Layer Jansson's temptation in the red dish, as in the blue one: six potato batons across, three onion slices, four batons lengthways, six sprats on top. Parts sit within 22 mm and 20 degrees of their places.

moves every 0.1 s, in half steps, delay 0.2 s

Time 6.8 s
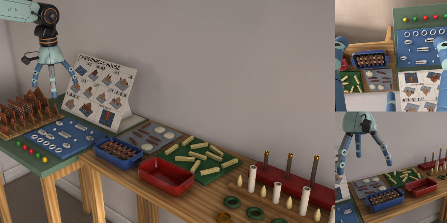C525 R400621564500600500476500597142t500418647i571541647m429541647e343541500

hold
B502498503
B508495510
B516489520
B524484529
B531479538
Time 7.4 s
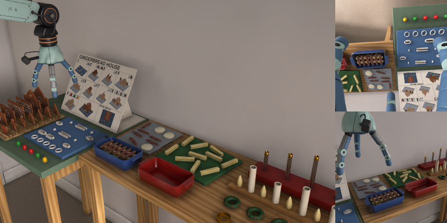C525 R400621565501600500473500596142t500418647i571541647m429541647e346541499

B538475547
B543472553
B547470558
B550469561
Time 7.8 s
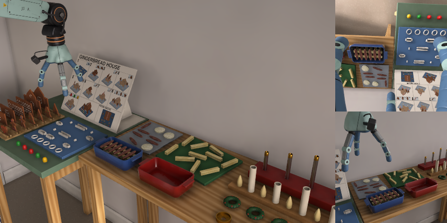C525 R408621568501600500461500592142t500418647i571541647m429541647e362541495

B553467564
B552467563
B551468563
B548470560
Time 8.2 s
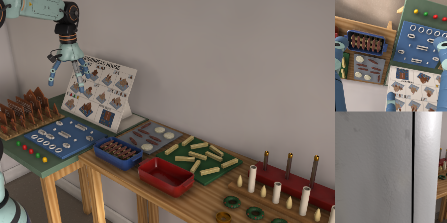C525 R417621574500600500444500583142t500418647i571541647m429541647e386541495

B546471557
B541473551
B535477543
B528482535
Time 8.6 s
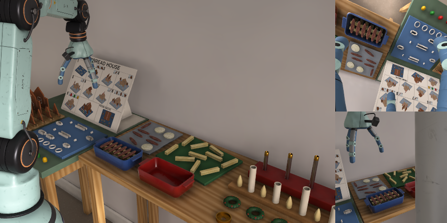C525 R424621582500600500430500572142t500418647i571541647m429541647e406541498

B521486527
B513491517
B506496508
hold
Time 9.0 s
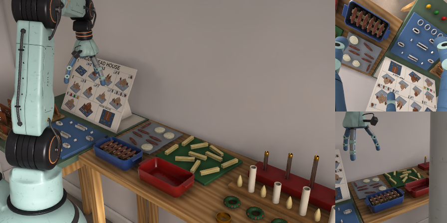C525 R426621586500600500425500566142t500418647i571541647m429541647e416541501

hold
R506504502t500511500i491495500m509495500 B500500500
R518508501t500512500i490494500m510494500
R532514504t500511500i490495500m510495500
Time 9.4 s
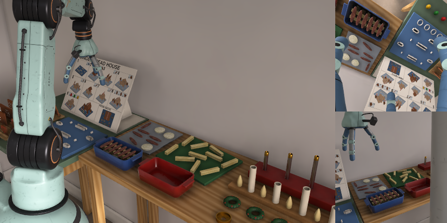C525 R426621586500600500424500565142t500420647i569540647m431540647e416541501

R544522507500498500500t500507499i491495499m509495499
R560530510t500506500i491495500m509495500
R574536510500498500500t500505500i491494500m509494500
R582538513500496500500t500506500i490494500m510494500
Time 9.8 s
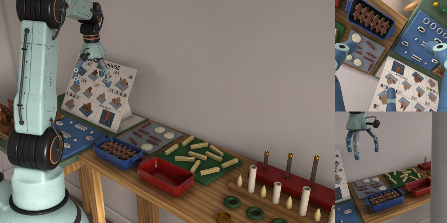C525 R435626588500600500424500565114t500434647i556532647m444532647e418543505

R584540513501496498500t500507500i490494500m510494500
R586542514501496498500t500508500i490494500m510494500
R584540511t500508500i490494500m510494500
R584540511501498498500t500508500i490494500m510494500
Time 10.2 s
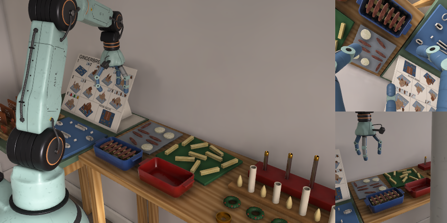C525 R453634591500600500422500562091t500442647i544525647m456525647e424546513

R584540511501498498500t500508500i489494500m511494500
R582540513501496498500t500508500i489494500m511494500
R584540513t500511500i489494500m511494500
R584540511501498498500t500512500i490494500m510494500
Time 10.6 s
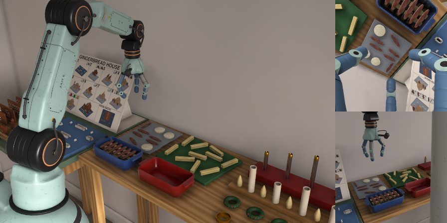C525 R472643594500600500421500561066t500451647i532519647m468519647e433552521

R586542512501498498500t500512500i495497500m505497500
R584540513501496498500t500512500i496498500m504498500
R584540513t500512500
R584540511500498500500t500505498i491495497m509495497
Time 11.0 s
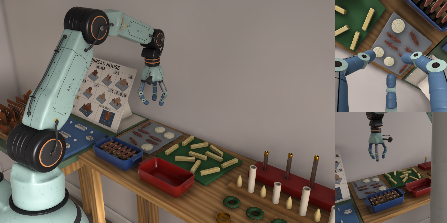C525 R490652597500600500419500559043t500466647i524514647m476514647e443562529

R582540511500496500500t500504500i499499500m501499500
R580540512t500506498i493496497m507496497
R576538511501498498500t500513496i487493494m513493494
R566532510t500501501i503502501m497502501
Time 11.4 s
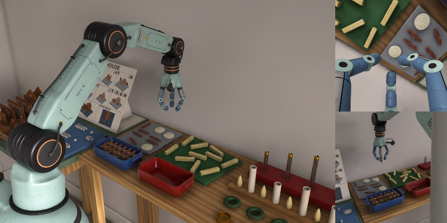C525 R509661599499600499418500557031t500474646i519511646m481511646e455575535

R552524508502498499500
R534516506t500494503
R520510502
hold
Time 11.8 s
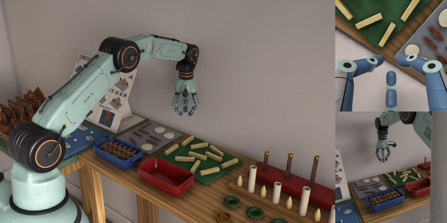C525 R520666601500600500417500556032t500475647i520512646m480512646e462586538

R502500501
hold
hold
R499514496
R499528491500502500500
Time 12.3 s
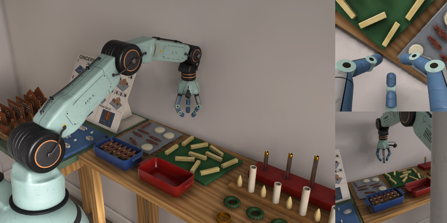C525 R521667601500600500417500556035t500475647i522513647m478513647e463587539

R496540486
R495548484500502500500
R495558484500504500500
R496564484
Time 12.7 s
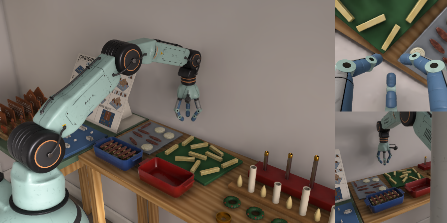C525 R521674599500600500418500557035t500475647i522513647m478513647e463587538

R497564489500502500500
R498562493
R499552496
R501540498
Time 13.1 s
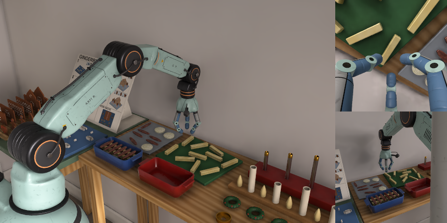C525 R520688596500600500419500559035t500475647i522513647m478513647e465590539

R500530500
R500518500
R500510500
R498508499
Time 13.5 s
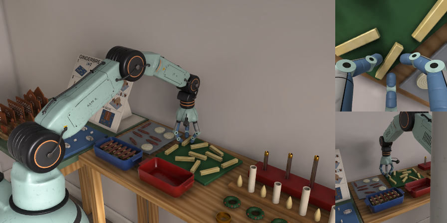C525 R520696596500600500419500559035t500475647i522513647m478513647e466593540

hold
R500508500
Rt500499500
hold
hold
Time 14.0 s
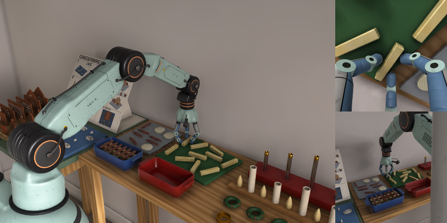C525 R520696596500600500419500559035t500475647i522513646m478513647e466593540

R499502498
R499494496t500504500i496497500m504497500
R499492498
R500492500t500505500i496497500m505497500
Rt500505500i496498500m505498500
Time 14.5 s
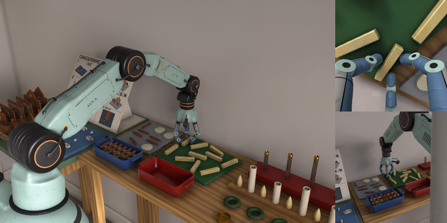C525 R520695595500600500419500559029t500477647i520511647m480511647e466592540

Rt500501500i499500500m501500500
Rt500503499i495498498m505497498
Rt500503499i495497498
hold
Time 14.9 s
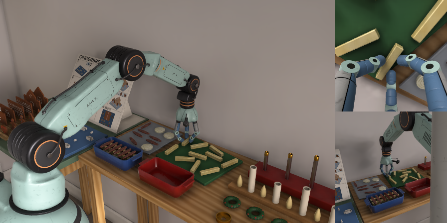C525 R520695595500600500419500559022t500480646i517510646m484510646e466592540

Rt500503499
R500498500
R500488500
R497474495t500504499i499499500
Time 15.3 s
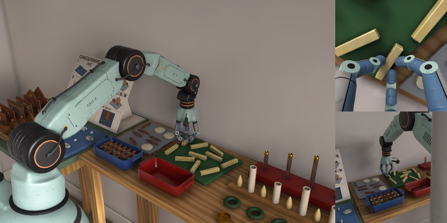C525 R520694595500600500419500559018t500481646i514508645m486508646e466592540

R488456479501502502500
R475444459505502506500
R457446428507504511500
R440462402510504514500i499497499m502497499
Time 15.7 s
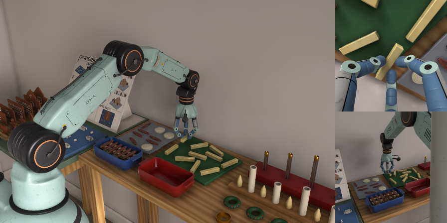C525 R517686591498600502420498559018t500482647i514509646m486509646e463583535

R432482387512504516500
R428494381511504518500
R427500383511504518500t500503499i498498499m502498499
R429500384513504519500
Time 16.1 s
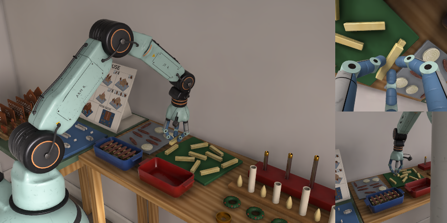C525 R503680568488599511423484561018t500482647i514509646m486509646e457564520

R434502390512504516500
R442502403510504514500
R457502430507502511500
R474502456504502507500
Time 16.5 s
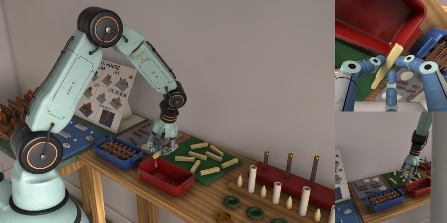C525 R489680545478595520427470562018t500482647i514509646m486509646e452554507

R489500482501500504500
R497500495
hold
hold
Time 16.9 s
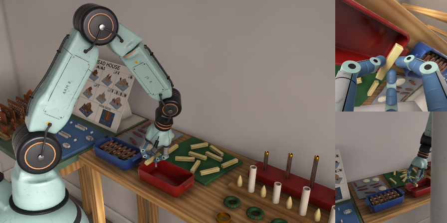C525 R485680539475594522429466561018t500482647i514509646m486509646e451553504

R499518498499502502500
R495536494
R497548495500502500500
R499550498
R500542500
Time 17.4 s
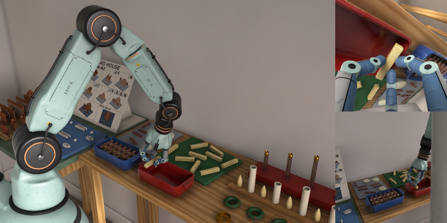C525 R485686538474594522429466562018t500482647i514509646m486509646e455556505

R500530500
R500520500
R500512500t500502498i499499499m501498499
Rt500501500i500499500m500499500
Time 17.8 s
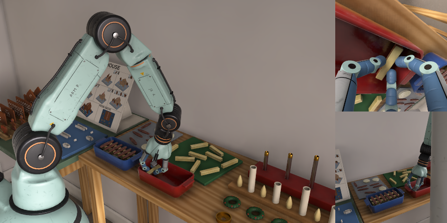C525 R485694538474594522430466562018t500482647i514509646m486509646e460560508

R502500499t500499500i501501500m499501500
Rt500497500i503502500m497502500
R500500500t500496500i504502500m496502500
hold
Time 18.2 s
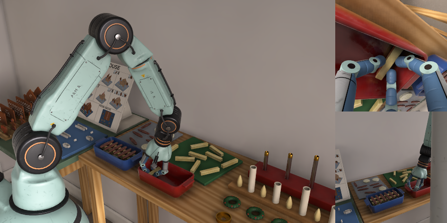C525 R485695538474594522430466562020t500480647i514509646m486509646e460560508

hold
Ri502501501m498501501
hold
hold
R500484500i501500500m499500500
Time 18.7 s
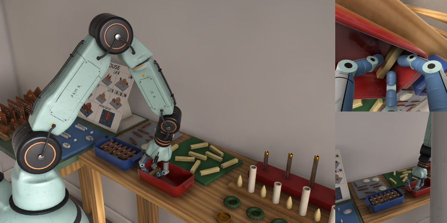C525 R485695538474594522430466562028t500477647i518511646m482511646e460560508

R501466502
R509446519497500497500
R519434541494498492500t500498500i503501500m497502500
R531442570489496488500
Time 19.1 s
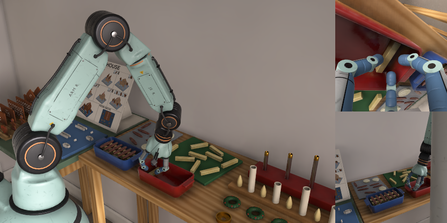C525 R486688539475594522429467563029t500477647i519511647m481511646e456557507

R542458595484496485500
R550476610483496482500i501501500
R553490613483496480500
R549498605485496481500
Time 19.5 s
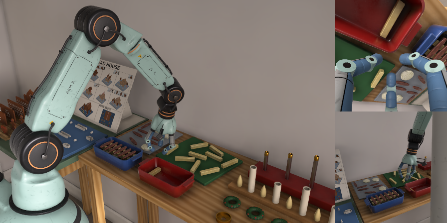C525 R494678558486598511424482563034t500475647i522512647m478513646e451557514

R544500595487496481500
R531500570492498485500
R519500541495498490500
R507500517
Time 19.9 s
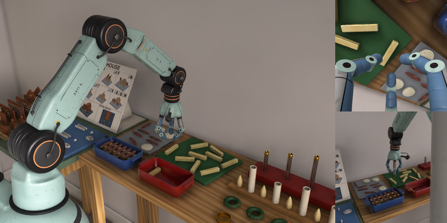C525 R504678578498600501421498562035t500475647i522513647m478513646e454566526

hold
R500500500
hold
R500504500
R497522497
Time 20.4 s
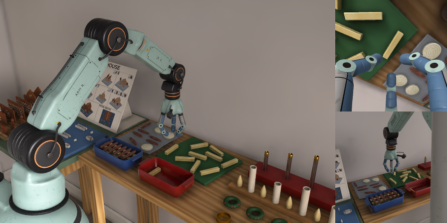C525 R505678580500600500421500561035t500475647i522513647m478513646e454568528

R492542493
R490556493
R491558495
R493550496500502500500
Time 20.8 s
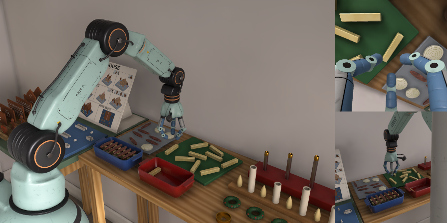C525 R504684580500600500421500561035t500475647i522513647m478513646e455570530

R497536497t500506500i496497500m504497500
R498518499
R500510500t500506500i496497500
Rt500504500i495498500m504497500
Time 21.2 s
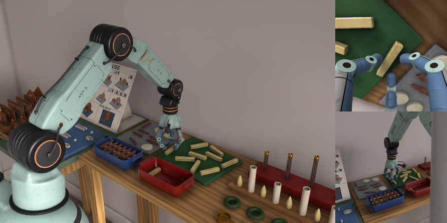C525 R502694579500600500422500562030t500477647i520512647m480512647e457573532

R500502500t500503499i498499499m502499499
Rt500504498i496498498m504498498
hold
Rt500504499i496497499m504497499
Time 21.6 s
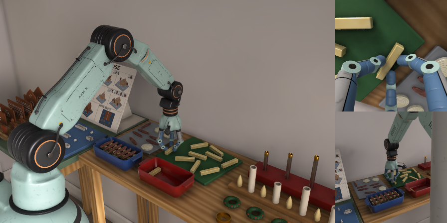C525 R502695579500600500422500562022t500482647i516510646m483510646e457574532

Rt500504499m503497499
R500498500
R500486500
R499472496502500501500
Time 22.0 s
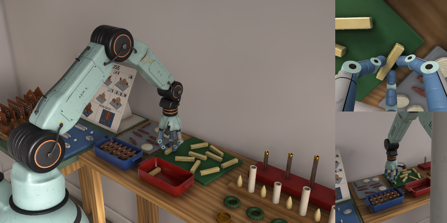C525 R502695579500600500422500562019t500483647i515509646m485510646e457574532

R494454479505500506500
R486444456508500509500
R479452425512502514500
R471466397516504522500
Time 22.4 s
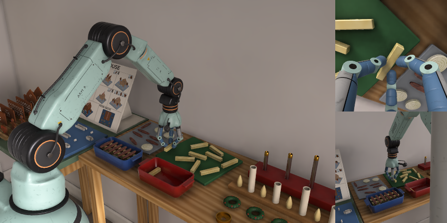C525 R501687576498600502422497562019t500483647i515509646m485510646e455566526

R468482386520504525500i499497498m501497499
R467492383520504525500
R467498389518504522500
R472500401517504520500
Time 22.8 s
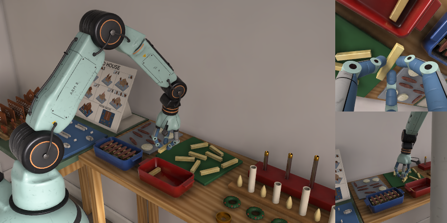C525 R495681554483597515425477562019t500483647i515509646m485509646e454557510

R481502431510502514500
R488502459505500510500
R493502483503500505500
R497500495
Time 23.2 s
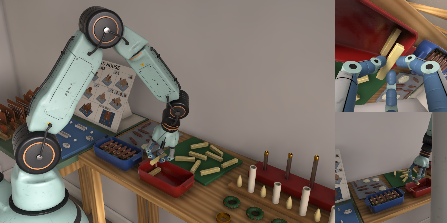C525 R490680536472592526430462561019t500482647i515509645m485509646e455555502

hold
hold
R500518500496500499500
R499538502493500496500i499498500m500497500
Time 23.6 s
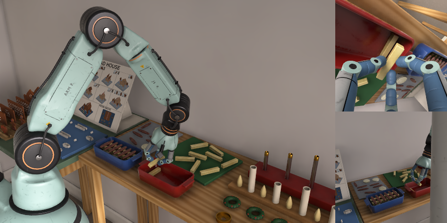C525 R489680534471592527431460561019t500482647i515509645m485509646e455555501

R499548502
R499548502499500498500i497498499m503498499
R500542500
R498530499
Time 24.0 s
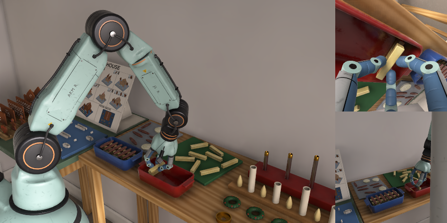C525 R489690535472593524430464562019t500483647i515509646m484509646e460559504

R498520499
R500512500t500503499i499498499m502498499
Rt500501500i500499500m500499500
R502500499t500499500i501501500m499501500
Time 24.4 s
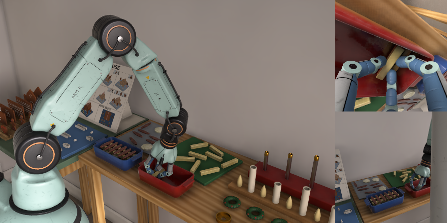C525 R489695535473593524430464562019t500483647i514509646m485509646e463562506

Rt500497500i503502500m497502500
Rt500496500i504502500m496502500
hold
Rt500497499
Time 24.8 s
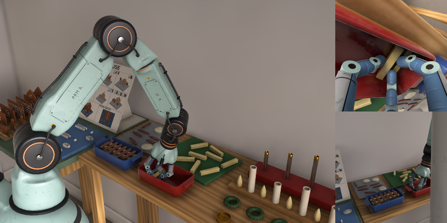C525 R489695534473593524430464562024t500480647i516511646m483511646e463562506

hold
Ri501500501
Rm499500500
hold
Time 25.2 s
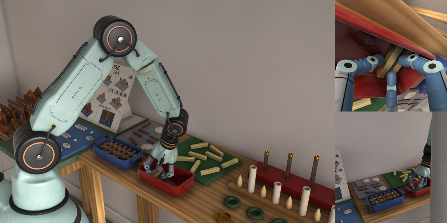C525 R489695534473593524430464562029t500477646i519512647m481512646e463562506

hold
R500488500i501500500
R501470502t500498500i504501500m497501500
R511448512497504497500i503501500
R523434526495510494500
R543440551492516493500
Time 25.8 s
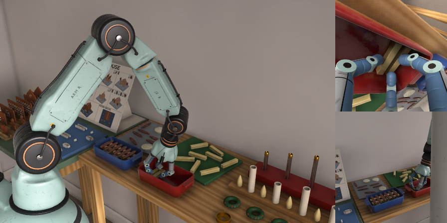C525 R490690535473593524430464562032t500476646i521512647m480512646e459558505

R562456571490520491500
R573474583488524490500
R577488589486526490500
R577496589485526489500
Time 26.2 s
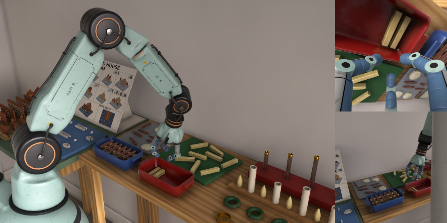C525 R500679547482596520437473573035t500475646i522513647m478513646e456558509

R579500591485528489500
R577500589485528489500
R578500587484528491500
R570500580486524491500
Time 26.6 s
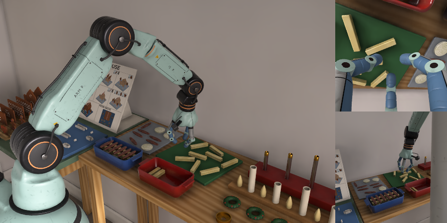C525 R517678567493599511452487586035t500475646i522513647m478513646e463569521

R560502569490520493500
R544502549493516496500
R529500530495510496500
R512500514
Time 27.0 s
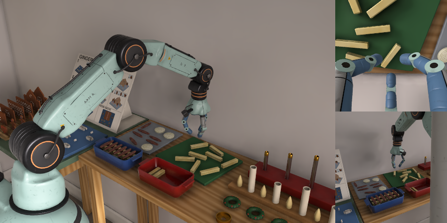C525 R532678583499600502467498594035t500475646i522513647m478513646e470586531

hold
hold
hold
R496520499
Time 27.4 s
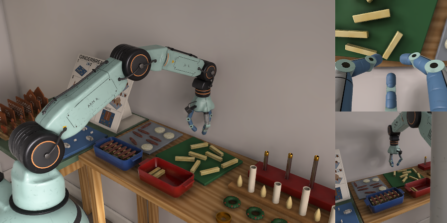C525 R534678586500600500469500595035t500475646i522513647m478513646e470589533

R492544500500502500500
R489556501
R492558500
R494548498
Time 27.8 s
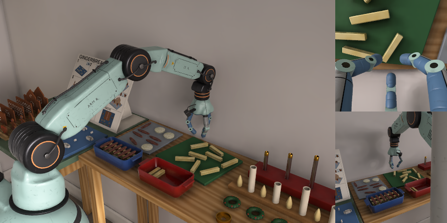C525 R533684586500600500470500595035t500475646i522513647m478513646e471591534

R496534499t500504500i495497500m504498500
R500518500
R500510500t500504500
R500504500t500504500i496498499m504498500
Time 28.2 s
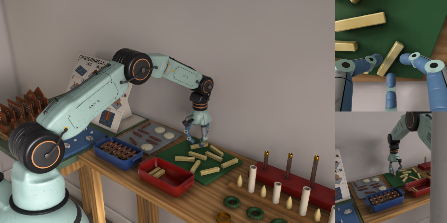C525 R532693585500600500470500595031t500477646i520512647m479512646e472594535

R500502500t500504501i497498500
Rm504498500
Rt500502499i496497499m503498499
Rt500502498i496497498m503498498
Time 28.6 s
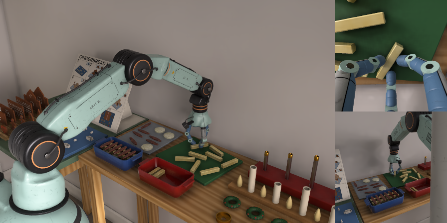C525 R532694585500600500470500595022t500481647i516509647m483510646e472594535

Rt500505498i494497498m504497499
R500498500
R500486500i497497499m502498500
R499470498500502500500t500504499
R494452486502514501500t500503499i499496499
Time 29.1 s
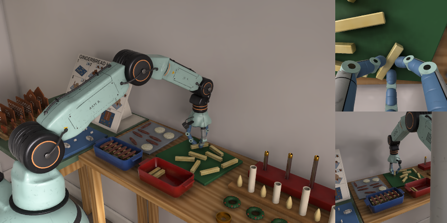C525 R532694585500600500470500595017t500482647i512509646m486509646e471593535

R489442474504530501500i500497499m500498499
R484450455506548502500t500502499
R480468444508562502500i500498500m499499500
R478484437508570500500
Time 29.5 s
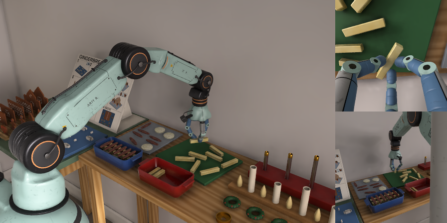C525 R530684582500600502486498599018t500482647i513508646m486509646e468582529

R476494434509572499500t500504498i499497499m500498499
R476498434509574497500m501497499
R476498434507574496500
R474500434507574496500
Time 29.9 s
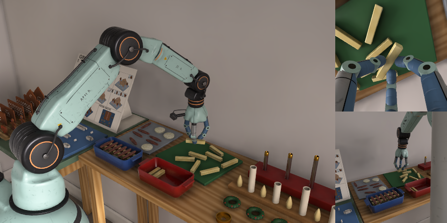C525 R526680568504600509537491592018t500481647i513508646m486509646e463569520

R476500436506572494500i498497499
R476500436504572493500
R476500436504572493500
R476502436502574492500i499496499
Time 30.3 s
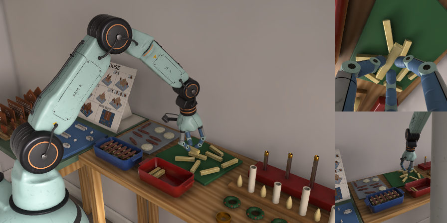C525 R521680553514599510580483558017t500481647i513508646m486508646e456559512

R476502436501574490500
R476500436499574489500
R475498438499574491500
R477500439499576491500
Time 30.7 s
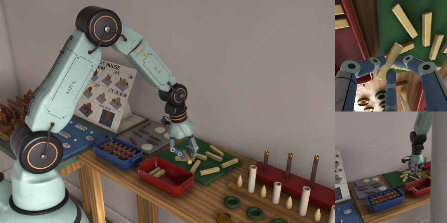C525 R516680539524597502597476508017t500481647i513507646m486508646e450554508

R479500439497574491500
R480500444494568492500
R482500450494560492500
R486500464495544494500
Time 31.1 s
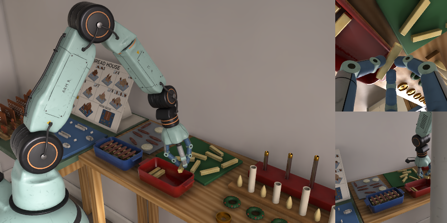C525 R511680525527595487585470457017t500481647i513507646m486508646e447552506

R492500479497526497500
R497500491498512499500
hold
hold
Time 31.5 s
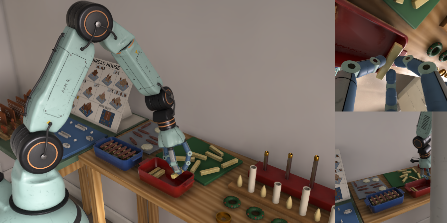C525 R509680518526594477569466436017t500481647i513507646m486508646e447552506

hold
hold
R499518502
R499538502
R499548502
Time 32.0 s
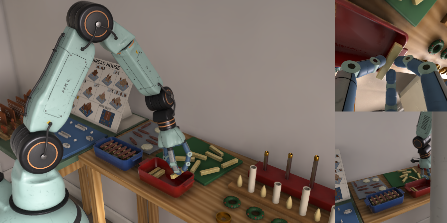C525 R509681518525594477569466436017t500481647i513507646m486508646e448552507

R499548502
R499542502
R500532500
R500520500
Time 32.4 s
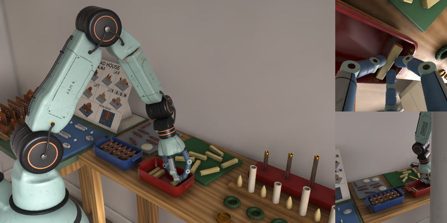C525 R508691518525594476569466436017t500481647i513507646m486508646e454558511

R500512500i499498500m500498500
Rt500501500i500499500m500499500
Rt500499500i501500500m499501500
Rt500497500i503501500m497502500
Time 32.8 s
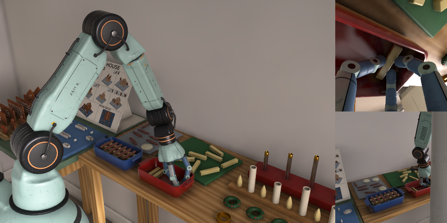C525 R508695518525594476569466436018t500481647i513507647m486508646e456559512

Rt500496500i504502500m496502500
hold
Rt500499500i504503500
hold
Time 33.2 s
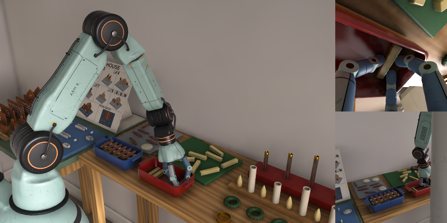C525 R508695518525594477569466436024t500477647i516509647m483510646e456559512

Rm499501501
hold
Rm499501500
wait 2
R499488502
R501472502502502501500
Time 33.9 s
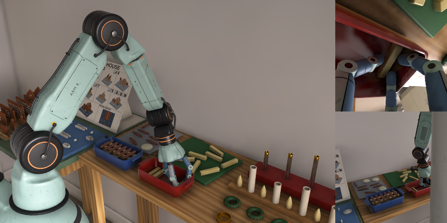C525 R508695518525594477569466436029t500477647i519511647m481511646e456559512

R510452507503506503500
R521440513506510506500t500498499i503502500m497501500
R540442525512520510500
R560454537517528514500t500498500
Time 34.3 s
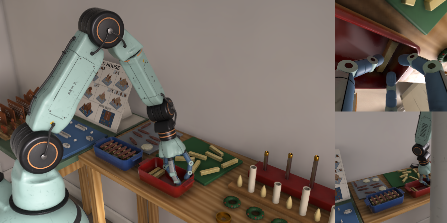C525 R510687520523595477567468434029t500477647i519511647m481512646e452555509

R573472548520534517500
R581486550524536516500
R576496546523534513500
R564498538520530510500
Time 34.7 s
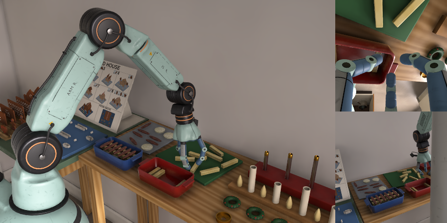C525 R523678528509599486553484417035t500475647i522513647m478512646e460560509

R544500528517522505500
R526500516510512501500
R510500507504506501500
R503500503
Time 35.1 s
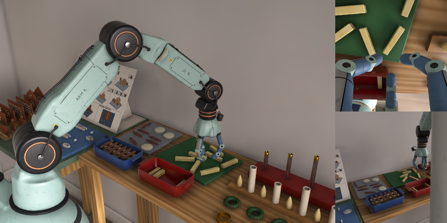C525 R535678536500600499537499407035t500475647i522513647m478512646e468567509

hold
hold
R504522499
R509544499
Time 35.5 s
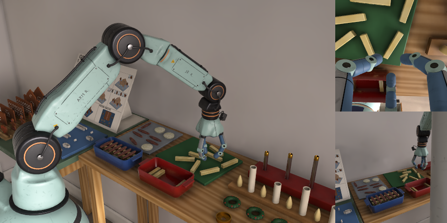C525 R536678537500600500535500406035t500475647i522513647m478512646e468568509

R511558499
R509558499
R506548500
R502534501t500506500i496497500m504498500
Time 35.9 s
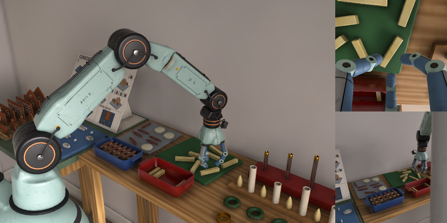C525 R538689537500600500535500406035t500475647i522513647m478512646e473574511

R500520500
R500510500t500506500i495497500
Rt500504500i495497500m504498500
R500502500m504498500
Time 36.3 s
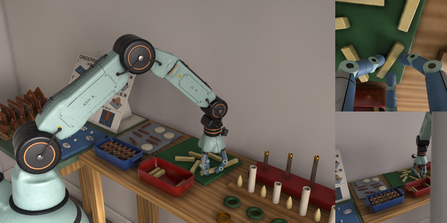C525 R538694537500600500535500406026t500480647i519511647m481511646e475576512

Rt500502499i497499499m502499499
Rt500504498i496498497m503498498
Rt500505498i496497497m503497498
Ri497497499
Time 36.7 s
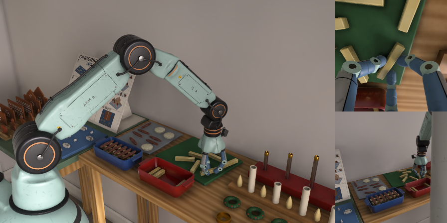C525 R538695537500600500535500406021t500482647i515510646m484510646e475577512

R500498500i498497500
R500488500
R496474499501498498500
R483456493497492497500
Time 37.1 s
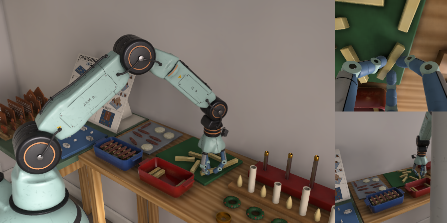C525 R538694537500600500535500406019t500483647i514509646m484510646e475576512

R467444486490486497500
R442450478483478493500
R421464470478470489500
R411480464477464487500i499496499m501498500
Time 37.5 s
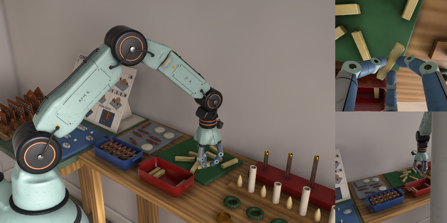C525 R531683534504600494545492411019t500483647i514509647m484509646e466566510

R407492463475462486500
R413498465478466485500
R425500471481472486500
R446502479486480490500
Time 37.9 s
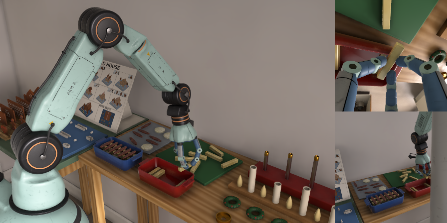C525 R512681525519596480564473428019t500483647i515509647m484510646e450554509

R469502486494488494500
R487500494496494499500
hold
hold
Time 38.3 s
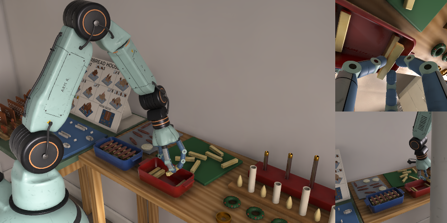C525 R504681522527594477570465438019t500483647i515509647m484510646e445551508

Rm501497499
hold
R500510500
R501528498500502500500
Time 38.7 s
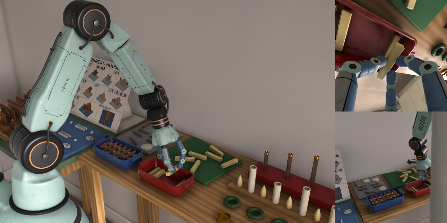C525 R504681522527594477570465438019t500483647i515509647m484509646e445551508

R500542500
R500550500
R500546500
R500536500
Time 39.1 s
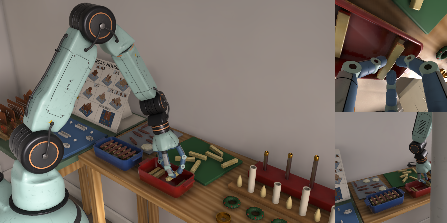C525 R504689522526594476570465437019t500482647i515509647m484509646e450555512

R500526500
R500516500
R500508500t500502499i499498499m500498499
Rt500499500i501500500m501500500
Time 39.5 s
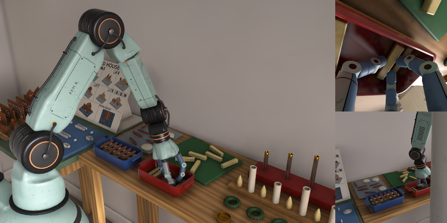C525 R504695522526594476570465437019t500482647i515509646m484509646e454559514

R500502500t500498500i503501500m498501500
R500502500t500496500i505502501m496503501
Rm496502500
hold
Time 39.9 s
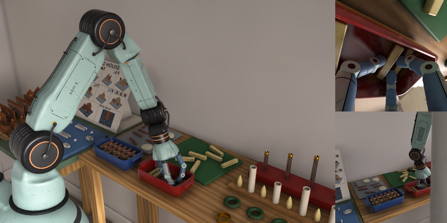C525 R504695522526594476569465437022t500480647i515510646m483510646e454559515

Rm500500499
Rm501499500
Rt500498500
hold
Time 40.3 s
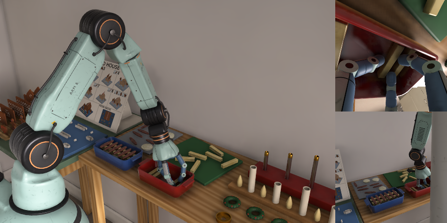C525 R504695522526594476570465437027t500479647i519511647m481511646e454559515

hold
R499484502
R501464502t500495501i503502500m497502500
R511444512505496504500t500497500
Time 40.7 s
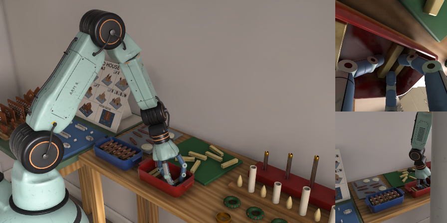C525 R504694522526594476570465438028t500477646i519511647m482511646e453558514

R526434525509490511500
R547442546513480519500
R567456562519474527500
R572476570520472529500m499500500
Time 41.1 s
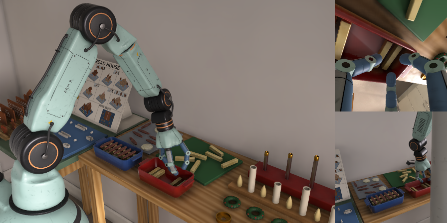C525 R509681528521596484577474441034t500474646i522513647m479512646e449554509

R569490567518472529500
R550498549514478521500
R529500530510486514500
R512500514
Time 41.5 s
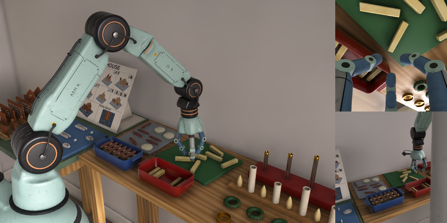C525 R523678542503600498589497455035t500474646i522513647m478513646e460561511

R503500503502498501500
R500500500
hold
R500504500
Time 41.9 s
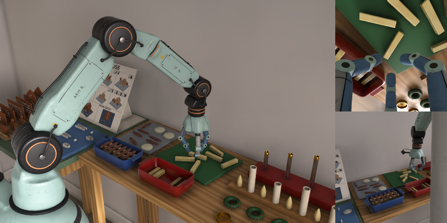C525 R524678544500600500591500458035t500474646i522513647m478513646e462563511

R503522503
R506542506
R508556507
R506558506
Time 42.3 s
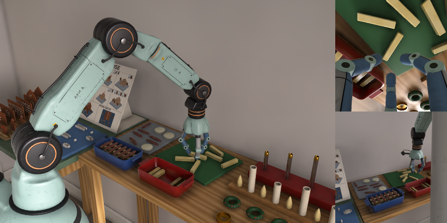C525 R525683544500600500591500458035t500474646i522513647m478513646e464566513

R503548505
R501534502t500505500i495497499m504498500
R502520501
R500510500
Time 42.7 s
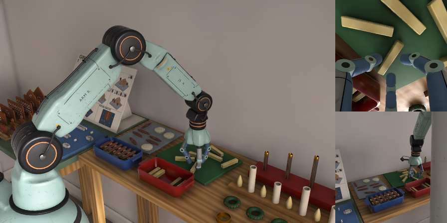C525 R526693545500600500591500458034t500475646i521512647m478512646e469571516

Rt500505500i496498500m504498500
R500502500i497498500m504498500
Rt500501500i499499500m501499500
Rt500502498i497498498m503498498
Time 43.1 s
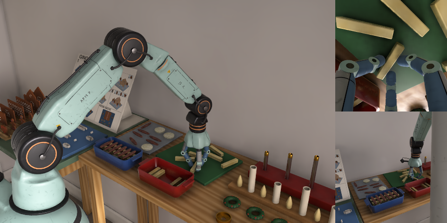C525 R526695545500600501591500458022t500481647i516510646m483510646e469572516

hold
Rt500504499i496497499m504498499
R498498499
R499484498m502498500
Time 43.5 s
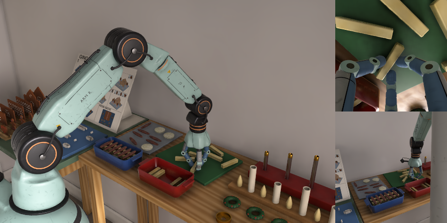C525 R526695545500600501591500458019t500481646i514509645m485509645e469572516

R495466496499500498500i498498499
R479450485496506493500
R460444473491512487500
R437454453486518479500
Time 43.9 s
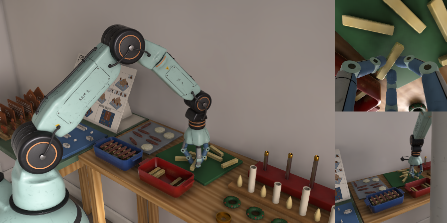C525 R524688544503600499590497456018t500482647i514509646m486509646e465567514

R418470441483524474500
R414484440481526473500
R421494444480524475500
R443500460484518483500
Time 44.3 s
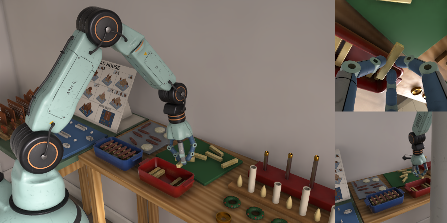C525 R509681532520597487579476444018t500482647i514509646m486509646e448553509

R464502474489512488500
R485502489
Ri499497499m500497499
R500500500
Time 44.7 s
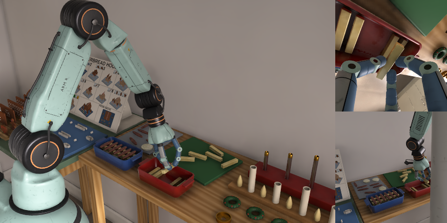C525 R500681525528593477571464439018t500482647i514509646m486509646e443551509

hold
R500502500498502499500i498498499m502499499
R500518500497502497500
R499536502495500494500
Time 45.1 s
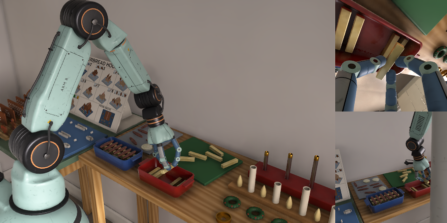C525 R500681525527593476571464439018t500482647i514508646m485508646e443551509

R498548501
R499548502499500498500
R500540500
R500532500
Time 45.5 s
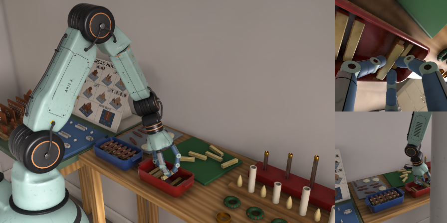C525 R500690525530592474569461440018t500482647i514509646m486509646e448556515

R500520500
R500512500t500502499i498499499
Rt500501500i499500500m500499500
R499502502t500499500i501500500m499501500
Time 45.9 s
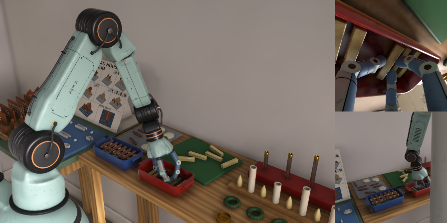C525 R500695525530592474569460440018t500482647i514509646m486509646e451559518

R499500502t500497500i504501500m497502500
Rt500496500i504501500m496502500
hold
Rt500498500i503502500m499500500
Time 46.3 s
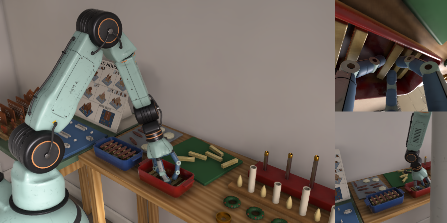C525 R500695525530592474569460440023t500479647i516510646m484510646e451559518

Ri502501500
Rt500498500
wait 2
R500484500
R504466501500502500500t500496500i503501500m497502500
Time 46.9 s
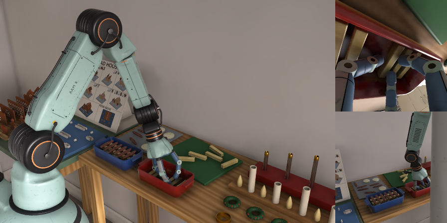C525 R500695525530592474569461440027t500477646i518511646m482511646e451559518

R519446506501504502500t500497500
R540434514505506506500t500498500m496502501
R573440529511512512500i502501501
R599456539514516515500
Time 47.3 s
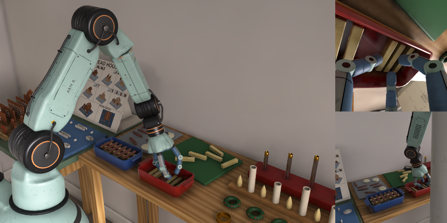C525 R503686527529592475569462438032t500474646i521512646m480512646e447554513

R614476544516518515500
R620490545518518516500t500501500
R620498545521518515500
R620500545521518513500
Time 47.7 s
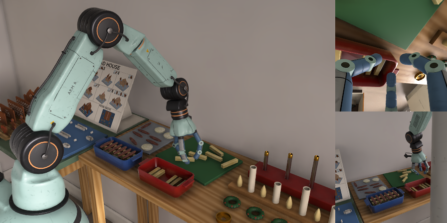C525 R524678535515597482564476427035t500474646i522513647m479513647e460562513

R610500542519518512500
R599500539518516510500
R571500528513512506500
R543500515510508503500
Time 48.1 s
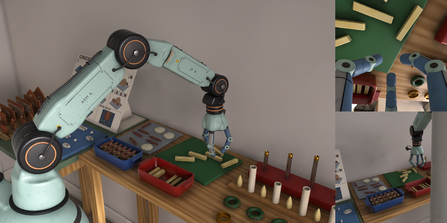C525 R548678545502600494554494416034t500475646i522513647m478513647e477581515

R521500506
R508500502
hold
hold
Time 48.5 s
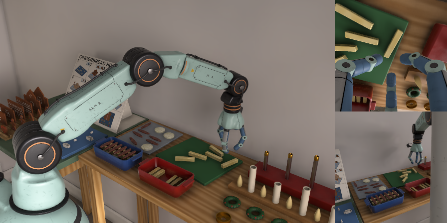C525 R556678549500600500550500414034t500475646i522513647m478513647e481587515

R504522501500496500500
R508544502500494500500
R511558504500494500500
R510558503500496500500
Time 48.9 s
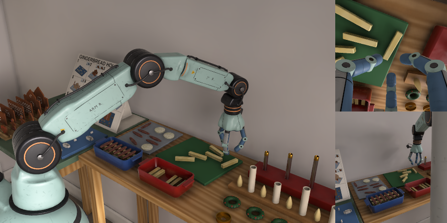C525 R557683549500600500553500415034t500475646i522513647m478513647e482590516

R506550502501496498500
R502534501t500504500i495497500m504497500
R500520500
R500508500500500500500t500505500i495497500m504497500
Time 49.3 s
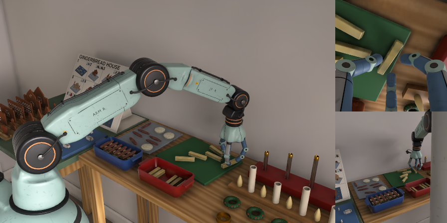C525 R559693550500600500555500416033t500476646i521512647m479512647e485596517

R500504500t500504500i496498500m505497500
Rt500501500i498499499m501499499
Rt500503499i495497498m505497498
Ri495497498
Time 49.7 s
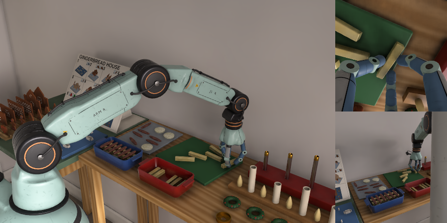C525 R559695550500600500555500416022t500481646i516509647m484509647e485597517

Rt500503499
hold
R500498500
R500488500t500503499
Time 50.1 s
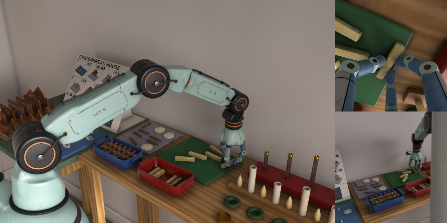C525 R559695550500600500555500416018t500481646i513508646m486508645e485597517

R496474499
R477454493498498499500
R452442485496494499500
R417448477493490496500
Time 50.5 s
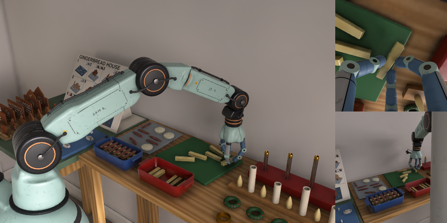C525 R557689549501600500555499417017t500481646i513508646m486508645e483592516

R389466468490486493500
R373482463490484493500
R368492461489484495500
R366498459489484495500
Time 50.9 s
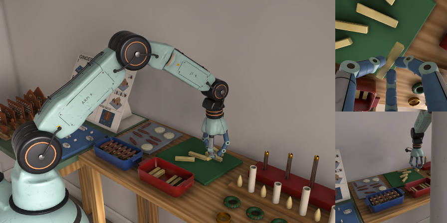C525 R535681542506600494563492423017t500481646i513508646m486508645e467569514

R368502459490484493500
R378502462490486493500
R391500466491486495500
R420500475493490496500
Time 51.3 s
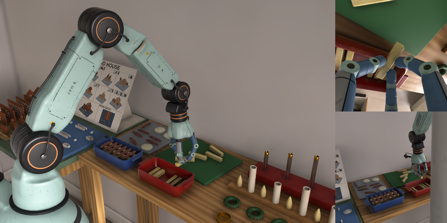C525 R507681533514598488571482431017t500481646i513508646m486508645e449554509

R452502485494494498500
R478502495
hold
R500500500
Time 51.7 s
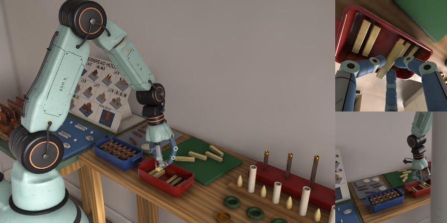C525 R495681529517598486574478436017t500481646i513508646m486508645e442550507

hold
R500502500
R502516501
R502534499
R502546499
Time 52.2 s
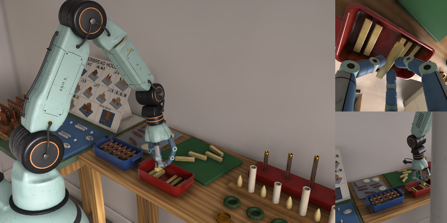C525 R495681529516598486574478436017t500481646i513508646m486508645e443550508

R502546501
R500540500
R500530500
R500518500
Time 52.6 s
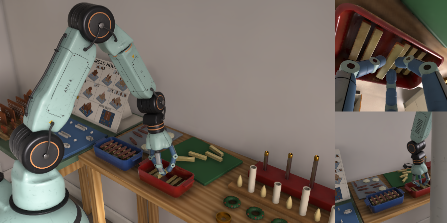C525 R495691529516598485574478436017t500481646i513508646m486508645e449555512

R500510500501498498500
R501504498t500501500i500499500m500499500
R501502498t500498500i504501501m497502501
Rt500497500i506503501m494503501
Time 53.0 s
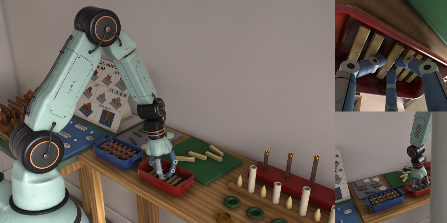C525 R496694529517598486574478437017t500481646i513508646m486508645e451557514

Rt500497500i507503501m494503501
Ri504502500
hold
hold
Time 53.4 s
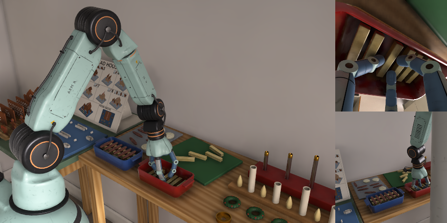C525 R496695529517598486574478437027t500478647i519511647m481511646e451557514

hold
R500484500
R500466506
R501452530501496502500
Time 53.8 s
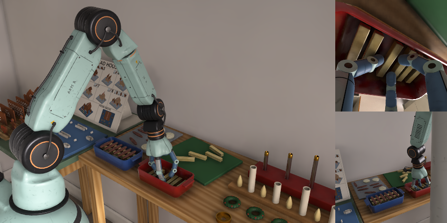C525 R496694529517598486574478437029t500477647i519511646m480512647e450556513

R505446558503492505500t500494500i505503500m495503500
R509456593505486506500t500487500i512507500m489506500
R512472619506482508500
R512488629508480509500
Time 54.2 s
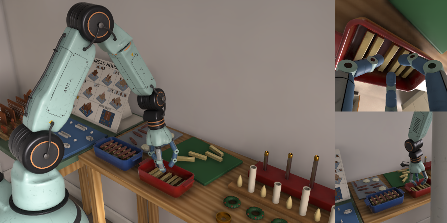C525 R496684538515598488577480440034t500474647i521512646m478513647e445553513

R512496629508480509500
R512500629506480508500
R514500632505478510500
R514500632505480510500
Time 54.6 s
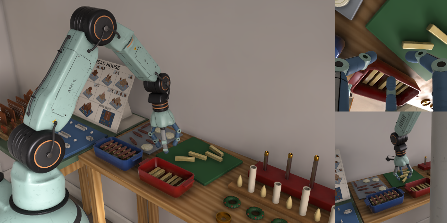C525 R498681566510599494586488451055t500464647i531518646m469517647e448561524

R513500627508480509500
R511502621506480508500
R511500606504484507500
R507500578505488506500
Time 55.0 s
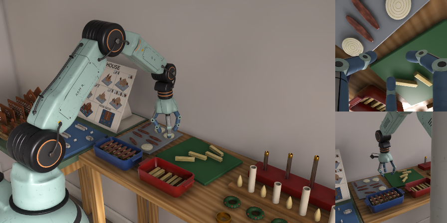C525 R500681594504600498594496465055t500464647i531518646m469518647e453576538

R507500546503492503500
R504500520
hold
R500500500
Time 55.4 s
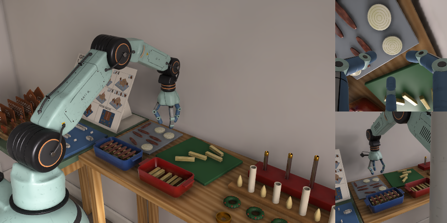C525 R501681609500600499596500473055t500464647i531518646m469518647e455585544

hold
R500504500
R499520502
R499540504
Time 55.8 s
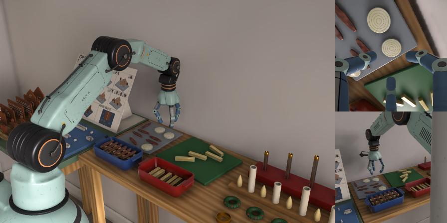C525 R501681609500600500596500473055t500464647i531518646m469518647e455585544

R499552504
R499554504
R499546502
R500530500
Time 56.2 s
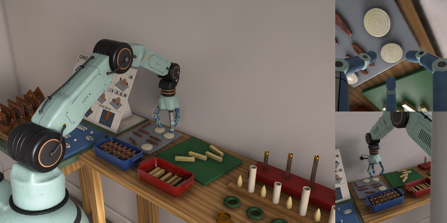C525 R501690610500600500596500473055t500464647i531518646m469518647e456590546

R500520500
R500512500
R500506500
R500504500
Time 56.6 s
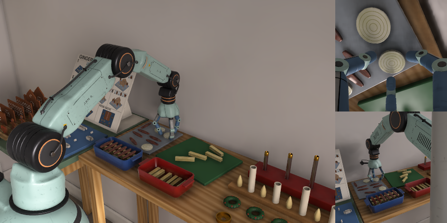C525 R501697610500600500596500473055t500464647i531518646m469518647e457593547

hold
Rm500501500
Rt500505500i495497500m504498500
Ri492495500
Rt500505500i496498500
Rt500505500i496498500m504498500
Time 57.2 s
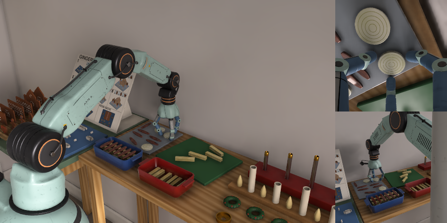C525 R501697610500600500596500473052t500466647i530517646m470517646e457593547

Rt500505500i497498500m504498500
Rm504498500
Rt500502499i498499499m502499499
Rt500502499i497498499m503498499
hold
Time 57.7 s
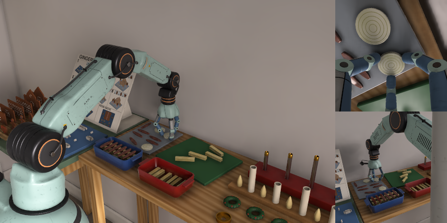C525 R501697610500600500596500473043t500471646i525515646m474515646e457593547

hold
R500502500i498499499m502499499
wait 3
R501498498
R501484498
R499466496502498501500
R494448477502494501500
R490438451502488501500
R483446419504478501500
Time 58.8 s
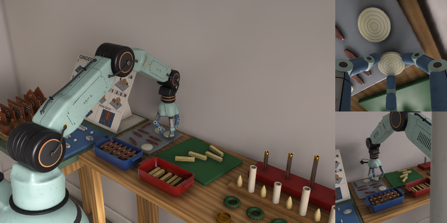C525 R501692609500600501596500474043t500471647i525515646m474515646e456587545

R477462392506470502500
R475480377506468502500
R475494377505468504500
R475500377503466503500
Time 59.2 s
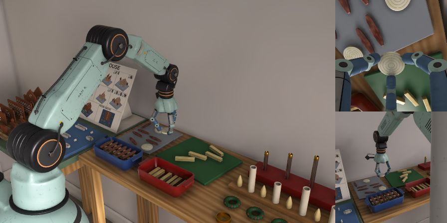C525 R497682590499600505600501491043t500471647i525515646m474515646e451567530

R475502377503466503500
R475502377505466504500
R475500377505466506500
R476500386503468505500
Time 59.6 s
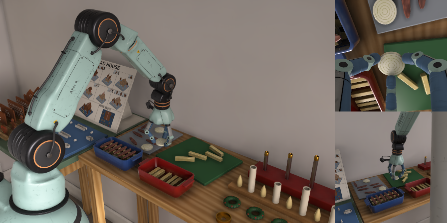C525 R492682563496600508599503516043t500471647i525515646m474515646e448556516

R480500402501472502500
R486500431501480502500
R492500458499488502500
R498502480
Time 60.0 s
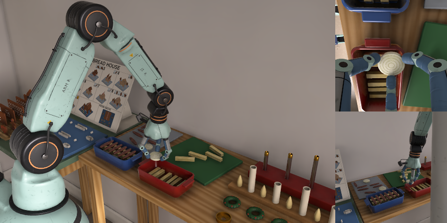C525 R487681540492599510593504538043t500471647i525515646m474515646e446551506

hold
R500500500499500502500
hold
hold
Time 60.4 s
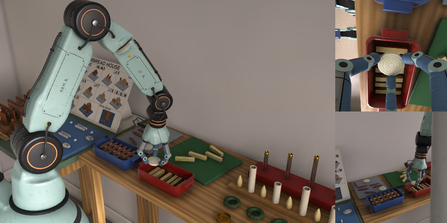C525 R487682536491599509591505541043t500471647i525515646m474515646e446550505

R502518501
R502536499
R502542499
R502538501
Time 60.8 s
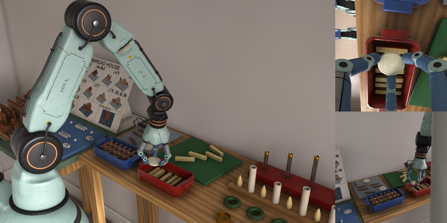C525 R487684536490599509591505541043t500471647i525515646m474515646e448552506

R500530500
R500518500
Rt500501500i499500500m501500500
Rt500499500i501501500m499501500
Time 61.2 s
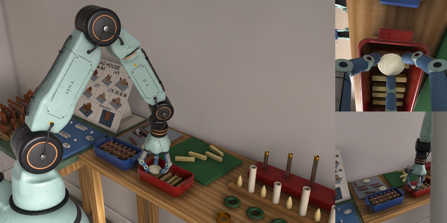C525 R487691536490599509591506541043t500471647i525515646m474515646e453556509

Rt500497500i503502500m497502500
Rt500496500i504502500m497502500
Rt500496500i503501500m498501500
Rt500497500i502501500
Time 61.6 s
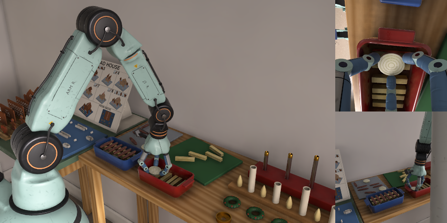C525 R487692536490599509591505541046t500469647i527516646m472516646e453556509

hold
Rm499500500
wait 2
R500486500
R501470504t500498500i502501500m498501500
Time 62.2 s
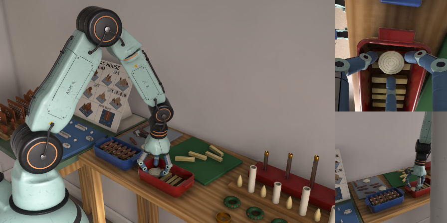C525 R487692536490599509591505541052t500466647i529517646m470517646e453556509

R500460521498498499500
R502458542499494498500t500499500
R506468577499492498500
R507480605497488497500
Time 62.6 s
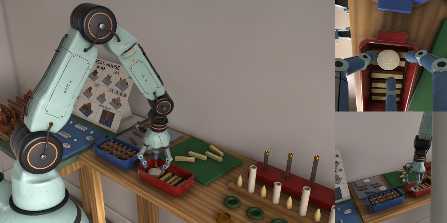C525 R487684541491599508590505543056t500464647i531518646m469518646e448553508

R509490622497486497500
R509496626497486495500
R509500626497486495500
R508500624497486495500
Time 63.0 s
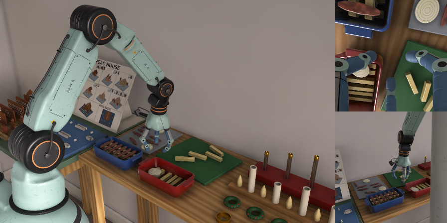C525 R489681566493600505586504551056t500464647i531518646m469518646e448558519

R509500626499486496500
R509500626499486496500
R510500624499484496500
R508502624499484496500
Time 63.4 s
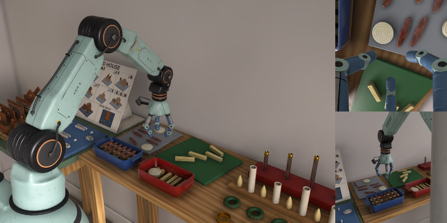C525 R491681593496600502580502560056t500464647i531518646m469518646e450570534

R507502613499488496500
R508500597499490496500
R505498571501492496500
R504500543501494496500
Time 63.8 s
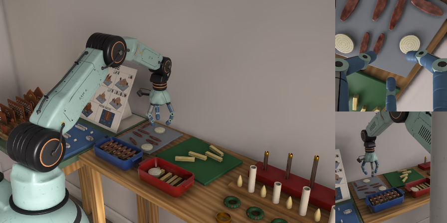C525 R492681617498600499574502568056t500464647i531518646m469518646e451587548

R502498520
hold
hold
hold
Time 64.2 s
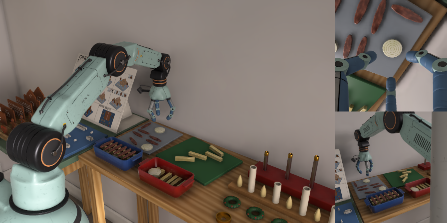C525 R492681623500600499572500569056t500464647i531518646m469518646e450592551

R499520502
R498542501
R496554501
R498554501502500501500
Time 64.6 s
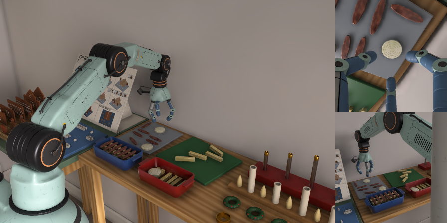C525 R492686623500600500572500569056t500464647i531518646m469518646e451594552

R498546501
R500534500
R500520500
R500514500
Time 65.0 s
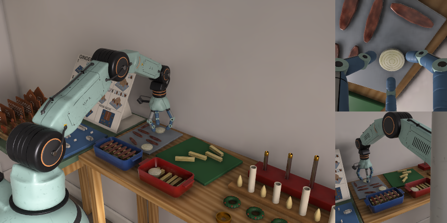C525 R491695623500600500572500569056t500464647i531518646m469518646e452598553

hold
hold
Rt500505500i495497501m504498501
Ri492495501m509495501
Rt500505500i496498500
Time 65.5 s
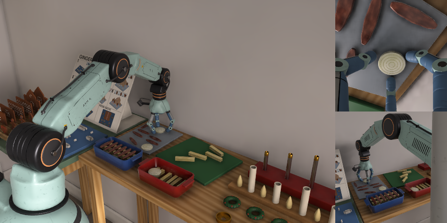C525 R491697623500600500572500569056t500464647i531518646m469518646e452599554

Rt500505500i495497500m505498500
Rt500502500i497498499m502499499
Rt500502499i495497499m503499499
hold
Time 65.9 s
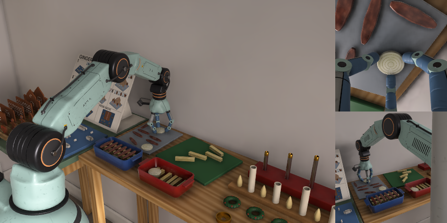C525 R491697623500600501572500569043t500470647i525515647m474515647e452599554

Ri497498499
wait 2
R500502500
R500498500
R500486500
R499468496
R501448475498496499500
R505438451498492499500
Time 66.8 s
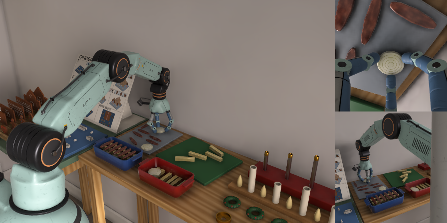C525 R491695623500600500572500569042t500470646i525514647m475514647e451597553

R511446418498488499500
R515462390496484499500
R517480378494484498500
R515492377494482498500i497499499m502498499
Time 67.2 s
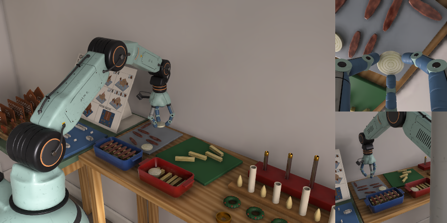C525 R493683609501600499567500574042t500470646i525514647m475514647e451579542

R515498375494482498500
R515500371494482498500
R515500371494482498500
R516500373494482498500
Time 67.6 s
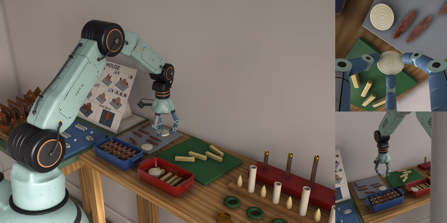C525 R497681582503600497556501583042t500470646i525514647m475514646e450566528

R515502375495482496500
R515502375495482496500
R516500373495482496500
R517500376495482496500
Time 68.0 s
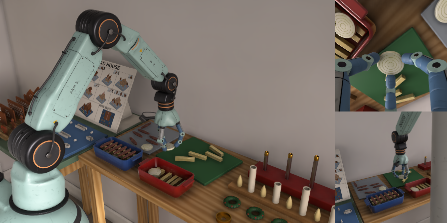C525 R501682554506600495544502590042t500470646i524515647m475514646e450557516

R515500383495482496500
R512500399494486498500
R508500427494490498500
R505500456496494499500
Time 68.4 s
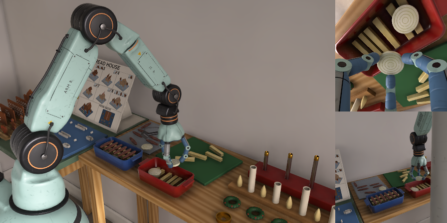C525 R505681528509599493532504595042t500470646i524515647m475514646e449552505

R504500480
hold
hold
hold
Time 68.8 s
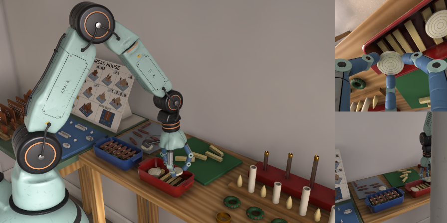C525 R506682520510599492528505596042t500470646i524515647m475514646e449552503

hold
R500512500
R500526500
R500534500
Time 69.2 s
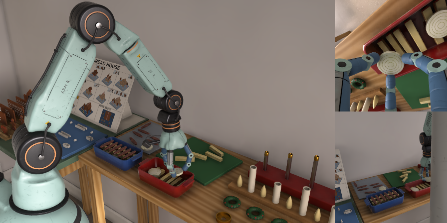C525 R506683520510599492528505596042t500470646i524515647m475514646e450552503

R502536501501500498500i498497499m503500499
R500532500
R500524500
R500514500
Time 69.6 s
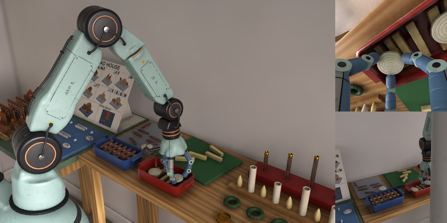C525 R506690520510599492528505596042t500470646i525514647m475514646e454555506

R500508500i498499500m501499500
Rt500501500i499500500
Rt500499500i501501500m499501500
Rt500496500i503501500m497502500
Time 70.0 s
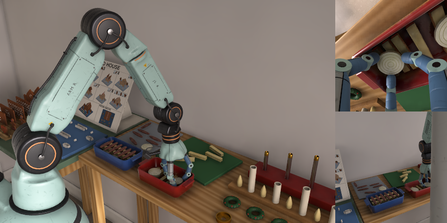C525 R506692520510599492528505596043t500470646i526514647m475514646e456557506

Rt500496500i503502500
Rt500498500i504502500m497502500
Rt500499500m498501500
Ri501502500m498501500
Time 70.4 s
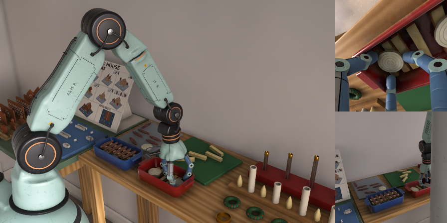C525 R506692520510599492528505596050t500466646i528516647m472516646e456557506

hold
hold
R499484502
R495466509t500498500i502501500m498501500
R484456537501502502500
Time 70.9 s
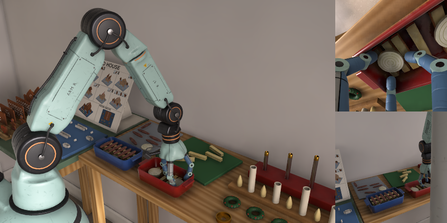C525 R506691520510599492528505596052t500466646i529517647m470517646e455556506

R474458570503502503500
R464470598505502506500
R455482620505504506500
R452492630505506506500
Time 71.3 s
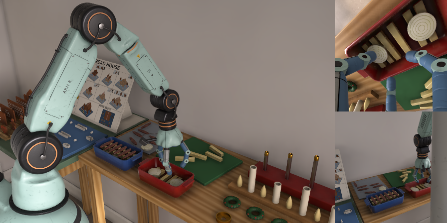C525 R500682533508599493530504595056t500464646i531518647m469518647e448553508

R450498629506506506500
R450500629506504506500
R452502628506504506500
R454502622506504506500
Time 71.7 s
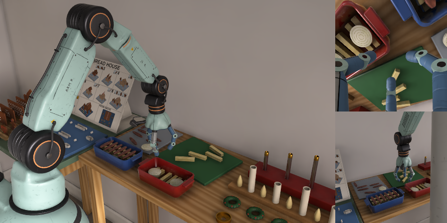C525 R489681561504600496533502594056t500464646i531518647m469518647e445556519

R461502607506504506500
R470500577
R481500547503502503500
R493500523
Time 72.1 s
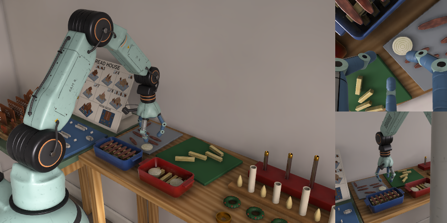C525 R480681584501600499536501593056t500464646i531518647m469518647e443562529

hold
hold
hold
R499520498
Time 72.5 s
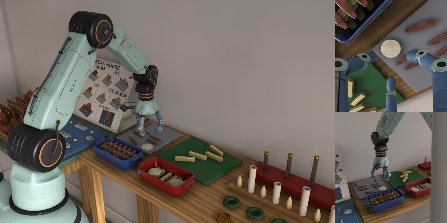C525 R479681587500600500536500593056t500464646i531518647m469518647e443563530

R497542497
R499554498
R499554498
R498544499
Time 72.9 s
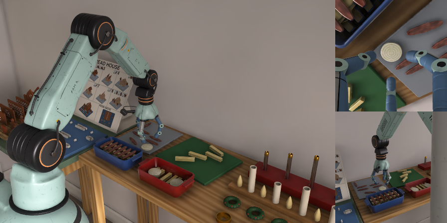C525 R479689586500600500536500593056t500464646i531518647m469518647e445566533

R498532499
R500522500
R500514500
hold
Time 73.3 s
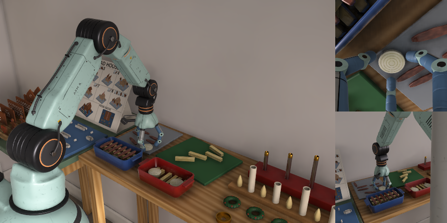C525 R478696586500600500536500593056t500464646i531518647m469518647e447570536

hold
Rt500510500i496498500m509495500
R500502500
Rt500505500m504498500
Rt500503500i496498500m504498500
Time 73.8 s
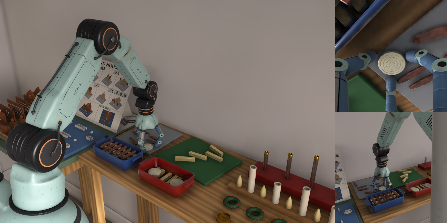C525 R478697586500600500536500593050t500468647i531517647m471516646e447570536

Ri496498500
hold
Rt500502499i497498499m503499499
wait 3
R501498498
R501488498
R501474496
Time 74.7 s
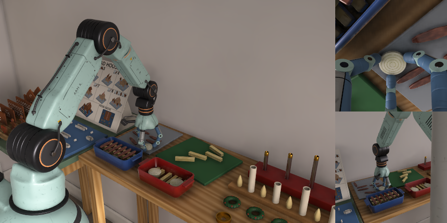C525 R478697586500600500536500593042t500473646i528516646m476514646e447570536

R505456483500504500500
R512444462500506500500
R524446430498512501500
R532460401498518501500
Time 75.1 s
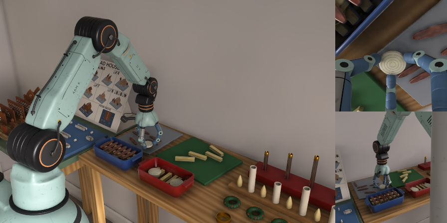C525 R479690583500600500538500593042t500473646i528516646m476514646e445564530

R540478385498520501500
R539492380498520501500
R540498376496522501500
R540500378496522501500
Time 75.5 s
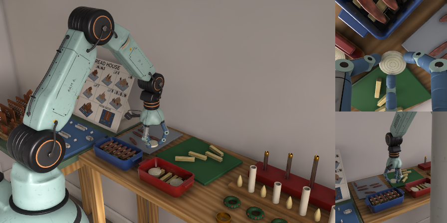C525 R487682562499600499549501587042t500473646i528516646m476514646e446556517

R536500390497518503500
R534500404498516501500
R526502430496512501500
R515502457496508499500m502498500
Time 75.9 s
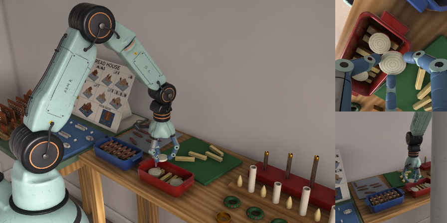C525 R495682537497600498562503579042t500473646i528516646m476514646e449553507

R506500481498504499500
hold
hold
hold
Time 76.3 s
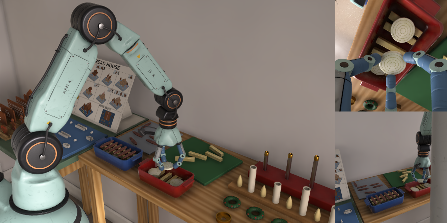C525 R498682529497600497566504575042t500473646i528516646m475514647e450553505

hold
R499514502
R497528503
R498538501
R499538502
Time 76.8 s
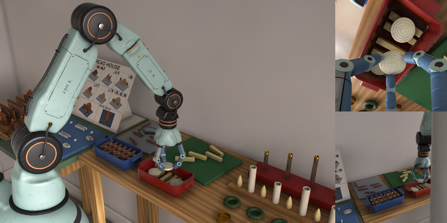C525 R498684529497600497566504575042t500473646i528516646m475514647e451554507

R500532500
R500524500
R500516500
R500508500t500501500i498500500m502499499
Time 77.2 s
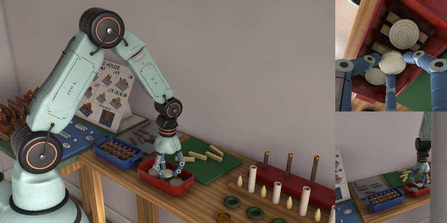C525 R498691529497600497566504575042t500473646i528516646m475514647e455557509

Ri499500500m501500500
Rt500499500i501500500m499501500
Rt500496500i503501500m497502500
Rt500495500i504502500m496503500
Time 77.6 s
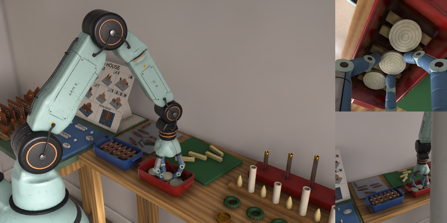C525 R498693529497600497566504575042t500473646i528516647m475514647e456558509

Rt500495500m495503500
Ri499500500
Rt500498500i499499500
hold
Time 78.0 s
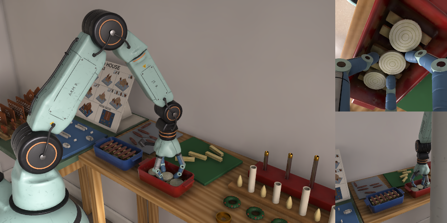C525 R498693529497600497566504575052t500467646i531518647m471516647e456558509

hold
R502484501t500505500i496498500m505498500
R505464504500502500500
R522446517500504500500i495498500m505498500
R542440534500508500500t500505500i496498500m505497500
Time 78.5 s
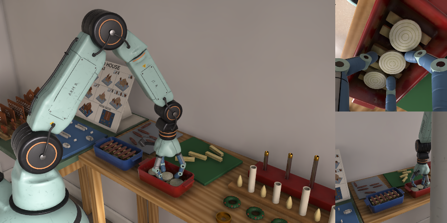C525 R498691529497600497566504575049t500468646i529516647m472516647e454556508

R570450557501512498500i496498500
R592468574502514499500t500505499i494496498m507496498
R604484582502516499500t500501500i498499500m501499500
R606494585502518499500t500506498i492495497m508495497
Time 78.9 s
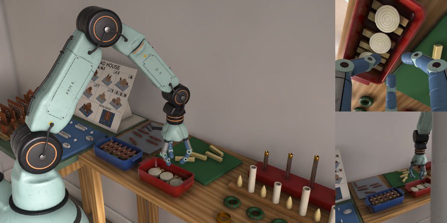C525 R510679539498600498571503570037t500474646i524514647m477513647e456559511

R606500585501518496500t500499501i501501501m498501501
R606502583501518496500
R599502579503518497500
R587502571503514497500
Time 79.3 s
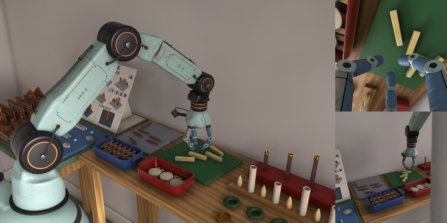C525 R532678557498600498580502560029t500477646i519511645m481511646e470576520

R564502551503510497500
R541502531503506497500
R519500514
R505500504501502498500
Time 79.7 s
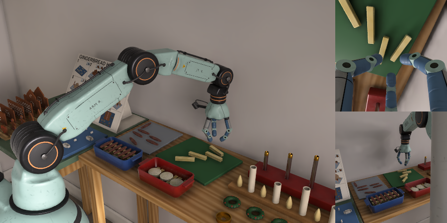C525 R548678571499600500585501552035t500475647i522513647m478513647e478593526

hold
hold
R501522504
R501544509
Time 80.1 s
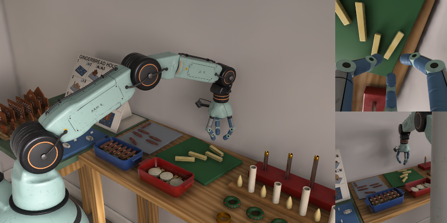C525 R550678572500600500586500551035t500475647i522513647m478513647e478594526

R499558510
R499558510500498500500
R498548506
R501534502t500506500i496497500m505497500
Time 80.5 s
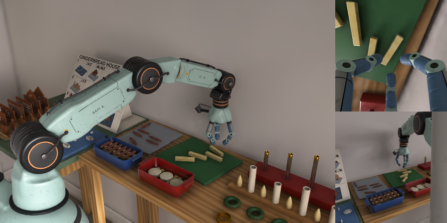C525 R550688573500600500586500551035t500475647i522513647m478513647e480600528

R500520500
R499510502t500506500i496497500
R499504502t500504500i495498500m505497500
R500502500t500503499i497499499m503498499
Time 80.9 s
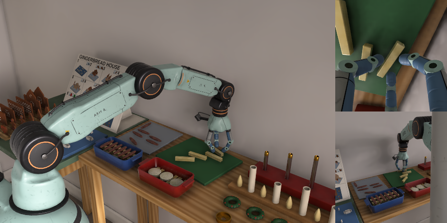C525 R550694574500600500585500552026t500480647i519511647m482511647e481603529

Rt500504498i496498498m505497498
Rt500505498i496497498m505497498
hold
Rm503497499
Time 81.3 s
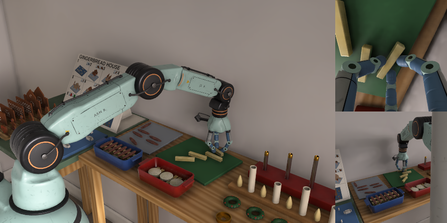C525 R550695574500600500585500552020t500482646i516510646m485509646e481603529

R500498500m502497499
R500488500
R497476497
R486456483501498498500
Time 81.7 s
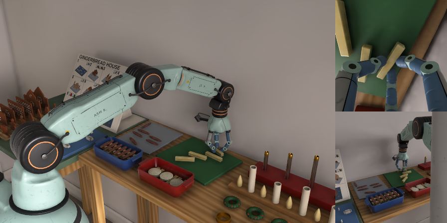C525 R550694574500600500585500552018t500483647i515509646m486509646e481603529

R471444466503494497500
R445448439504488495500
R426464414504484493500
R413480402505482491500
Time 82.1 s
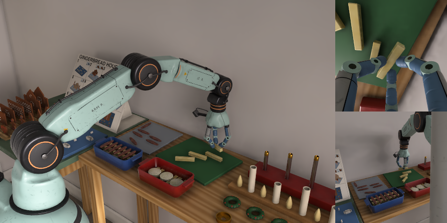C525 R545685569502600502584497555018t500483647i515509646m486509646e474584523

R411494401507482492500
R408500398506482494500
R412502400506482495500
R416502405506482495500
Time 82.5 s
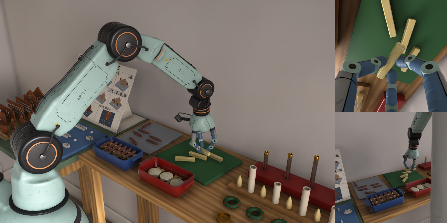C525 R528681548509599508575488565018t500483647i515509646m486509646e460561510

R425502416506484495500
R447502442503490497500
R468502463501494498500
R486502483
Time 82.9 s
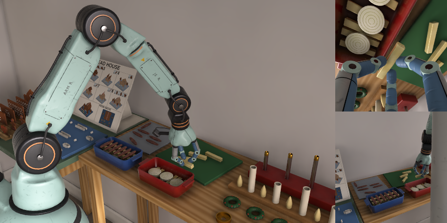C525 R511681529513598514566481573018t500483647i515509646m486509646e450551501

R495502494
Rm503498498
R499500502
R499502502
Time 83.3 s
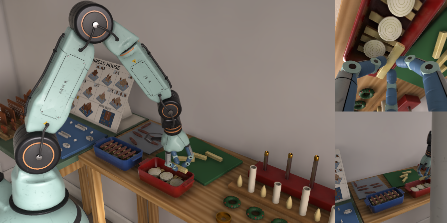C525 R508681525513598514564481574018t500483647i515509646m486509646e449551500

R498516501
R498530501
R498538501
R498534499
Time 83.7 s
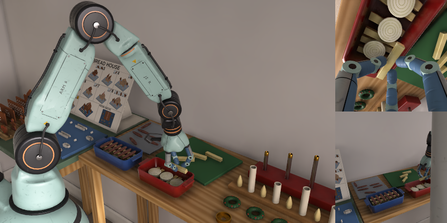C525 R508683526513598514564481574018t500483647i515509646m487509646e451552501

R500524500m501497499
R500514500t500503499i498498499
R498508499502500501500t500501500i499499500m500499500
Rt500499500i501501500m499501500
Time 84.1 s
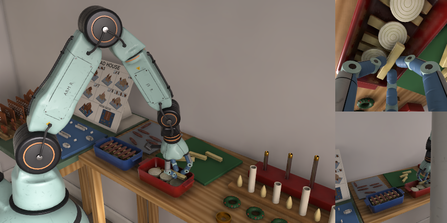C525 R508689526513598514564481574018t500483647i515509646m487509646e455555502

Rt500497500i503502500m497502500
Rt500496500i504502500m497502500
hold
Rt500498500i502500501m497501501
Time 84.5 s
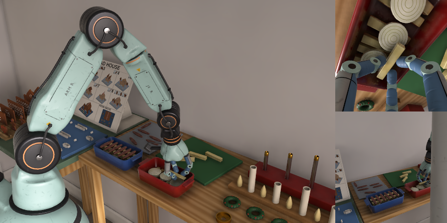C525 R507690526512598515565481574022t500481647i516511646m485511646e455555502

Rt500499500
Ri501500501m497500501
Ri501500500m498500500
hold
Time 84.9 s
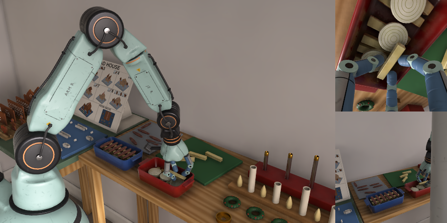C525 R507690526512598515565481574027t500478647i519511647m482512646e455555502

hold
R502484501
R505466504t500497500i503501500m497501500
R523456520498502501500
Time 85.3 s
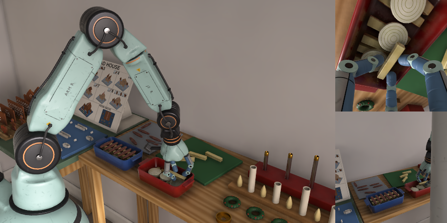C525 R507690526512598515564481574029t500478647i519512646m481512646e454554502

R546452541494502505500
R572462564491504508500
R592476583491504510500
R600490589491504510500
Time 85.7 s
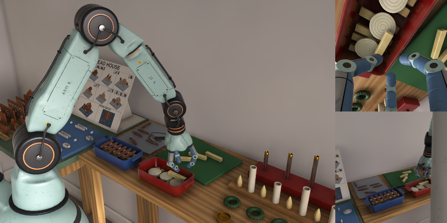C525 R514680532510599512566484574034t500475647i522512647m478513646e454555504

R598496589491504508500
R593498585491504508500
R585498576492504506500
R563500555495504503500
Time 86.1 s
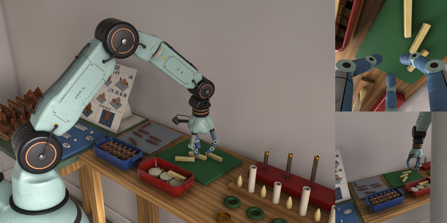C525 R535678551503600504569495572035t500475647i522513647m478513646e469572516

R538498533498502501500
R516498515
hold
hold
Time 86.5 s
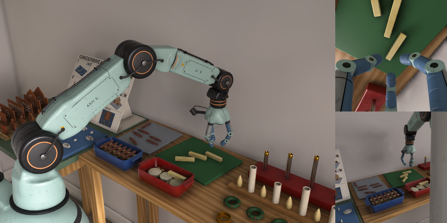C525 R546678561499600499571501571035t500475647i522513647m478513646e476585521

R502498501
hold
hold
hold
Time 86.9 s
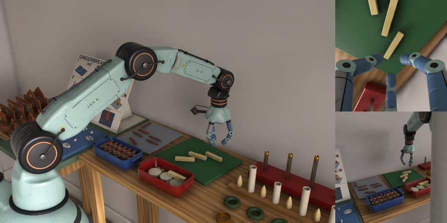C525 R547678562500600500570500571035t500475647i522513647m478513646e476585521

hold
R499522504
R495544509
R495558511
R497558510
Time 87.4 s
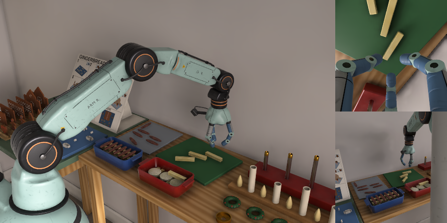C525 R546683562500600500570500571035t500475647i522513647m478513646e477587522

R497550503
R499534502t500506500i496498500m504498500
R500520500
R500510500t500506500i496498500m504498500
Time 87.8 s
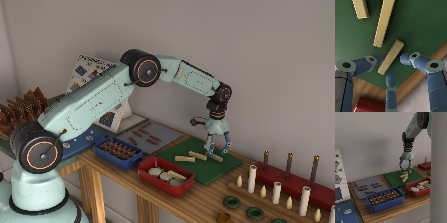C525 R545693564500600500570500571033t500476647i522512647m478513646e478592524

Rt500504500i496498500m504498500
R500502500t500501500i498499500m502499500
Rt500504498i496497498m504497498
hold
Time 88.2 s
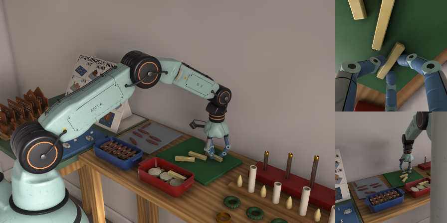C525 R546695564500600500570500571023t500482647i517510647m483510647e479592524

Rt500505498i496497498m504497498
Rt500504499i497498499m503498499
R500498500
R500488500
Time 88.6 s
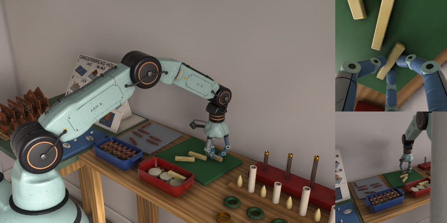C525 R546695564500600500570500571020t500483646i515510646m485510646e479592524

R496476499
R483460493502500499500
R465446483503498497500
R434448469506498495500
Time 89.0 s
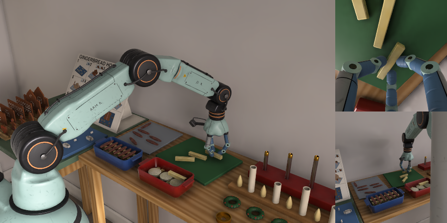C525 R544690563500600501570499571019t500483647i515510646m485510646e477588523

R406462459506498494500
R393478453506498494500
R386490450508496494500i499497499m501497499
R384498450508496494500
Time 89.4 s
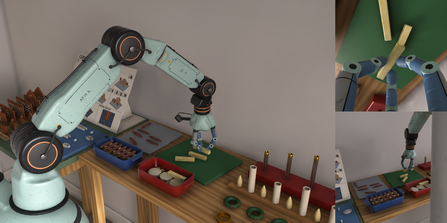C525 R526681555506600506569492572019t500483647i515510646m485510646e463566516

R382500449508496494500
R393502453506498495500
R407502457506498495500
R434502469503498497500
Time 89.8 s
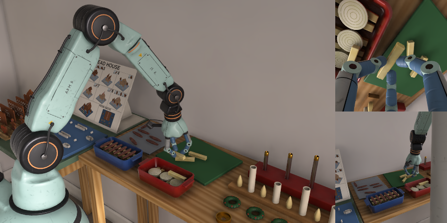C525 R502681544511599512566484573019t500483647i515509646m485509646e447552507

R462502482502498499500
R483502493
R494500498499500502500
hold
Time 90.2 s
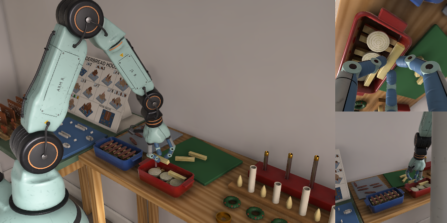C525 R492681539513598515565480573019t500483647i515509646m485509646e441548504

hold
R502516499
R503532497
R504538499
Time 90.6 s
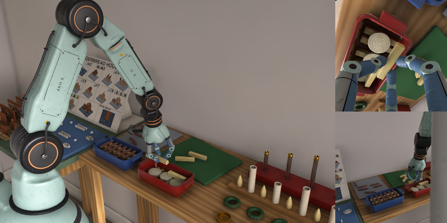C525 R492682539513598514565481573019t500483647i515509646m485509646e442549504

R502534499
R500526500
R500516500i499498500m500498500
Rt500501500i500499500m500499500
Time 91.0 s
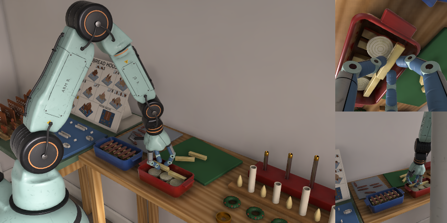C525 R493689539512598514565481573019t500483647i515509646m485509646e447552508

R499502498t500499500i501501500m499501500
Rt500497500i503502500m497502500
Rt500496500
R500500500i503501500m497501500
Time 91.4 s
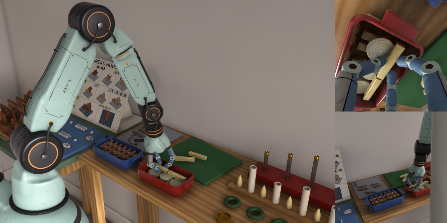C525 R493690539513598514565481573022t500481647i516510646m484511646e448553508

Rt500497500i501500500m499500500
Ri501500500
Rm499500501
hold
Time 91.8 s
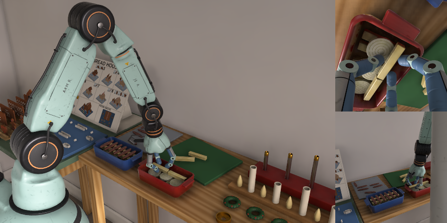C525 R493690539513598514565481573028t500477647i518511646m482512646e448553508

hold
hold
R500486500
R502472501500498500500t500497500i503501501m497501500
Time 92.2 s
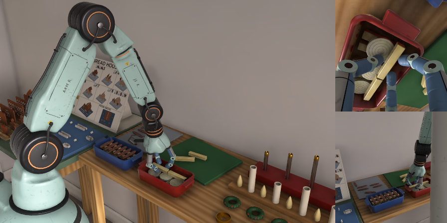C525 R493690539513598514565481573029t500477647i519511646m481512647e448553508

R508458507499494502500
R520454517497486503500
R540460533493474504500
R559472547489462507500
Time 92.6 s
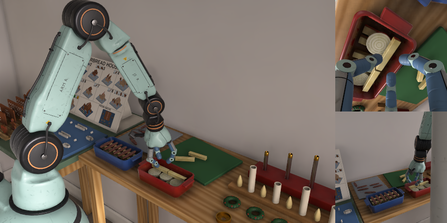C525 R495682540511598514561482577034t500474647i521512647m478513647e444550505

R571486555488454507500
R572496558486452506500
R566498556486454504500
R556500549489462503500
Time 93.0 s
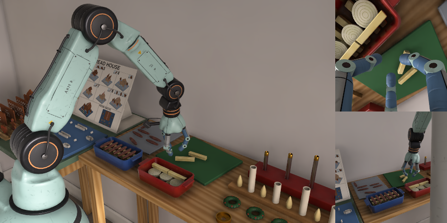C525 R508678552502600506534493594035t500474647i521512647m478513647e453557512

R542500534493474502500
R525500520496484501500
R510500509498492499500
R503500503
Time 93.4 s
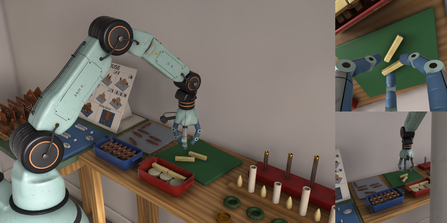C525 R518678559499600500513500599035t500474647i521512647m478513647e459565518

hold
hold
R495522503
R490544505
R490556505
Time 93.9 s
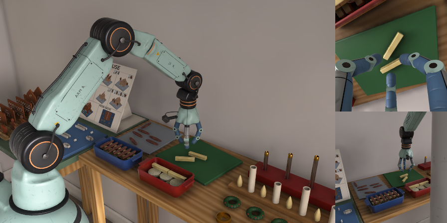C525 R518679560500600500512500599035t500474647i521512647m478513647e460566519

R493556504
R495548503
R498534501t500506500i495497500m505497500
R498520501
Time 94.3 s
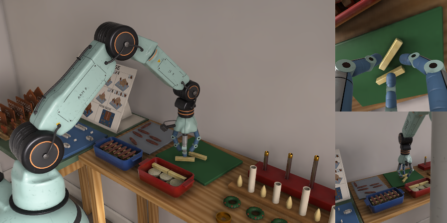C525 R516690561499600500512500599035t500474647i521512647m478513647e463571523

R500510500t500506500i495497500
R500504500i498499499
R500502500t500504499i494497498m505497498
Rt500504498m505497498
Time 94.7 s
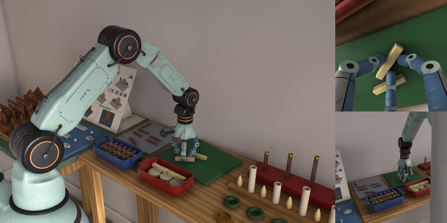C525 R516694561500600500512500599024t500480647i517510647m482510647e464572523

Ri495497498
Rt500504499
Rt500504499i498497499
R500498500
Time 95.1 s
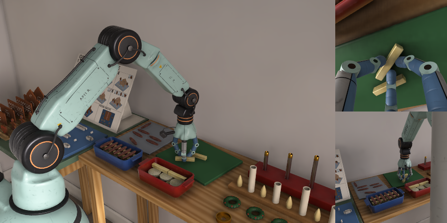C525 R516695561500600500512500599018t500482646i513509646m485509646e464572523

R500488500i499497499m501498499
R499472496
R494454479502508499500
R485444460502518499500
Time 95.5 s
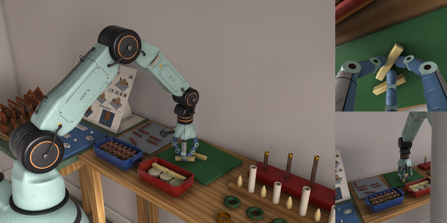C525 R516693561500600500512500599018t500482647i513508646m486509646e463571522

R475452432502528499500
R468468406504538499500
R466482393504544499500
R465494395504546499500
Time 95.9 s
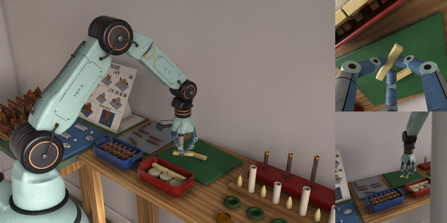C525 R512683550501600502528498596018t500482647i513508646m486509646e456559512

R465500401502544499500
R470500415502536499500m500497500
R478500437502526499500
R486500462500516500500
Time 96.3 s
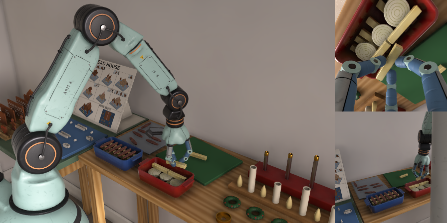C525 R505681528504600505558493581018t500482647i513508646m486509646e449551502

R495500484
R499500496498502499500
hold
hold
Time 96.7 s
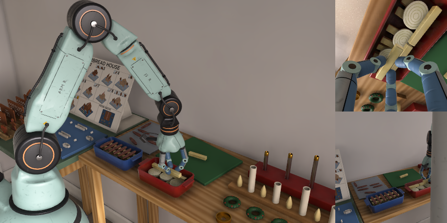C525 R502681520505600506566493575018t500482647i513508646m485509646e448550499

R502516501
R502532501
R502538501
R500536500i498498499m503498499
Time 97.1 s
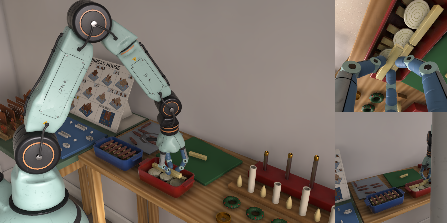C525 R503683520505600505566493575018t500482647i513508646m485509646e450551501

R500526500
R500516500t500503499m502499499
Rt500501500i500499500m500499500
R502502501t500499500i501500500m498500500
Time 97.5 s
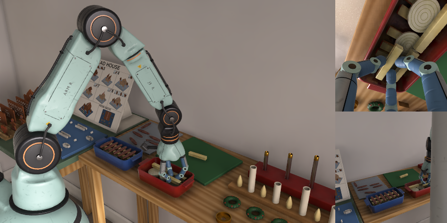C525 R503690520505600505566493575018t500482647i513509646m486509646e454554502

Rt500497500i503502500m496501500
R500500500t500496500i504502500m495502500
hold
Ri503501500m498501500
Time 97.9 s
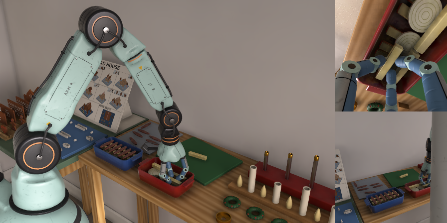C525 R503690520505600505566493575022t500480647i515509646m484509646e455554502

hold
Rt500500499i502501500
hold
Ri501500501
Rm499501501
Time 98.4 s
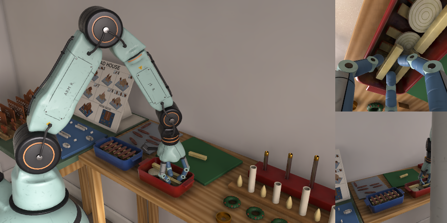C525 R503690520505600505566493575029t500477646i519511647m481511647e455554502

hold
R500498500
R500484500
R505470506499498502500t500497501i503502500m498501500
R517456526499496502500
R533450550499496502500t500498500
R552462577497492503500
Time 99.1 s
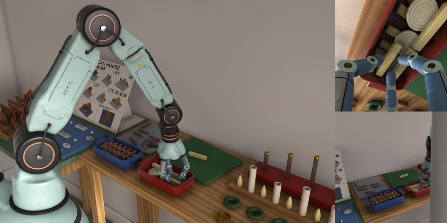C525 R504686521504600505565493576031t500476647i520512647m480512647e452553502

R567476600497490503500
R575488611497490503500
R575494609498490501500
R569500603498490501500
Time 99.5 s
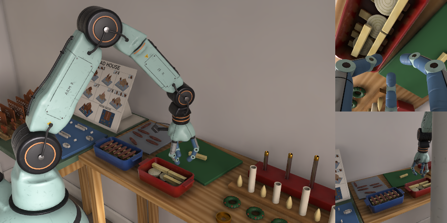C525 R515678540502600503561497579034t500475647i522513647m478513647e457559510

R560500590498492501500
R545500566500494500500
R527500540500496500500
R511500518
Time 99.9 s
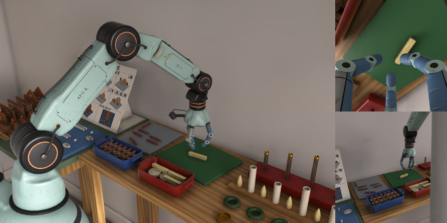C525 R529678561500600500555500583035t500475646i522513647m478513647e466572520

hold
hold
hold
R498522501
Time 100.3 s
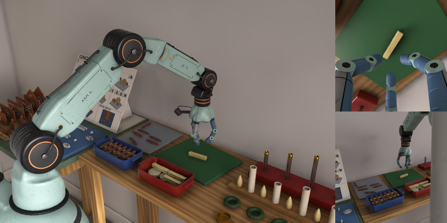C525 R531678564500600500554500584035t500475646i522513647m478513647e467574522

R494544506
R493556508
R494558506
R495550503
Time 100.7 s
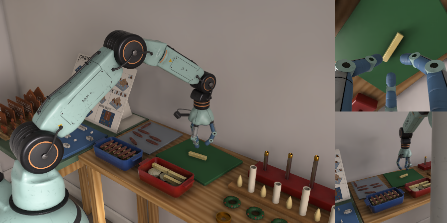C525 R530684565500600500554500584035t500475646i522513647m478513647e469578524

R498534501t500505500i495497500m505497500
R499520502
R499510502t500505500i495497500m505497500
R500504500t500505500i495497499m504498499
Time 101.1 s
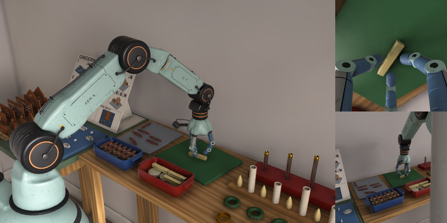C525 R530694566500600500554500584030t500477647i520512647m480512647e471581525

Rt500503499i495497498m505497498
Rt500502500i498499500m502499500
Rt500503498i497498498m504497498
Rt500503499
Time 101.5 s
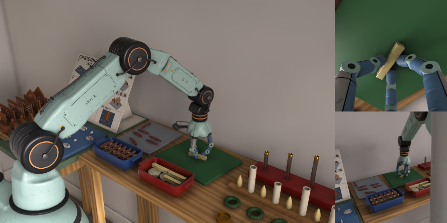C525 R530695566500600500554500584020t500481647i515509646m485509646e471582525

Rt500504498i496497498m504497498
R500498500i497497499
R500486500i498498500m502498499
R497472497t500503499
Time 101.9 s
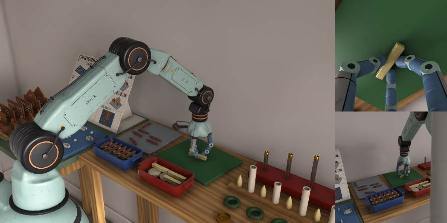C525 R530695566500600500554500584018t500482646i514509645m486509646e471582525

R478454483501502498500
R454444465502504499500i497498498m503498499
R425450444502506499500
R403468426502508499500
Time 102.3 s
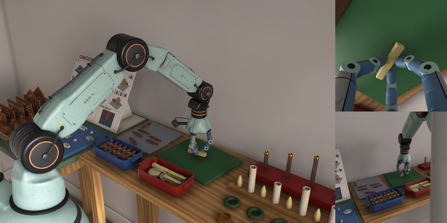C525 R527687564501600501555499583018t500482646i514509646m487509646e465572521

R395484420502510499500
R393494419502512499500i500498500m501497499
R398500423502510499500
R410502431502508499500
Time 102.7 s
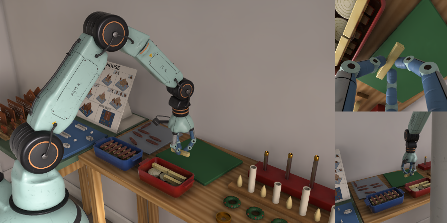C525 R506681547503600504560495580016t500482646i512509645m488509646e450555510

R434502450502506499500i498498499m502498499
R461500471500504500500
R483500486
hold
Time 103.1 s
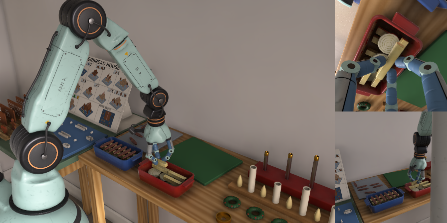C525 R489681534505600506565492576016t500481646i513508646m488508646e441548503

R500500500
hold
R500502500
R499516502
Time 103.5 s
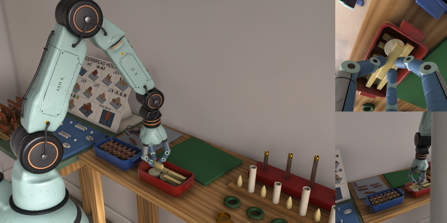C525 R488681533505600505565493576016t500481646i513509646m488508646e441548503

R501530502
R501536502500502500500
R500534500
R498526499
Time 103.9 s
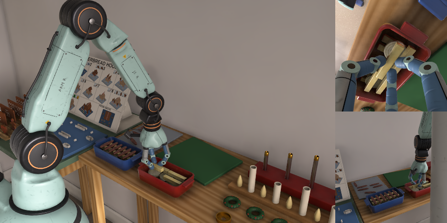C525 R488686533505600505566493575016t500481646i513509646m488508646e445550506

R500516500t500503499i499498499m501498499
Rt500501500i500499500m500499500
R501502502t500499500i501501500m499501500
Rt500497500i503502500m497502500
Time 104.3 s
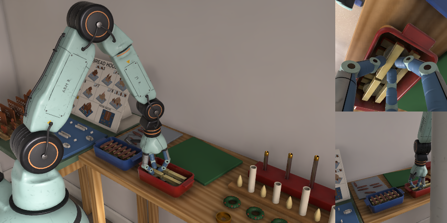C525 R488690533505600505566493575016t500481647i513508645m488508646e447552508

R500500500t500496500i504502500m496502500
hold
Rt500499500i504501501m496501501
Rm497501501
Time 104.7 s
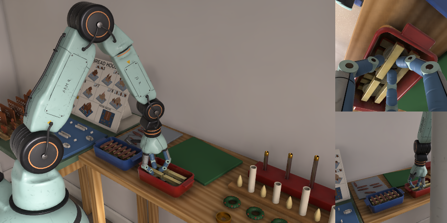C525 R488690534505600505566493575024t500477647i516510646m485510646e447552508

Ri503501501m497501501
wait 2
R500488500m499500500
R499474502
R496464511499502502500
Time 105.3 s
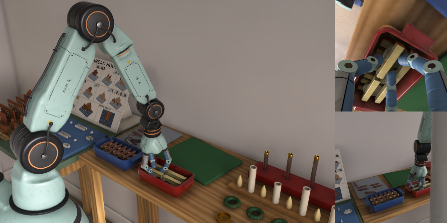C525 R488690533505600505566493575029t500477647i519511647m481512647e446552507

R492460525497504503500
R485468543494506505500
R480478557494506506500
R485490550496506505500
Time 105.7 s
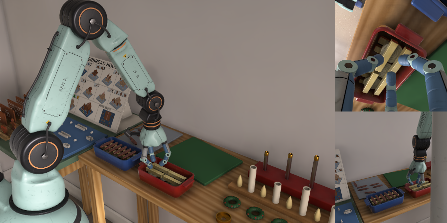C525 R487682537503600504567495574029t500477647i519511647m481511647e441549507

R490496532497504503500
R495500515
R499500504
hold
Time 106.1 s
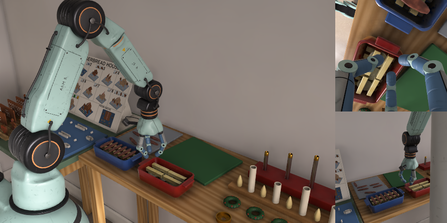C525 R483680546501600500570500571029t500477647i519512647m481511647e441550510

hold
Rt500499500i501500500m499500500
Rt500491503i508504503m492504503
Rt500472505i524514505m476514505
Rt500453503i540523503m460523503
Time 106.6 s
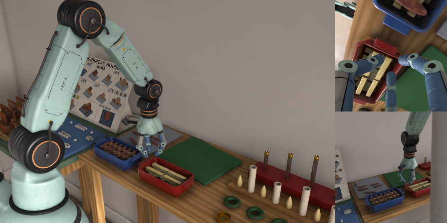C525 R483680546500600500570500571030t500477647i520512647m480511647e441550510

Rt500454498i543525497m457525497
Ri531518495m469518495
Rt500482495
hold
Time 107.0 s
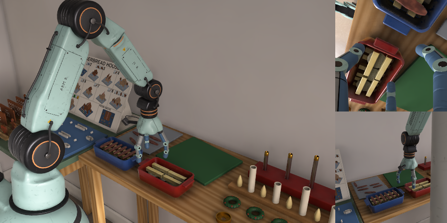C525 R483680546500600500570500571124t500429650i560535650m440535650e441550510

Rm498501499
Rt500499499
Rt500507500i496497499m505497499
R499500504t500514500i490494499m510494499
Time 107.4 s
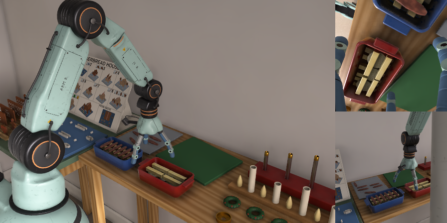C525 R483680546500600500570500571142t500417646i570541647m430541647e441550510

R498500508500502500500t500513500
R495502515500504500500t500510500i490495500m509495500
R492502520500504500500t500506500i490494500m510494500
R489502528500506500500t500505500i489494500m511494500
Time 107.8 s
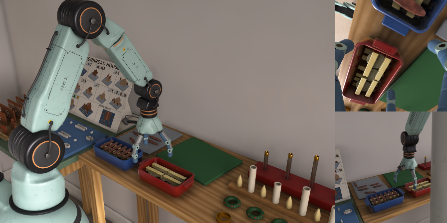C525 R483680548500600500571500571124t500430647i561535646m439535646e441550511

R489502536500506500500t500505500i490494500m510494500
R485504543500508500500t500506500i490494500m510494500
R482504551500510500500t500507500i489494500m511494500
R481504555502510501500t500508500i490494499m510494499
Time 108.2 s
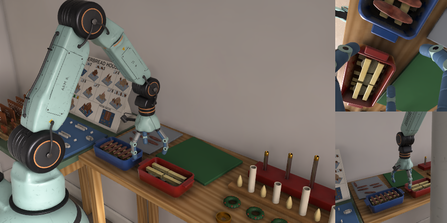C525 R480681554500600500574500568101t500437647i549528647m451528647e441552514

R480504557502510501500t500509500i490494495m510494495
R480504559500510500500t500509500i490494490m510494490
R480504559500510500500t500509500i489493488m512493488
R480504559502512501500t500511496i490494491m510494491
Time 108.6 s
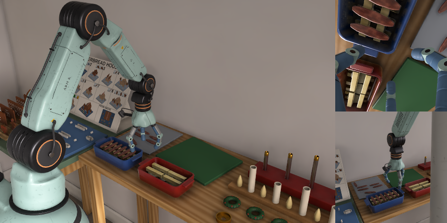C525 R476682566500600500579500561075t500447647i536521644m464521644e440555520

R480504559502512501500t500512492i490495495m510495495
R480504557500510500500t500512489i497499498m503499498
R480504557500510500500t500512489i496498499m504498499
R481504555502510501500t500510493
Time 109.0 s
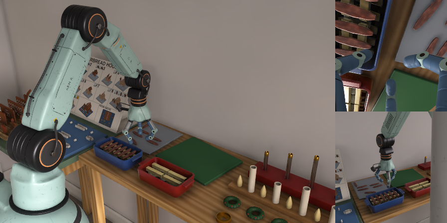C525 R471683579500600500584500555047t500461641i524514633m476514633e439559527

R482502553502510501500t500508497
R484502545500510500500t500503501
R488502540500508500500t500497502i494496497m506496497
R491504531t500495501i500499500m500499500
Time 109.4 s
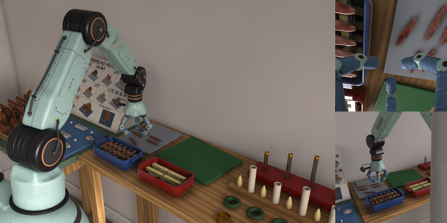C525 R467683591500600500588500548035t500473633i522513633m479513633e438563533

R491502522502504501500t500503498i501500500m499500500
R493500515t500505498
R497500510i501501501
hold
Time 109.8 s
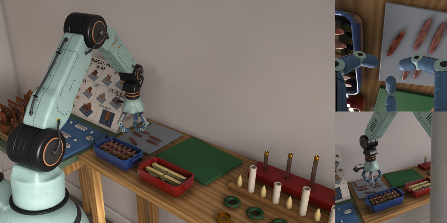C525 R465684597500600500590500544034t500472633i520511632m480511632e437565536

R499500502
hold
hold
R498522506
R498544512
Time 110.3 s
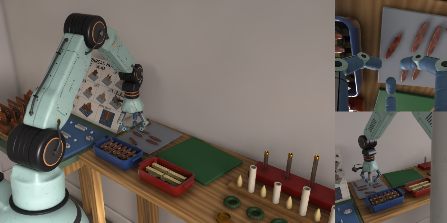C525 R464684598500600500590500544033t500475633i521512633m479512632e437565537

R498558512500498500500
R499558510
R498548506500498500500
R499534504
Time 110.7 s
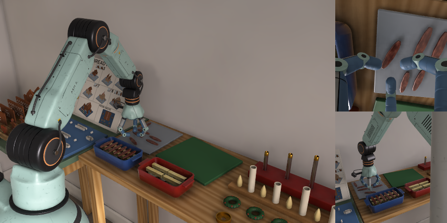C525 R464695600500600500589500545033t500475632i521512633m479512632e439572542

R499522502
R500512500
hold
R500502500
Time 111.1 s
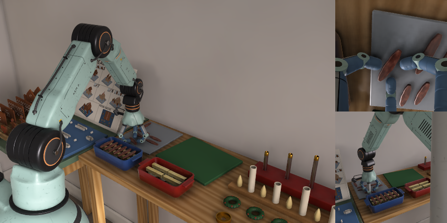C525 R464700601500600500589500545033t500475632i521512633m479512632e440575545

Rt500506500i495497500m505498500
R500502500t500502500i499499500m501500500
Rt500502499i496498498m504498499
Rt500502499i497498498m503498498
Rt500502499
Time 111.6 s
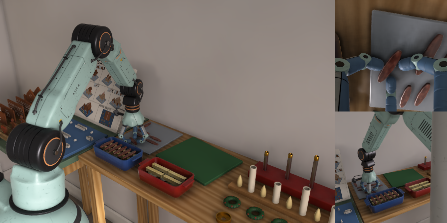C525 R464700601500600500589500545027t500479632i518510632m481511632e440575545

R500502500m502499499
Rt500501500i498499500
Rt500501500m501499500
hold
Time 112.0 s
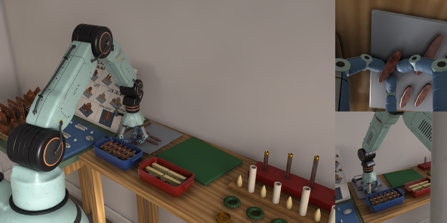C525 R464701601500600500589500545021t500480631i515509631m484510631e440575545

Rt500502500m502499500
Ri498498499
Rm502498500
R500496500t500502500
R500488500
R501476498t500503499
R501462496500496500500
R505444483501484498500
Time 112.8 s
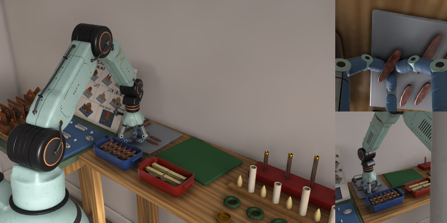C525 R464699601500600500589500545019t500481632i514509631m485509631e440574544

R510438468501470496500
R516446448504454495500
R519462433504440495500
R520482427506436495500
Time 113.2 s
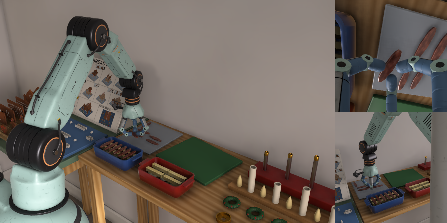C525 R466687596502600502580498559019t500481632i514509631m485509632e438564535

R522494427506434495500
R523498425506432495500
R523500425507430496500
R523500425509430499500t500503499i499497500m501497499
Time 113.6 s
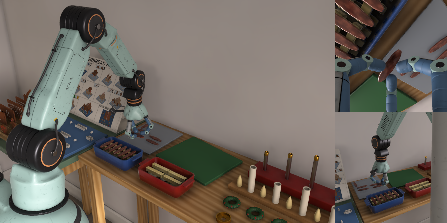C525 R471684580503600508543492590019t500481632i514509631m485509632e438556523

R524500424509430499500
R525500426508432500500
R525502426506430500500
R524502428508430500500
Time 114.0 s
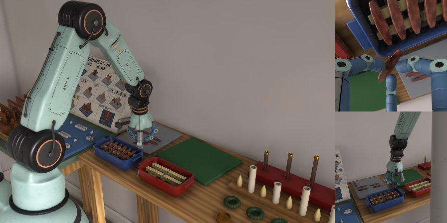C525 R476683564499599515493485599019t500481632i514509632m485509632e441552514

R524500428508432502500
R521500433505438504500
R518500441505444504500
R515500459503460503500
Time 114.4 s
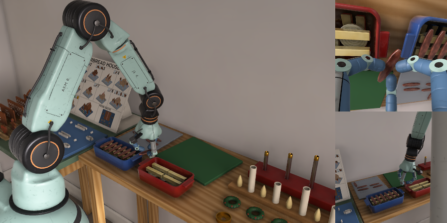C525 R481683548488598518447478582019t500481632i514509632m485509632e446552508

R510500476502474501500
R504502489
hold
R500500500498500499500
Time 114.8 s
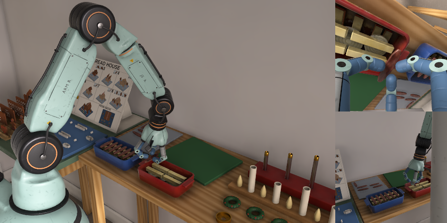C525 R484683540482597517428475565019t500481632i514509632m485509632e449552506

hold
hold
R500512500
R500526500
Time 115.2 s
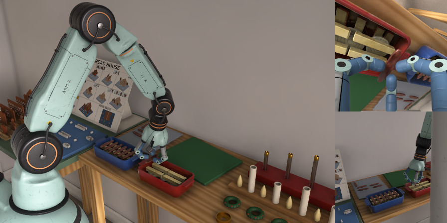C525 R484684540482597516428476565019t500481632i514509632m485509632e449552506

R500530500
R500526500
R498520499
R500514500t500502499i500498499m500498499
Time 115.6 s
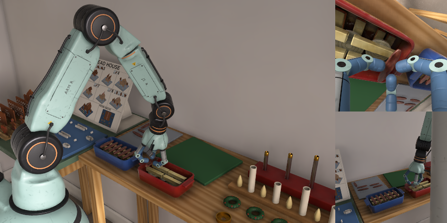C525 R484688540482597516428476565019t500481632i514509632m485509632e452555508

Rt500501500i500499500m500499500
Rt500499500i501501500m499501500
R501500498t500496500i503502500m497502500
Rt500496500i504502500m496502500
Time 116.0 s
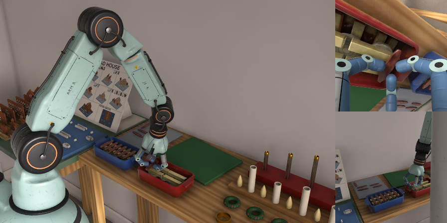C525 R484691540482597516428476565019t500481633i514509632m485509632e453556509

Ri504502500
hold
Ri502501500
hold
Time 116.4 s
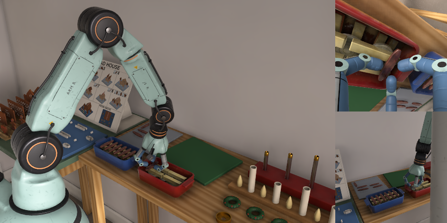C525 R484691540482597516428476565028t500477632i518511632m482511632e453556509

hold
R500484500
R500470506t500499500i502501500m498501500
R497468530498498499500
R496476561497496497500
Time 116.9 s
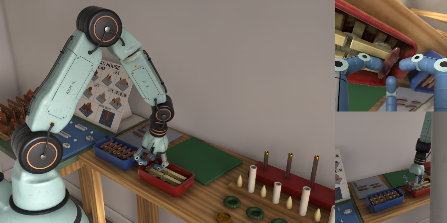C525 R484688540482597516428476565029t500477632i519512632m481511632e451554508

R493486596495496494500
R492492621495498494500
R491496631494498494500
R491498637494496492500
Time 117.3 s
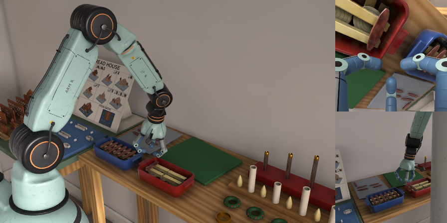C525 R482684559485598512425481564032t500476632i521513632m480512632e448556515

R492500636496496493500
R492500636496496493500
R491500637496496493500
R492502636496498493500
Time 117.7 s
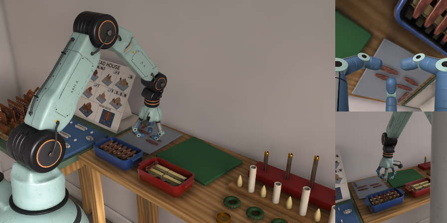C525 R480684589491599507423488562032t500476632i521513632m480512632e447565531

R491500637496498493500
R492500636496496493500
R492500627496496493500
R492500613496496493500
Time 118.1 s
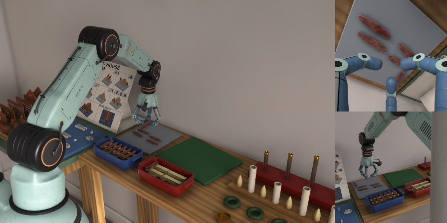C525 R478684619496600502421495561032t500476632i521513632m479512632e445582548

R496500580
R499500550
R501498523501500498500
hold
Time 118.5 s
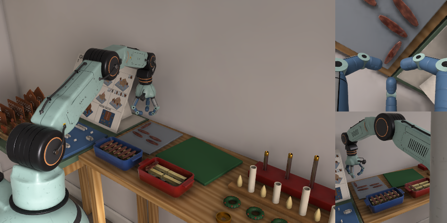C525 R476684637499600500419500559032t500476632i521513632m479512632e443602559

hold
hold
R497522497502502501500
R493546496502506501500
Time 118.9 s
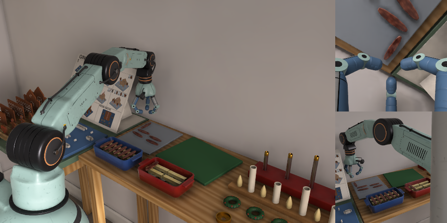C525 R476684638500600499419500559032t500476632i521513632m479512632e443603560

R493558496500506500500
R494558498500506500500
R497548497
R499534498
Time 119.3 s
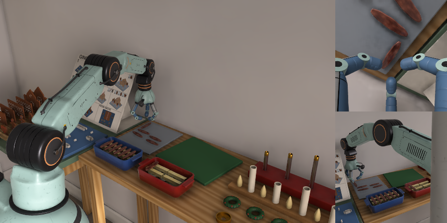C525 R475695637500600500422500563032t500476632i521513632m479512632e443606560

R498522499
R498514499
hold
hold
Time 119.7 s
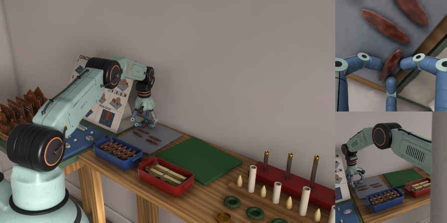C525 R474701637500600500422500563032t500476632i521513632m479512632e443608561

Rt500506500i496497500m504497500
Rt500501500i499499500m501499500
R499502502t500503499i497498499m503498499
Rt500504500i496498500m504498500
R500500500t500504501m503498501
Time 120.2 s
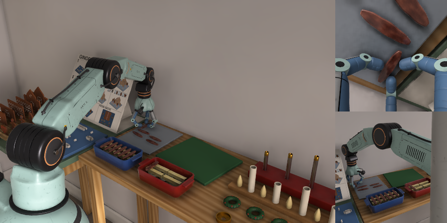C525 R474701637500600500422500563027t500479632i519511632m481511632e443608561

Rt500503501i497498501m503498501
Rt500499500i500499500m500499500
Rt500501498i498498498m503498497
hold
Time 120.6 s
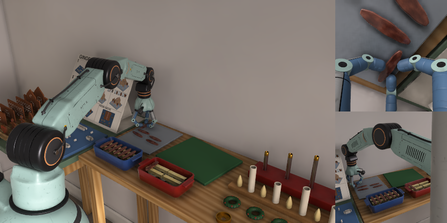C525 R474701637500600500422500563022t500481633i516510633m484510633e443608561

R502502501t500503498i497498498m503498498
Rt500503499
R500502500
Ri499497499
hold
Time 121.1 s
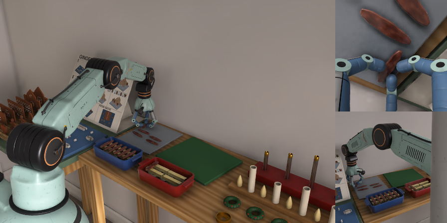C525 R475701637500600500422500563019t500481632i514509631m486509631e443608561

hold
R500494500m501497499
R500486500
R501468496
R502454486
R505440458501502502500
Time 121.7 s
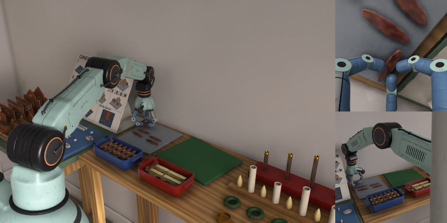C525 R475697636500600500422500563019t500481632i514509631m486509631e443606560

R508436427503502505500m500497500
R513448395505500506500
R516470373506500506500
R516488365506502508500
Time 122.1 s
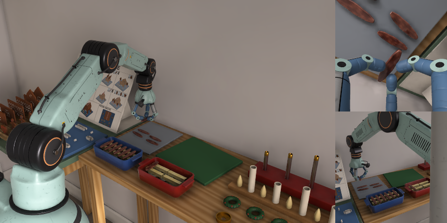C525 R477685622497600503423496563019t500481632i514509631m486509632e444584550

R517496363503502509500
R517500363503500509500i500497500
R516502365506500508500
R518502361506502508500
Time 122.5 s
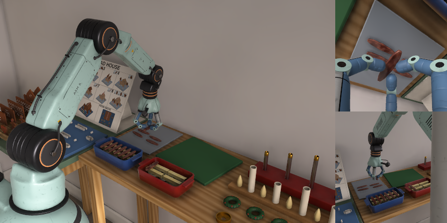C525 R481683593491599508424488564019t500481632i514509632m486509632e447566532

R517502363504502507500
R517500363504500507500
R516500365504500507500
R516502373504500507500
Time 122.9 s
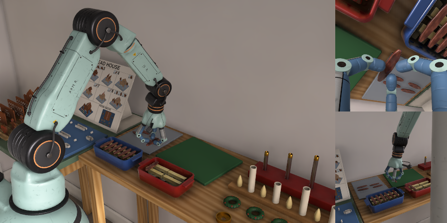C525 R485683563486598513425481564019t500481632i514509632m486509632e449557516

R513502389504500507500
R510502419
R507500450499500502500
R503500478499500502500
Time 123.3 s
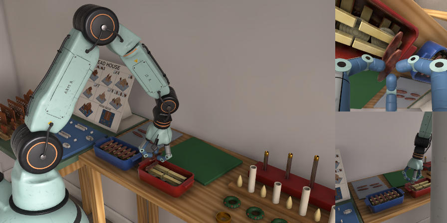C525 R488683539482597517427475563019t500481632i514509632m486509632e451554506

hold
hold
hold
hold
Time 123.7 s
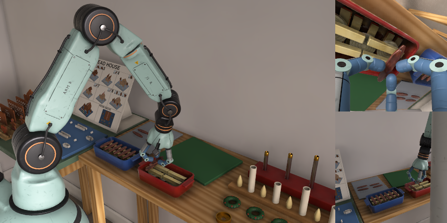C525 R488683536481597517427474563019t500481632i514509632m486509632e452553504

R500500500
R500508500
R500520500500498500500
R500528500
R500530500
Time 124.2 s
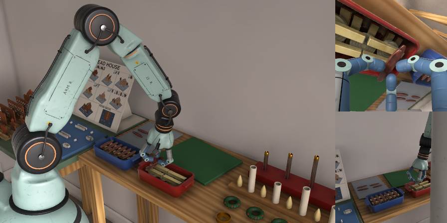C525 R488685536481597517427475563019t500481632i514509632m486509632e453554505

R500526500
R498516499
R501508498t500502499i500499500m500499500
Rt500499500i499500500m501500500
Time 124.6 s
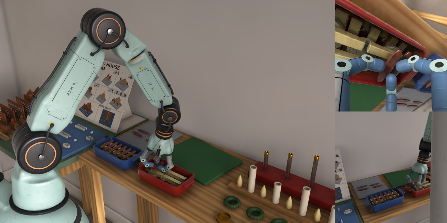C525 R488691536480597516426474563019t500481632i514509632m486509632e456557507

Rt500498500i502501500m498501500
Rt500495500i504502500m496502500
hold
Rt500498500i504502500m496502500
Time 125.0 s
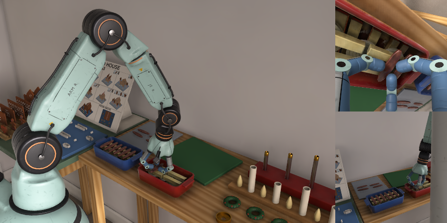C525 R488691536481597516426475563021t500480632i515509632m485509632e456557507

hold
hold
hold
hold
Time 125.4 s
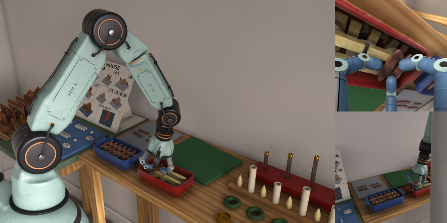C525 R488691536481597516426475563029t500477632i519512632m481512632e456557507

R500486500
R499472502500498500500t500499500i502500500m498501500
R494468519499488498500
R489474543497476497500
R485482569495464494500t500499500
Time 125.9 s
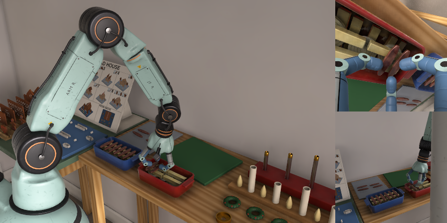C525 R488686538481597516424475560031t500476632i521512632m480512632e453555506

R480492586496454493500
R477498595498448493500
R476498597498446493500
R476500597499446491500
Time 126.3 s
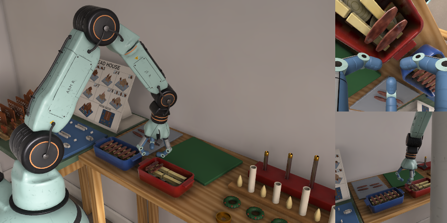C525 R483684555482598506407481533033t500476632i521512632m479513632e450557515

R476500597500446492500
R476500599500444492500
R476500597501446490500
R476500597503448490500
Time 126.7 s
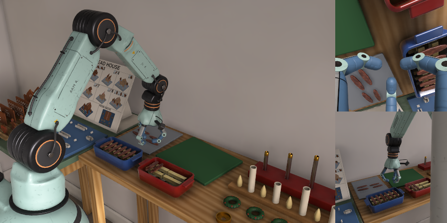C525 R478684576487599498401487492033t500476632i521512632m479513632e446562527

R476500597504446493500
R476500597504444493500
R477500595507448492500
R477500589506450494500
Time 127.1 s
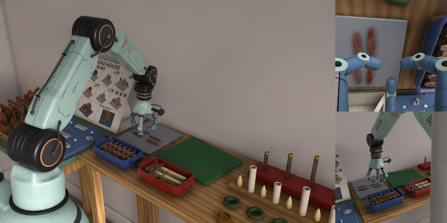C525 R473684597495600496412493453033t500475632i521512632m479513632e443569538

R481500576506458495500
R487500557506470495500
R491500535505482497500
R498500514502490499500
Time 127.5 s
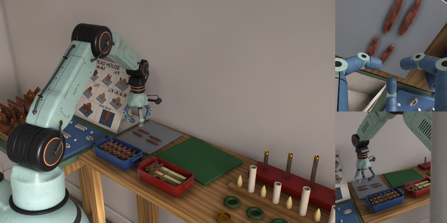C525 R468684614500600499431499428033t500475632i521512632m479513632e439576546

hold
R500498500
hold
hold
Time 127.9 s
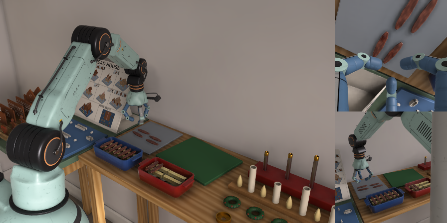C525 R468684616500600500435500424033t500475632i521512632m479513632e439576546

hold
R503508505500502500500t500502499i498499499m501499499
R507516511t500503499i496498498m503498498
R510524514500502500500t500501500i499500500m501499500
R510530516500502500500t500502499i497499499m503498499
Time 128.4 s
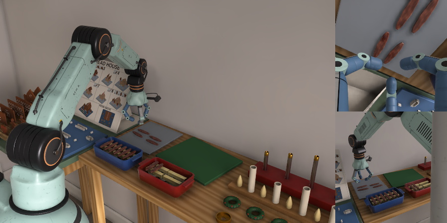C525 R469685617500600500434500425030t500477632i520511632m480512631e440578548

R510534516500504500500
R509538513t500499501i501501501m499500501
R507538511
R506536508
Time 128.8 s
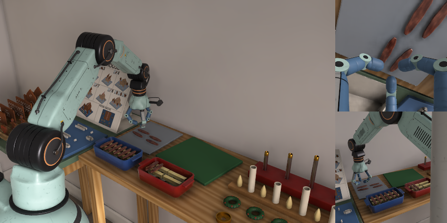C525 R471693620500600500432500426026t500478631i518510631m482511631e441585551

R503530503
R502524501
R500514500
R500508500
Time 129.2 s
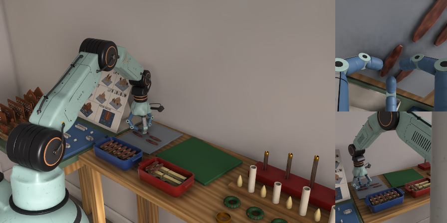C525 R471699621500600500432500426030t500477633i520512632m480511632e443589554

R500506500
hold
hold
Rt500505500i492495500m509495500
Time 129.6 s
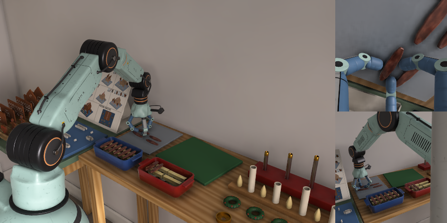C525 R471701621500600500432500426030t500477632i520512632m480511632e443590554

hold
Rt500505500i496497500m504498500
Rt500499500
Rt500501498i498498498m501498498
Rt500502498m502498498
R500502500i497498498m503498498
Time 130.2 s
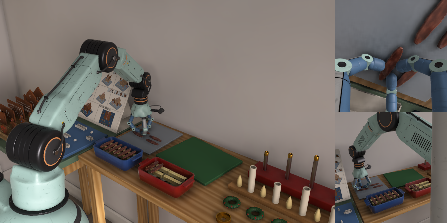C525 R471701621500600500432500426019t500480632i514509632m486508632e443590554

hold
R500502500t500503499i498498499
hold
Ri499497499
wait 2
R500496500
R500488500500502500500
R501474498m500497500
R500458494500504500500
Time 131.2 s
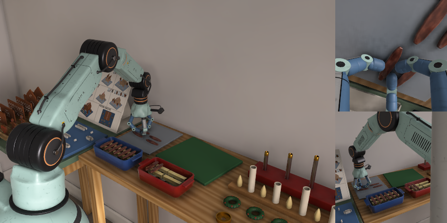C525 R471700621500600500432500427017t500480632i513508632m488508631e443589554

R506442475499512502500
R511436449497524503500
R519446424496538505500
R522466406493548508500
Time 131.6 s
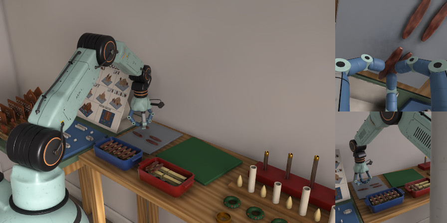C525 R473688615499600500425499434017t500480632i512508632m488508632e442580548

R525484399493550508500i501497499
R525494397495552509500
R526498395497554510500
R527500393497552510500
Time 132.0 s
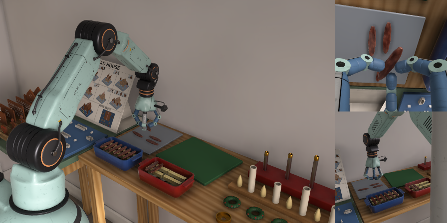C525 R478683594493600498406492466017t500480632i513508632m488508632e445569536

R527500393497552510500
R526500395498552508500
R525502393500554508500
R525502393501554509500
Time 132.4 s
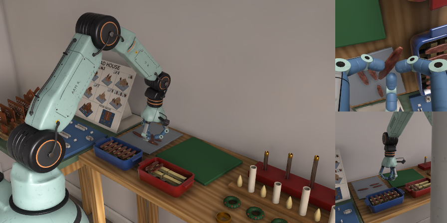C525 R484683571486599501401486505017t500480632i513508632m488508632e449561524

R526500395501552509500
R525500397501550509500
R522500402502548507500
R518500414502542507500
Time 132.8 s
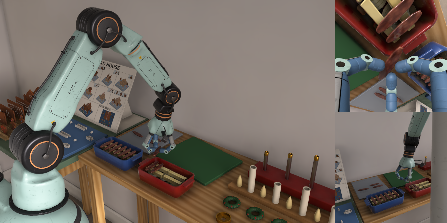C525 R490683548481598510413479544017t500480632i513508632m488508632e453557511

R516500436501530504500
R509500463499518502500
R505500485
R501500496500502500500
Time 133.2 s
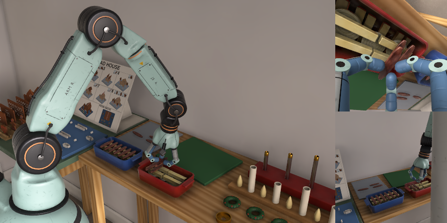C525 R493683534481597516426475563017t500480632i513508632m488508632e454555504

hold
hold
R499514502
R497528503
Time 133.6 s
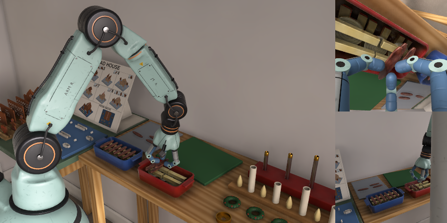C525 R493683533481597517427475564017t500480632i513508632m488508632e454554503

R497532503
R499528502500502500500
R500520500
R500512500i500498500
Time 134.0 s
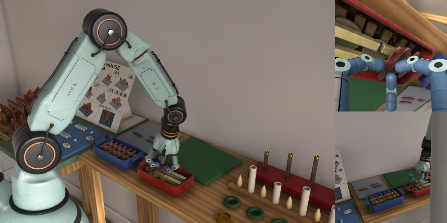C525 R493690534481597517427475564017t500480632i513508632m488508632e458557505

R500506500t500501500i500499500m500499500
R501502498t500499500i501501500m499501500
Rt500496500i503502500m497502500
Rt500495500i504502500m495502500
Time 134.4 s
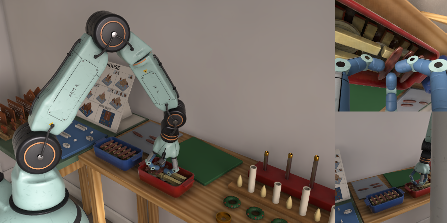C525 R493691534481597517428475564018t500480632i513508632m488508632e459558506

Ri505502500m494503500
Rt500499500
Rt500501500
Rm498501500
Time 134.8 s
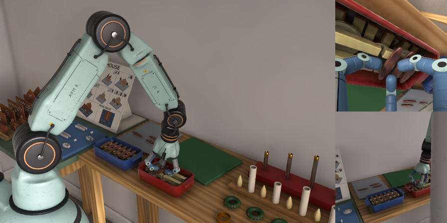C525 R493691533481597517428475564028t500475632i518511632m482511632e459558506

hold
Ri501500500
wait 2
R500486500
R499472504500498500500t500499500i502501500m498501500
R494468521498490499500
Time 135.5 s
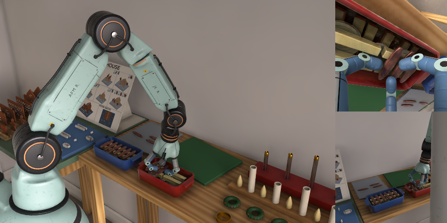C525 R493691533481597517428475564030t500477632i520511632m480512632e458558505

R486472544497478497500
R478482573495466494500
R472490592496458493500
R468496599498454493500
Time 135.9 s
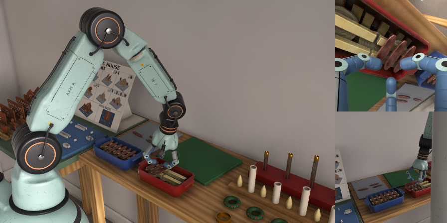C525 R491685540481597513420477556033t500476632i521512632m479513632e453556509

R467500601498452493500
R466500603498450493500
R466500603499450491500
R466500603500452492500
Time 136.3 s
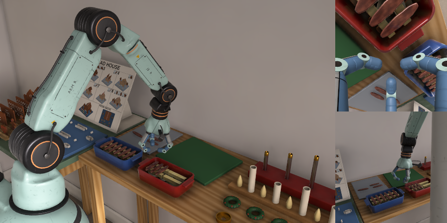C525 R484684561484599504404483524033t500476632i521512632m478513632e449559520

R464500602500452492500
R466500603503452490500
R466500603503450490500
R467500601504450493500
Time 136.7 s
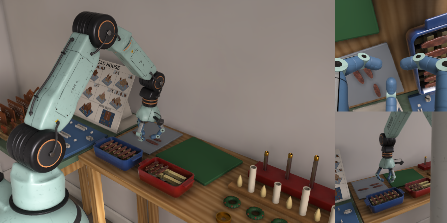C525 R476684583490599498401490488033t500476632i521512632m478513632e444565532

R468500597504452493500
R470500591504456493500
R473500580506462494500
R481500555506474495500
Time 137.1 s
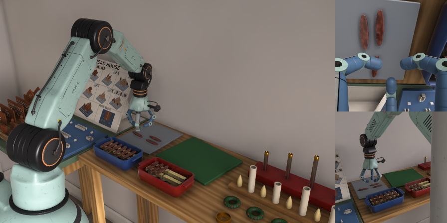C525 R469684605497600498412496452033t500476632i521512632m478513632e440573543

R488500534503484497500
R495500515
hold
hold
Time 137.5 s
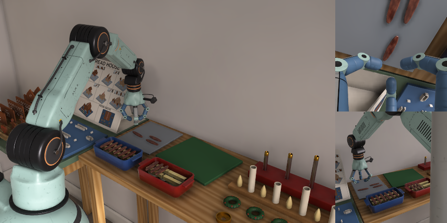C525 R465684616500600499422500437033t500476632i521512632m478513632e438576547

R500500500
R500504500
R501522496
R505542491
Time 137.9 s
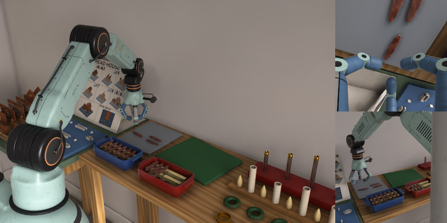C525 R465684617500600500422500437033t500476632i521512632m478513632e438576547

R505556491
R504558493
R502548494
R501534496
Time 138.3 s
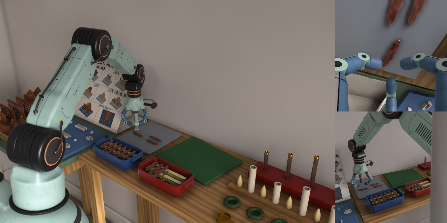C525 R465693615500600500422500437033t500476632i521512632m478513632e439581550

R501520498
R500514500
hold
hold
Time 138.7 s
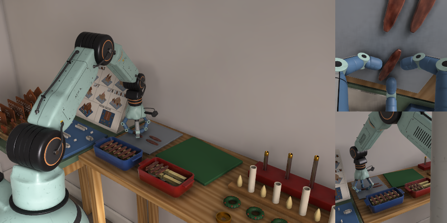C525 R466700614500600500422500437033t500476632i521512632m478513632e440583551

Rt500506501i495498501m504497501
Rt500511501i490495501m510494501
R500502500t500510500
Rt500500498i498499498m502499498
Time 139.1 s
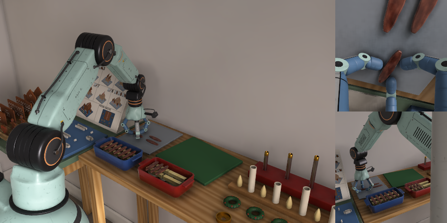C525 R466700614500600500422500437025t500481633i518510633m482511633e440583551

Rt500500497i500498497m500498497
hold
R500502500t500505499i498497499m502497499
hold
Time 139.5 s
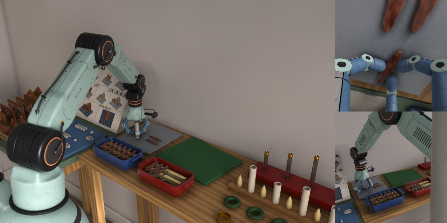C525 R466701614500600500422500437020t500482632i515510632m485510632e440584551

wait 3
R500498500
R500490500
R501474498
R502460492500502500500i500496499m500496499
R508446473499512502500
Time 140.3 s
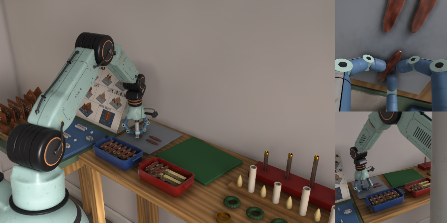C525 R466699614500600500422500437019t500482633i514510632m486510632e440582550

R517436453499522504500
R525446426496532505500
R533466406496542507500
R537484399496548507500
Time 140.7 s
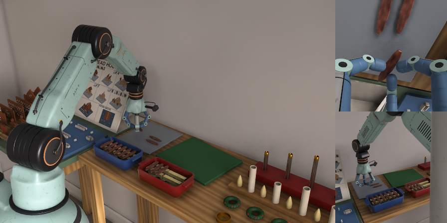C525 R469687607499600500415499447019t500482633i514509632m486510632e441571541

R536494396496548507500
R536498396498548508500
R537500394498550508500
R538500397498548508500
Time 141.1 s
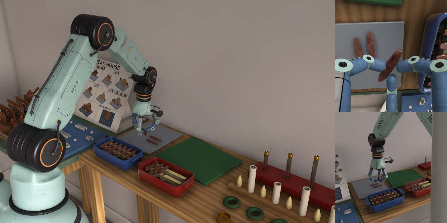C525 R476684585493600499402493480019t500482633i514509632m486510632e445563529

R537500394500548508500
R537500394500548506500
R536500396500548506500
R537502394500548506500
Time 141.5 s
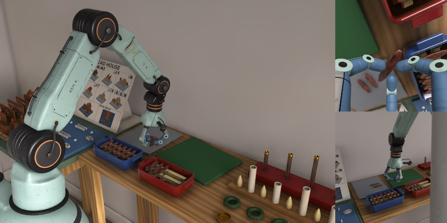C525 R485684562487599503402487516019t500482633i514509632m486510632e449558518

R536502396502546507500
R534500404502544507500
R530500417501538504500
R520500441501526502500
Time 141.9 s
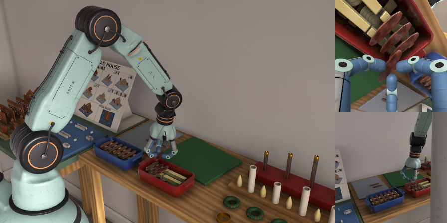C525 R493684539484598510415481550019t500482633i514509632m486510632e453555506

R511500464499516502500
R507500483
hold
hold
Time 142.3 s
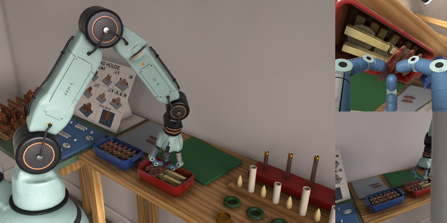C525 R497684528484598514426479564019t500482633i514509632m486510632e455554502

R499500502500500500500
hold
R500502500
R498514501503502503500
R498524501505502506500
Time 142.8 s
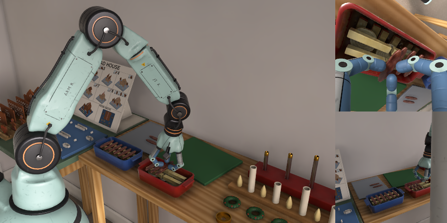C525 R497684528484598513426479564019t500482633i514509632m486510632e455555502

R499528502505502504500
R499528502
R500520500
R500512500t500503498i500497500m500497500
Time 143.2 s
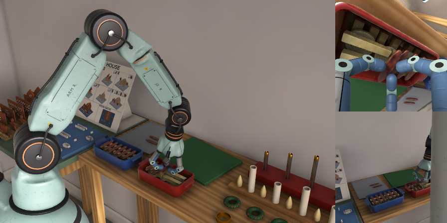C525 R497689529482597517428475565019t500482633i514509632m486510632e459558503

Rt500501499i500499500m500499500
R502502501t500499500i501501500m499501500
Rt500496500i503502499m497502499
Rt500495500i504502499m496502499
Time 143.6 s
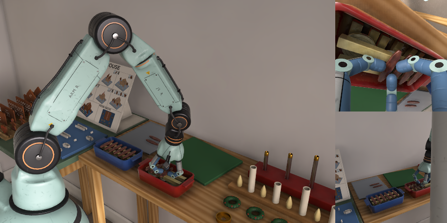C525 R497691528482597517428475564019t500482633i514510633m485510633e461559503

Ri504502500
Rm498501500
hold
hold
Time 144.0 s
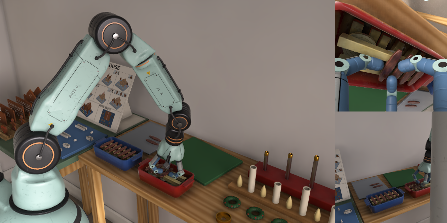C525 R497691529482597517428475564028t500477633i518512632m482512632e461559503

hold
R500486500
R499472502t500498500i502501500m498501500
R497468518498510499500i502500500m498501501
R493474537498522499500t500499500m498500501
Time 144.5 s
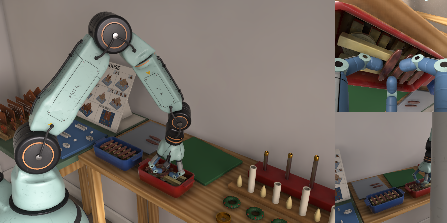C525 R497689529482597517428475565029t500477633i519512632m482512632e459557503

R491482562497538497500
R490490581493548496500m499500500
R489496591493554496500m499500500
R488498595492556498500i501500501
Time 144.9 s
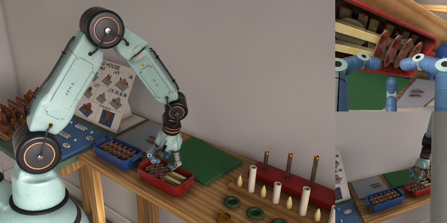C525 R496684539487598518442478579032t500475633i520512632m480512632e453555507

R486500594492558498500
R488500595492558498500
R488500593492558500500
R488500593492558500500
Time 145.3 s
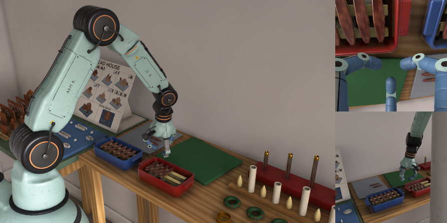C525 R493684559497599514480485597033t500476633i521512633m479512632e449557516

R490500595492558500500
R490500595493556502500
R490500595493558504500
R490500595493558504500
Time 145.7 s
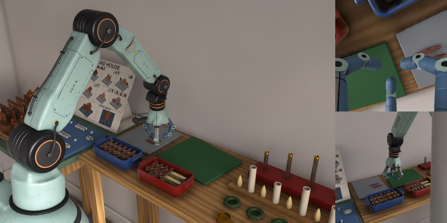C525 R490684580502600508521492597033t500476633i521512633m479512632e448563527

R490500587494552505500
R490500574495546503500
R494500553498534501500
R496500532499520502500
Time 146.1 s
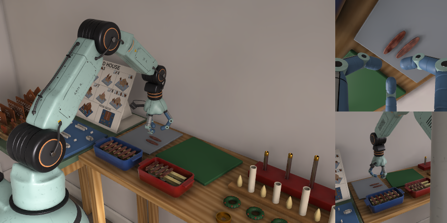C525 R488684599501600501558498581033t500476633i521512633m479512632e448573539

R498498514499508502500
hold
hold
R496508505
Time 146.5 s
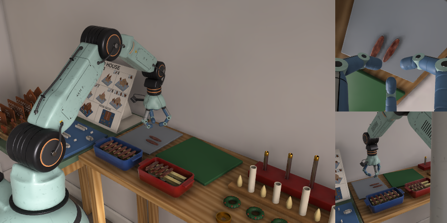C525 R487684605500600499569500573033t500476633i521512633m479512632e448576542

R490516512502502501500
R484524518
R483528522
R483534522
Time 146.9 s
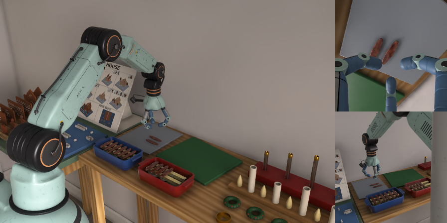C525 R485686607500600500569500572033t500476633i521512633m479512632e447578543

R483536520
R487538515500502500500
R493534510
R496530505
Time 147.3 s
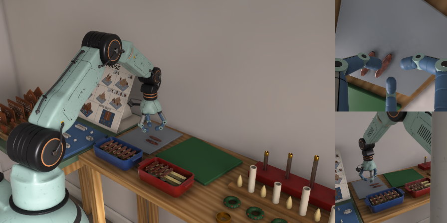C525 R481693611500600500569500572033t500476633i521512633m479512632e447583548

R498522501
R498514499
R500508500
R503504497
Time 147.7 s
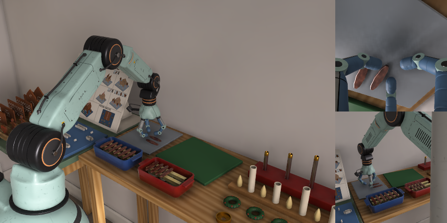C525 R481699612500600500570500572033t500476633i521512633m479512632e447586549

R506500494
R512498487
R518500483
R519500481
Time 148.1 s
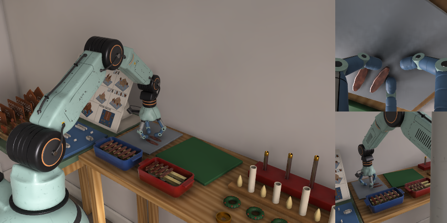C525 R481700611500600500570500572033t500476633i521512633m479512632e448586549

R518500483
R512500487
R509502490
R506504495
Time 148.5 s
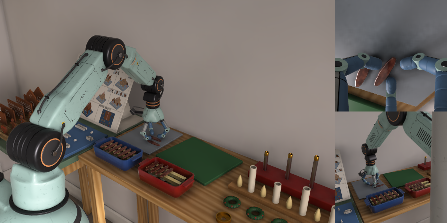C525 R485700607500600500570500572033t500476633i521512633m479512632e450585547

R502504499
hold
R500504500t500506500i494497499m505497500
Rt500501500i498499499m501499500
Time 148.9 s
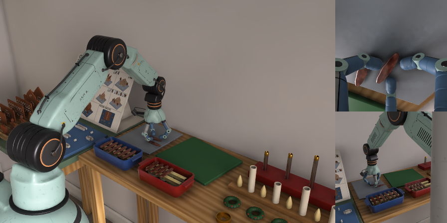C525 R486700607500600500570500572033t500476632i521512633m479512632e450585547

Rt500502499i496498498m504498498
Rt500501499i497498498m503498498
hold
R500502500
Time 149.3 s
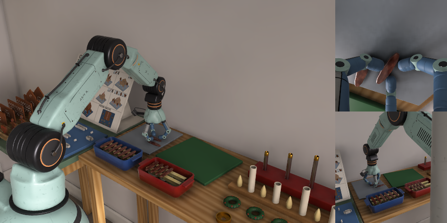C525 R486700607500600500570500572025t500479631i517510631m482510631e450585547

Rt500501501i498499500m502499500
Rt500501500
Rt500502500
Rt500502500i498499500
R500502500m501498499
Rt500502500i498498499m502498499
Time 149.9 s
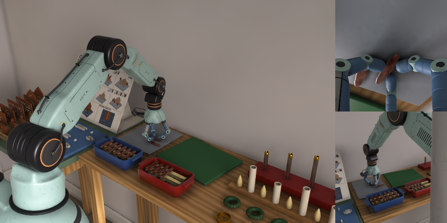C525 R486701606500600500570500572019t500481631i514509631m485509631e450585547

Ri499498499
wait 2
R500498500
R500490500
R501474498
R502460494501496498500t500504499m501497500
R503444476501486498500
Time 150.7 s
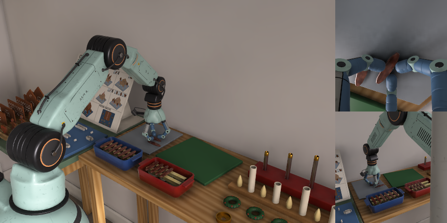C525 R486699606500600500570500572019t500481632i514508631m486509631e450584546

R506436452502474499500
R512446428505460497500
R513466410505450497500
R514484402505446497500
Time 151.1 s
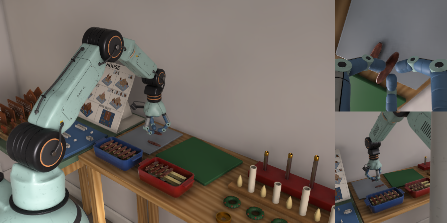C525 R488687599501600502559497581018t500481633i514508631m486509632e448571537

R516494400505444497500
R517498398505442497500
R517500398506442500500
R517500398506442500500
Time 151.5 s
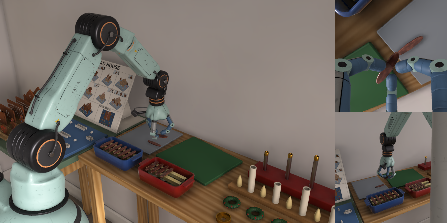C525 R491684578502600508522492597018t500481633i514508631m486509632e448561524

R516500400506442500500
R515500398506442502500t500504497i500498500m500497499
R517502398506442502500
R516502400506442502500
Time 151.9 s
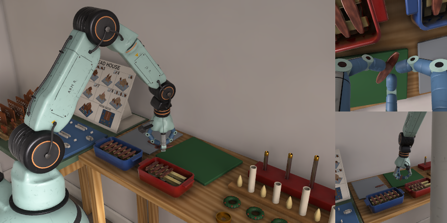C525 R495684556497599513479487597018t500481633i514508631m486509632e450556512

R515500402506442502500
R516500409505446504500
R515500419503452503500
R511502445501466502500
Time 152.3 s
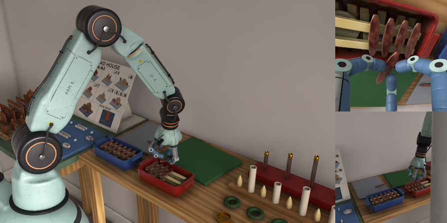C525 R498684535489598515442481579018t500481633i514508631m486509632e454555503

R506500466499480502500
R503500484
R499500496500498500500
hold
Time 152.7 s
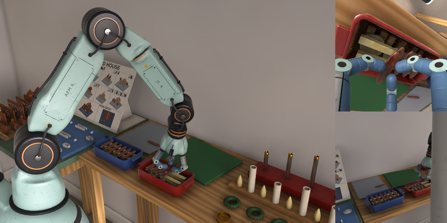C525 R500684524484598514426479564018t500481633i514508631m486509632e457555500

hold
hold
hold
R502512499
R502524499
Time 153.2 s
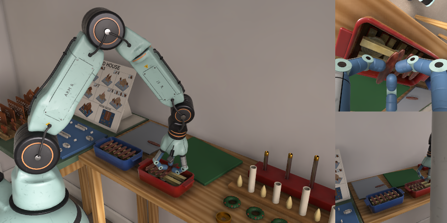C525 R500684523484598514426479564018t500481633i514508631m486509632e457555500

R501528498500502500500
R501526498
R500518500
R500512500t500503498i500499500
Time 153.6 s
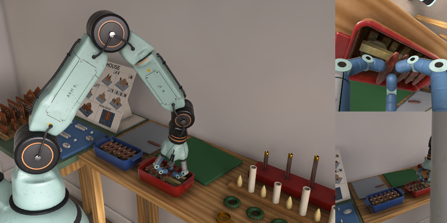C525 R501689523484598514427479565018t500481633i514508631m486509632e460558501

Rt500501499m500499500
Rt500499500i501501500m499501500
Rt500496500i503502500m497502500
Rt500495500i504502500m496502500
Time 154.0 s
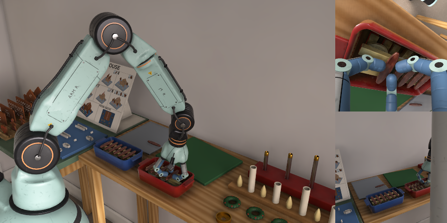C525 R501691523484598514427479565019t500481632i514509632m486509632e461558501

Ri504502500m496502500
Rt500499500i504501501
Ri503501501m498501500
hold
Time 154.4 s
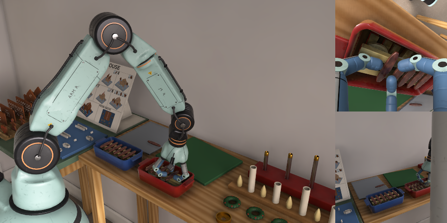C525 R501691523484598514427479565028t500477632i518511632m482511632e461558501

hold
R499486502500502500500
R500472508498506499500t500498500i502501500m498500500
R493472531499520498500
R487478557497534497500i501501500
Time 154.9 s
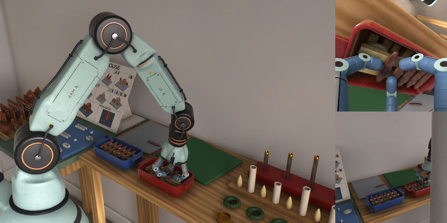C525 R501688523485598514427479566030t500477632i520511632m481512632e459557501

R483484576494546498500
R481490590493556496500
R481496597493560496500
R480498600494562498500
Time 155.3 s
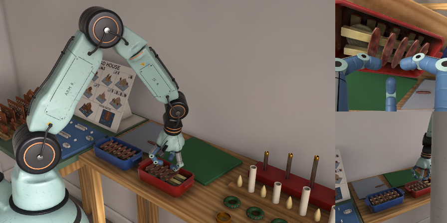C525 R498684537491599514448483584033t500475632i521512632m479512632e452554506

R480500599494562500500
R481500597492562500500
R480500600492564500500
R480500599494564500500
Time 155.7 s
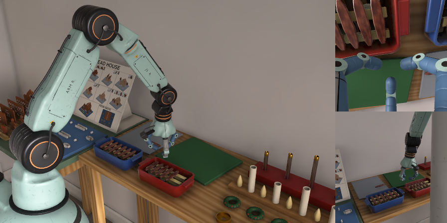C525 R493684558499599510491490599033t500475632i521512632m479512632e448557516

R481500597493562502500
R481500595494560505500
R482500591495558503500
R484500581495552503500
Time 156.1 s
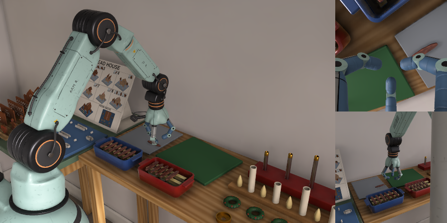C525 R489684579501600504536496593033t500475632i521512632m479512632e447563528

R488500559497538503500
R494500534499522502500
R497500516500510500500
hold
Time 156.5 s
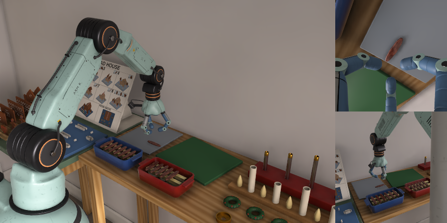C525 R485684595500600500565500576033t500475632i521512632m479512632e447570536

hold
hold
R503522497502498501500
R505544497502496501500
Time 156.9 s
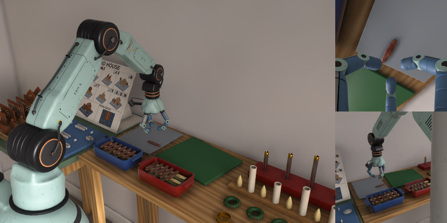C525 R485684596500600500567500574033t500475632i521512632m479512632e447570536

R505558497500494500500
R505556497
R502548499500496500500
R500534500
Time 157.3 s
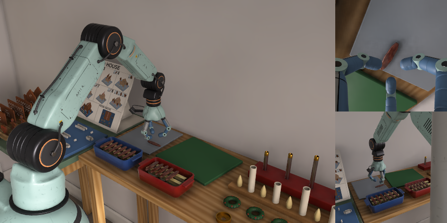C525 R486695595500600500564500576033t500475632i521512632m479512632e449575540

R500522500
R500514500
hold
hold
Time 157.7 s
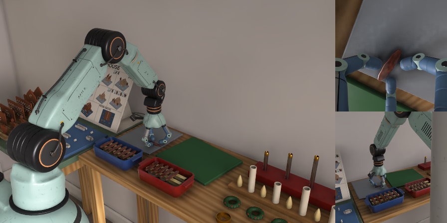C525 R486700595500600500564500577033t500475632i521512632m479512632e451578541

Rt500507500i495497500m505497500
Rt500502500i499499500m501499500
R500502500t500503499i497498499m503498499
Rt500502499i497498498m503498498
hold
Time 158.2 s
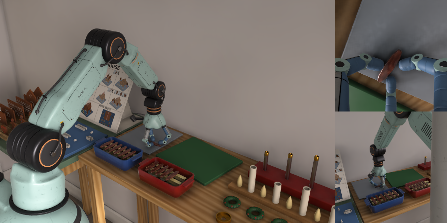C525 R486701595500600500564500577027t500479632i519511632m481510632e451578542

Rm502499499
Rm502499500
Rt500502500
R500502500i499499500
Ri498498500
hold
Rt500502499m501498499
hold
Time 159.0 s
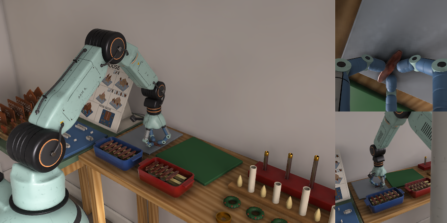C525 R486701595500600500564500577021t500481632i516510631m484509631e451579542

R500500500
R500496500
R500486500
R501470496500498500500
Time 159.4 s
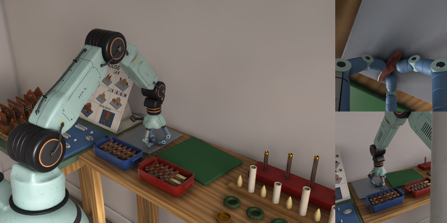C525 R486700595500600500564500577020t500481632i515509631m485509631e451578541

R504454489500494500500
R509442465499480502500
R514440440498466501500
R523454419498454501500
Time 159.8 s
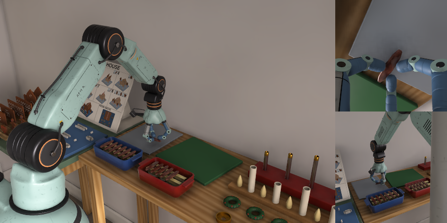C525 R487691592500600500558500582020t500481632i515509632m485509631e449572537

R525474405498446501500
R527490399496442501500
R527498398496440501500
R527500399496440501500
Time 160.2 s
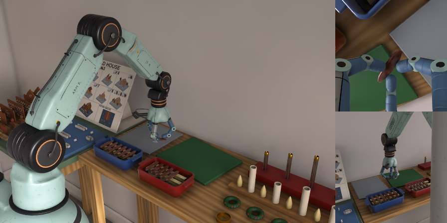C525 R493684572500600498523502597020t500481632i515509632m485509631e450563525

R527500399496440501500
R527500399496442499500
R527500398496440499500
R527502399494440498500t500503499i499497499m500497500
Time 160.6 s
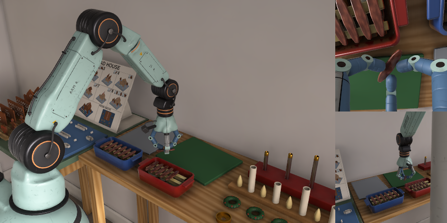C525 R499684550501600496479504598020t500481632i515509632m485509631e451558516

R527502399494442498500
R524500407496446499500
R521498417497450497500
R515500438497464497500
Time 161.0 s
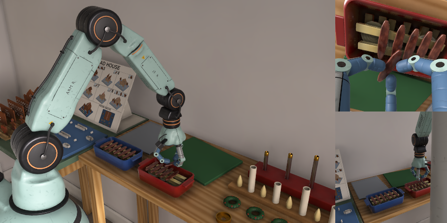C525 R505685528503600495440506580020t500481632i515509632m485509632e453555507

R509500463498478499500
R505500485498490499500
hold
hold
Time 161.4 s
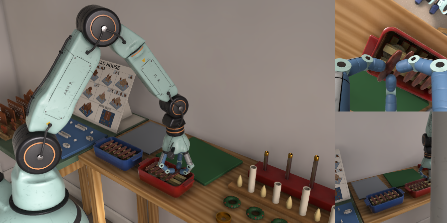C525 R508684519506600495426508566020t500481632i515509632m485509632e453554503

hold
hold
R499510502503496503500
R499520502505494506500
R499524502505496506500
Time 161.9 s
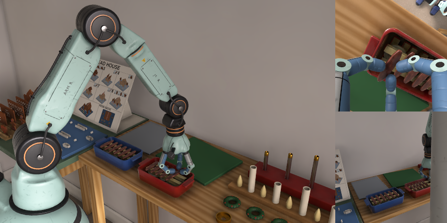C525 R508685519506600495425508566020t500481632i515509632m485509632e454554503

R499522502503498503500
R500516500
R500510500t500502499i500498499m500499499
R499506502t500501500i500499500m500499500
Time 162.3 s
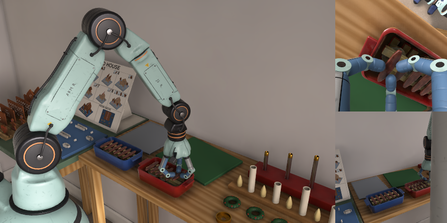C525 R507689520502600497423504564020t500481632i515509632m485509632e457557504

R498502501t500499500i501501500m499501500
Rt500497500i503502500m497502500
Rt500496500
Rt500497500i503501500m497501500
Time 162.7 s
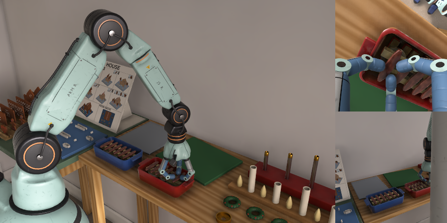C525 R507690520503600498423504564021t500480632i515510632m484509632e457557504

hold
Ri502501501m499501501
Rm499501501
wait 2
R500484500i501500500
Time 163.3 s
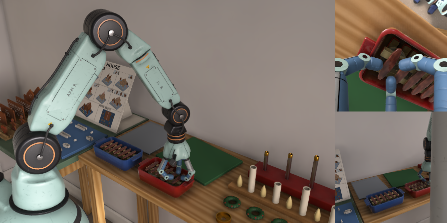C525 R507690520503600498423504564029t500477632i519512632m481511632e457557504

R500464500
R501436498
R500410494t500494500i505503500m495503500
R496398486501500502500t500489505i515509511m484509511
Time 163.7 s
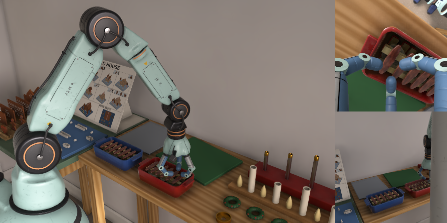C525 R507683520503600498423504564030t500477632i520512632m480511632e453553502

R494404477503500505500t500485510
R496436474t500487510i511506508
R497468476503500503500
R498490485
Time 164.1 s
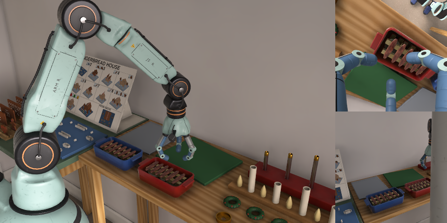C525 R506663515501600499423502564062t500462641i534520643m466520643e441546495

Rt500497502
Rt500500499
Rt500500499
hold
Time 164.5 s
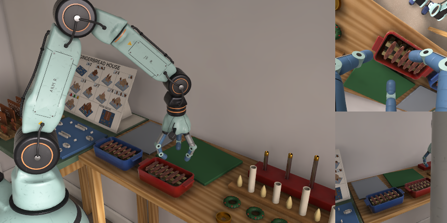C525 R506662513500600500423500564066t500458644i535520643m465520643e440545494

hold
hold
hold
hold
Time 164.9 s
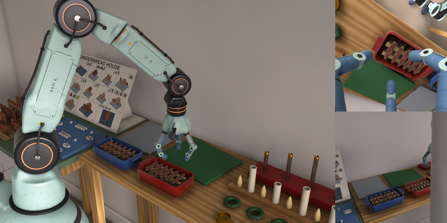C525 R506662513500600500423500564065t500459643i535520643m465520643e440545494

hold
hold
hold
hold
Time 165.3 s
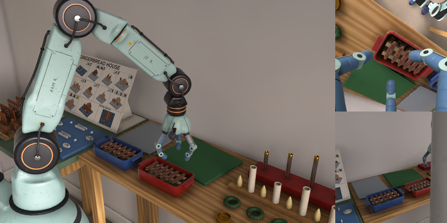C525 R506662513500600500423500564065t500459643i535520643m465520643e440545494

done
